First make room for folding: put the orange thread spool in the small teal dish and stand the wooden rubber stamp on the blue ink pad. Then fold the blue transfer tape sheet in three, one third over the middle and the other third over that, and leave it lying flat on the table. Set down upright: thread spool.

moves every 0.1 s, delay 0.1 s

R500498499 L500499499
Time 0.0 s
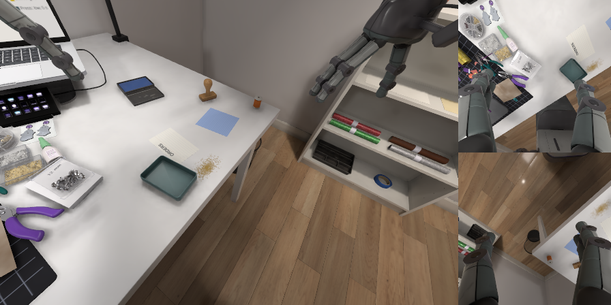C549 R566538328500600500402500480126t500425646i512574647m488574647e632512265 L429534310500600500598500520126t500575645i512426647m488426647e381503230

R499499501500503500500t500506500i500494500m500494500
R496502506500508501500t500512500i500489500m500489500e494505511
R494504511500514501500i500489500m500489500e492505513
R493507515499519501500t500510499i500490499m500490499
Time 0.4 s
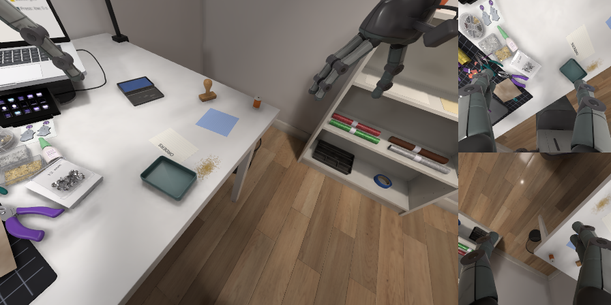C549 R565539330499600500401499487115t500433646i512566647m488566647e631513266 L429534310500600500598500520126t500575645i512426647m488426647e381503231

R491508519499524502500t500507500i500489500m500489500
R488509523499528503500t500506500i500489500m500489500
R488510525499531503500t500505500i500488500m500488500
R487511526499533502500t500506500i500489500m500489500e482495515
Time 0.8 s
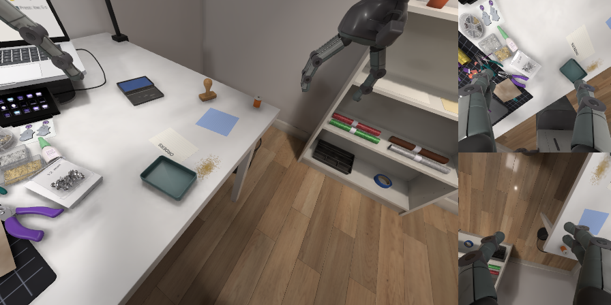C549 R561543338496600498403496524094t500442646i512553647m488553647e627513271 L429534310500600500598500520126t500575645i512426647m488426647e381503230

R487511526499533502500t500507500i500489500m500489500e482494513
R487510526500533503500t500508500i500490500m500490500e482496514
R488511526500532503500t500509500i500495500m500495500e482500515
R488512527499533503500t500509500i500496500m500496500e480499515
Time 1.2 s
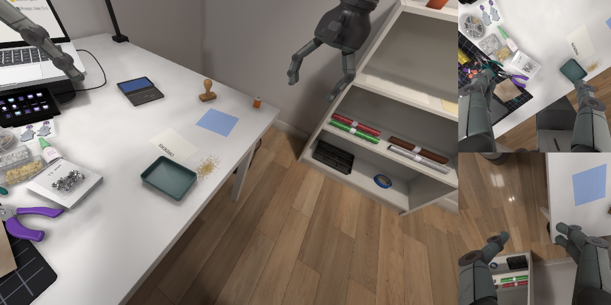C549 R555548350492600499425494566074t500450646i512541647m488541647e621511276 L429535310500600500598500521126t500575645i512426647m488426647e381503230

R488512526499533503500t500509500
R487510526500533502500t500501500i500496500m500496500
R487511525500533502500t500510499i500489499m500489499
R487510526499532503500t500501500i500499500m500499500e475500515
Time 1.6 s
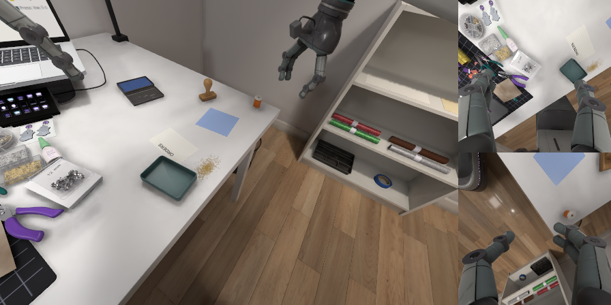C549 R550554362489599502465494593063t500458646i512538647m488538647e613511281 L429534310500600500598500520126t500575645i512426647m488426647e381503230

R487511526499533503500t500510499i500495499m500495499e473499515
R487511526500533503500t500499500i500505500m500505500e473501516
R487512525500533503500e473504516
R488514525499533503500e472506514
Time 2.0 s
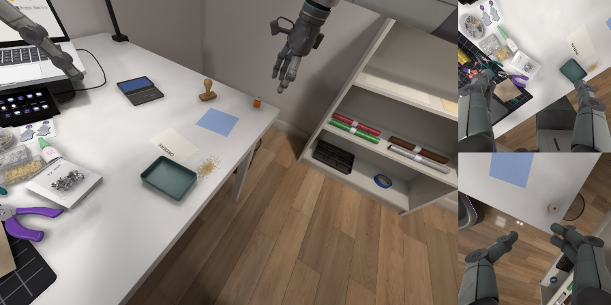C549 R544559373487599506512495599054t500464645i512534646m488534646e604510286 L429534310500600500598500520126t500575645i512426647m488426647e381503230

R488516524499532503500
R490516520500530502500
R492518515500528502500
R494517510500524502500
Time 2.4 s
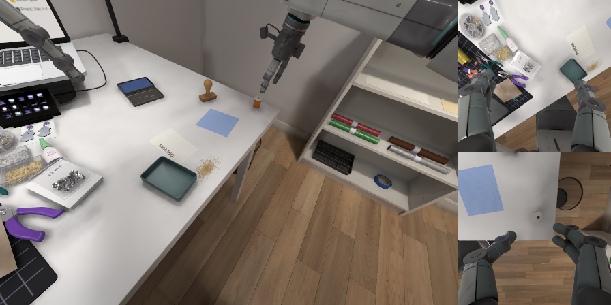C549 R539567383488599511555498584059t500461645i512537646m488537646e595513291 L429535310500600500598500520126t500575645i512426647m488426647e381503230

R496514506500518502500
R498511502500513501500e490504505
R499506500500509501500
R499501499500504500500
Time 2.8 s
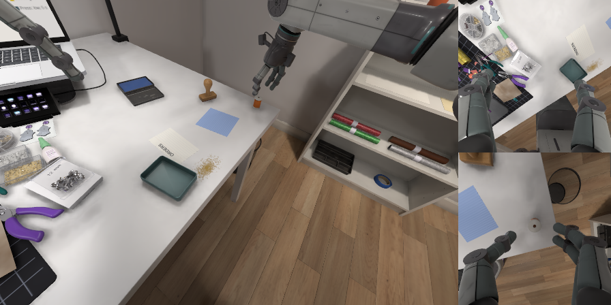C549 R538572386489599513574500568059t500461645i512537646m488537646e592514292 L429534310500600500598500520126t500575645i512426647m488426647e381502230

hold
hold
hold
hold
hold
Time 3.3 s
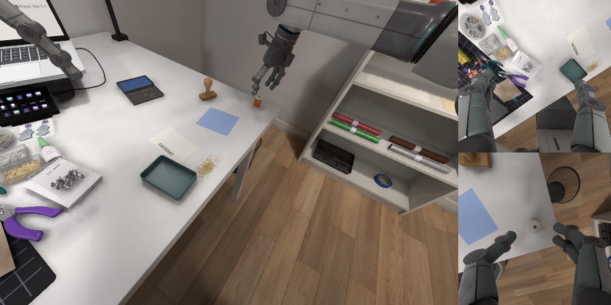C549 R538572386489599513575500566059t500461645i512537646m488537646e591513292 L429534310500600500598500520126t500575645i512426647m488426647e381503230

R501497497
hold
hold
hold
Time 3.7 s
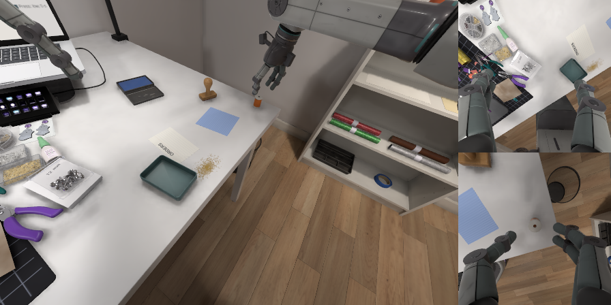C549 R538572385489599513575500566059t500461645i512537646m488537646e592513292 L429534310500600500598500520126t500575645i512426647m488426647e381503230

R500500499t500501500i500499500m500499500
R499507499t500505500i500495500m500495500
R498515499
R498521500t500505500i500495500m500495500
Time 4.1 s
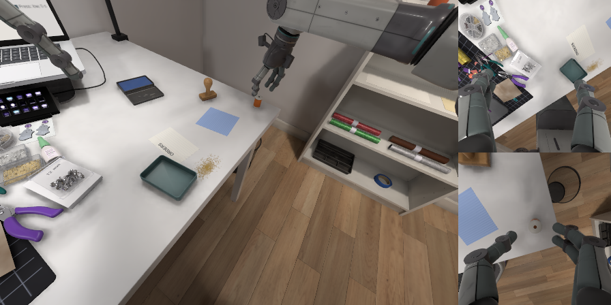C549 R537574386489599513575500567055t500463645i512536646m488535646e592514292 L429534310500600500598500520126t500575645i512426647m488426647e381503230

R498522500t500505500i500495500m500495500
R498518500t500505500i500495500m500495500
R498513500t500505500i500495500m500495500
R499505499t500505500i500495500m500495500
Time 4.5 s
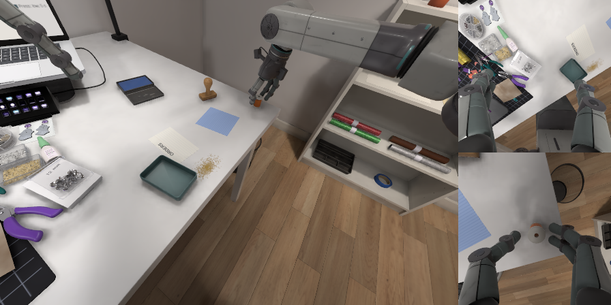C549 R537583386489599513575500567044t500469646i512530647m488530646e592517294 L429534310500600500598500520126t500575645i512426647m488426647e381503230

R500501499t500505500i500495500m500495500
Rt500505500i500495500m500495500
Rt500505500i500495500m500495500
Rt500505500i500495500m500495500
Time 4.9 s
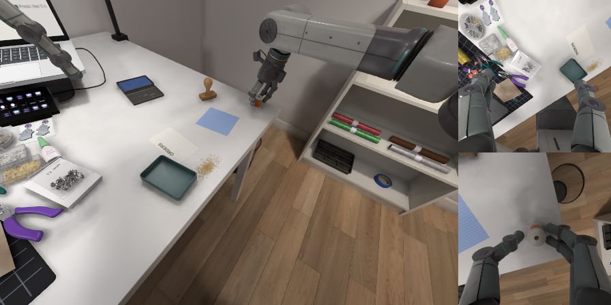C549 R536584386489599513575500567032t500475645i512524646m488524646e592518294 L429534310500600500598500520126t500575645i512426647m488426647e381503230

R500498498t500505500i500495500m500495500
Rt500505500i500495500m500495500
Rt500505500i500495500m500495500
Rt500505500i500495500m500495500
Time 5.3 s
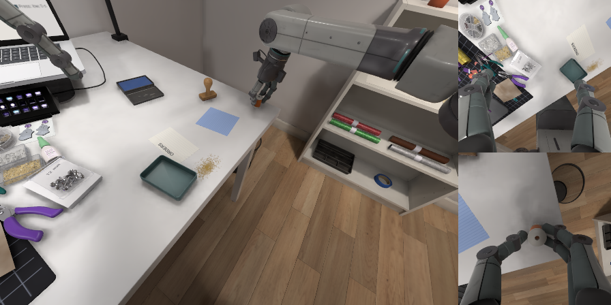C549 R536584386489599513575500567021t500481645i512519646m488519646e592518294 L429534310500600500598500520126t500575645i512426647m488426647e381503230

Rt500505500i500495500m500495500
Rt500505500i500495500m500495500
Rt500505500i500495500m500495500
Rt500500499i500499500m500495500
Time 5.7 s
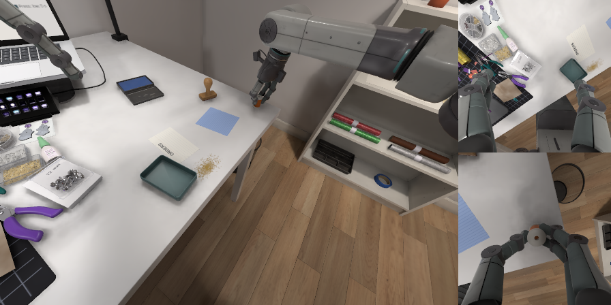C549 R536584386489599513575500567011t500486646i512514647m488514647e592518294 L429534310500600500598500520126t500575645i512426647m488426647e381503230

R500497499t500502499i500499499m500499499e492501502
R500490498t500506497i500495498m500496498e492499502
R498481496t500512496i500492497m500494497e492496501
R493475489499500500500t500510497m500494498e493492499
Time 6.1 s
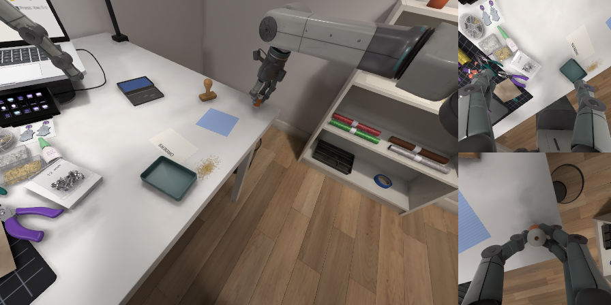C549 R536582386489599513575500567009t500487645i512514647m488512646e591518294 L429534310500600500598500520126t500575645i512426647m488426647e381503230

R489473483
R492482486i500492497m500494498
R497492494
Rt500508496i500491497
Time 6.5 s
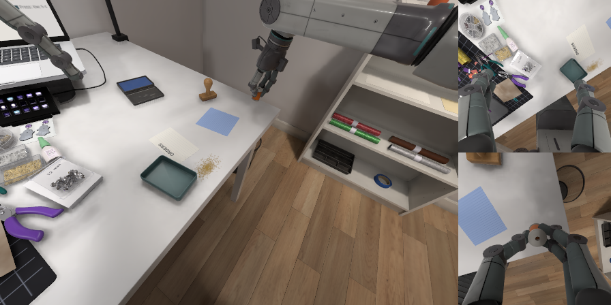C549 R533574382489599512575500566007t500488645i512513646m488512646e592513292 L429534310500600500598500520126t500575645i512426647m488426647e381503230

Rm500493497
R500499498t500509496
R495498491
R488497483
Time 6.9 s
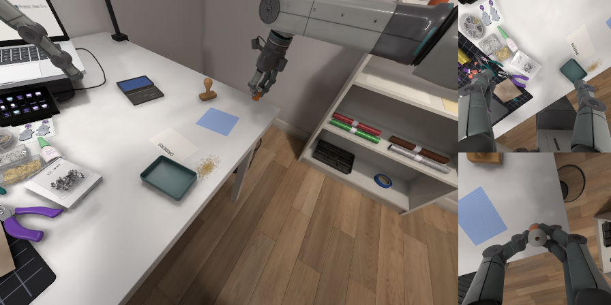C549 R532574381489599512575500566007t500488645i512513646m488511646e592513292 L429534310500600500598500520126t500575645i512426647m488426647e381503230

R482497474500500499500t500510496i500491497
R477498468499500499500
R472498462e497491497
R468498456499500500500i500490496m500493497e495489497
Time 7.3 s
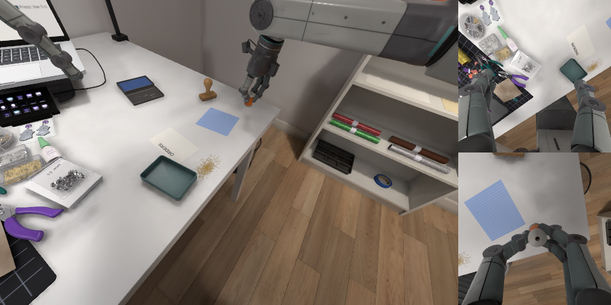C549 R524574370490599511575500567007t500489645i512513646m488511646e594510290 L429534310500600500598500520126t500575645i512426647m488426647e381503230

R466497453499500499500m500492497e493488496
R465497452499500499500t500510495e493495500
R466498453498500499500e493503504
R466499453e489501504
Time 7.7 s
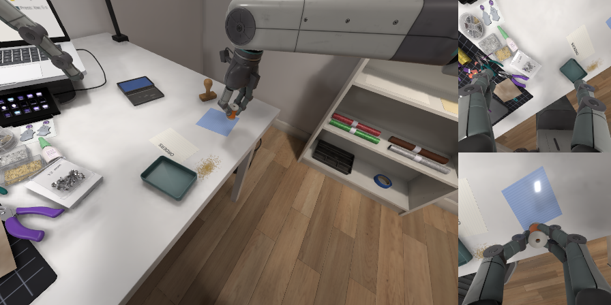C549 R510574351491599510575499566005t500489645i512512646m488511646e594505288 L429534310500600500598500520126t500575645i512426647m488426647e381503230

R466499454e485494501
R466498454499500499500e481491500
R466495454499500499500e478490500
R466498453498500499500e475492501
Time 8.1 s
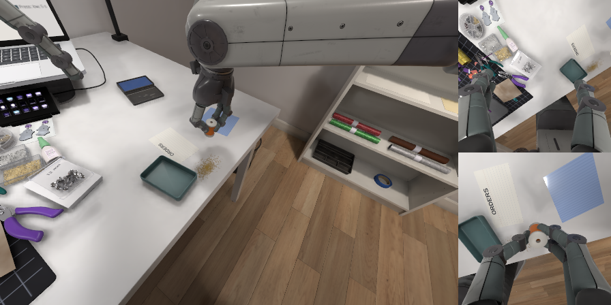C549 R495573331493599509575499566005t500489644i512512646m488511646e589502287 L429534310500600500598500520126t500575645i512426647m488426647e382503230

R467498455e474493501
R468499457e474494500
R473500463499500500500e476495500
R478502469 L501498499
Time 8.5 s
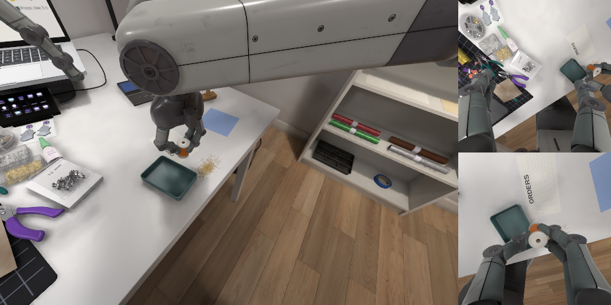C549 R482574313494599508575500566005t500489644i512512646m488511646e580497287 L429534310500600500598500520126t500575645i512426647m488426647e382503230

R485504478499500500500
R492508485
R497506494
hold
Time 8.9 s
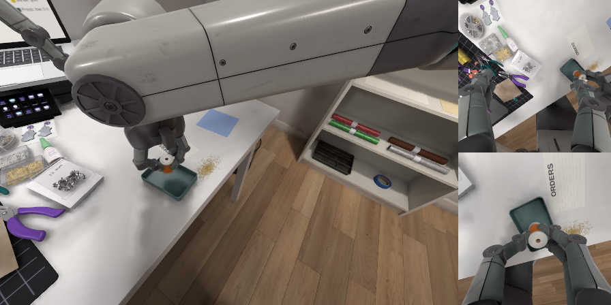C549 R476577305494600507575500566005t500489644i512512646m488511646e573497287 L429535310500600500598500520126t500575645i512426647m488426647e382503231

hold
R501497499
hold
hold
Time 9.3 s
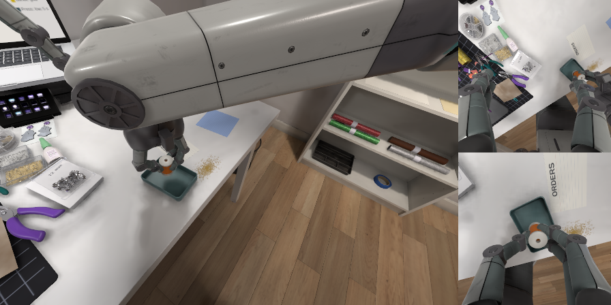C549 R476577305494600506575500566005t500489644i512512646m488511646e573497287 L429535310500600500598500521126t500575645i512426647m488426647e382503230

hold
R501498500
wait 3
R502505500
R502510500
R501514499
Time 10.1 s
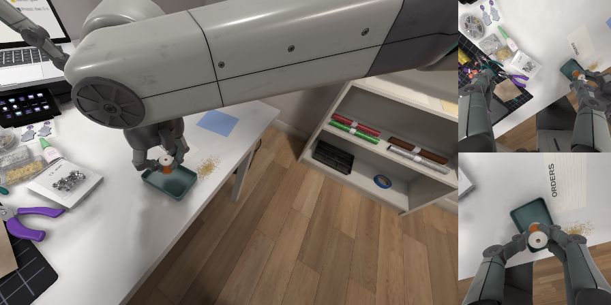C549 R476578306494600506575500566005t500489644i512512646m488511646e573497287 L429535310500600500598500521126t500575645i512426647m488426647e382503231

R501513499
R501511499
R501507499
hold
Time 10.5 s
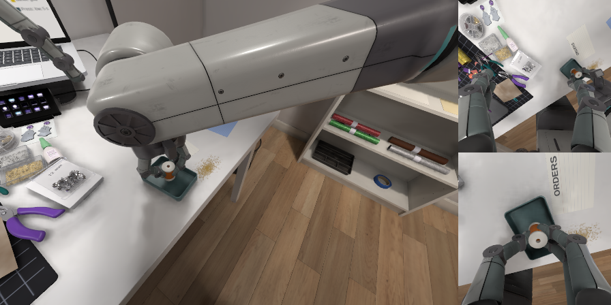C549 R476584306494600506575500566005t500489644i512512646m488511646e572500288 L429535310500600500598500520126t500575645i512426647m488426647e382503230

Rt500509496m500491496
hold
R501499500
hold
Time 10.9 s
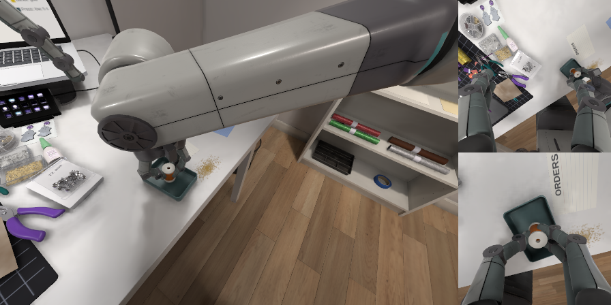C549 R476585305494600506575500566005t500489644i512512646m488511646e572500289 L429535310500600500598500520126t500575645i512426647m488426647e382503230

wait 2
Rt500505498i500495498m500496498 Lt500494500i500506500m500506500
Rt500501500i500499500m500499500 Lt500489500i500511500m500511500
Rt500499500i500501500m500501500 Lt500488500i500512500m500512500
Rt500498500i500502500m500502500 Lt500490500i500511500m500511500
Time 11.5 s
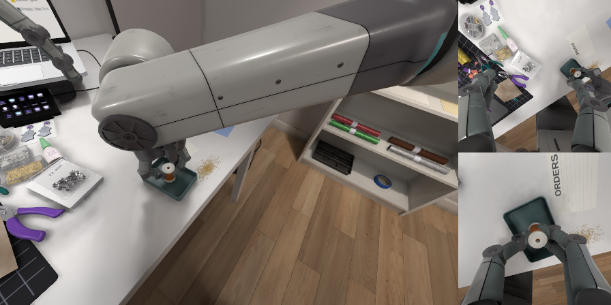C549 R476585306494600506575500566006t500488645i512512646m488511646e572500289 L429535310500600500598500521121t500570646i512432647m488432647e382503230

Rt500498500i500503500m500503500 Lt500493500i500511500m500511500
Rt500497500i500503500m500503500 Lt500494500i500511500m500511500
Rt500490500i500510500m500510500 Lt500495500i500511500m500511500
R501498499t500485500i500515500m500515500 Lt500494500i500511500m500511500
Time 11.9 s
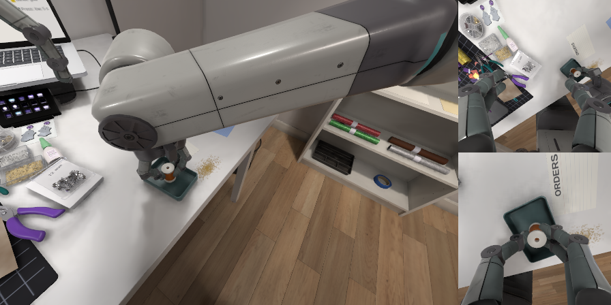C549 R476585306494600506575500566012t500486645i512515646m488514646e572500289 L429535310500600500598500521096t500559646i512445647m488445647e382503230

Rt500482500i500517500m500517500 Lt500493500i500511500m500511500
Ri500512500 Lt500492500i500510500m500510500
Rt500493500m500507500 Lt500491500i500505500m500505500
Lt500491500i500504500m500504500
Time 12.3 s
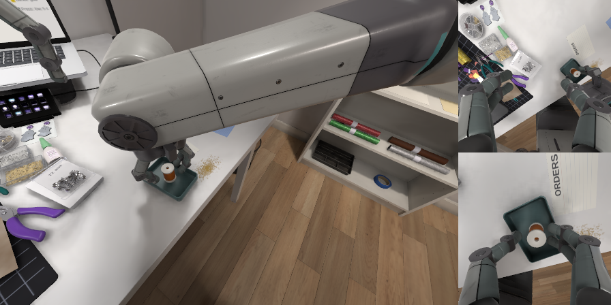C549 R476585306494600506575500566044t500469645i512531646m488530646e572500289 L429535310500600500598500520076t500551646i512458647m488458647e382503230

Rt500498501m500501501 Lt500491500
Rt500498501 Lt500501500i500503500m500503500
Rt500497501i500502501 Lt500491499i500511499m500511499
Lt500497500i500501500m500501500
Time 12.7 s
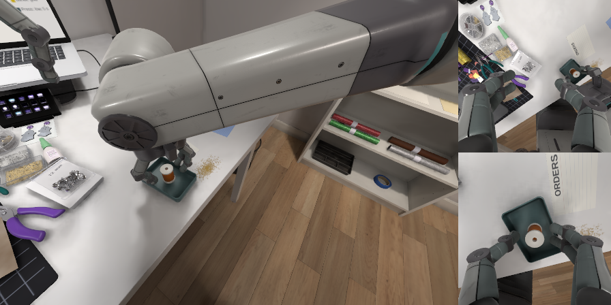C549 R476584306494600506575500566048t500467645i512532646m488533647e572500289 L429535310500600500598500521064t500542646i512461647m488461647e382503231

Lt500491499i500505499m500505499
Lt500500499i500495500m500495500
Lt500501500
Rt500498500
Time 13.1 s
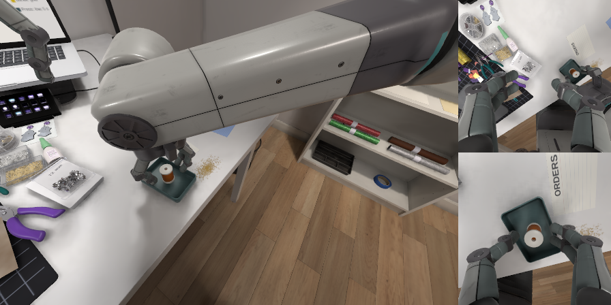C549 R476584306494600507575500566050t500466646i512533647m488533647e572500289 L429535310500600500598500521055t500537645i512465646m488465646e382503231

hold
Ri500502501
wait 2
R501494499i500503500e498499499
R502485498e500496497
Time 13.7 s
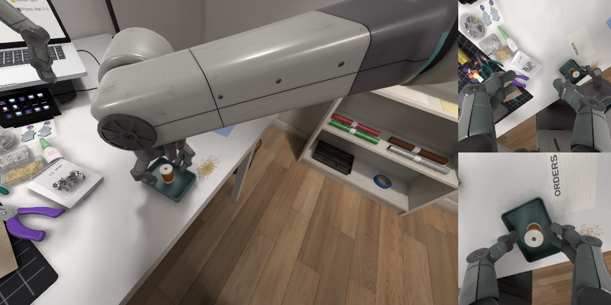C549 R476584306494600507575500566050t500466646i512533647m488533647e572500289 L429535310500600500598500520060t500539646i512462646m488462646e382503231

R502473498t500500499i500501500e503494496
R502463497t500501500i500499500e505494496
R505455497e508501500
R508447500e511503501
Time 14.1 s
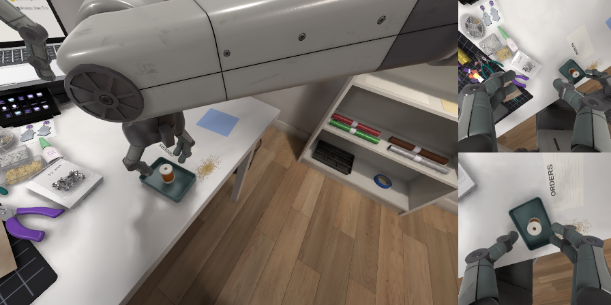C549 R476572305494600507575500566051t500465645i512534647m488533647e574496286 L429534310500600500598500520060t500539646i512462646m488462646e382503230

R519449504e520509504
R536457507e533510502
R551470509e542518503 L505500502501500500500
R558477512 L511503509503501500500
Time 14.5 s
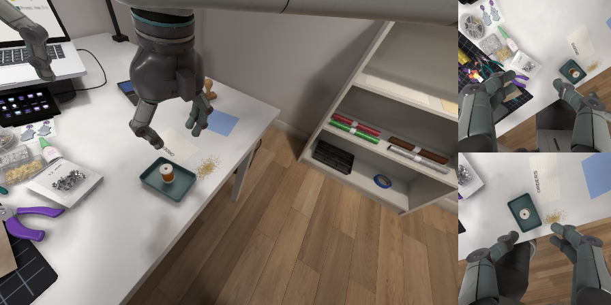C549 R487553307494600507575500566051t500465646i512534647m488533647e584498286 L429534310500600500598500521060t500539646i512462646m488462646e382503230

R560481513 L518506518506502501500
R560482512 L524508525508503501500
R558482511 L530511531510503501500
R553484510e534509485 L534513536512503501500e520501524
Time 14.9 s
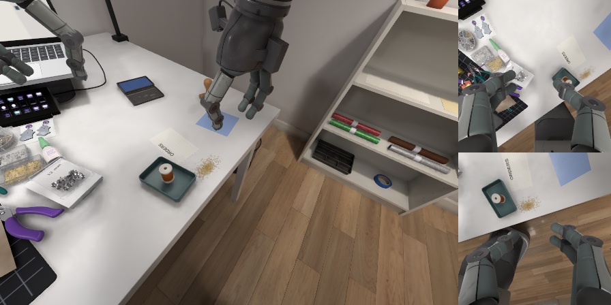C549 R512545312493600507575501566051t500465646i512534647m488533647e605504283 L437538319499600509598499517060t500539646i512462646m488462646e384503235

R546485509e528507486 L538516541514504501500e522503525
R539487507e521507489 L540517543514505500500e524504527
R529491505e514507493 L540517543514505500500e526506528
R521493504 L540517544515504501500e527508527
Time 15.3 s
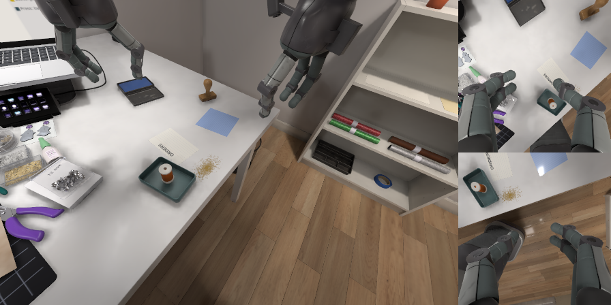C549 R530540317493600506575501566051t500465646i512534647m488533647e618508276 L453545337499596527599498511060t500539646i512462646m488462646e393504245

R512495502 L540517544515504501500e529511528
L540516544515504500500e531511527
L540517544515504500500e532514526
L538517543515504501500e534515525
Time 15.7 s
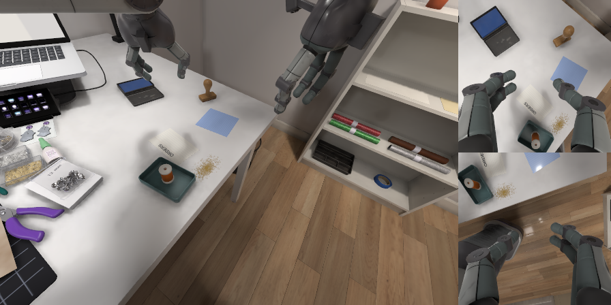C549 R534539318494600506575501566051t500465646i512534647m488533647e621509274 L470553357500589545600498505060t500539646i512462646m488462646e405507256

R499499499 L538519543515505501500e534519525
L536517543514505500500e535521522
L529519538513504500500e531523520
L521516532512503500500e526520515
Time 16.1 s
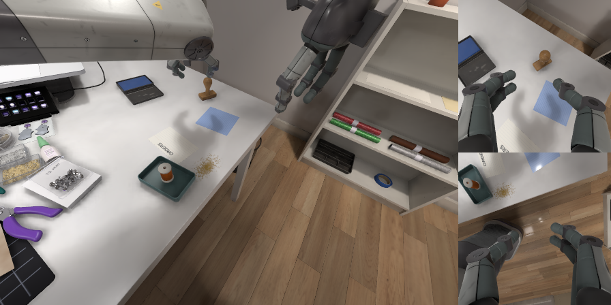C549 R534539317494600506575500566051t500465646i512534647m488533647e621509274 L485560375502579561600499498060t500539646i512462646m488462646e418513265

L512520524509502500500
L505515519507502500500
L501510511
L499504504502500500500
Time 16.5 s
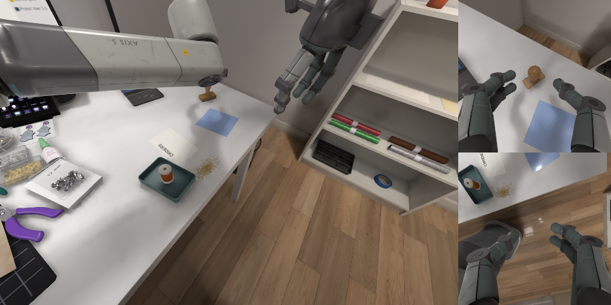C549 R534539318494600506575500566051t500465646i512534647m488533647e621509274 L490568386504572570600500494060t500539646i512462646m488462646e426519269

L499499499
L499498498501500500500
hold
hold
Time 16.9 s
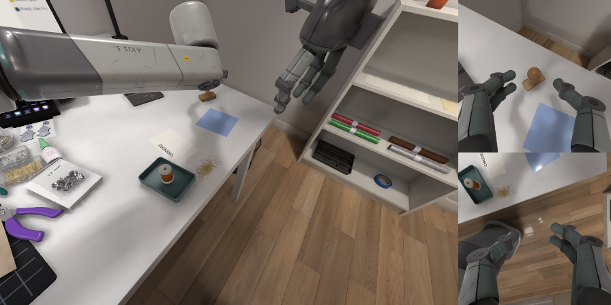C549 R534539318494600506575500566051t500465646i512534647m488533647e621509274 L490568387504571571600500494060t500539646i512462646m488462646e426521270

hold
hold
R498498498 L498497497
L498496497
hold
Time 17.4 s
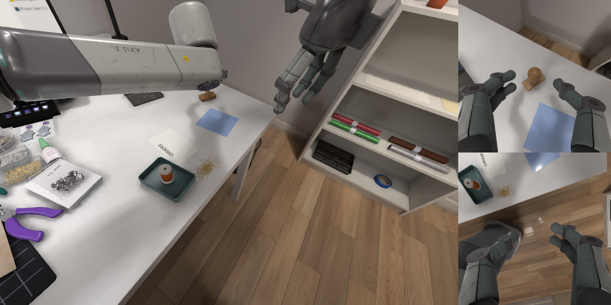C549 R534539318494600506575500566051t500465646i512534647m488533647e621509274 L490568386504571571600500494060t500539646i512462646m488462646e426521270

hold
hold
L500505504t500495500i500504500m500504500
L500512510i500505500m500505500
L500518513t500495500
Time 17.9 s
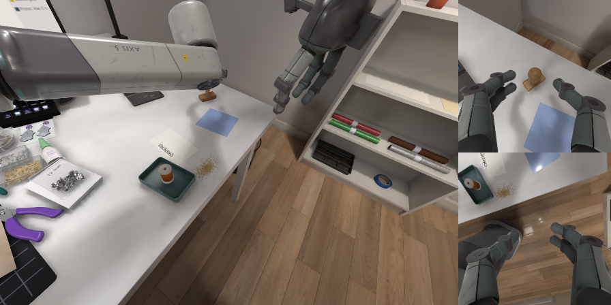C549 R534539318494600506575500566051t500465646i512534647m488533647e621509274 L490569387504571571600500494059t500539646i512462646m488462646e426521270

L500517514t500495500i500505500m500505500
L501514511t500495500i500505500m500505500
R499498498 L500510508t500495500i500505500m500505500e514511504
L500504503t500494500i500505500m500505500
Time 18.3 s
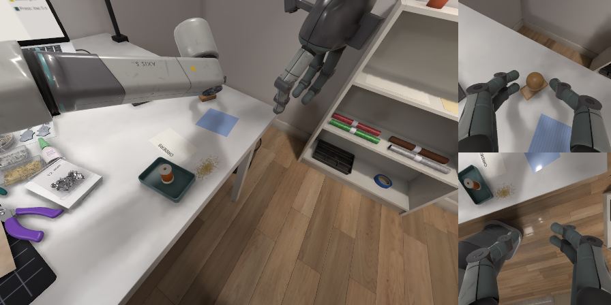C549 R534539318494600506575500566051t500465646i512534647m488533647e621509274 L491576393504571570600500494047t500532646i512468647m488468647e432527273

Lt500494500i500505500m500505500
Lt500494500i500505500m500505500
Lt500494500i500505500m500505500
L499499498t500494500i500505500m500505500
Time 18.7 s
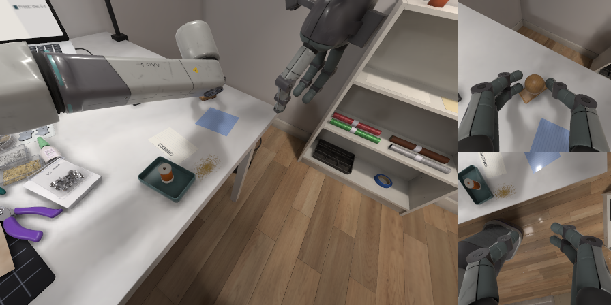C549 R534538317494600506575500566051t500465646i512534647m488533647e621509274 L491577394504571571600500494035t500525646i512474647m488474647e433527273

Lt500494500i500505500m500505500
Lt500494500i500505500m500505500
Lt500499500i500505500m500502500
Lt500496498i500502499m500502499
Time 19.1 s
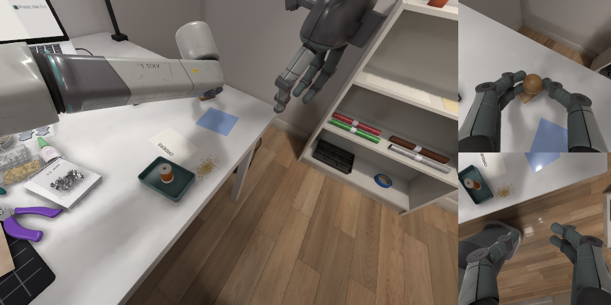C549 R534539317494600506575500566051t500465646i512534647m488533647e621509274 L491577394504571571600500494024t500520646i512479647m488478647e433527273

Lt500491496i500506498m500507498
Lt500484494i500509497m500510497
L499497498t500484494i500511496m500512496
L499490499i500512496
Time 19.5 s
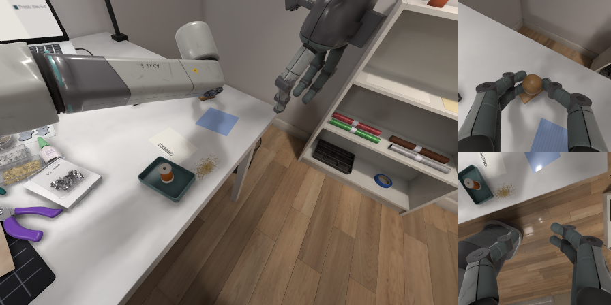C549 R534539317494600506575500566051t500465646i512534647m488533647e621509274 L491577394504571571600500494021t500518645i512480646m488479647e433527273

L497482499m500513496
L492474499
L488471499
L490478499
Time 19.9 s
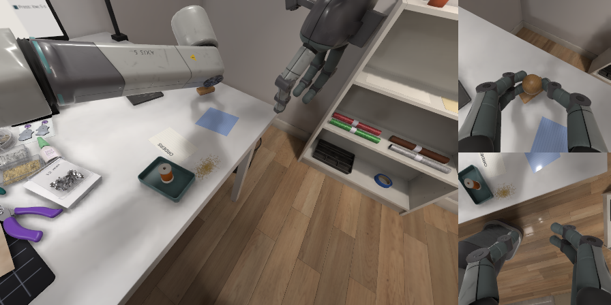C549 R534539317494600506575500566051t500465646i512534647m488533647e621509274 L489570394504571571600500494021t500517645i512480646m488479646e432525272

hold
hold
hold
L490497499e500500500
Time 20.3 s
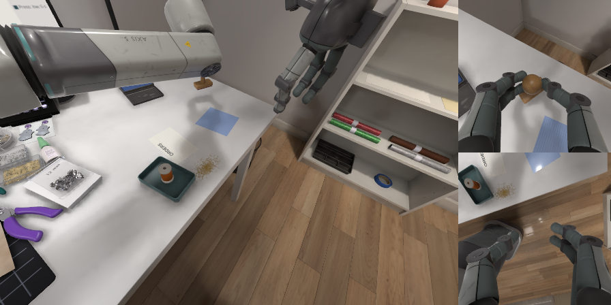C549 R534539317494600506575500566051t500465646i512534647m488533647e621509274 L487567394504571571600500494021t500517645i512480646m488479646e431524272

L480497500
L470496502
L464498502
L456497504
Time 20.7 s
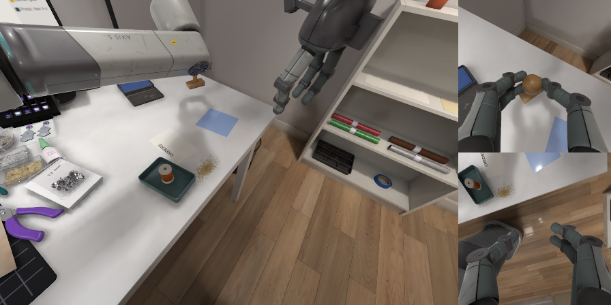C549 R534539317494600506575500566051t500465646i512534647m488533647e621509274 L479567396504571571600500494021t500517645i512480646m488479646e427523271

L450496504e478504495
L447496504e479504495
L445495504e480505495
L445497504e482508496
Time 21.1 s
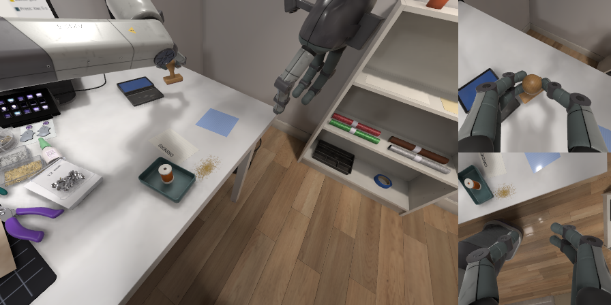C549 R534539317494600506575500566051t500465646i512534647m488533647e621509274 L458566398504571571600500494021t500517645i512480646m488479646e416523268

L446496504e485508496
L448496503e488508497
L452497503e492509499
L460501503e496511501
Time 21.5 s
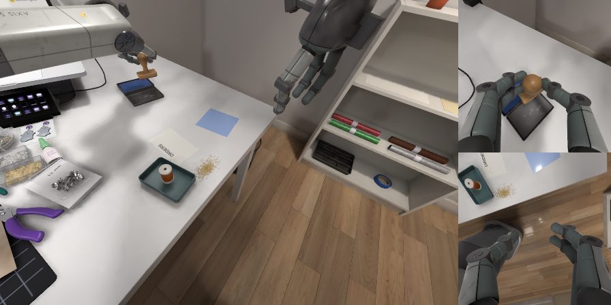C549 R534539317494600506575500566051t500465646i512534647m488533647e621509274 L436565400504571571600500494021t500517645i512480646m488479646e408525265

L467503502e498511502
L478506500e500511503
L488508499e503510504
L496507499e505508504
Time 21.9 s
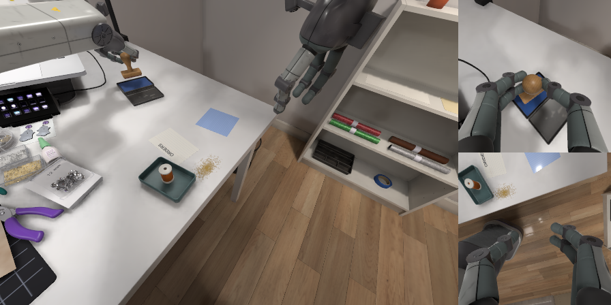C549 R534539317494600506575500566051t500465646i512534647m488533647e621509274 L424568401504571571600500494021t500517645i512480646m488479646e404528264

hold
L500498498
hold
hold
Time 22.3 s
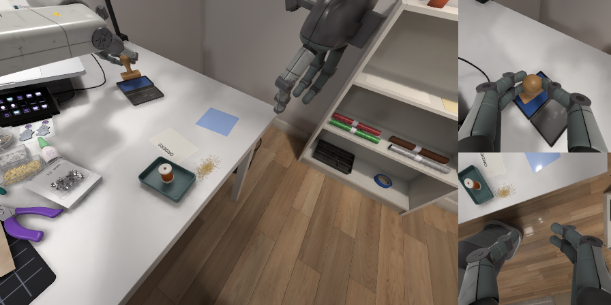C549 R534539317494600506575500566051t500465646i512534647m488533647e621509274 L423569401504571571600500494021t500517645i512480646m488479646e404528264

hold
hold
L501498497
L501498497
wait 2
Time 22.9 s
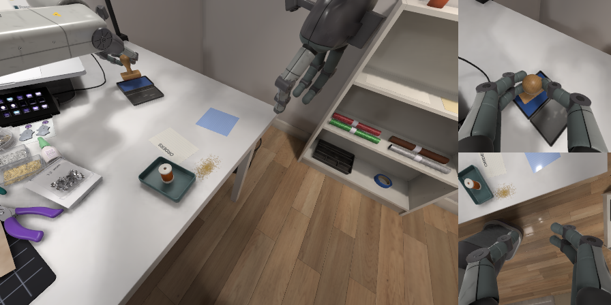C549 R534539317494600506575500566051t500465646i512534647m488533647e621509274 L423569401504571571600500494021t500517645i512480646m488479646e404528263

L502503497t500487495
L503508496
L503510495
L502508495
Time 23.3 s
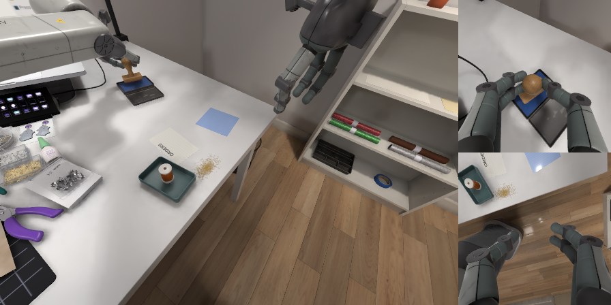C549 R534539317494600506575500566051t500465646i512534647m488533647e621509274 L424571401504571571600500494021t500517645i512480646m488479646e403529263

L502506496
L501504496
L501502497
hold
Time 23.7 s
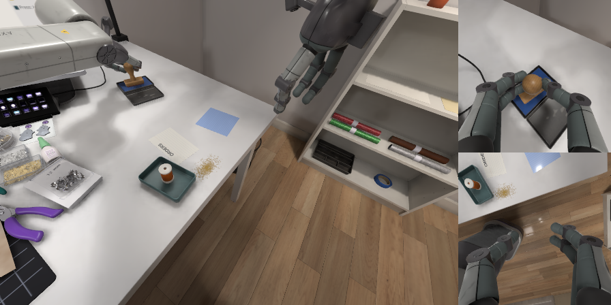C549 R534539317494600506575500566051t500465646i512534647m488533647e621509274 L425574400504571571600500494021t500517645i512480646m488479646e402530263

hold
R497502503500495499500t500495500i500505500m500506500 Lt500493498i500506498m500507498
R494506508499489499500t500490500i500509500m500510500 Lt500499500i500500501m500501500
R491510512499484499500t500491500 Lt500501500i500499500m500499500
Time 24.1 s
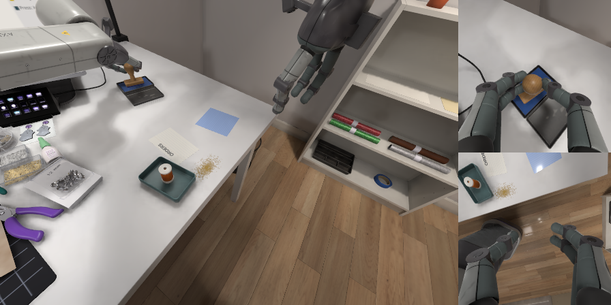C549 R533540318494600506571500570054t500464646i512536647m488535647e621509274 L425574400504571571600500494021t500518645i512480646m488479646e402530263

R490512515499481499500 L499498498t500501499i500498500m500498500
R488514519499477499500 L499493493t500502499i500498499m500498500
R486517522498473498500e477505519 L499485487t500502500i500497500m500497500
R484519524498471498500 L499476483t500511500i500491500m500492500
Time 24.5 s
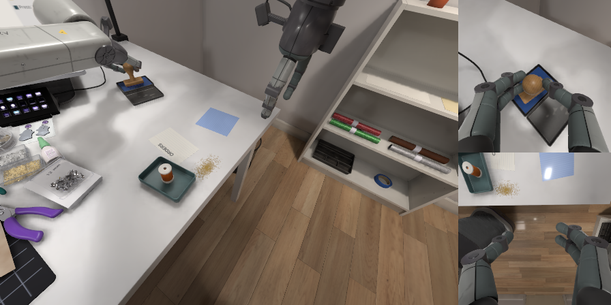C549 R529546326495600502548501588069t500456646i512542647m488542647e616511280 L425573398504571571600500494026t500520645i512478646m488477647e401530262

R483520525498469498500 L498468482t500514500i500488500m500486499e492485491
R484520525498469498500 L499462484i500490500m500489500e496485493
R484521526498468498500 L500455487t500507500m500495500e501484496
R484520525499469499500 L500455492i500498500e507486500
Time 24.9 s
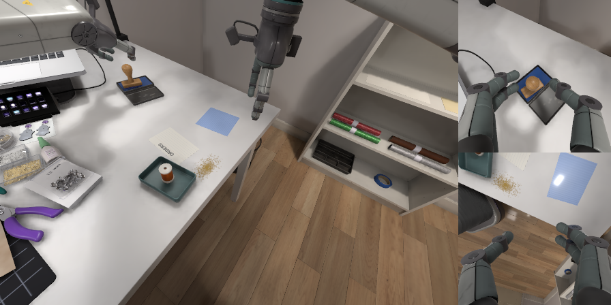C549 R522555337499600496504504600069t500456646i512542647m488542647e605514287 L424560392504570571600500494050t500533645i512467646m488465646e396523257

R484521525499469499500 L500457496e512487504
R484521525499469498500 L500464498e513491506
R483521526498468498500 L500469498e512494506
R483521525498468498500 L501477498e511496506
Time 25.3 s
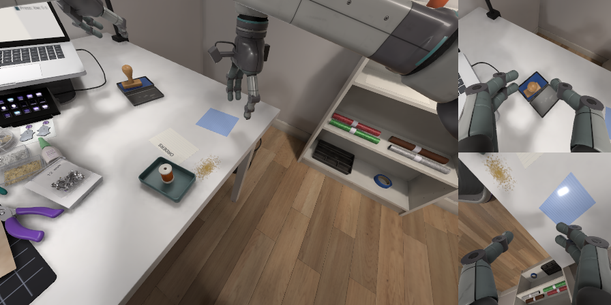C549 R515564348503600493460507591069t500456646i512542647m488542647e593519294 L424544391504571571600500494052t500535645i512466646m488466647e397516256

R485521523499469498500 L501482498e510497505
R488524520499470498500 L500491498
R490524517499472499500
R494523511499476499500
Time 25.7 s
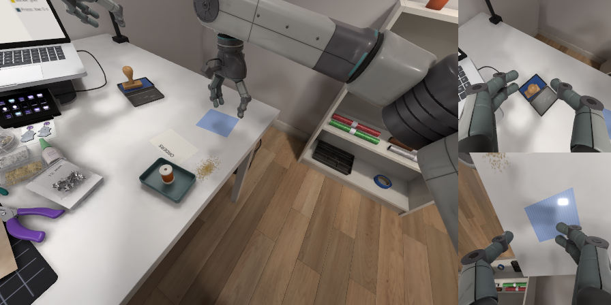C549 R509575358509599493425512565069t500456646i512542647m488542647e579525299 L424539391504571571600500494052t500535645i512466646m488466647e399515256

R497520506499480499500
R499514502499485499500
R500510499500490500500
R501505499500495500500
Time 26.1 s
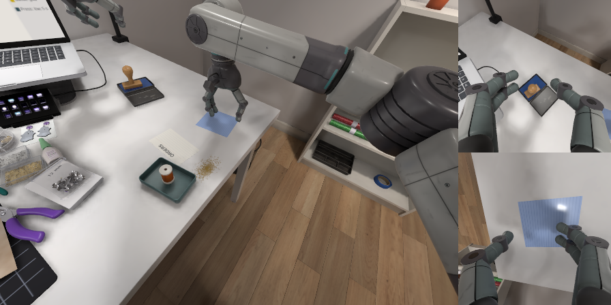C549 R507583361512599494410514542069t500456646i512542647m488542647e574530300 L424539391504571571600500494052t500535645i512466646m488466647e399515256

R502501499500498500500
hold
hold
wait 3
R502498498
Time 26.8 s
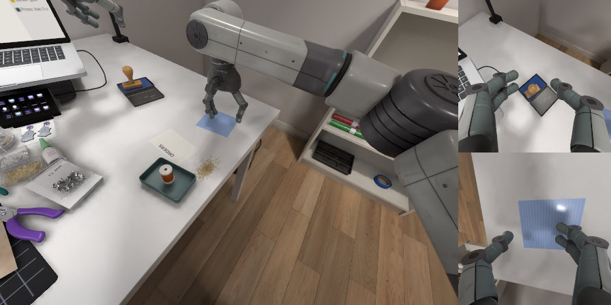C549 R508584361512599494409514539069t500456646i512542647m488542647e574531300 L424539391504571571600500494052t500535645i512466646m488466647e399515256

hold
hold
hold
R501500499
R503502498500501500500
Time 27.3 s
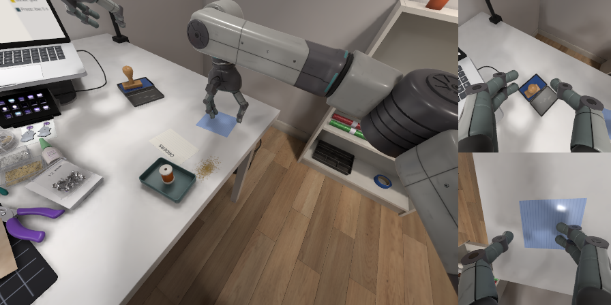C549 R508584361512599494409514540069t500456646i512542647m488542647e575531300 L424539391504571571600500494052t500535645i512466646m488466647e399515256

R504503498
R503503498501501500500
R502503499
R501503499
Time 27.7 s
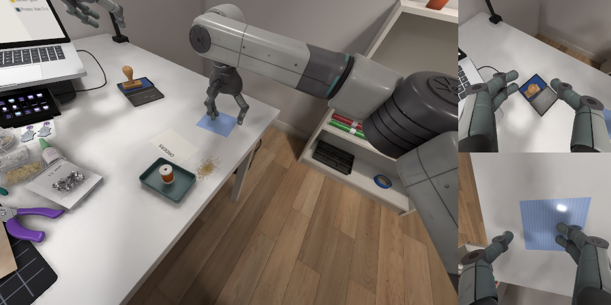C549 R509586360512599495410514541069t500456646i512542647m488542647e576532300 L424539391504571571600500494052t500535645i512466646m488466647e399515256

R501503499
R501503499
R501503499
R500503499e494501501
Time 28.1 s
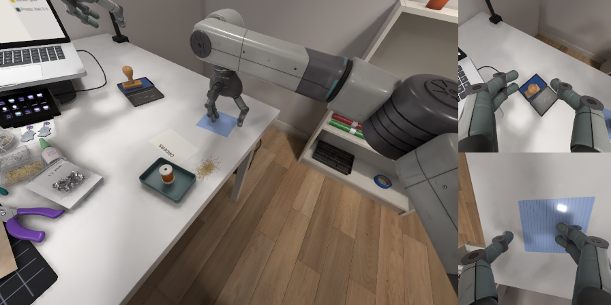C549 R509588361513599495410514541069t500456646i512542647m488542647e576533300 L424539391504571571600500494052t500535645i512466646m488466647e399515256

R501498499e494503501
R501498499i500501500m500501500
hold
hold
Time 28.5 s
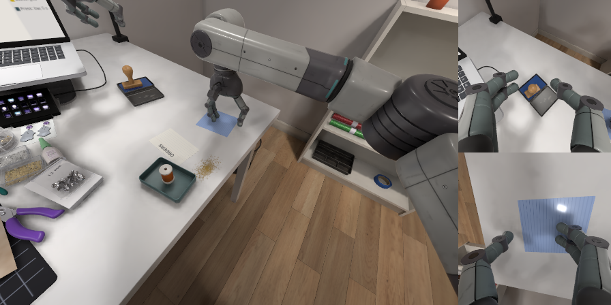C549 R509588361512599495410513541069t500456646i512543647m488543647e576533300 L424539391504571571600500494052t500535645i512466646m488466647e399515256

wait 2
R500500498
R501502497
R507502494
R514502489500499500500i500501500
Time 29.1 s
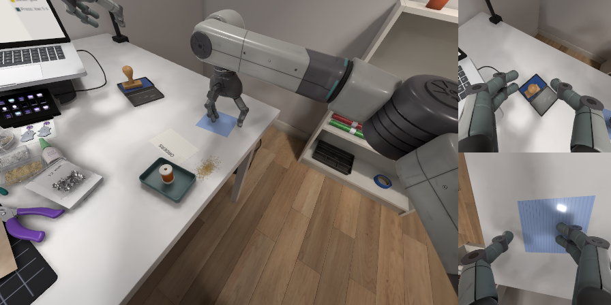C549 R509588360512599495410513541070t500456646i512543647m488543647e577533300 L424539391504571571600500494052t500535645i512466646m488466647e399515256

R523502482500498501500
R529502478
R534502474499498501500
R535502473499498501500i500499500e540502488
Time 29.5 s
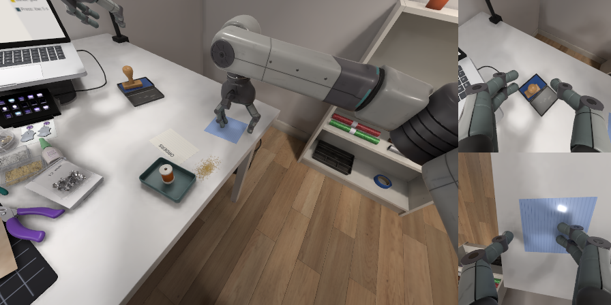C549 R519589354510599496409511539071t500456646i512544646m488544647e589533299 L424539391504571571600500494052t500535645i512466646m488466647e399515256

R534502474500498502500m500499500
R531503478501498504500i500498500
R524505484503499510500
R515507490505499515500
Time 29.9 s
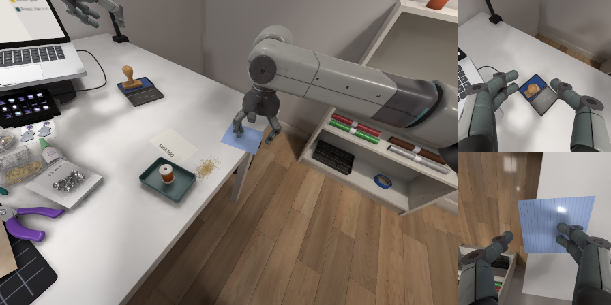C549 R531589344504600499407504537070t500456646i512544646m488544646e608534292 L424539391504571571600500494052t500535645i512466646m488466647e399515256

R510508494506500516500m500498500
R508508495506500515500
R507506496504500511500
R505504497503500507500i500498501
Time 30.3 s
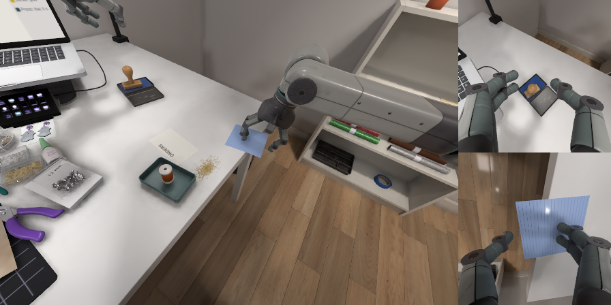C549 R534592343481598508409480536071t500456646i512544646m488544646e623540283 L424539391504571571600500494052t500535645i512466646m488466647e399515256

R502502498501500504500
hold
Rm500498500
Ri500497500
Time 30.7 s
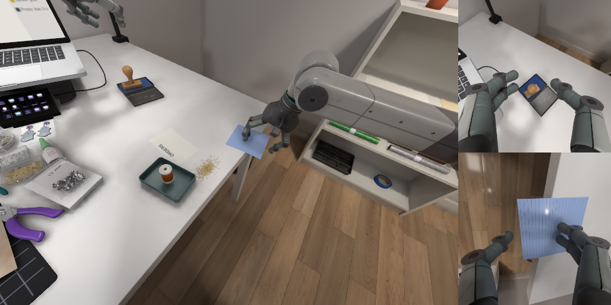C549 R535593342476597509410474535070t500456646i512544647m488543646e627541279 L424539391504571571600500494052t500535645i512466646m488466647e399515256

Rt500510500
Rt500518501
Rt500524497
Rt500530490
Rt500529487
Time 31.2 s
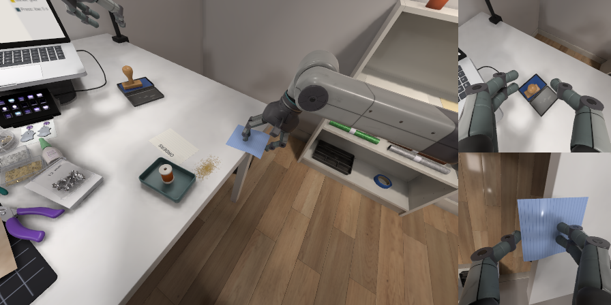C549 R535593342476597509410474535051t500475645i512544647m488543646e627541279 L424539391504571571600500494052t500535645i512466646m488466647e399515256

Rt500525486
Rt500520488
Rt500517490
Rt500515491
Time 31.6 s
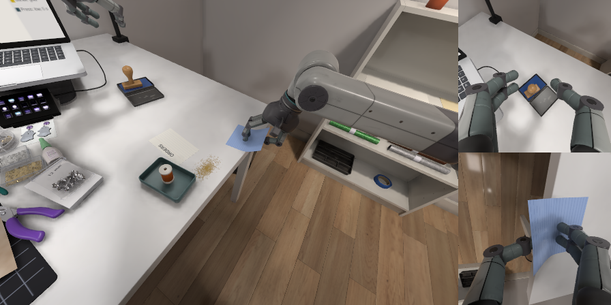C549 R535593342476597509410474535021t500505629i512544647m488543646e627541279 L424539391504571571600500494052t500535645i512466646m488466647e399515256

Rt500514491
Rt500511492
Rt500507495
Rt500503494
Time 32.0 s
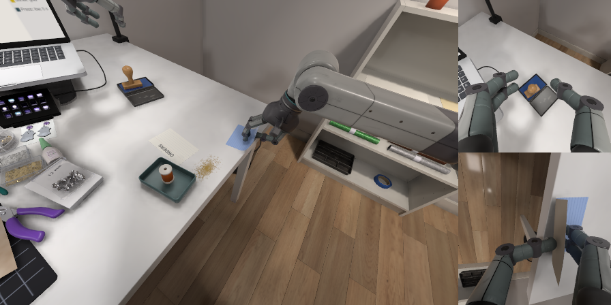C549 R535593342476597509410474535004t500522619i512544647m488543646e627541279 L424539391504571571600500494052t500535645i512466646m488466647e399515256

Rt500501495
Rt500500497
R498500500499500497500t500499497
R494499501498500495500t500499497
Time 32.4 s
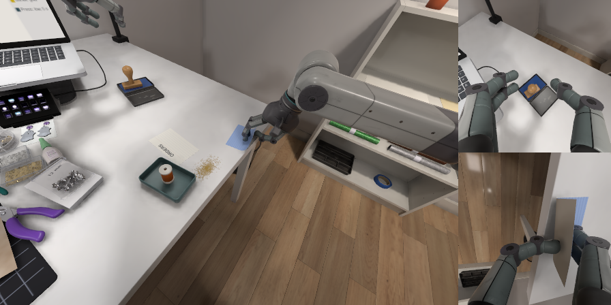C549 R535593342476597509410474535003t500523614i512544647m488543646e627541279 L424539391504571571600500494052t500535645i512466646m488466647e399515256

R489498503497500493500t500500496
R485498505497500491500t500501496e471492522
R482497506496500489500e465490524
R481497506495500488500
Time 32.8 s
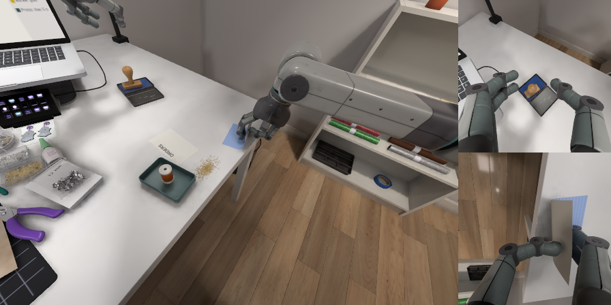C549 R531592344486599506408484536001t500523610i512541646m488542646e620539285 L424539391504571571600500494052t500535645i512466646m488466647e399515257

R480497507495500488500
R480497507495500488500t500500501
R482498506496500488500
R484498504497500490500
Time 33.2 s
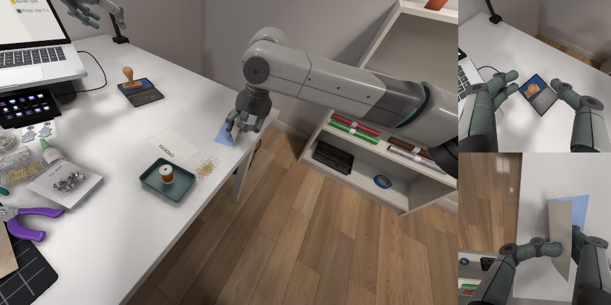C549 R523590348501600499407502536000t500524609i512540646m488541646e605536294 L424539391504571571600500494052t500535645i512466646m488466647e399515257

R488499503497500492500t500500498
R491500502498500494500
R495501500499500496500
R499501499499500498500t500499499
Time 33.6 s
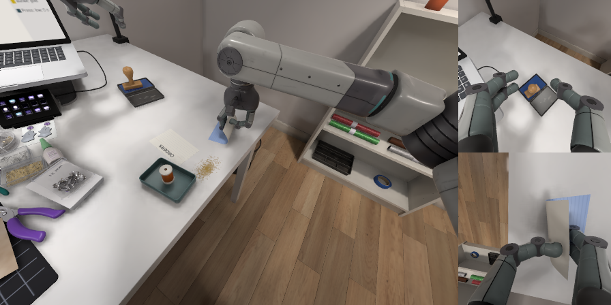C549 R519589349511599496407511536000t500524608i512539646m488540646e594534297 L424539391504571571600500494052t500535645i512466646m488466647e399515256

hold
hold
Ri500491500m500491500
Rt500500501i500487501m500487501
Ri500487500
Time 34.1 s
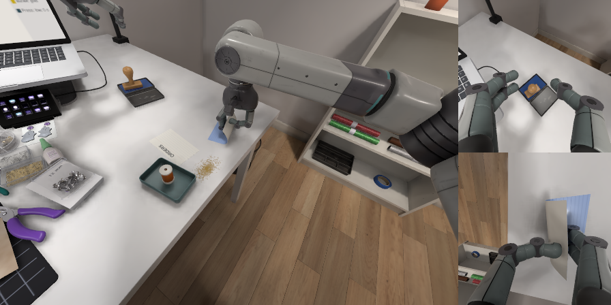C549 R519589349511599496407512536000t500523607i512538646m488539646e593534298 L424539391504571571600500494052t500535645i512466646m488466647e399515256

Ri500489500m500488500
Rt500501502
Rt500501501
Rt500500499
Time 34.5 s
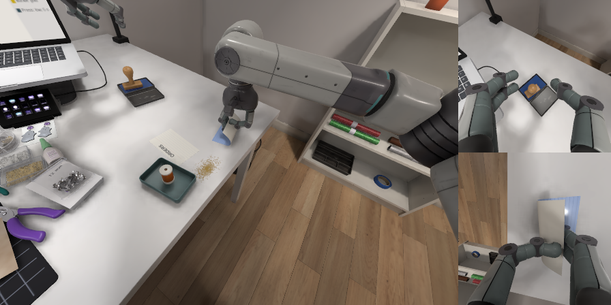C549 R519589349511599495408512536000t500523609i512524646m488525646e593534298 L424539391504571571600500494052t500535645i512466646m488466647e399515256

R500500499
hold
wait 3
Rt500492512
Rt500485521
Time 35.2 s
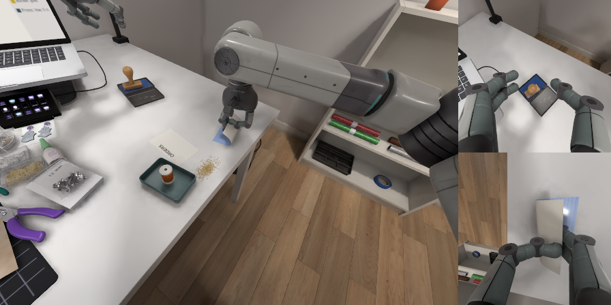C549 R518589349512599495408513536000t500523608i512523646m488523646e593534298 L424539391504571571600500494052t500535645i512466646m488466647e399515256

Rt500484520
Rt500488514
Rt500494508
hold
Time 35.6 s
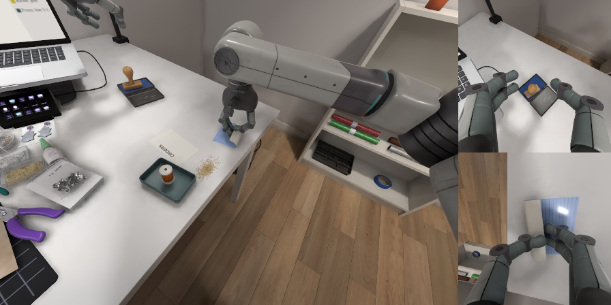C549 R518589349512599495408513536000t500507629i512522646m488523646e593534298 L424539391504571571600500494052t500535645i512466646m488466647e399515256

Rt500499500
Rt500500498
hold
Rt500499501
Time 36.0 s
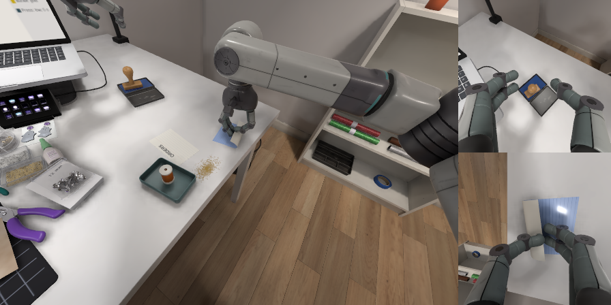C549 R518589349512599495408513536000t500506632i512522646m488523646e593534298 L424539391504571571600500494052t500535645i512466646m488466647e399515256

Rt500495508
hold
Rt500495508
hold
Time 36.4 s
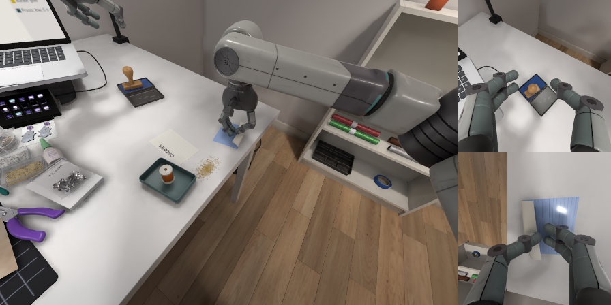C549 R518589349512599495408513536004t500502638i512522646m488523646e593534298 L424539391504571571600500494052t500535645i512466646m488466647e399515256

hold
hold
R501500499502500503500
R501500498503500507500
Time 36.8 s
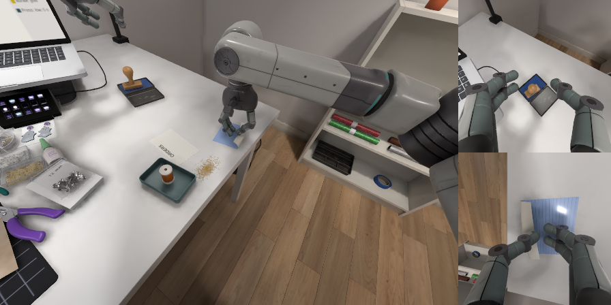C549 R518589349511599495408512536006t500500641i512522646m488522646e593534298 L424539391504571571600500494052t500535645i512466646m488466647e399515256

R502500498504500510500
R501500498504500512500e521506493
R501499499505500512500
R501498499505500511500
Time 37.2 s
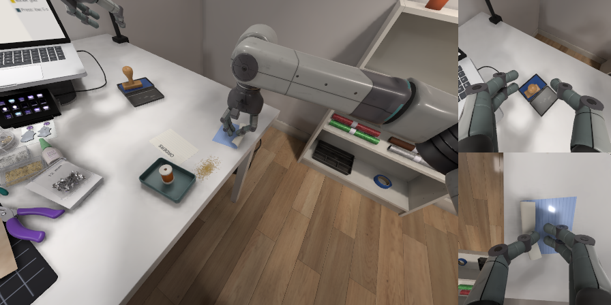C549 R518590349496600501407496536006t500500641i512522646m488522646e601535295 L424539391504571571600500494052t500535645i512466646m488466647e399515256

R501499498504500510500
R501499498503500508500
hold
hold
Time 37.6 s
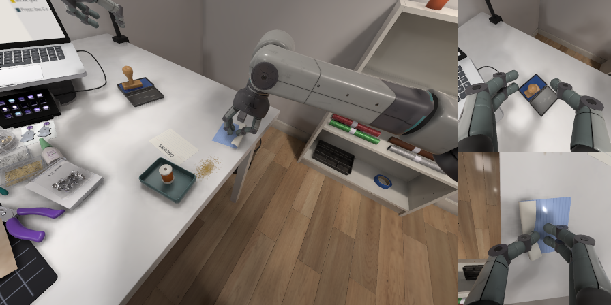C549 R518590349484598507408482536006t500500641i512522646m488522646e609538292 L424539391504571571600500494052t500535645i512466646m488466647e399515256

hold
hold
R500499500500500501500
hold
L500498498
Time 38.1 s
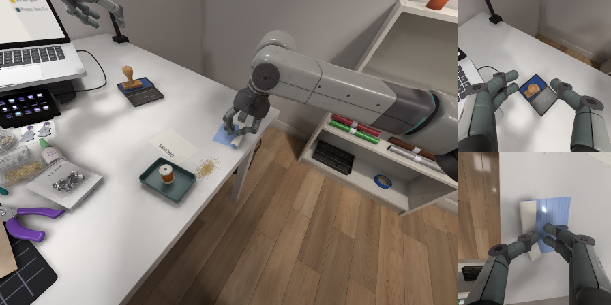C549 R518590349483598507408482536006t500500641i512522646m488522646e610538291 L424539391504571571600500494052t500535645i512466646m488466647e399515256

hold
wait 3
R499499499
hold
hold
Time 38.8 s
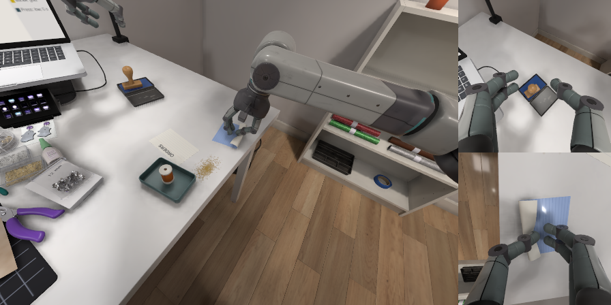C549 R518590349483598506408482536006t500500641i512522646m488522646e610538291 L424539391504571571600500494052t500535645i512466646m488466647e399515256

hold
R500498499i500515501m500515501
Ri500517502m500518502
Ri500517501m500517501
Ri500516500m500516500
Ri500512499m500512499
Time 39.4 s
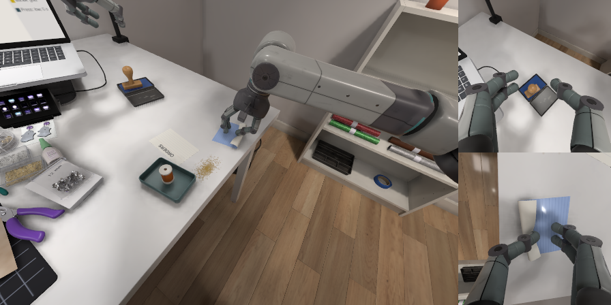C549 R518590349483598506408482536020t500500641i512537648m488537648e609538292 L424539391504571571600500494052t500535645i512466646m488466647e399515256

hold
hold
Ri500502499
hold
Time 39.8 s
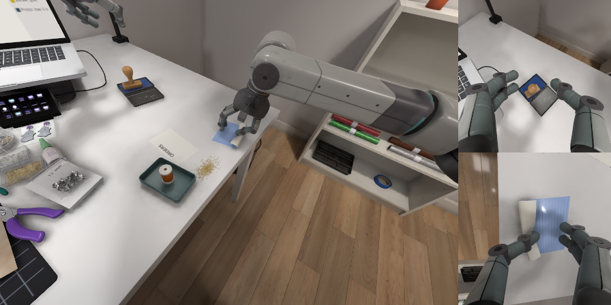C549 R518590349483598506408482536032t500499641i512549647m488549647e609538292 L424539391504571571600500494052t500535645i512466646m488466647e399515256

hold
R500499499501500502500
R500500499502500504500
R500501499503500506500
R500502499503500508500
R501502499503500508500
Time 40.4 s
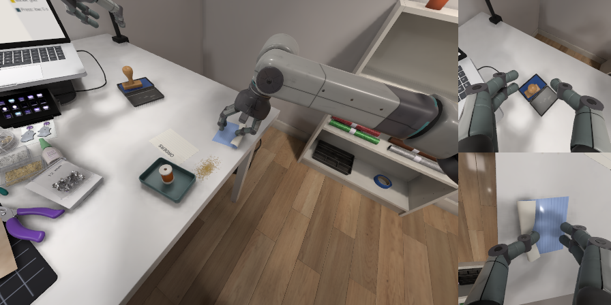C549 R518591349478597509410476535032t500499641i512549646m488549647e612539290 L424539391504571571600500494052t500535645i512466646m488466647e399515256

R501502499503500507500
R500502499502500505500
R500502499501500503500
R499501499501500502500
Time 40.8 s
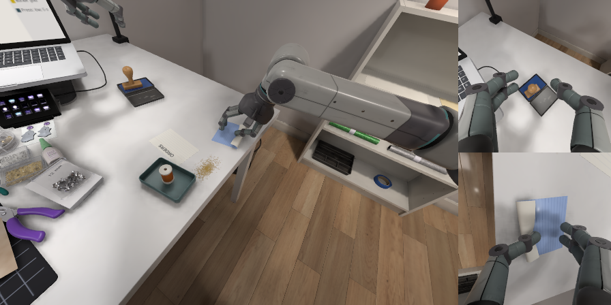C549 R518592349468594513412466534030t500501640i512549646m488549647e617542288 L424539391504571571600500494052t500535645i512466646m488466647e399515256

R500500499
R500495499
R500489499
R499482499
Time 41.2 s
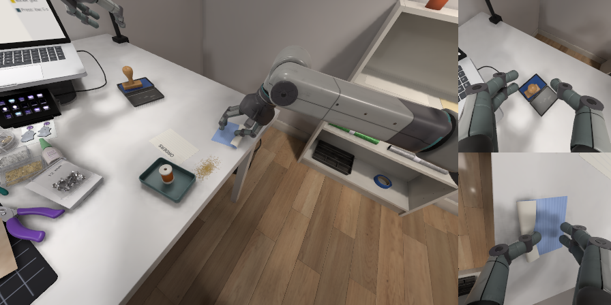C549 R518591349466593513413464534031t500501640i512549646m488549647e618542287 L424539391504571571600500494052t500535645i512466646m488466647e399515256

R500478498
R500479498
R500483499
R500490499
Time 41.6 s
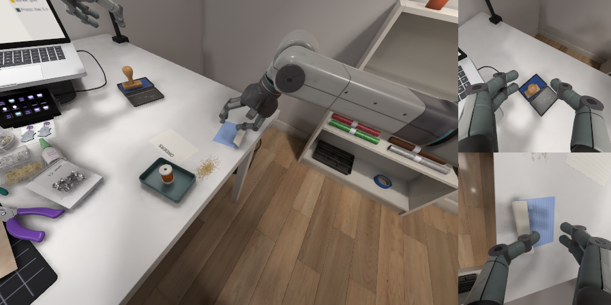C549 R518584349467593514413464534032t500500641i512549646m488549647e618540287 L424539391504571571600500494052t500535645i512466646m488466647e399515256

hold
R500498499
Re497497502
hold
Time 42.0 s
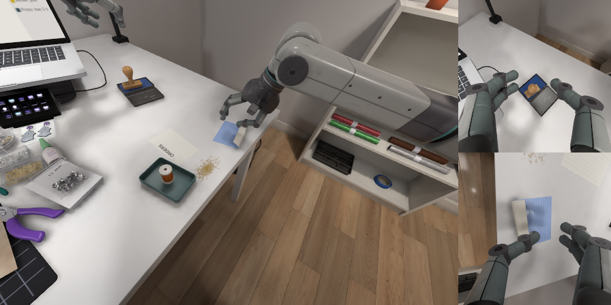C549 R518582349467593513413464534032t500500641i512549646m488549647e617539287 L424539391504571571600500494052t500535645i512466646m488466647e399515256

hold
R499498499498499496500t500484504i500482500m500482500
R498498500496499491500t500471504i500483500m500483499
R497498500495499487500t500472504m500485500
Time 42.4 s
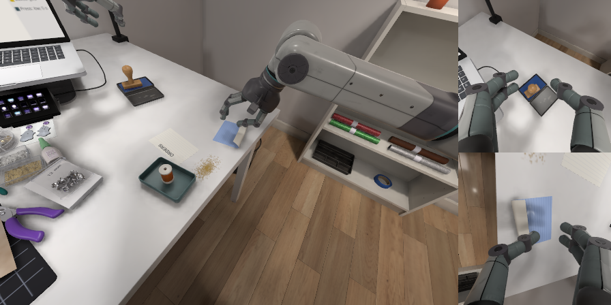C549 R518581349468594512412466534032t500498642i512547647m488547647e616538287 L424538391504571571600500494052t500535645i512466646m488466647e399515256

R497498500494500484500t500479502
R498497499494499482500t500490500m500498500
R498498499494499481500
R498499499494499481500
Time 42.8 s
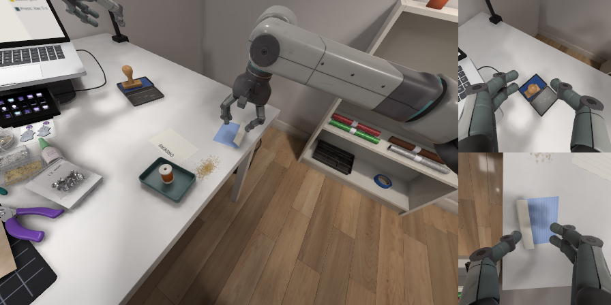C549 R517581349490599504407489535047t500469646i512533646m488532647e604533293 L424538391504571571600500494052t500535645i512466646m488466647e399515256

R497501499493499482500
R498507499494499486500
R499513500496500490500e473502507
R500516499499500494500e484504504
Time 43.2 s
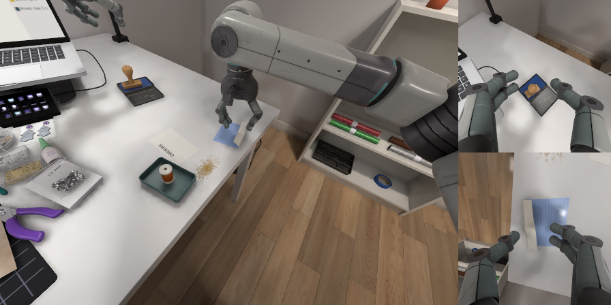C549 R517583349514599495407515533048t500467645i512532646m488532647e590531298 L424538391504571571600500494052t500535645i512466646m488466647e399515256

R500514499500500498500
R500509498
R501503499
hold
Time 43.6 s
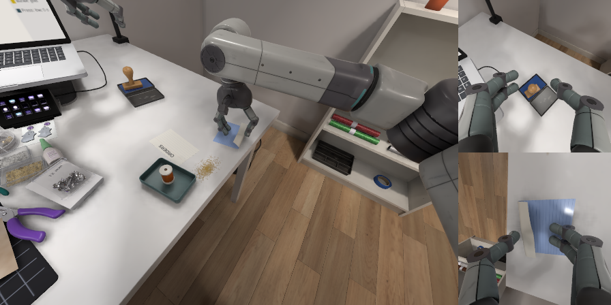C549 R517589349519598493408520533047t500467645i512532646m488531646e587532299 L424539391504571571600500494052t500535645i512466646m488466647e399515256

hold
R502502499501500502500t500502501i500498501m500498501
R502502499502500504500t500508501i500493501m500496501
R503503498502500505500t500510500i500491500m500496500
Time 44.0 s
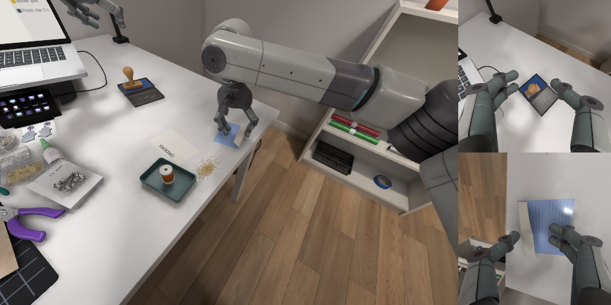C549 R517589349517598494407518533046t500467645i512531646m488530646e588533299 L424539391504571571600500494052t500535645i512466646m488466647e399515256

R503503498502500506500t500506499i500496500m500495500
R502502498502500506500t500504499i500495500m500495500
R502502499502500506500t500501500i500500501m500499501
R502502499501500505500t500510498i500494499m500494499
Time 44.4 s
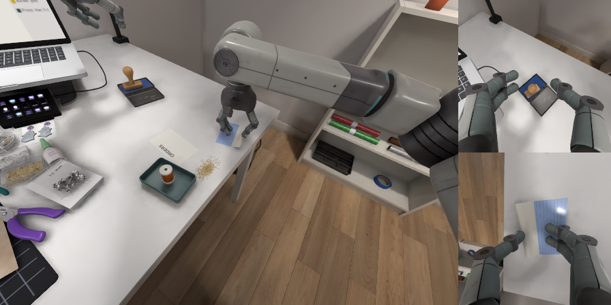C549 R517590349509600497406509533032t500476645i512524646m488525646e594534298 L424539391504571571600500494052t500535645i512466646m488466647e399515256

R503502498501500506500t500519493i500488496m500488496
R502502498502500506500t500520492i500485495m500485495
R502501499502500506500t500512496i500490498m500491498
R501499499t500501501i500497501m500498501
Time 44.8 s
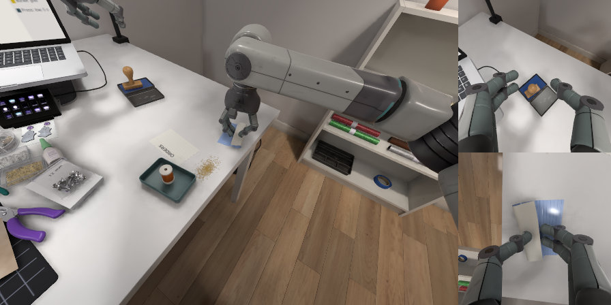C549 R517591349501600500406501533007t500491641i512515643m488515643e599536296 L424539391504571571600500494052t500535645i512466646m488466647e399515256

Rt500496503i500502502m500502502
Rt500495504i500502502m500502502
Rt500496503i500503502m500502502
Rt500497503
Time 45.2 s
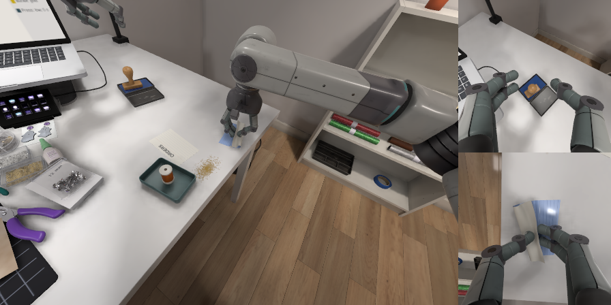C549 R518591349498600501406498533005t500491642i512512644m488514644e600536296 L424539391504571571600500494052t500535645i512466646m488466647e399515256

Rm500502501
hold
Ri500509501m500508501
hold
hold
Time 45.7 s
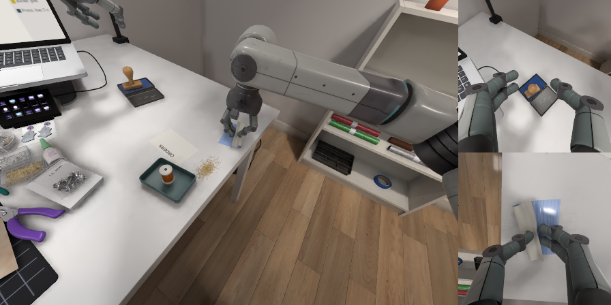C549 R517590349498600501406498533009t500490644i512515646m488516646e600536296 L424539391504571571600500494052t500535645i512466646m488466647e399515256

hold
hold
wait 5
Ri500510501m500510501
hold
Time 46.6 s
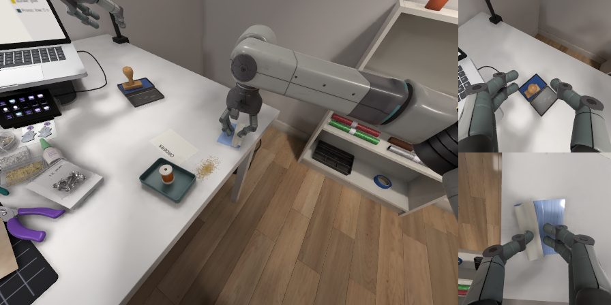C549 R517590349498600501406497533015t500490644i512521646m488521646e600536296 L424539391504571571600500494052t500535645i512466646m488466647e399515256

hold
Rm500505500
Ri500504500
hold
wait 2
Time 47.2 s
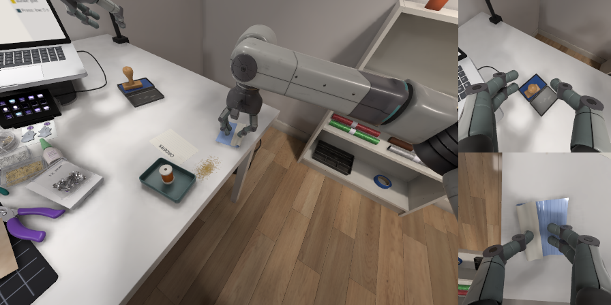C549 R518590349498600501406497533022t500490644i512529646m488530646e600536296 L424539391504571571600500494052t500535645i512466646m488466647e399515256

hold
R500496499
R500490499
R500483499
R500478499e496491500
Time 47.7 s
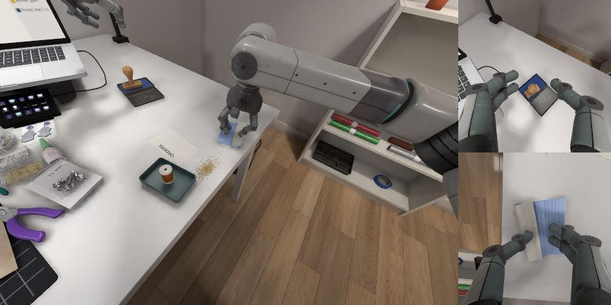C549 R518589349498600500406498533025t500488645i512531646m488531646e600536295 L424539391504571571600500494052t500535645i512466646m488466647e399515256

R500478498t500499500
R500483498
R500491499
hold
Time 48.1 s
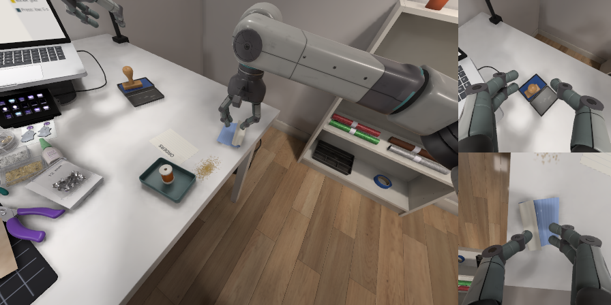C549 R518581349498600501406498533026t500487645i512531646m488531646e600532295 L424539391504571571600500494052t500535645i512466646m488466647e399515256

hold
R501498499
R502497499
L500498498
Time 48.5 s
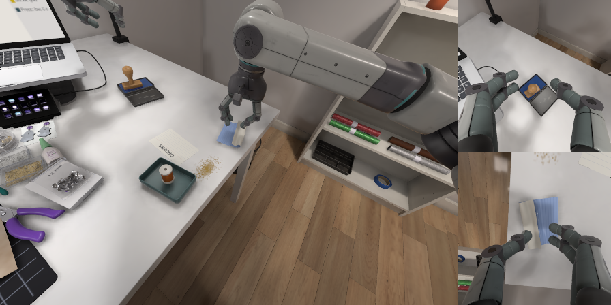C549 R518580349498600500406498533026t500487645i512531646m488531646e600532295 L424539391504571571600500494052t500535645i512466646m488466647e399515256

hold
hold
R507498492500499497500t500487500i500494500m500494500
R515496484499497494500t500481500i500499500m500499500
R523494477497495491500t500477500i500506500m500506500
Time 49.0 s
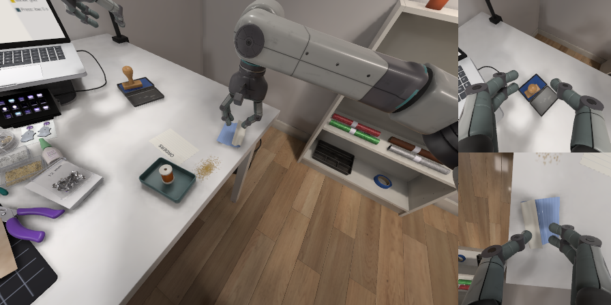C549 R519580348499600500406499533028t500485645i512530646m488530646e601531295 L424539391504571571600500494052t500535645i512466646m488466647e399515256

R527497474496494489500t500479500i500514500m500514500
R521511479497495492500t500485500i500514500m500514500
R511525488499497496500i500509500m500509500e503507500
R504527495499499498500e501509501
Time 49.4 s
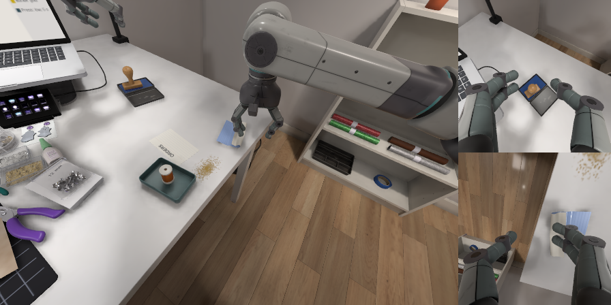C549 R529581339512599497404512526062t500460645i512539647m488539647e606531293 L424538391504571571600500494052t500535645i512466646m488466647e399515256

R501518499
R500509499
R500503499
R500495499
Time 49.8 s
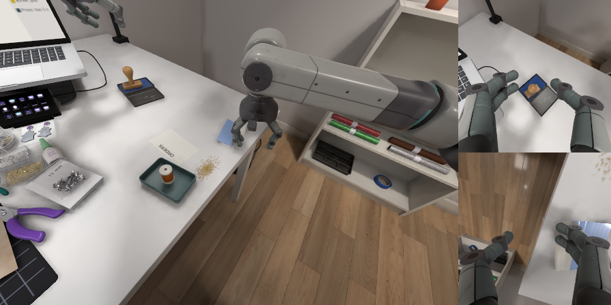C549 R530589338513599497404513525068t500456645i512542646m488542646e607534292 L424539391504571571600500494052t500535645i512466646m488466647e399515256

R501486500m500502500
R503478508i500501500m500501500
R505476518
R508484530
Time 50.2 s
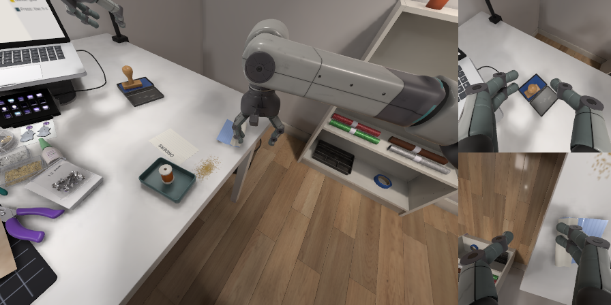C549 R530584339513599496404514525070t500456645i512543646m488543646e606532292 L424539391504571571600500494052t500535645i512466646m488466647e399515256

R509496536e482500508
R508511529e486505507
R504520515e492509505
R503521505
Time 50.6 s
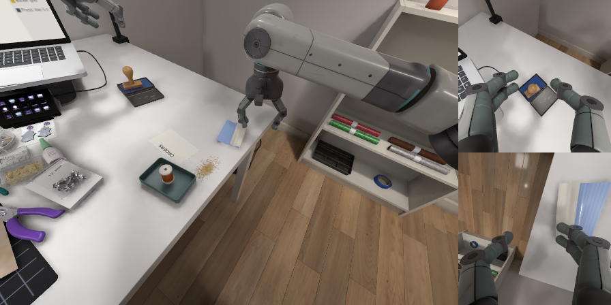C549 R533582352513599496404514525070t500456645i512543646m488543646e602531294 L424539391504571571600500494052t500535645i512466646m488466647e399515256

R501514500
R500507498
R500503498
R500495499
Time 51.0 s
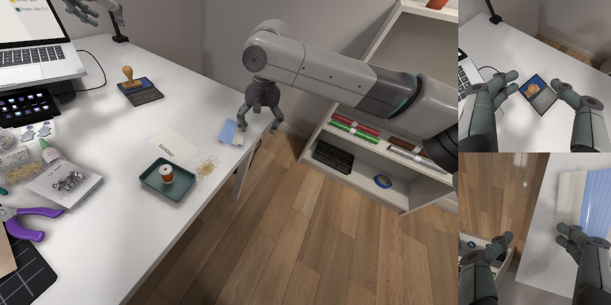C549 R534588354513599497404513525069t500456645i512543646m488543646e602534295 L424538391504570571600500494052t500535645i512466646m488466647e399515256

R500487499500501499500
R498480498501506500500
R496478497501514500500
R494485497501524501500e490494503
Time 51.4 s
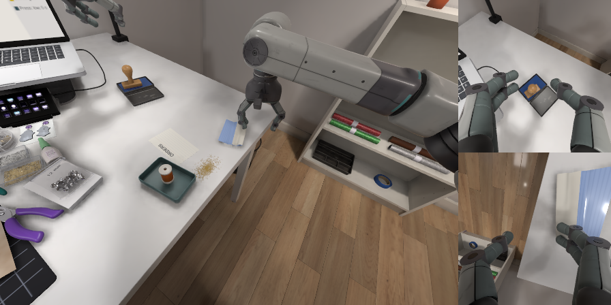C549 R534584354513599497405513528070t500456645i512543646m488543646e602532294 L424538391504571571600500494052t500535645i512466646m488466647e399515256

R492493498502532501500e490496503
R492497498502536501500e492499503
R492498498502537502500e494500502
R493499498502537502500e495500502
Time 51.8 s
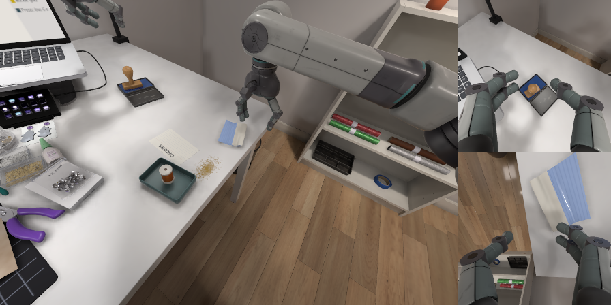C549 R531581353510599494425511565070t500456645i512543646m488543646e600530295 L424538391504571571600500494052t500535645i512466646m488466647e399515256

R493497498503537502500
R493498497503537501500
R493498498502537501500
R493499497502537502500
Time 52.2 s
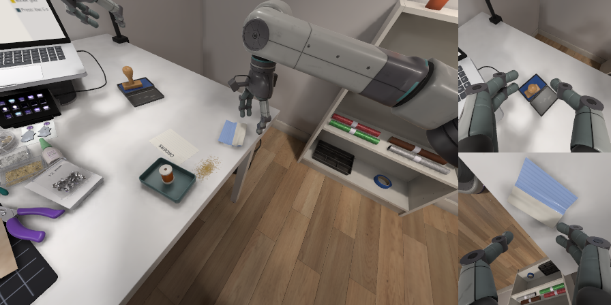C549 R527581353504600494468507595070t500456645i512543646m488543646e600530295 L424539391504571571600500494052t500535645i512466646m488466647e399515256

R492499497502537502500e498498500
R492499497502538502500e497497501
R492498497501537502500e497499501
R493500498499537502500e496501502
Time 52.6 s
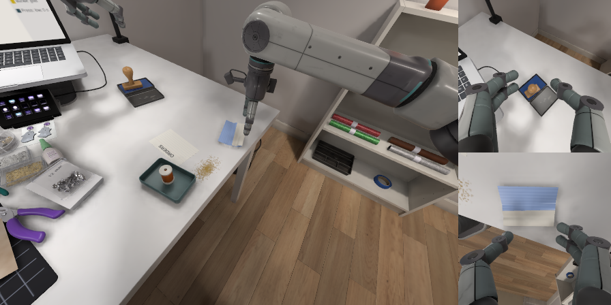C549 R524581352499600496522504598070t500456645i512543646m488543646e601529294 L424538391504570571600500494052t500535645i512466646m488466647e399515256

R492499499499537502500e495500502
R492500498499536502500e495500502
R492500497499536503500
R492500497499538503500
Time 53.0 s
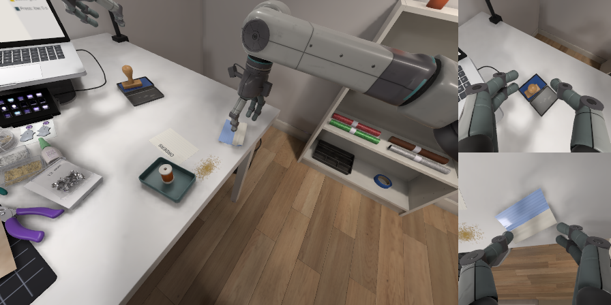C549 R521581352494600497568506573070t500456645i512543646m488543646e601528294 L424538391504571571600500494052t500535645i512466646m488466647e399515256

R492501497498537503500
R493501497498537502500e497499501
R493501497499536502500e498497500
R493500497499534502500e497498501
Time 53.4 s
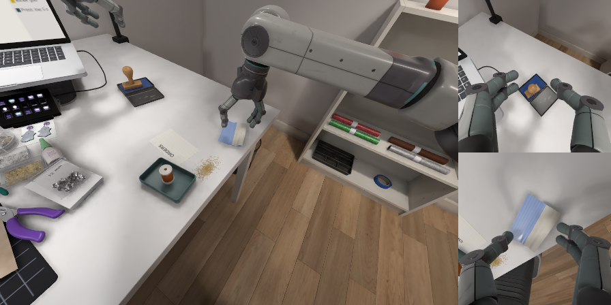C549 R517582351489599499596511527070t500456645i512543646m488543646e601528294 L424539391504571571600500494052t500535645i512466646m488466647e399515256

R493499498499531502500e497500501
R494500498499524502500e496498501
R495499497499516501500e491474496
R498499498500510501500e489466494
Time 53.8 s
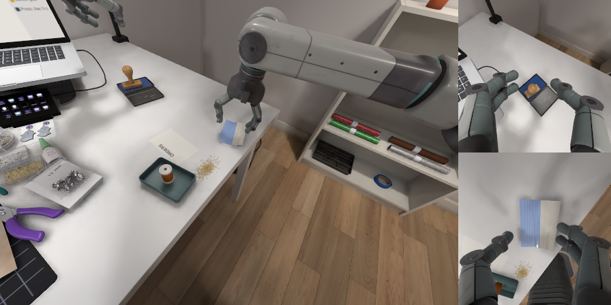C549 R514583351487599503598513484070t500456645i512543646m488543646e602526293 L424539391504571571600500494052t500535645i512466646m488466647e399515256

R500496500
hold
hold
hold
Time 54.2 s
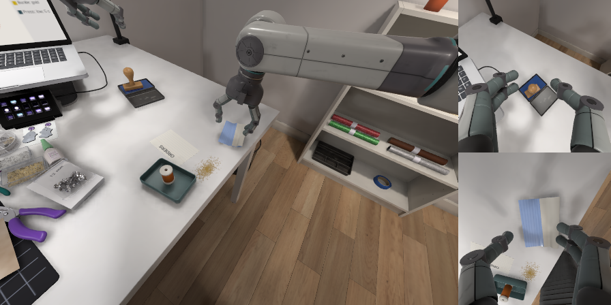C548 R513583351486599504596514475070t500456645i512543646m488543646e600517291 L424539391504571571600500494052t500535645i512466646m488466647e399515257

hold
hold
R501497498
hold
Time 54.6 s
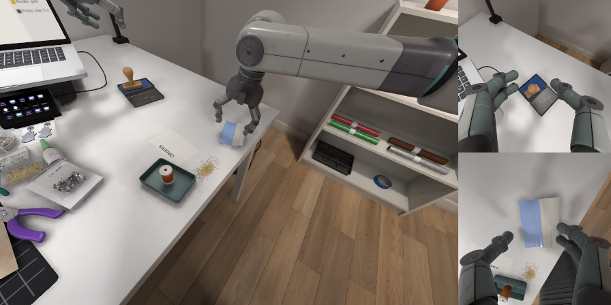C549 R513583351486599504596514475070t500456645i512543646m488543646e600517291 L424539391504571571600500494052t500535645i512466646m488466647e399515256

hold
hold
R499506500500499500500
R498513501500498500500
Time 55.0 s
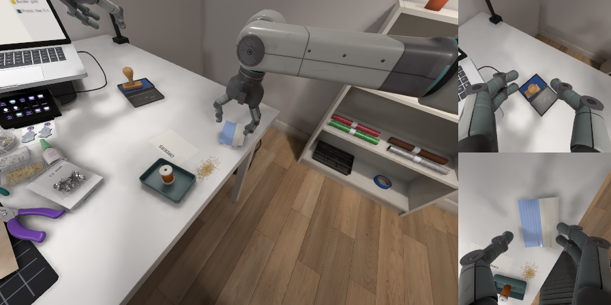C549 R514583351486599504596514476070t500456645i512543646m488543646e600517291 L424539391504571571600500494052t500535645i512466646m488466647e399515256

R498515501500498500500
R499510500
R500505499
R501501498500499500500
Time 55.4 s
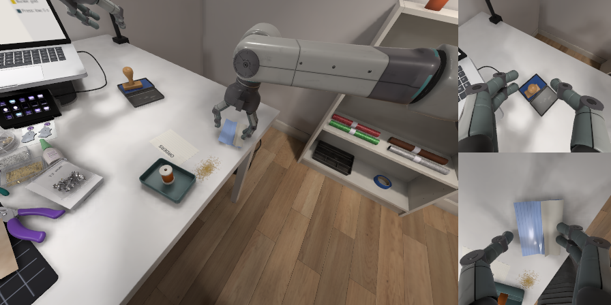C549 R513589351486599503596514478070t500456645i512543646m488543646e599520292 L424539391504571571600500494052t500535645i512466646m488466647e399515256

R501501498500494500500
R501501498500487500500e495503503
R502501498500477500500m500501501
R503501497500469500500i500501501
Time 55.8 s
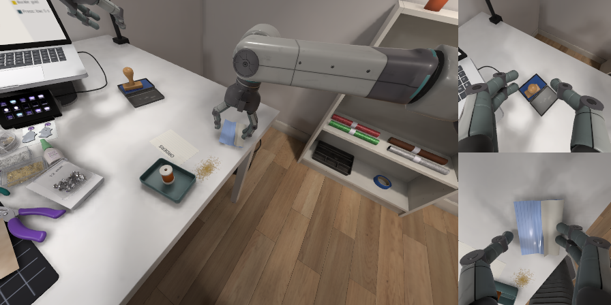C549 R513589351487599501599514490069t500456645i512543646m488542646e599520293 L424539391504571571600500494052t500535645i512466646m488466647e399515257

R504501496500466501500
R505501495500466501500e498510504
R506501495500465501500m500503501e496507504
R507501495500465500500e495506504
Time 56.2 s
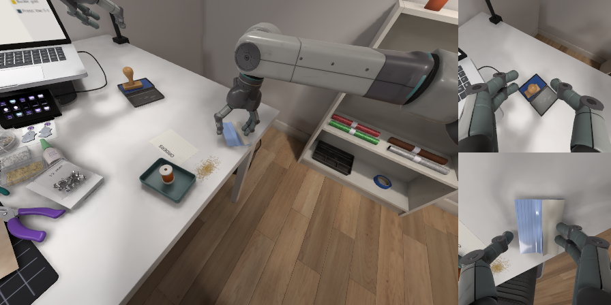C549 R515589350487599495592513537068t500456645i512542647m488541647e599522293 L424539391504571571600500494052t500535645i512466646m488466647e399515257

R507501495500465500500
R508501495499465501500
R509501495499464501500m500504500
R509501495499465501500e497507503
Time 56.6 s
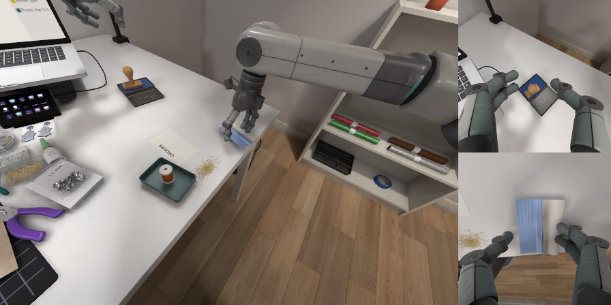C549 R518588348491599490563513577069t500456645i512543647m488542647e599524294 L424539391504571571600500494052t500535645i512466646m488466647e399515257

R509501495500466500500i500501500e496505503
R510501495500465500500e497506503
R510501495499465500500e497507503
R510501495499465500500m500503500e498506502
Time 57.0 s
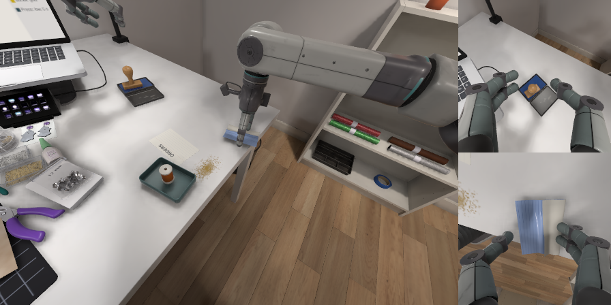C549 R522588346497599488518513597070t500456645i512544647m488543647e600525294 L424538391504571571600500494052t500535645i512466646m488466647e399515256

R511501495499465500500e498505502
R511501495499465500500i500499500e499506502
R511501495499465500500e501506501
R511501495499464500500m500501500e502504500
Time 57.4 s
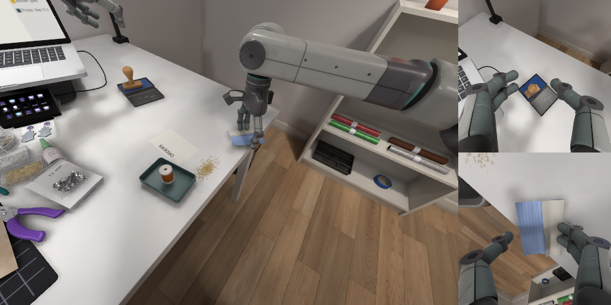C549 R526588345504599488470513595071t500456645i512544647m488545647e601527294 L424539391504571571600500494052t500535645i512466646m488466647e399515256

R512502494501464500500i500498500
R512502494502465501500m500499500
R513503494503466503500
R513503495503466504500
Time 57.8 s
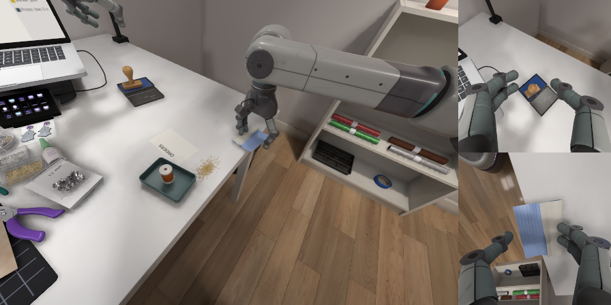C549 R531589344507600494428509569071t500456645i512544646m488545646e606528292 L424539391504571571600500494052t500535645i512466646m488466647e399515256

R512503496502471503500m500498500e513506494
R508502497501479503500e508503496
R505503497502488505500
R503504498503495508500i500498501m500498501
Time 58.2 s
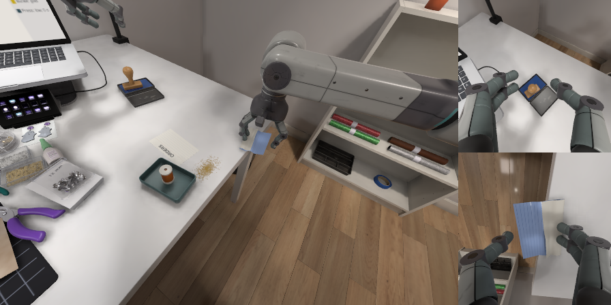C549 R535590343502600500408502538070t500456645i512543646m488544646e613530288 L424539391504571571600500494052t500535645i512466646m488466647e399515256

R503505498504499511500
R503506498504500512500
R502506498504500511500
R501505498504500509500
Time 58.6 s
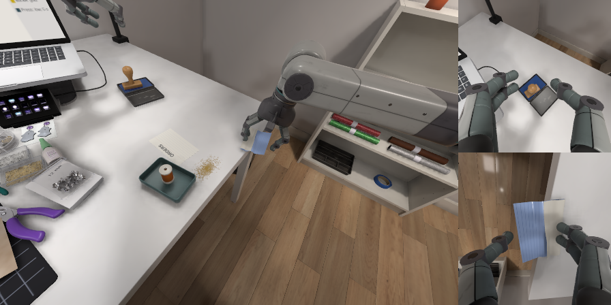C549 R535592343485599506408484536070t500456645i512543647m488543647e622534283 L424538391504571571600500494052t500535645i512466646m488466647e399515256

R501505498503500507500i500498500m500499500
R500504499502500505500
R500502499
hold
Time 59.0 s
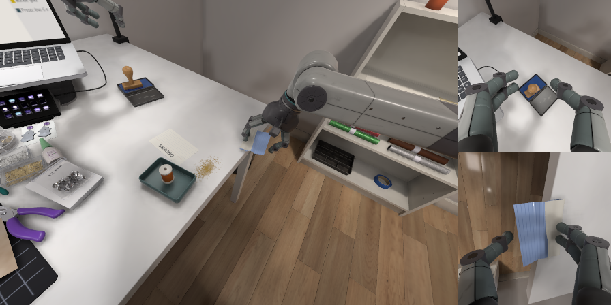C549 R535593343475596510410473535069t500456645i512543647m488543647e627537279 L424539391504571571600500494052t500535645i512466646m488466647e399515257

hold
Rt500519501i500499500
Rt500517502
Rt500527494
Rt500529489
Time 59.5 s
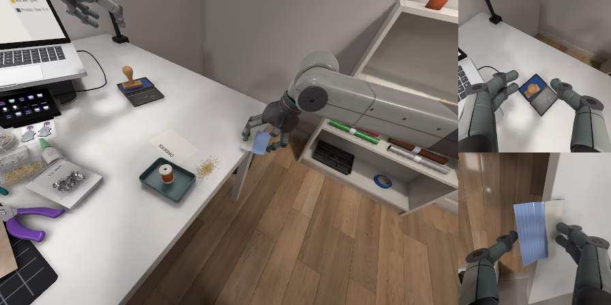C549 R535593343475596510410473535058t500468646i512543647m488543647e628537279 L424539391504571571600500494052t500535645i512466646m488466647e399515256

Rt500528487
Rt500523487
Rt500519489
Rt500517489
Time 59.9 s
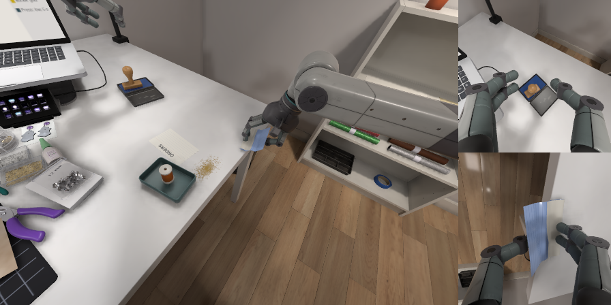C549 R535593343475596510410473535026t500499634i512543647m488543647e628537279 L424539391504571571600500494052t500535645i512466646m488466647e399515256

Rt500515491
Rt500514491
hold
Rt500505493
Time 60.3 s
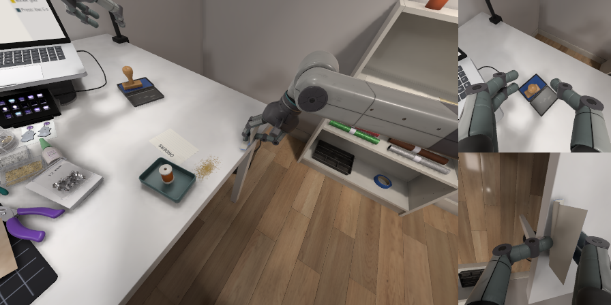C549 R535593343475596510410473535007t500519622i512543647m488543647e628537279 L424539391504571571600500494052t500535645i512466646m488466647e399515256

Rt500502495
Rt500500497
Rt500499497
Rt500499497
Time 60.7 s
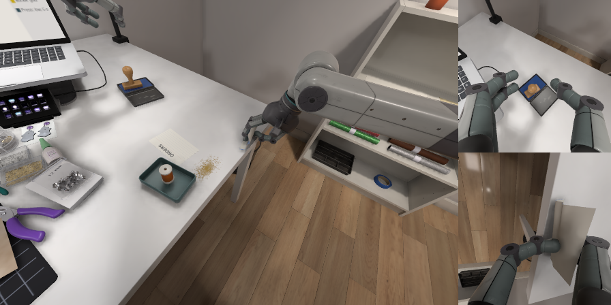C549 R535593343475596510410473535002t500523615i512543647m488543647e628537279 L424539391504571571600500494052t500535645i512466646m488466647e399515256

R499501499t500500496
R495500500499500498500t500501496
R489499503498500496500
R482498506497500493500
R477497507496500490500
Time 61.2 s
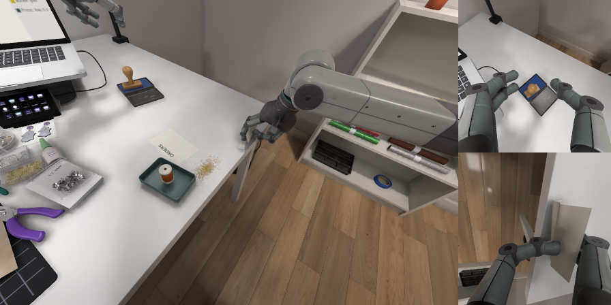C549 R533593344477597509410476535002t500523611i512542647m488543647e625536281 L424538391504571571600500494052t500535645i512466646m488466647e399515257

R473497509496500489500e454488529
R469497510495500488500t500500498
R469497511495500488500t500499497
R469497511495500488500
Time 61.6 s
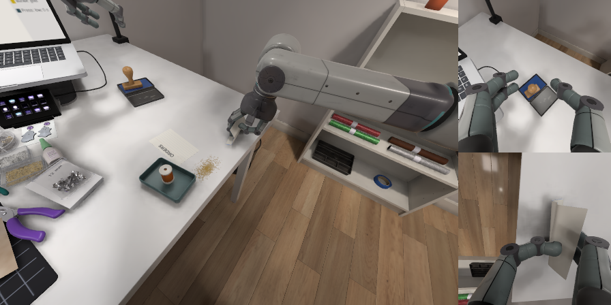C549 R523591348491600504407490536001t500524610i512541647m488542647e609532291 L424539391504571571600500494052t500535645i512466646m488466647e399515257

R471498510496500488500
R475498508496500490500m500501500
R481499505497500492500
R486500503498500494500
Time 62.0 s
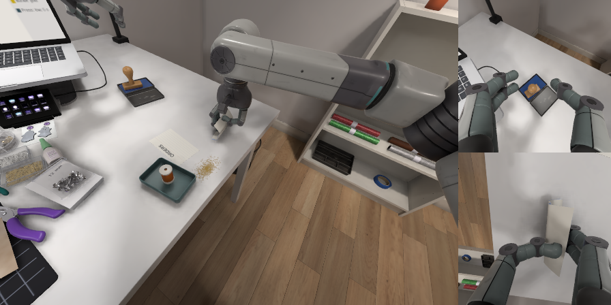C549 R512589352506600498407506536000t500523607i512540646m488540646e589529298 L424539391504571571600500494052t500535645i512466646m488466647e399515256

R493501501t500500501
R498501500499500498500t500501501
Rt500501502
hold
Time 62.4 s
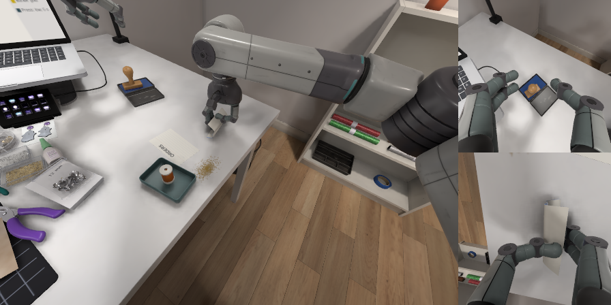C549 R508589353511599496407511536000t500523608i512539646m488540646e582529299 L424539391504571571600500494052t500535645i512466646m488466647e399515256

Ri500490500m500491500
Rt500500499i500487501m500487501
Rt500499497i500487500m500487500
Rt500499498i500489500m500488500
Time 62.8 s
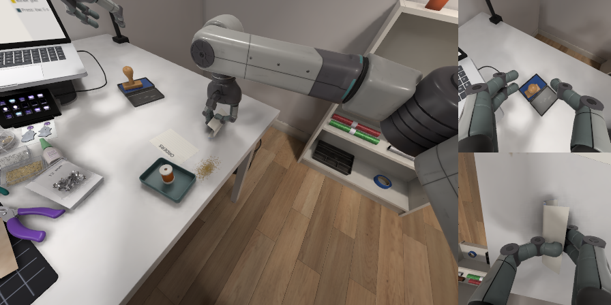C549 R508589353511599496407511536000t500524609i512534647m488535646e581529299 L424539391504571571600500494052t500535645i512466646m488466647e399515256

hold
hold
R501500498
hold
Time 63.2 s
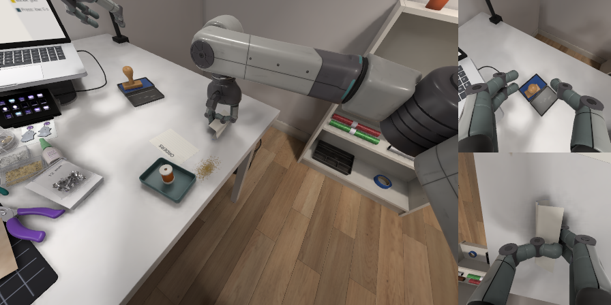C549 R508589353511599496408512536000t500523607i512523646m488523646e581529299 L424539391504571571600500494052t500535645i512466646m488466647e399515256

Rt500500501
hold
Rt500501502
Rt500501502
Rt500501502
Rt500500502
Rt500500502
Rt500495510
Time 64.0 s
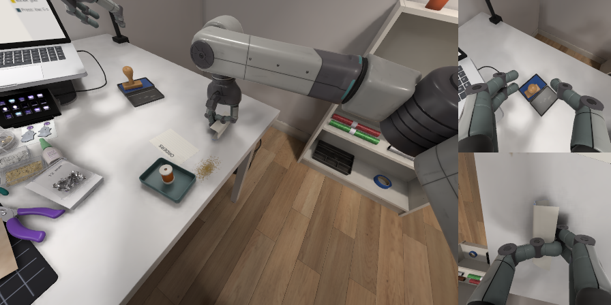C549 R508589353511599496408512536000t500524611i512523646m488522646e581529299 L424539391504571571600500494052t500535645i512466646m488466647e399515256

Rt500482522
Rt500481521
Rt500483517
Rt500491509
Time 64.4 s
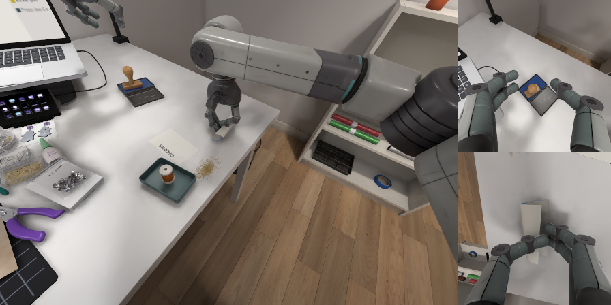C549 R508589353511599496408512536000t500509631i512523646m488522646e581529299 L424539391504571571600500494052t500535645i512466646m488466647e399515256

Rt500497503
hold
hold
Rt500499501
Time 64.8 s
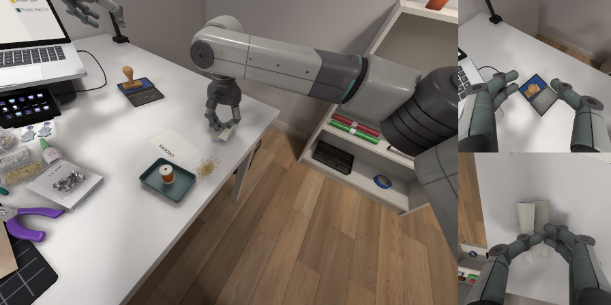C549 R508589353511599496408512536002t500504637i512522646m488522646e581529299 L424539391504571571600500494052t500535645i512466646m488466647e399515256

Rt500496504
hold
hold
hold
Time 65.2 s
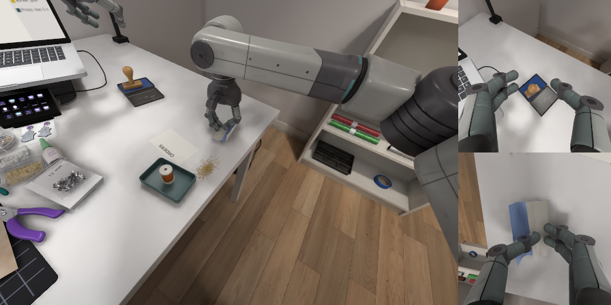C549 R508589353511599496408512536005t500500640i512522646m488522646e581529299 L424539391504571571600500494052t500535645i512466646m488466647e399515256

hold
R501494499
R501488499e494495500
R500481499
R500478499
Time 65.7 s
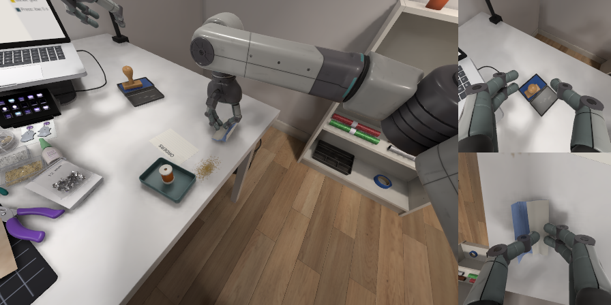C549 R508587353511599495408512536006t500500640i512523646m488523646e581527299 L424539391504571571600500494052t500535645i512466646m488466647e399515256

R500479499
R501483499
R501490499
hold
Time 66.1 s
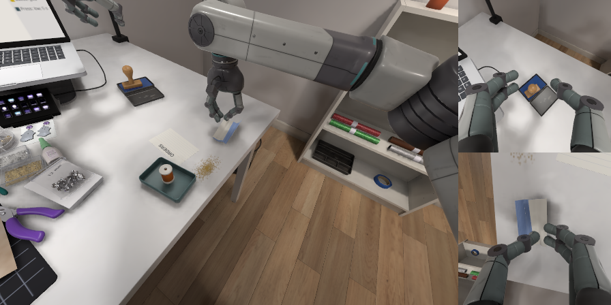C549 R508580353511599496408512536006t500500640i512523646m488523646e581524298 L424538391504571571600500494052t500535645i512466646m488466647e399515256

hold
hold
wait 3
R501500499
hold
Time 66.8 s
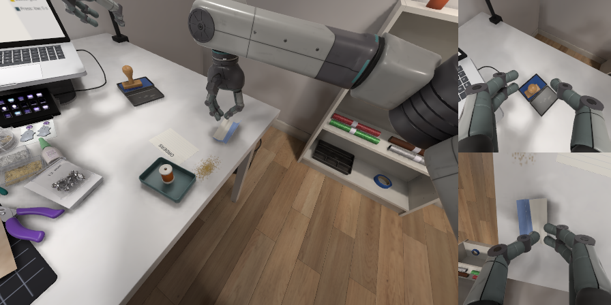C549 R508579353511599496408512536006t500500640i512523646m488523646e581524298 L424538391504571571600500494052t500535645i512466646m488466647e399515256

hold
hold
Rt500488505
Rt500482504
Rt500480505
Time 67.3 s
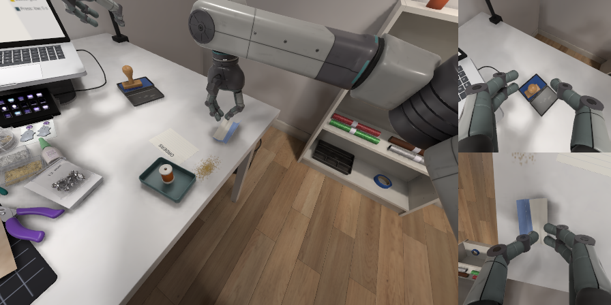C549 R508579353511599496408512536011t500495643i512523646m488523646e581524298 L424538391504571571600500494052t500535645i512466646m488466647e399515256

Rt500481503
Rt500480502
Rt500481500
Rt500482499
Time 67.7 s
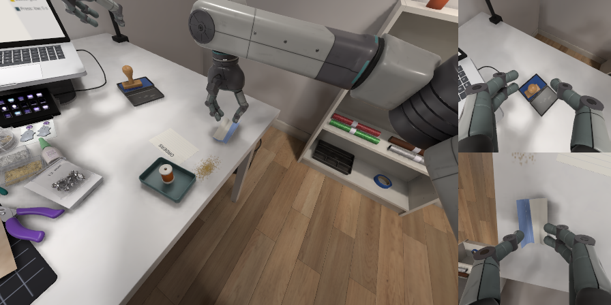C549 R508579353511599496408512536035t500471647i512523646m488523646e581524298 L424538391504571571600500494052t500535645i512466646m488466647e399515256

hold
hold
hold
hold
R500500498499500496500
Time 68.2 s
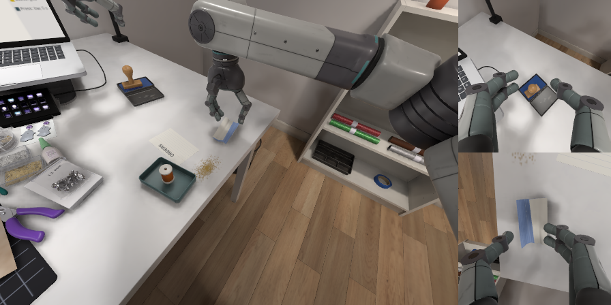C549 R508579353511599496408512536049t500457645i512523646m488523646e581524298 L424538391504571571600500494052t500535645i512466646m488466647e399515256

R501503498497500492500
R500506498495500488500
R501507499494500487500
R501511498496500489500e468505502
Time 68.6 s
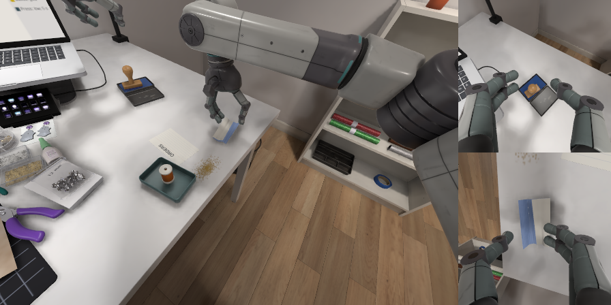C549 R509581353521597492409523536049t500456645i512523646m488523646e574525299 L424538391504571571600500494052t500535645i512466646m488466647e399515256

R502514498498500492500e477503500
R501514498e484502500
R501512499e489503501
R501507499500500500500
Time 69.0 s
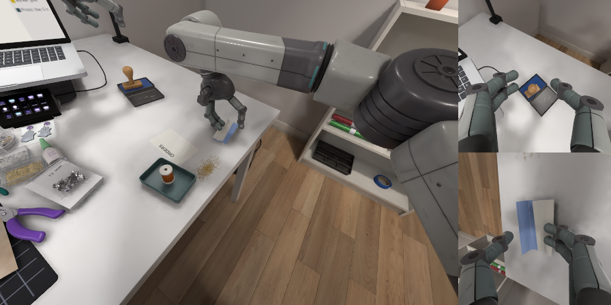C549 R509587353533593487413536534049t500456645i512523646m488523646e566525299 L424539391504571571600500494052t500535645i512466646m488466647e399515256

R501501499
hold
hold
Rt500510500
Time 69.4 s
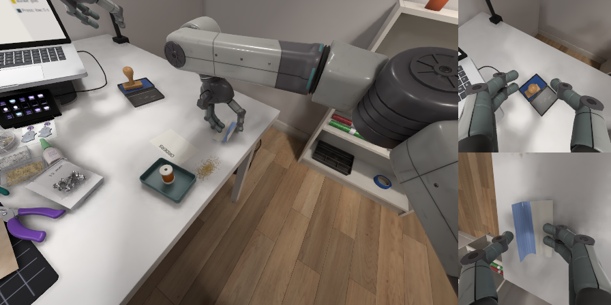C549 R509589353533593487413536534048t500456645i512521646m488521646e565525299 L424539391504571571600500494052t500535645i512466646m488466647e399515256

Rt500517502
hold
Rt500516501
Rt500517499
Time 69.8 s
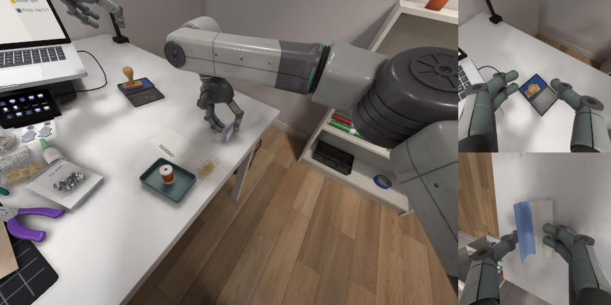C549 R509589353533593487413536534033t500471647i512521646m488521646e566525299 L424539391504571571600500494052t500535645i512466646m488466647e399515256

Rt500518498
Rt500515498
hold
hold
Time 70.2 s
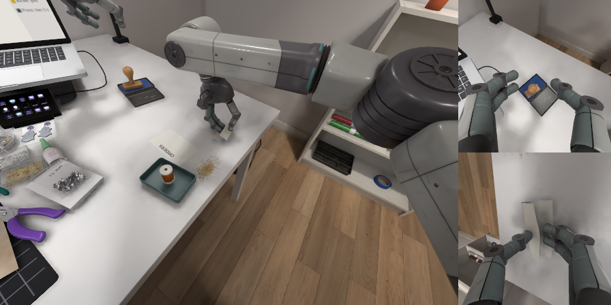C549 R509589353533593487413536534014t500490645i512521646m488521646e566525299 L424539391504571571600500494052t500535645i512466646m488466647e399515256

hold
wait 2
R502500499501500504500
R503499498503500507500
R503498498504500510500
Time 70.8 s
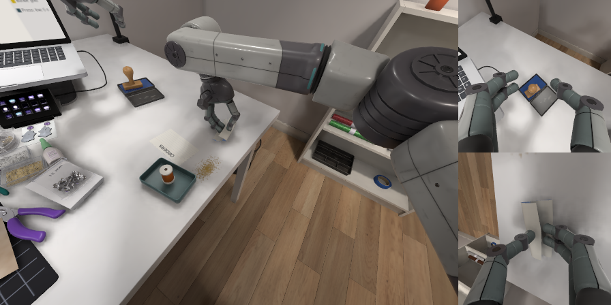C549 R509589353531594488412534534011t500492645i512521646m488521646e567525299 L424539391504571571600500494052t500535645i512466646m488466647e399515256

R503498498504500512500
R503497498505500512500
R502497498505500512500
R502497498504500510500
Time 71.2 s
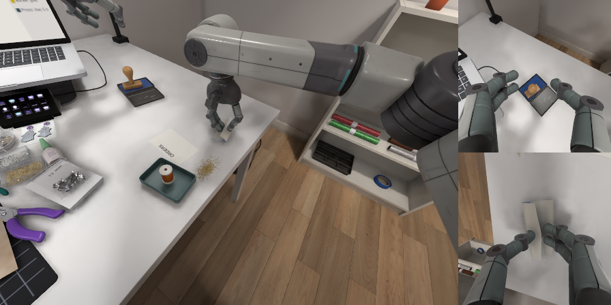C549 R510588352516598494408517536012t500493645i512522646m488522646e579524298 L424539391504571571600500494052t500535645i512466646m488466647e399515256

R502498499502500508500
R501499499501500504500
hold
hold
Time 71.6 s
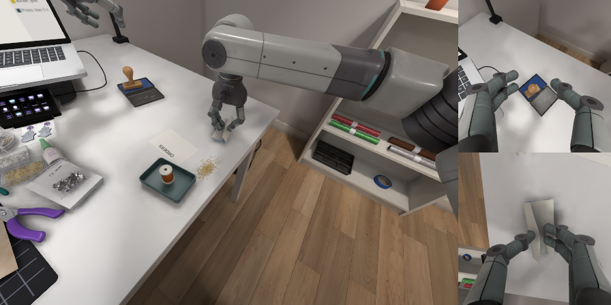C549 R510588352505600498407505536012t500493645i512522646m488522646e587525298 L424539391504571571600500494052t500535645i512466646m488466647e399515256

hold
Ri500515501m500515501
hold
Ri500515500m500515500
Ri500511499m500511499
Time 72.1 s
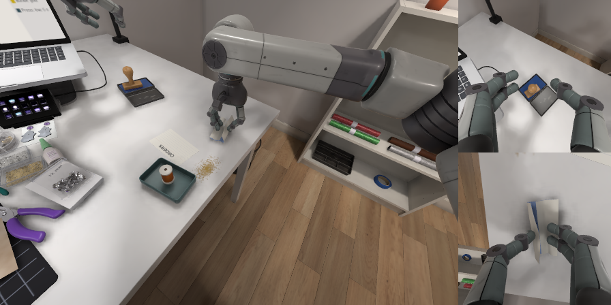C549 R510588352505600498407505536022t500493645i512531647m488531647e587525298 L424539391504571571600500494052t500535645i512466646m488466647e399515256

hold
hold
hold
Rm500501500
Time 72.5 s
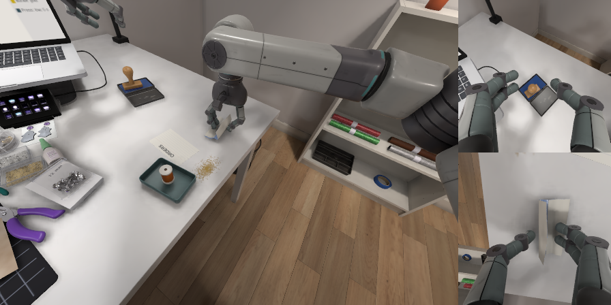C549 R510588352505600498407506536032t500493645i512542646m488542646e587525298 L424539391504571571600500494052t500535645i512466646m488466647e399515256

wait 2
R500490499e494496500
R499481500
R498476500
R498478499
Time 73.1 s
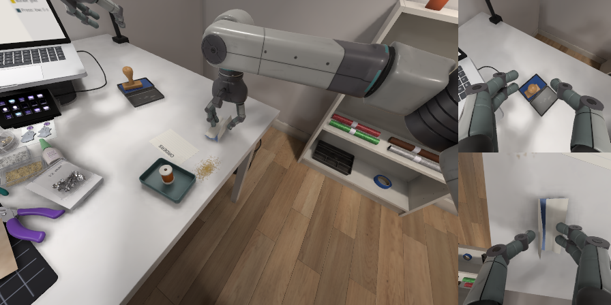C549 R510585353505600498407506536032t500493645i512542646m488542646e586523297 L424539391504571571600500494052t500535645i512466646m488466647e399515256

R499485499
hold
R500498499
hold
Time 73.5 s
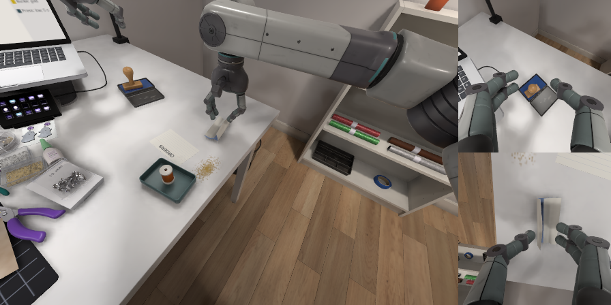C549 R509579353505600498407505536032t500493645i512542646m488542646e585521297 L424539391504571571600500494052t500535645i512466646m488466647e399515256

Ri500490500m500491500
Ri500486501m500486501
Ri500486501m500486501
Ri500487500m500487500
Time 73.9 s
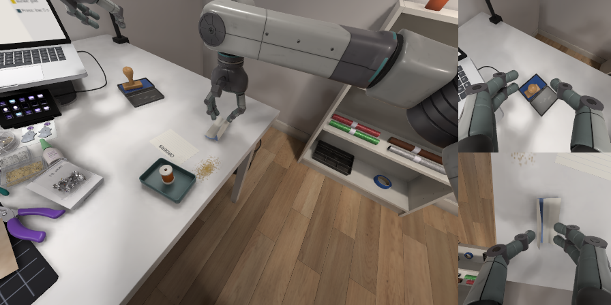C549 R509579353505600498407506536026t500493645i512536647m488536647e585521297 L424539391504571571600500494052t500535645i512466646m488466647e399515256

Ri500490499m500490499
hold
hold
Rm500498500
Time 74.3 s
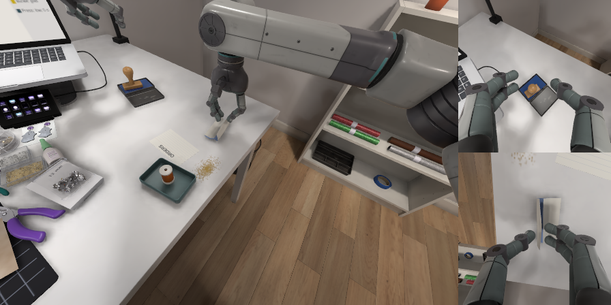C549 R509579353505600498407506536013t500493645i512523647m488523647e585521297 L424539391504571571600500494052t500535645i512466646m488466647e399515256

Ri500499500
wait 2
R501507498503502506500
R502516497505503511500
R504520497504503509500e521513498
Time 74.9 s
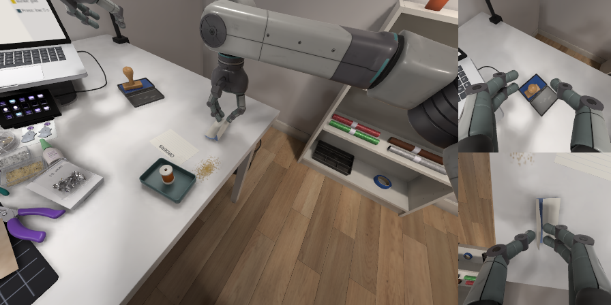C549 R509581353502600499407502537011t500493645i512521646m488521647e587522297 L424539391504571571600500494052t500535645i512466646m488466647e399515256

R503520497502502505500e510510500
R501517498e501509502
R500514499500500501500e498509503
R500506499
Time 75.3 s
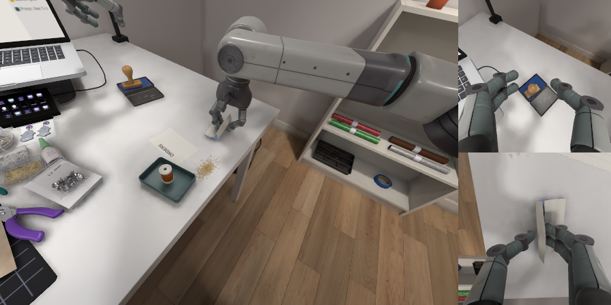C549 R509589352493600503409493540011t500493645i512521646m488521647e594526296 L424539391504571571600500494052t500535645i512466646m488466647e399515256

hold
R500503499t500498500
Rt500496501
Rt500509494
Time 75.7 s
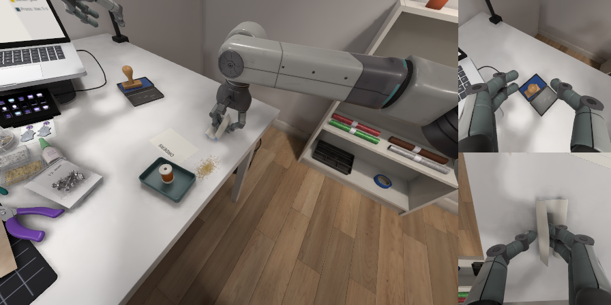C549 R509590352493600503409492540010t500494644i512521646m488521647e594526296 L424538391504571571600500494052t500535645i512466646m488466647e399515256

Rt500525481
hold
hold
hold
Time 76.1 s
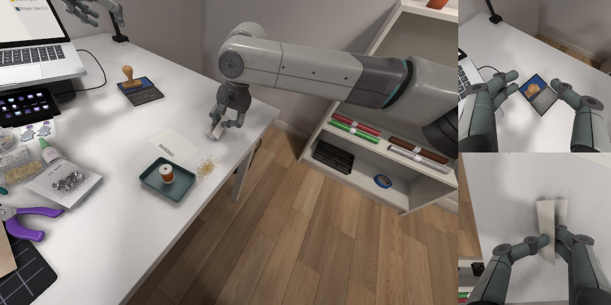C549 R509590352492600503409492540000t500515628i512520646m488521646e595526296 L424538391504571571600500494052t500535645i512466646m488466647e399515256

hold
hold
hold
hold
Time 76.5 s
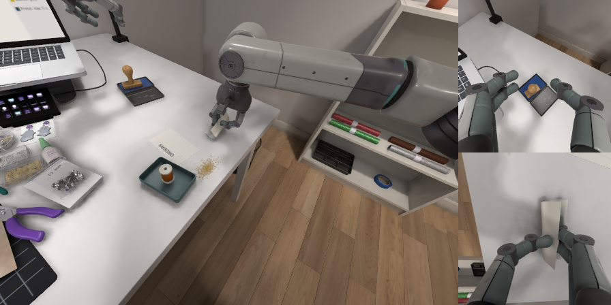C549 R509590352492600503409491540000t500516627i512521646m488521646e595526296 L424538391504571571600500494052t500535645i512466646m488466647e399515256

hold
Rt500498499
Rt500488506
Rt500490503
Rt500489504
Rt500488504
Rt500487505
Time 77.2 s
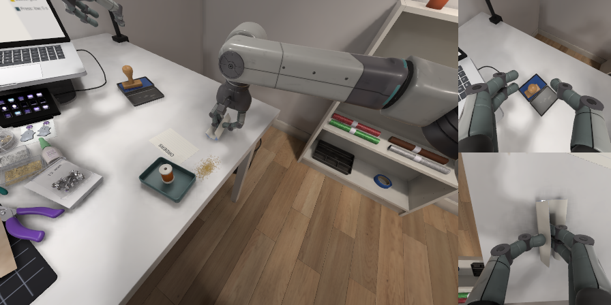C549 R509590352492600504409491540000t500506631i512521646m488521646e595526296 L424538391504571571600500494052t500535645i512466646m488466647e399515256

Rt500486505
Rt500486504
Rt500483505
Rt500476508
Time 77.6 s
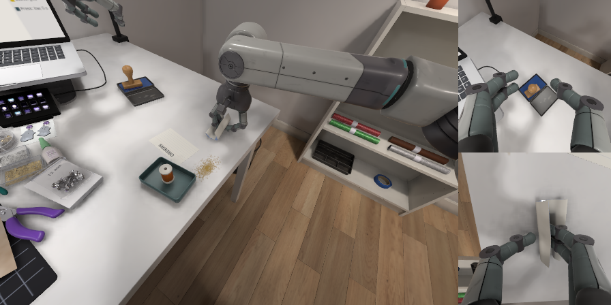C549 R509590352492600504409491540013t500491637i512521646m488521646e595526296 L424538391504571571600500494052t500535645i512466646m488466647e399515256

Rt500480507
hold
Rt500481504
Rt500477503
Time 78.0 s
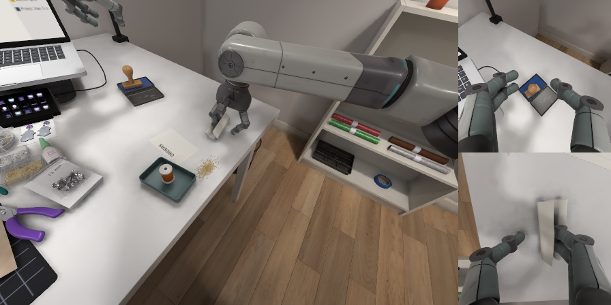C549 R509590352492600504409492540029t500475643i512521646m488521646e595526296 L424538391504571571600500494052t500535645i512466646m488466647e399515256

Rt500475503
Rt500475501
R500501499498500497500t500480501 L501499499
R496495501497500494500t500489502
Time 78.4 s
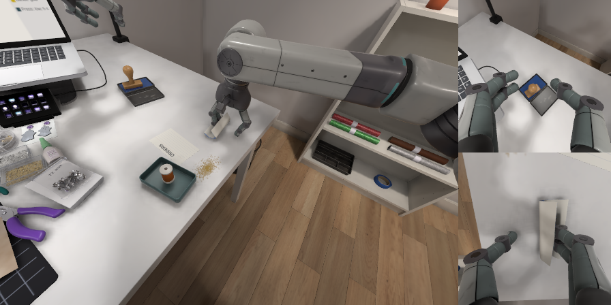C549 R509589352493600503409492540044t500460645i512521646m488521647e594526296 L424538391504571571600500494052t500535645i512466646m488466647e399515257

R491489503496500490500t500504502
R489483503495500488500t500509502
R488484502494500487500
R489488503495500488500 L500498498
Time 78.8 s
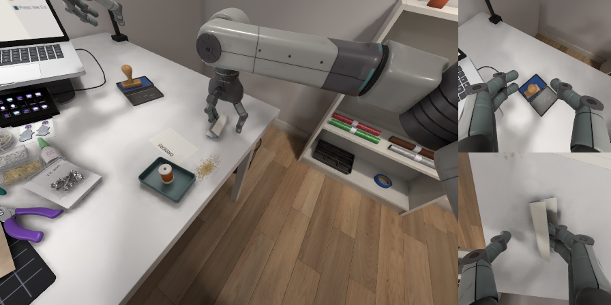C549 R506586353507600497409507540050t500454647i512521646m488521647e582523298 L424538391504571571600500494052t500535645i512466646m488466647e399514256

R493494501497500491500
R498497500499500496500
hold
L502498498
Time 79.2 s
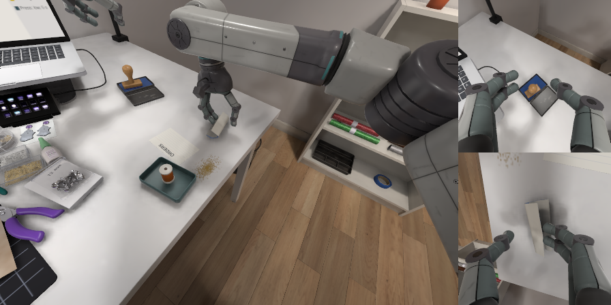C549 R504583354519598492410521539047t500457648i512521646m488521647e569523298 L424538391504571571600500494052t500535645i512466646m488466647e399515256

hold
Rt500504500i500505500m500505500
Rt500520500i500514501m500514501
Rt500528495i500514500m500514500
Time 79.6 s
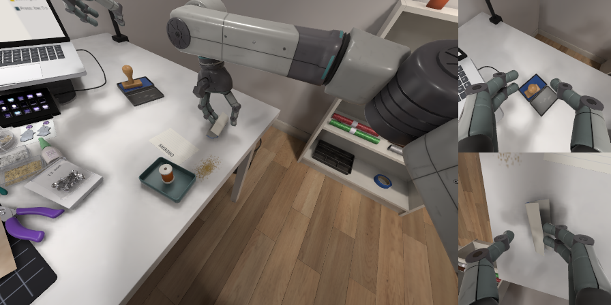C549 R504583354519598492410521539047t500457648i512522646m488522647e569523298 L424538391504571571600500494052t500535645i512466646m488466647e399515256

Rt500528494i500512500m500512500
Rt500526492
Rt500521493i500504500
Rt500518494i500502500m500502500
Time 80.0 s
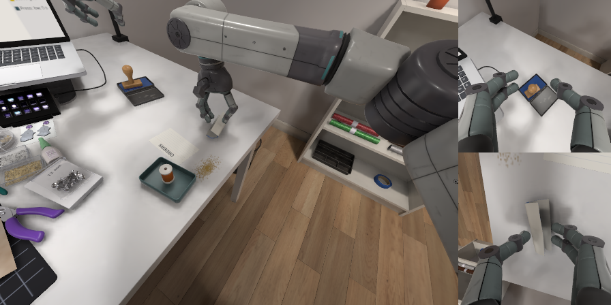C549 R504583354519598492410521539031t500488643i512536647m488536647e569523298 L424538391504571571600500494052t500535645i512466646m488466647e399515256

hold
Rt500506497
hold
hold
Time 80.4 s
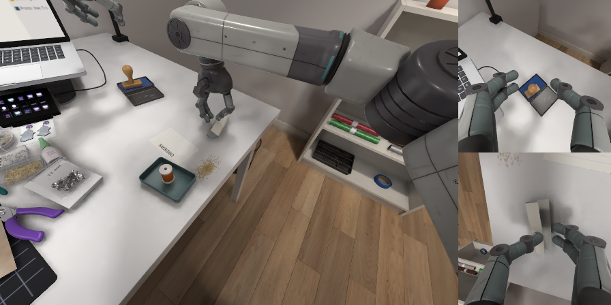C549 R504583354519598492410521539015t500505637i512537647m488538647e569523298 L424538391504571571600500494052t500535645i512466646m488466647e399515256

R501498499497499494500
R501497500495497488500
R500498500494496485500e452507497
R501498500494497484500e448507493
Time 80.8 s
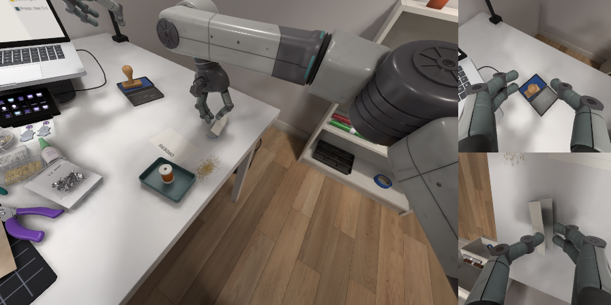C549 R504582355530595488412532535014t500506636i512538647m488538647e563523298 L424538391504571571600500494052t500535645i512466646m488466647e399515256

R500497499494497484500e444510490
R501498499495496485500e444514488
R502501498496497487500e449514486
R504502497496498490500e455513485
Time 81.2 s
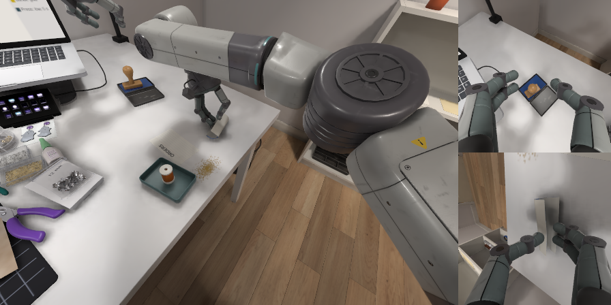C549 R504583355551584482420554528014t500506636i512538647m488538647e544526295 L424539391504571571600500494052t500535645i512466646m488466647e399515256

R504505497498498494500e471513490
R503507498500499498500
R504504497
hold
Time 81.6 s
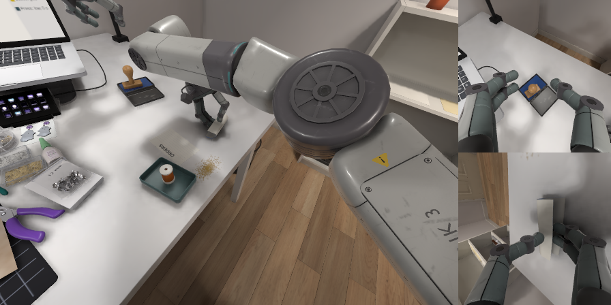C549 R505585355557580481424560525014t500506636i512537647m488537647e534527291 L424538391504571571600500494052t500535645i512466646m488466647e400515256

hold
hold
R503502498502500505500
R505503498503500510500
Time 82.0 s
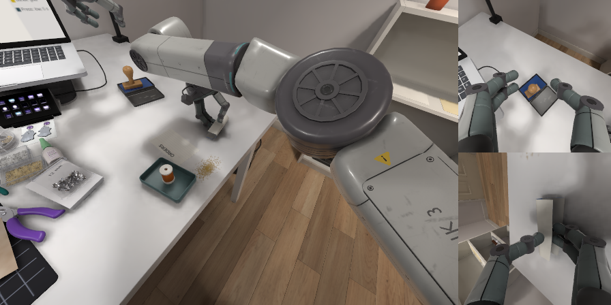C549 R505585355557580481424560525013t500506636i512536646m488536647e534526291 L424539391504571571600500494052t500535645i512466646m488466647e400515256

R506503497504500513500
R506504497504500512500
R505504497504500512500
R504504497503500510500 L500499499
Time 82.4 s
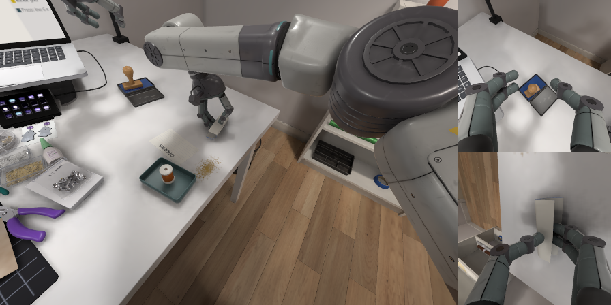C549 R506587355542590487415544528012t500506636i512535646m488535646e547518294 L424539391504571571600500494052t500535645i512466646m488466647e399515256

hold
R502502497500500502500
R501502498
hold
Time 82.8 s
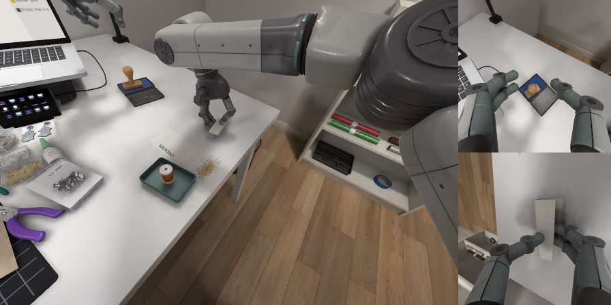C549 R507587355535593489412537529012t500506636i512535646m488535646e555514294 L424539391504571571600500494052t500535645i512466646m488466647e399515256

Ri500491501m500491501
Ri500490501m500490501
hold
Rm500496500
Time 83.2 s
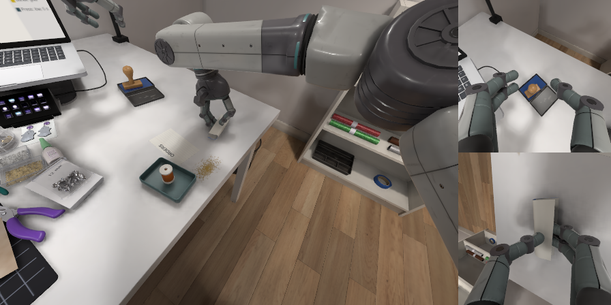C549 R507587355535593489412537529004t500506636i512527647m488527647e555514294 L424539391504571571600500494052t500535645i512466646m488466647e399515256

hold
hold
hold
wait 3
R502499499502500506500e509498500
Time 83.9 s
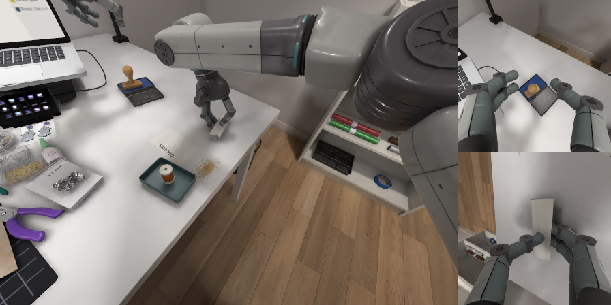C549 R507588354535593488412537529001t500506636i512525647m488525647e555514294 L424538391504571571600500494052t500535645i512466646m488466647e399515256

R502499499505500513500
R504500499506500517500
R503501498505500517500
R502502498505500517500e532498500
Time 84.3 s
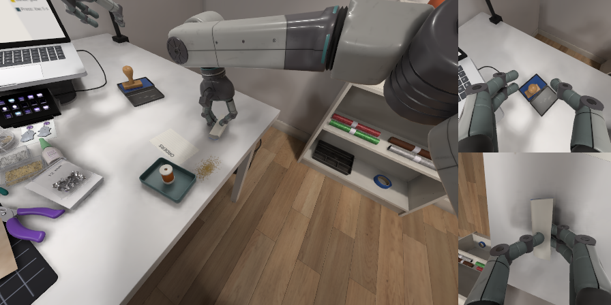C549 R507588354521598494407522530001t500506636i512524647m488524647e566510294 L424538391504571571600500494052t500535645i512466646m488466647e399515256

R501502499506500516500
R502502499506501517500
R502502498505500517500
R502502498505500516500
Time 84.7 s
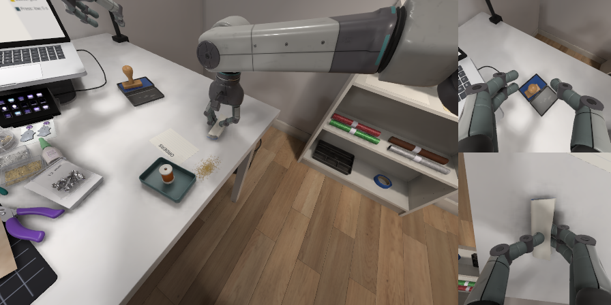C549 R507589354497600501405497531001t500506636i512524647m488524647e581508292 L424538391504571571600500494052t500535645i512466646m488466647e399515256

R502502499505500513500
R501500499503500508500
hold
R499499499500500501500
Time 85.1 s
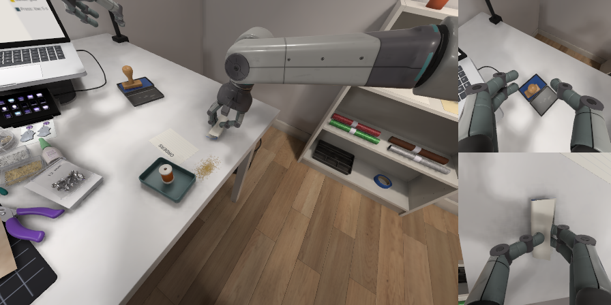C549 R507590354479598507407478531001t500506636i512524647m488525647e593510290 L424538391504571571600500494052t500535645i512466646m488466647e399515256

R500499499
hold
hold
R501500499501500504500e503503500
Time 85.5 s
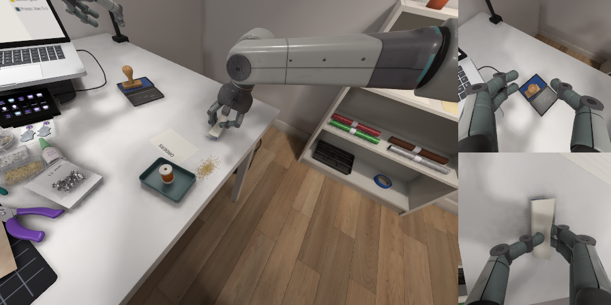C549 R507590354478597507408477531001t500506636i512524647m488525647e594510290 L424538391504571571600500494052t500535645i512466646m488466647e399515256

R501502498503500509500
R502503498504500512500
R502503498504500512500
R502502499504500512500
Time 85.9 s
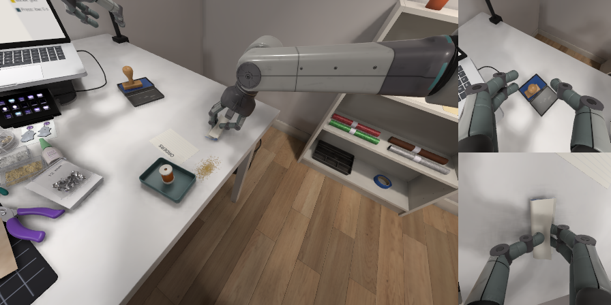C549 R506592354468594510411466530001t500506636i512524647m488525647e599512289 L424539391504571571600500494052t500535645i512466646m488466647e399515256

R501503499504500512500
R501502499504500511500
R501502499504500510500
R501501499502500506500e504506500
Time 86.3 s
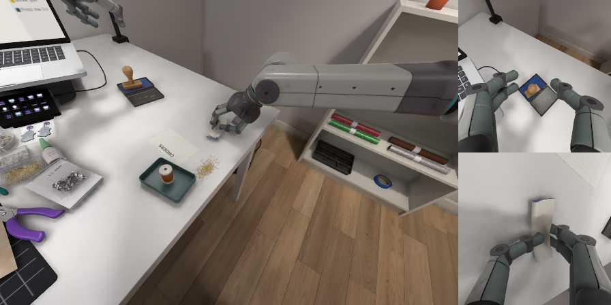C549 R507593354453587516418450527001t500506636i512524647m488525647e608517287 L424539391504571571600500494052t500535645i512466646m488466647e399515256

hold
Rt500498502
Rt500499501
Rt500500498
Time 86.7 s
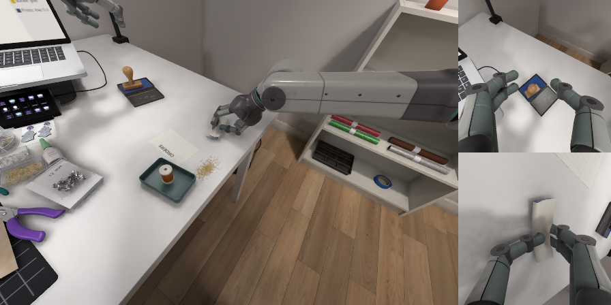C549 R507593355448584517420445526000t500508635i512524647m488525647e611517286 L424539391504571571600500494052t500535645i512466646m488466647e399515256

Rt500495500
Rt500489502
Rt500490502i500503500m500503500
Rt500490502i500516501m500517501
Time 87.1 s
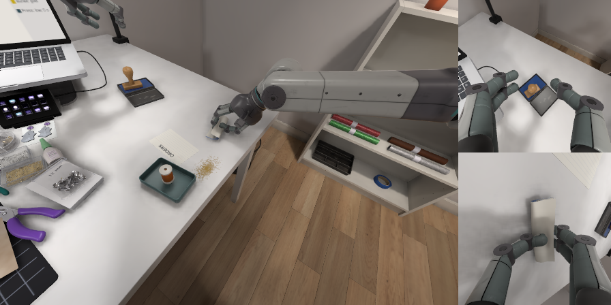C549 R506593355448584517421445526000t500509631i512524647m488525647e610517286 L424539391504571571600500494052t500535645i512466646m488466647e399515257

Rt500490502
Rt500491501i500516500m500516500
R502503498t500494500i500513499m500512499
Rt500499497
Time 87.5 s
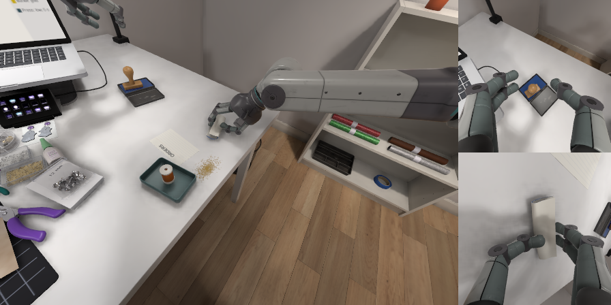C549 R506593355448584517420445526017t500506628i512539648m488540648e610517286 L424539391504571571600500494052t500535645i512466646m488466647e399515257

Rt500505494
R501501498t500509496
Rt500507506
Rt500508504
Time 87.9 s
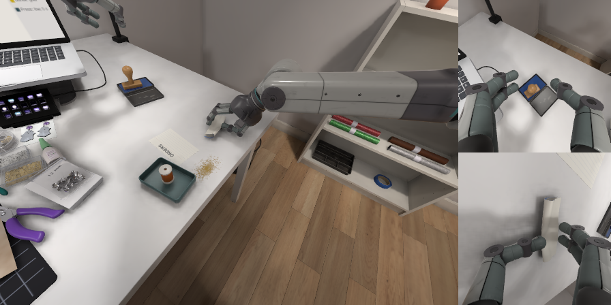C549 R507594354448584517420446527021t500509623i512547647m488547647e610517286 L424539391504571571600500494052t500535645i512466646m488466647e399515256

R500498499t500501506
Rt500494508
Rt500491508
Rt500495501
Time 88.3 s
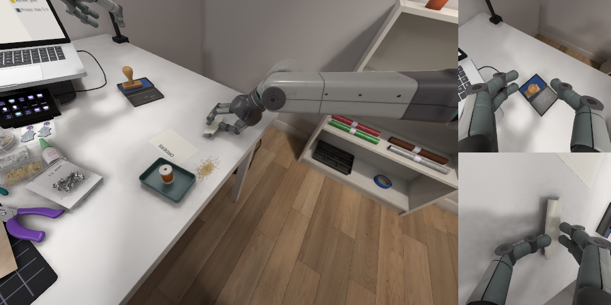C549 R507594354448584517420446526017t500513630i512548647m488547647e611517286 L424539391504571571600500494052t500535645i512466646m488466647e399515256

Rt500489502
hold
Rt500490502
R501503498t500490502
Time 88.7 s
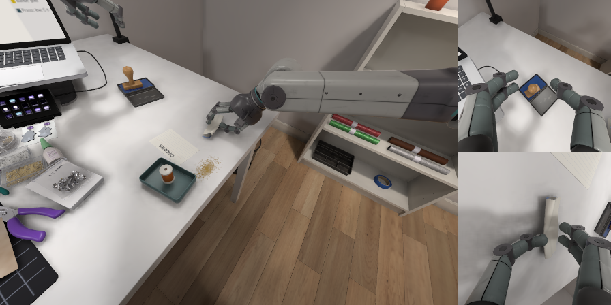C549 R506593355448584517421445526021t500509630i512548647m488547647e611517286 L424539391504571571600500494052t500535645i512466646m488466647e399515256

Rt500490502
R502500498499500498500t500493500
R503494498498500494500t500497504
R504488497497500489500t500505505
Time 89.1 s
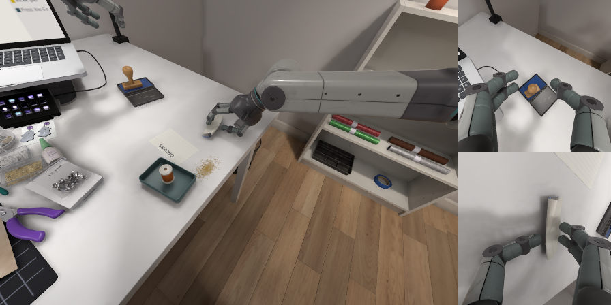C549 R507593354449585516420447527030t500501631i512548647m488548647e610517286 L424539391504571571600500494052t500535645i512466646m488466647e399515256

R504484497496500485500t500508503
R504483497494500483500t500505502
R504484497494500482500
R503484498494500481500t500500501e462486508
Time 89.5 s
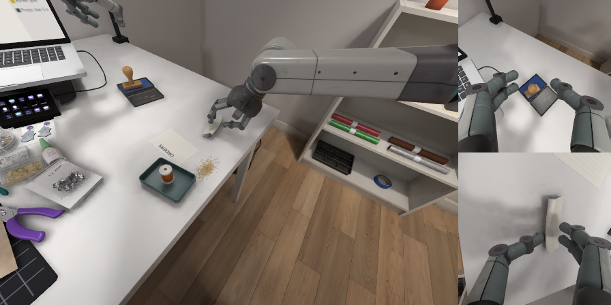C549 R509589354466593511411464529025t500506635i512548647m488548647e603512287 L424538391504571571600500494052t500535645i512466646m488466647e399515256

R503484498494500481500e459487508
R502486498494500483500e462492507
R502487498495500486500
R502492498497500491500
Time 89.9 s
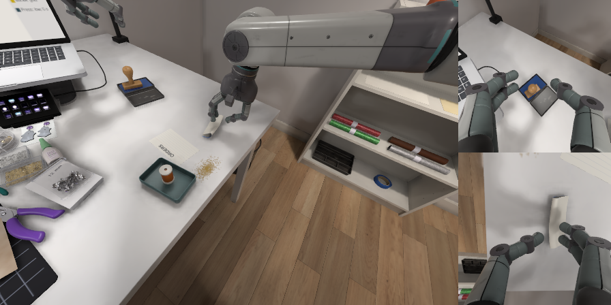C549 R511583353492600503405491531025t500506636i512548647m488548647e589506289 L424539391504571571600500494052t500535645i512466646m488466647e399515256

hold
R501498499
hold
hold
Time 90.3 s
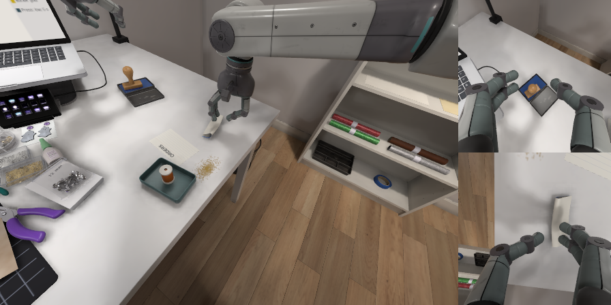C549 R512581353500600500405500531025t500506636i512548647m488548647e585505290 L424539391504571571600500494052t500535645i512466646m488466647e399515256

R499498496499500498500
R499497491499500496500e491505505
R497496485498500493500e490505504
R497495481497500491500e488505504
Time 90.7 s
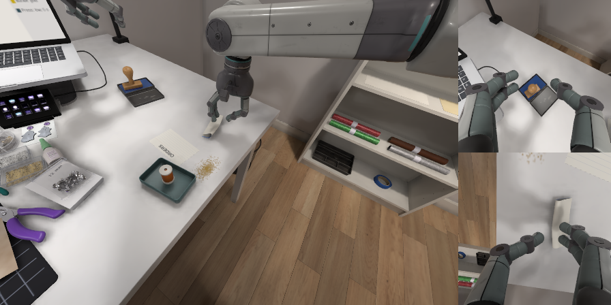C549 R511581351502600499405503531025t500506636i512548647m488548647e584505290 L424539391504571571600500494052t500535645i512466646m488466647e399515256

R497500483498500492500
R497511488498500495500
R498518494
R498519498
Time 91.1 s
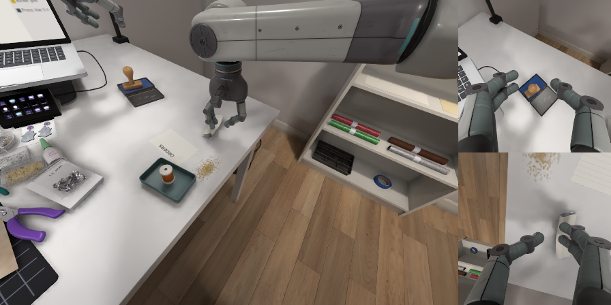C549 R510582345513599496406513531025t500506636i512548647m488548647e581505291 L424539391504571571600500494052t500535645i512466646m488466647e399515256

R498514499
R498510499
R499505499
hold
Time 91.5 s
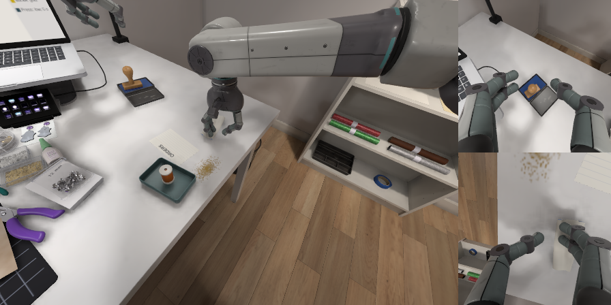C549 R509588345513599496406514531024t500506636i512547647m488547647e580508292 L424539391504571571600500494052t500535645i512466646m488466647e399515256

R501499499i500501500
R501492499e494499500
R502483502e493496499
R503474507
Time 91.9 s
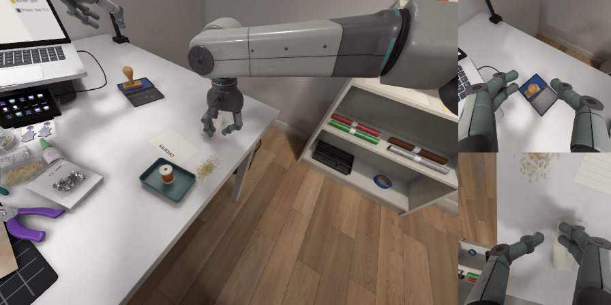C549 R509588345512599495406513531024t500506636i512547647m488547647e580508292 L424539391504571571600500494052t500535645i512466646m488466647e399515256

R507476514
R511487522
R512496524
R509498520
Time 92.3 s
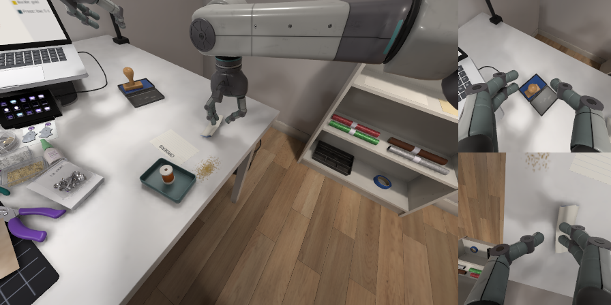C548 R511580351513599496406514531024t500506636i512547647m488547647e578507293 L424539391504570571600500494052t500535645i512466646m488466647e399515257

R506496511
R503496504
hold
hold
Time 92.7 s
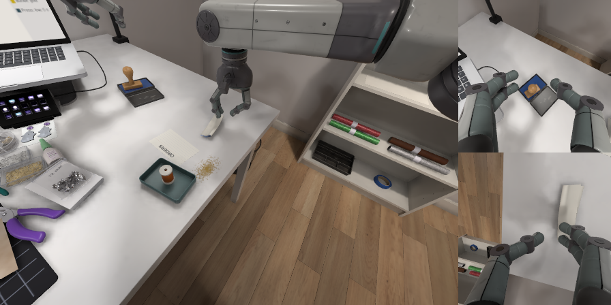C549 R514579357513599495406514531024t500506636i512547647m488547647e577509293 L424539391504571571600500494052t500535645i512466646m488466647e399515256

hold
hold
R502501504501499500500
R503504508501498500500e490507505
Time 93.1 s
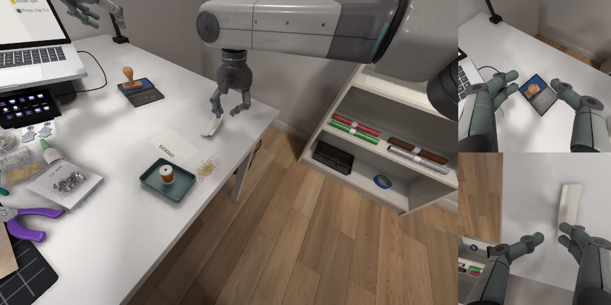C549 R514580357513599495406514531024t500506636i512547647m488547647e577509293 L424539391504571571600500494052t500535645i512466646m488466647e399515256

R503511507e490509506
R501515503e492511505
R500517501e493512506
R498514500500500500500
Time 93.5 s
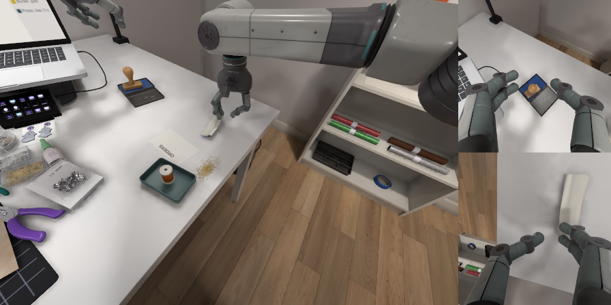C549 R515584360513599496405514529024t500506636i512547647m488548647e576511294 L424539391504571571600500494052t500535645i512466646m488466647e399515256

R499509499
R499506498
R500504498
R500502499
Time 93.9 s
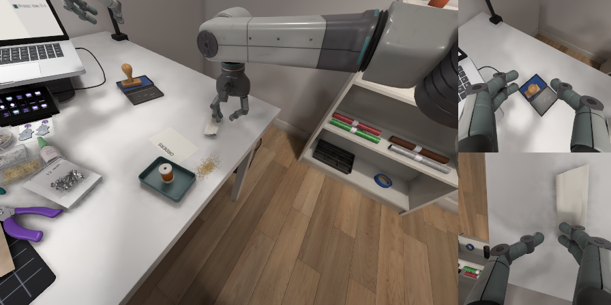C549 R514587360513599496405513530024t500506636i512547646m488547647e576512294 L424537390504570571600500494052t500535645i512466646m488466647e399514256

R501496499
R500488498
R498478493
R496474488e495491497
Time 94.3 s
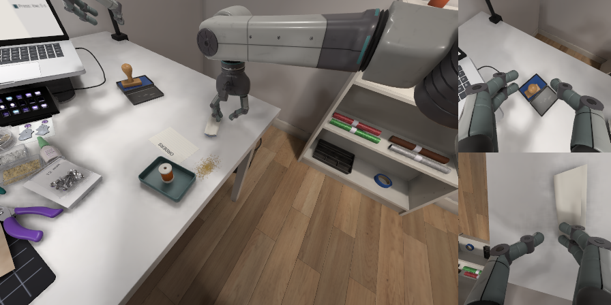C549 R514586359513599496405513529024t500506636i512547647m488547647e576511294 L424538391504571571600500494052t500535645i512466646m488466647e399515256

R495480484e497491496
R494489484
R496500489
hold
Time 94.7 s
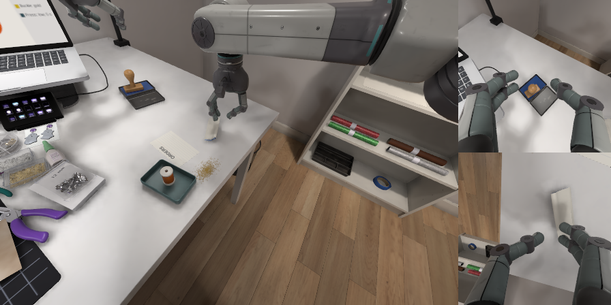C548 R511581356513599496405514529024t500506636i512547647m488548647e576509294 L424540392504570571600500494052t500535645i512466646m488466647e399516257

hold
hold
hold
R501498499
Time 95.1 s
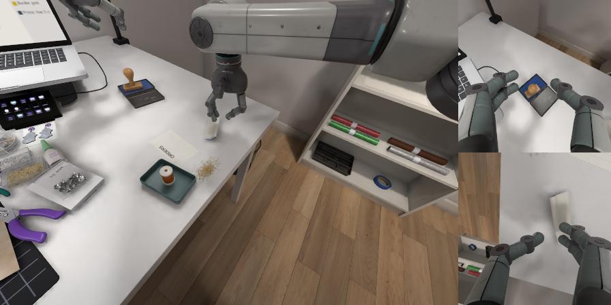C548 R511581355513599496405514529024t500506636i512547647m488548647e576508293 L424540392504571571600500494052t500535645i512466646m488466647e399515256

Rt500494504i500483500m500483500
Ri500484500
Ri500484500m500484500
Ri500486500m500486500
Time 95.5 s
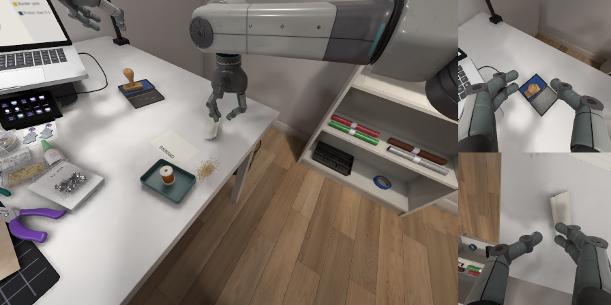C548 R511581355513599496405514529018t500502639i512537647m488537647e576509293 L424540392504571571600500494052t500535645i512466646m488466647e399516257

Rt500499501
hold
hold
hold
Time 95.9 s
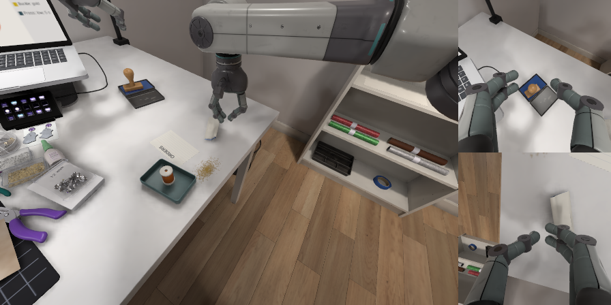C548 R511580355513599496405514529007t500500641i512524647m488524647e576509293 L424540392504571571600500494052t500535645i512466646m488466647e399516257

hold
hold
R496499497499498497500
R491500495499495494500
R486502494498493491500
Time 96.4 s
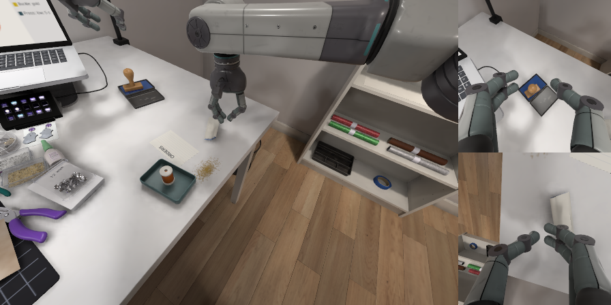C548 R510581354516599495405517527007t500500641i512523647m488523647e575509293 L424540392504571571600500494052t500535645i512466646m488466647e399516257

R483503493498491489500
R480503492498490488500
R480504492498489487500
R484509493498492490500e461514500
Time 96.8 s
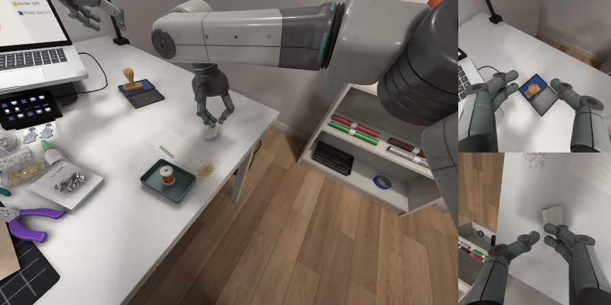C548 R503582352532595496406532514006t500500641i512523647m488523647e562511294 L424540392504571571600500494052t500535645i512466646m488466647e399516257

R490514494499495494500
R496515497500497497500
R500510499
R503506498501500504500
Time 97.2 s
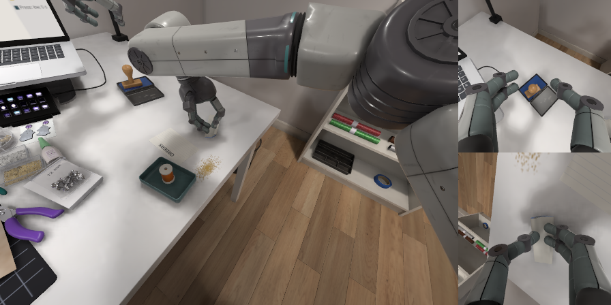C549 R499586349541591497409541507006t500500641i512523647m488523647e552513293 L424538391504571571600500494052t500535645i512466646m488466647e399515256

R505503498501501508500
R507502498501502512500
R508502499501502515500e532498503
R509503498502502517500e537498502
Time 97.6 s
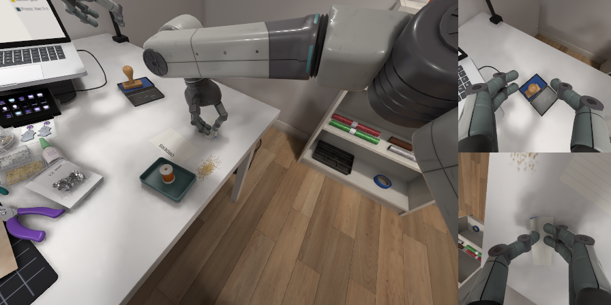C549 R500588349528596498405528509005t500500641i512522646m488522646e559512294 L424538391504571571600500494052t500535645i512466646m488466647e399515256

R510503498502502518500e542501502
R509504498502502519500e542505501
R509504497501502519500e541507499
R513504494501504516500
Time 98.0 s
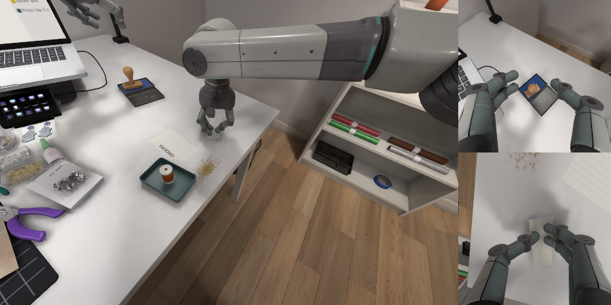C549 R502590349502600501401502512006t500500641i512522646m488523647e577511294 L424539391504571571600500494052t500535645i512466646m488466647e399515257

R517504489501507512500
R522502482501511506500
R526502476500515502500
R528501473500517500500e533503488
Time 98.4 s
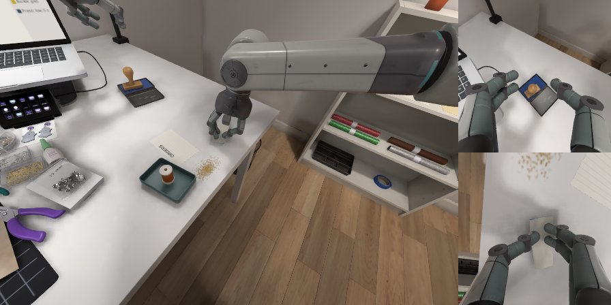C549 R509591344488599503404487523006t500500641i512523647m488523647e594512291 L424539391504571571600500494052t500535645i512466646m488466647e399515257

R529501473499517500500e533507488
R528501475499516499500e529508489
R525501477499515499500e527514491
R520501480499512499500
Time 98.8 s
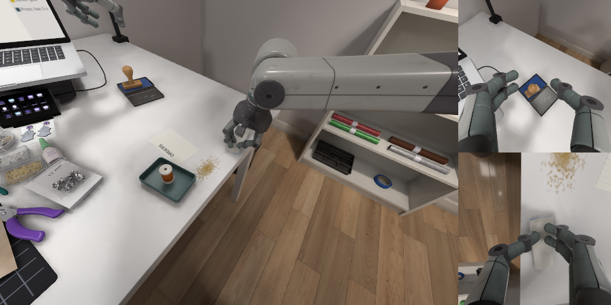C549 R520591334489599506412487545006t500500641i512523647m488524647e609512285 L424539391504571571600500494052t500535645i512466646m488466647e399515256

R514501486499509499500
R507501493
hold
R502501498
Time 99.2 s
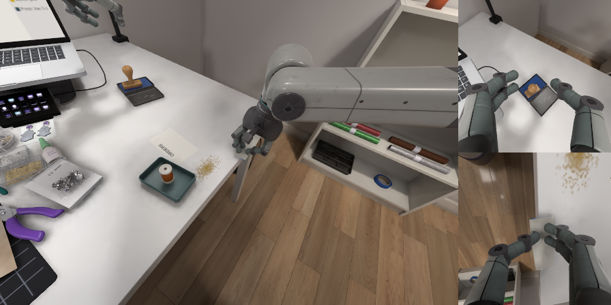C549 R525590330489599507417487554006t500500641i512523647m488524647e616514281 L424538391504571571600500494052t500535645i512466646m488466647e399515256

hold
R501501498500501500500
R503502497502503503500
R504503495504504507500e515515495
R505504496506503509500e523524492
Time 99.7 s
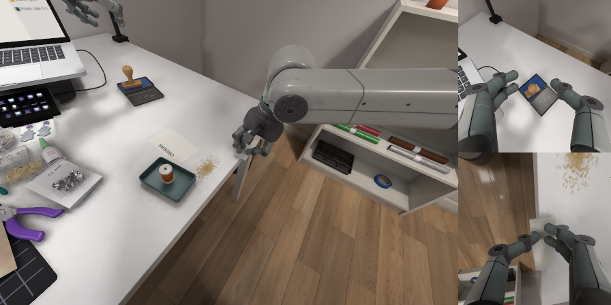C549 R525590330487599509418485555006t500500641i512523647m488524647e618515280 L424538391504571571600500494052t500535645i512466646m488466647e399515256

R504504497507501510500
R503505497508500510500
R502505498508500511500
R502504498507500511500
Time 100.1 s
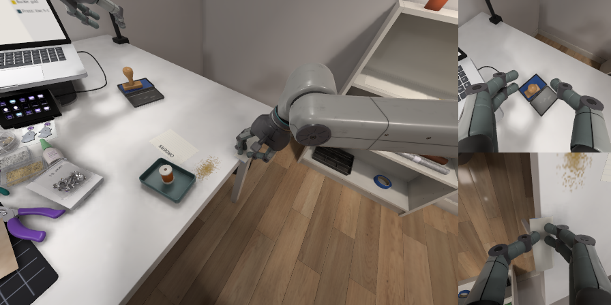C549 R526592329474595519423468555006t500500641i512523647m488524647e628524275 L424539391504571571600500494052t500535645i512466646m488466647e399515257

R502504498506500509500
R501503498504500506500
hold
hold
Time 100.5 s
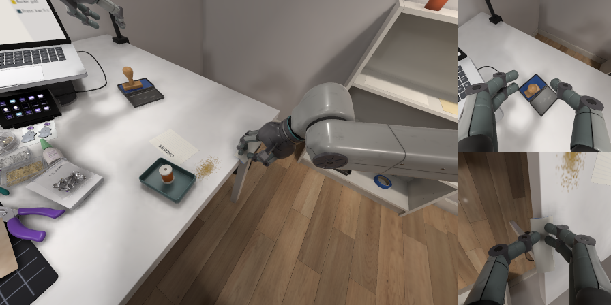C549 R526593329462588527428453551006t500500641i512524647m488524647e635530269 L424539391504571571600500494052t500535645i512466646m488466647e399515257

hold
hold
R499499500496501494500
R498497500492501488500
R497497501490500486500
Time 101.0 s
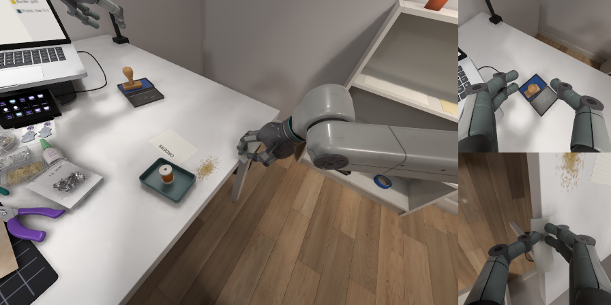C549 R526593329463589526427455552007t500500641i512524647m488524647e634529270 L424539391504571571600500494052t500535645i512466646m488466647e399515257

R498497501490500486500
R498497501489500485500e466479523
R498497501489500485500
R497497501489500485500
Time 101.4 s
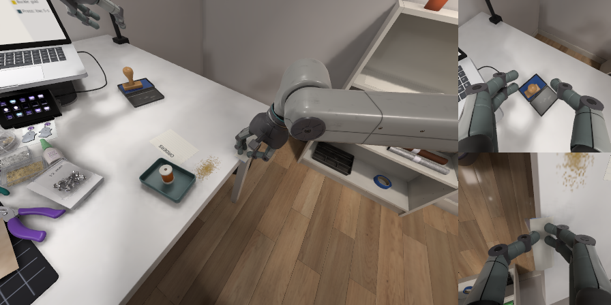C548 R526592330482597513421478557007t500500641i512523647m488524647e623521279 L424539392504571571600500494052t500535645i512466646m488466647e399516257

R497498501489500485500
R497498501489500485500
R498498501489500485500
R497498501490500485500
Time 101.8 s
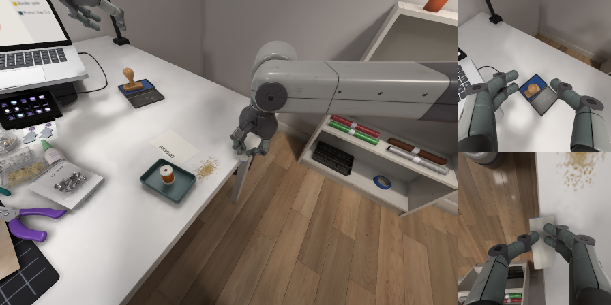C548 R525591330502600499419502558007t500499641i512523646m488523647e609516286 L424540392504571571600500494052t500535645i512466646m488466647e399516257

R497498500491500487500e462497515
R499499499494500492500
hold
hold
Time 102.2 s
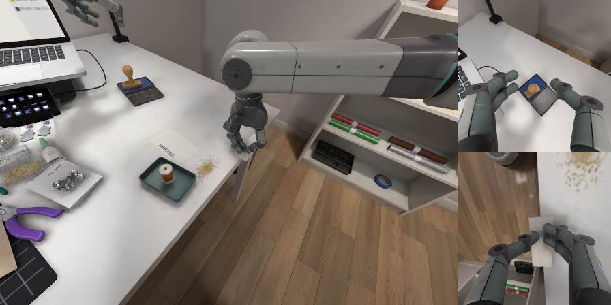C549 R525588330518597487421523557005t500499641i512522646m488522646e597512290 L424539391504571571600500494052t500535645i512466646m488466647e399515256

hold
hold
Rm500501500
R500499499500500500500 L500499499
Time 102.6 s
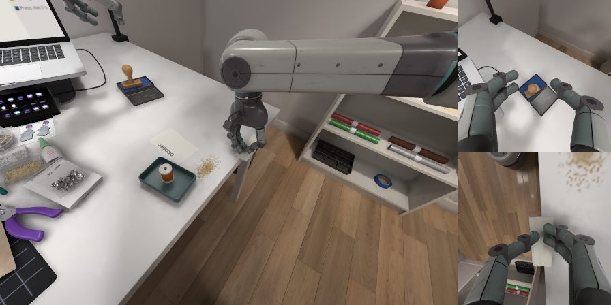C549 R525588330519597487421523557005t500499641i512522646m488522646e597512290 L424538391504571571600500494052t500535645i512466646m488466647e399515256

L501498498
hold
hold
hold
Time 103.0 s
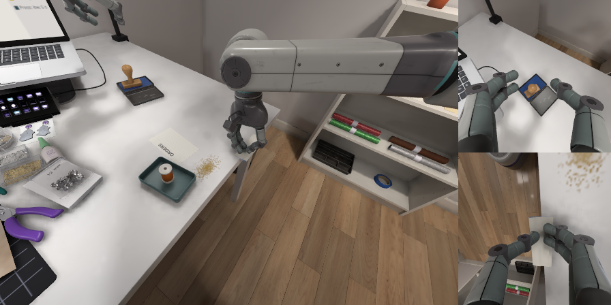C549 R525588330519597487421523557005t500499641i512522646m488522646e597512290 L424538391504571571600500494052t500535645i512466646m488466647e399515256

R500500499
R500501500499500499500
hold
hold
hold
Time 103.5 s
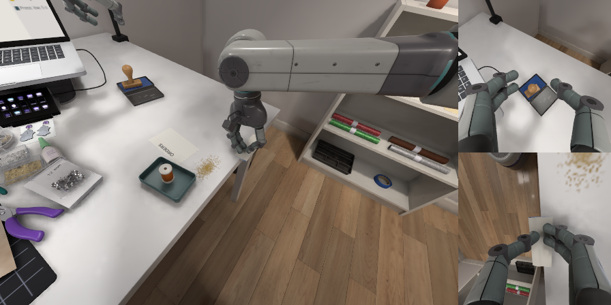C549 R525588330519597486421524556005t500499641i512521646m488521646e596512291 L424538391504571571600500494052t500535645i512466646m488466647e399515256

hold
R496500502
R491501506501500501500
R485501511
R481501514502500502500
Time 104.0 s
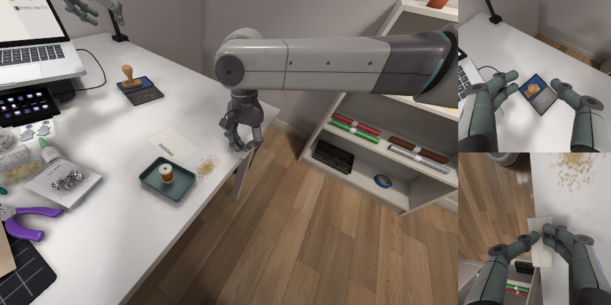C549 R522588332519597487421523557004t500499641i512520646m488521646e594513291 L424538391504571571600500494052t500535645i512466646m488466647e399515256

R478501517502500502500
R478501518502500503500
R477501518502500503500e473506508
R477502517502500503500
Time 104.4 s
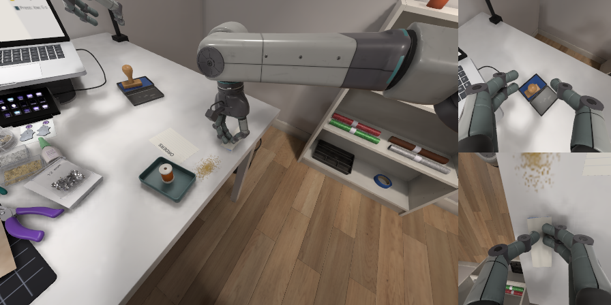C549 R513589339515598489420519557004t500499641i512520646m488520646e587515294 L424538391504571571600500494052t500535645i512466646m488466647e399515256

R478502516502500502500
R480502515502500502500 L500498499
R484501512
R488501509501500501500
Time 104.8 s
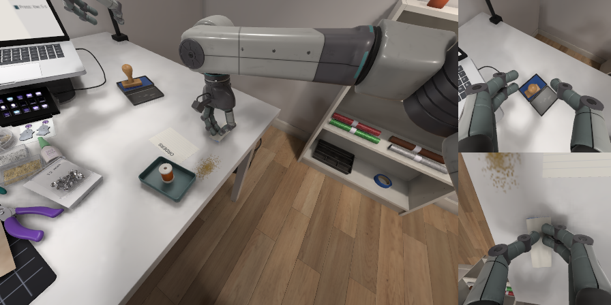C549 R504589346512599491420515558003t500499641i512519645m488520645e577516296 L424537391504571571600500494052t500535645i512466646m488466647e399515256

R494501504
hold
hold
hold
R501494499
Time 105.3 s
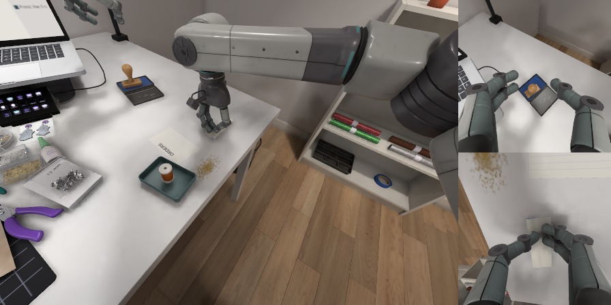C549 R502589348512599492420514558003t500499641i512519645m488520645e574517297 L424537391504571571600500494052t500535645i512466646m488466647e399515256

R501486499
R501476500e494492497
R501471499
R500473498
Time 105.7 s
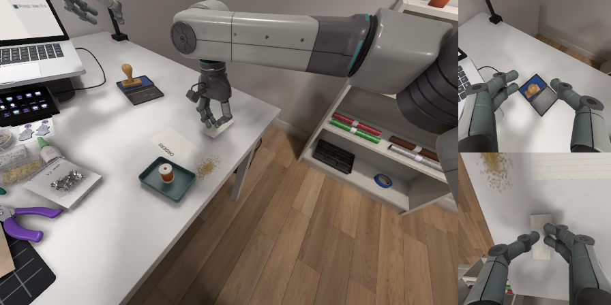C549 R502582348512599492420514558006t500499641i512522647m488523646e574515296 L424538391504571571600500494052t500535645i512466646m488466647e399515256

R500480499
R501489500
R501495499
hold
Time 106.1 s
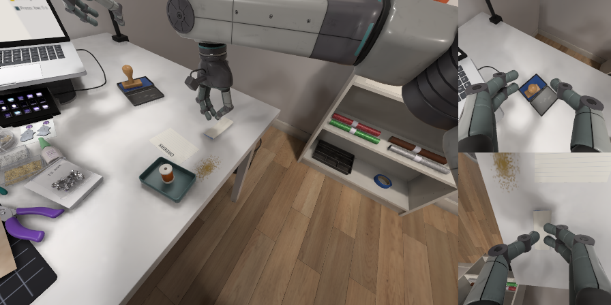C549 R502576348512599492420514558006t500499641i512523647m488523646e573512295 L424538391504571571600500494052t500535645i512466646m488466647e399515256

hold
R504492496t500483504i500496500m500496500
R508484494t500476504i500501500m500501500
R512474492t500472504i500507500m500507500
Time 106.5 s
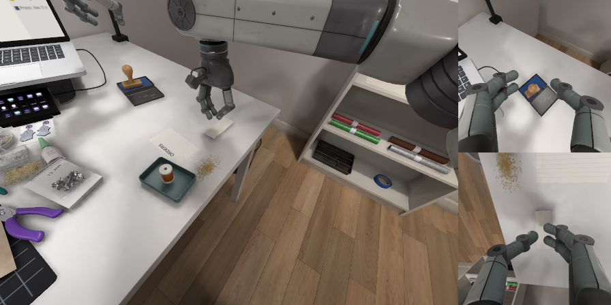C549 R503574347512599492420514558012t500493643i512521647m488521646e574512294 L424538391504571571600500494052t500535645i512466646m488466647e399515256

R515468490t500476501i500514500m500514500e510488493
R515468489t500479500i500518500m500518500e508487493
R514470490t500484500i500516500m500516500
R511476492
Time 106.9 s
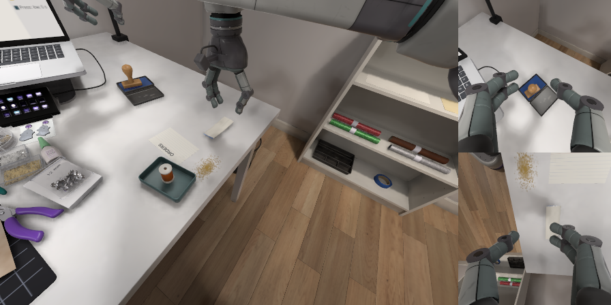C549 R508561343512599492420514558055t500463645i512535647m488535647e580506291 L424537391504571571600500494052t500535645i512466646m488466647e399515256

R509482494
R505490496
hold
hold
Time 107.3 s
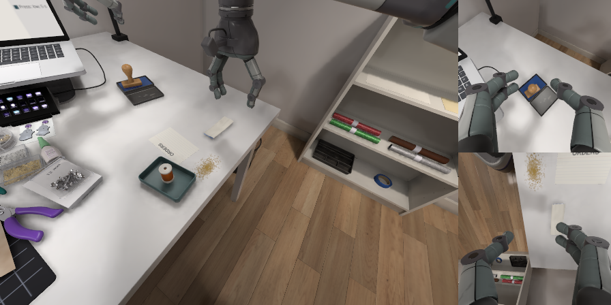C549 R511555342512599492420514558069t500456646i512543647m488543647e583503289 L424537391504571571600500494052t500535645i512466646m488466647e399515256

hold
hold
hold
hold
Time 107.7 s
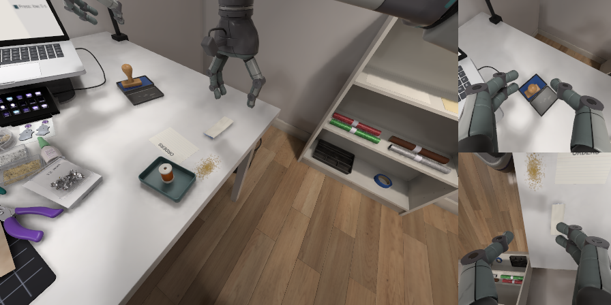C549 R511555342512599492420514558069t500456646i512543647m488543647e583503289 L424537391504571571600500494052t500535645i512466646m488466647e399515256

hold
hold
hold
hold
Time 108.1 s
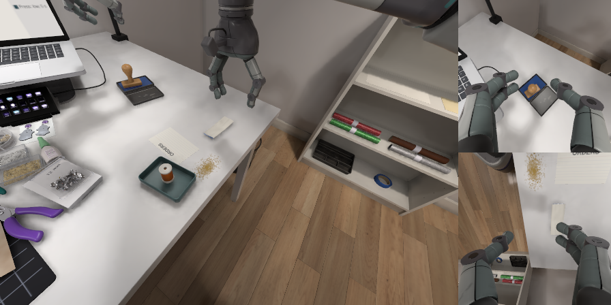C549 R511555342512599492420514558069t500456646i512543647m488543647e583503289 L424537391504571571600500494052t500535645i512466646m488466647e399515256

done
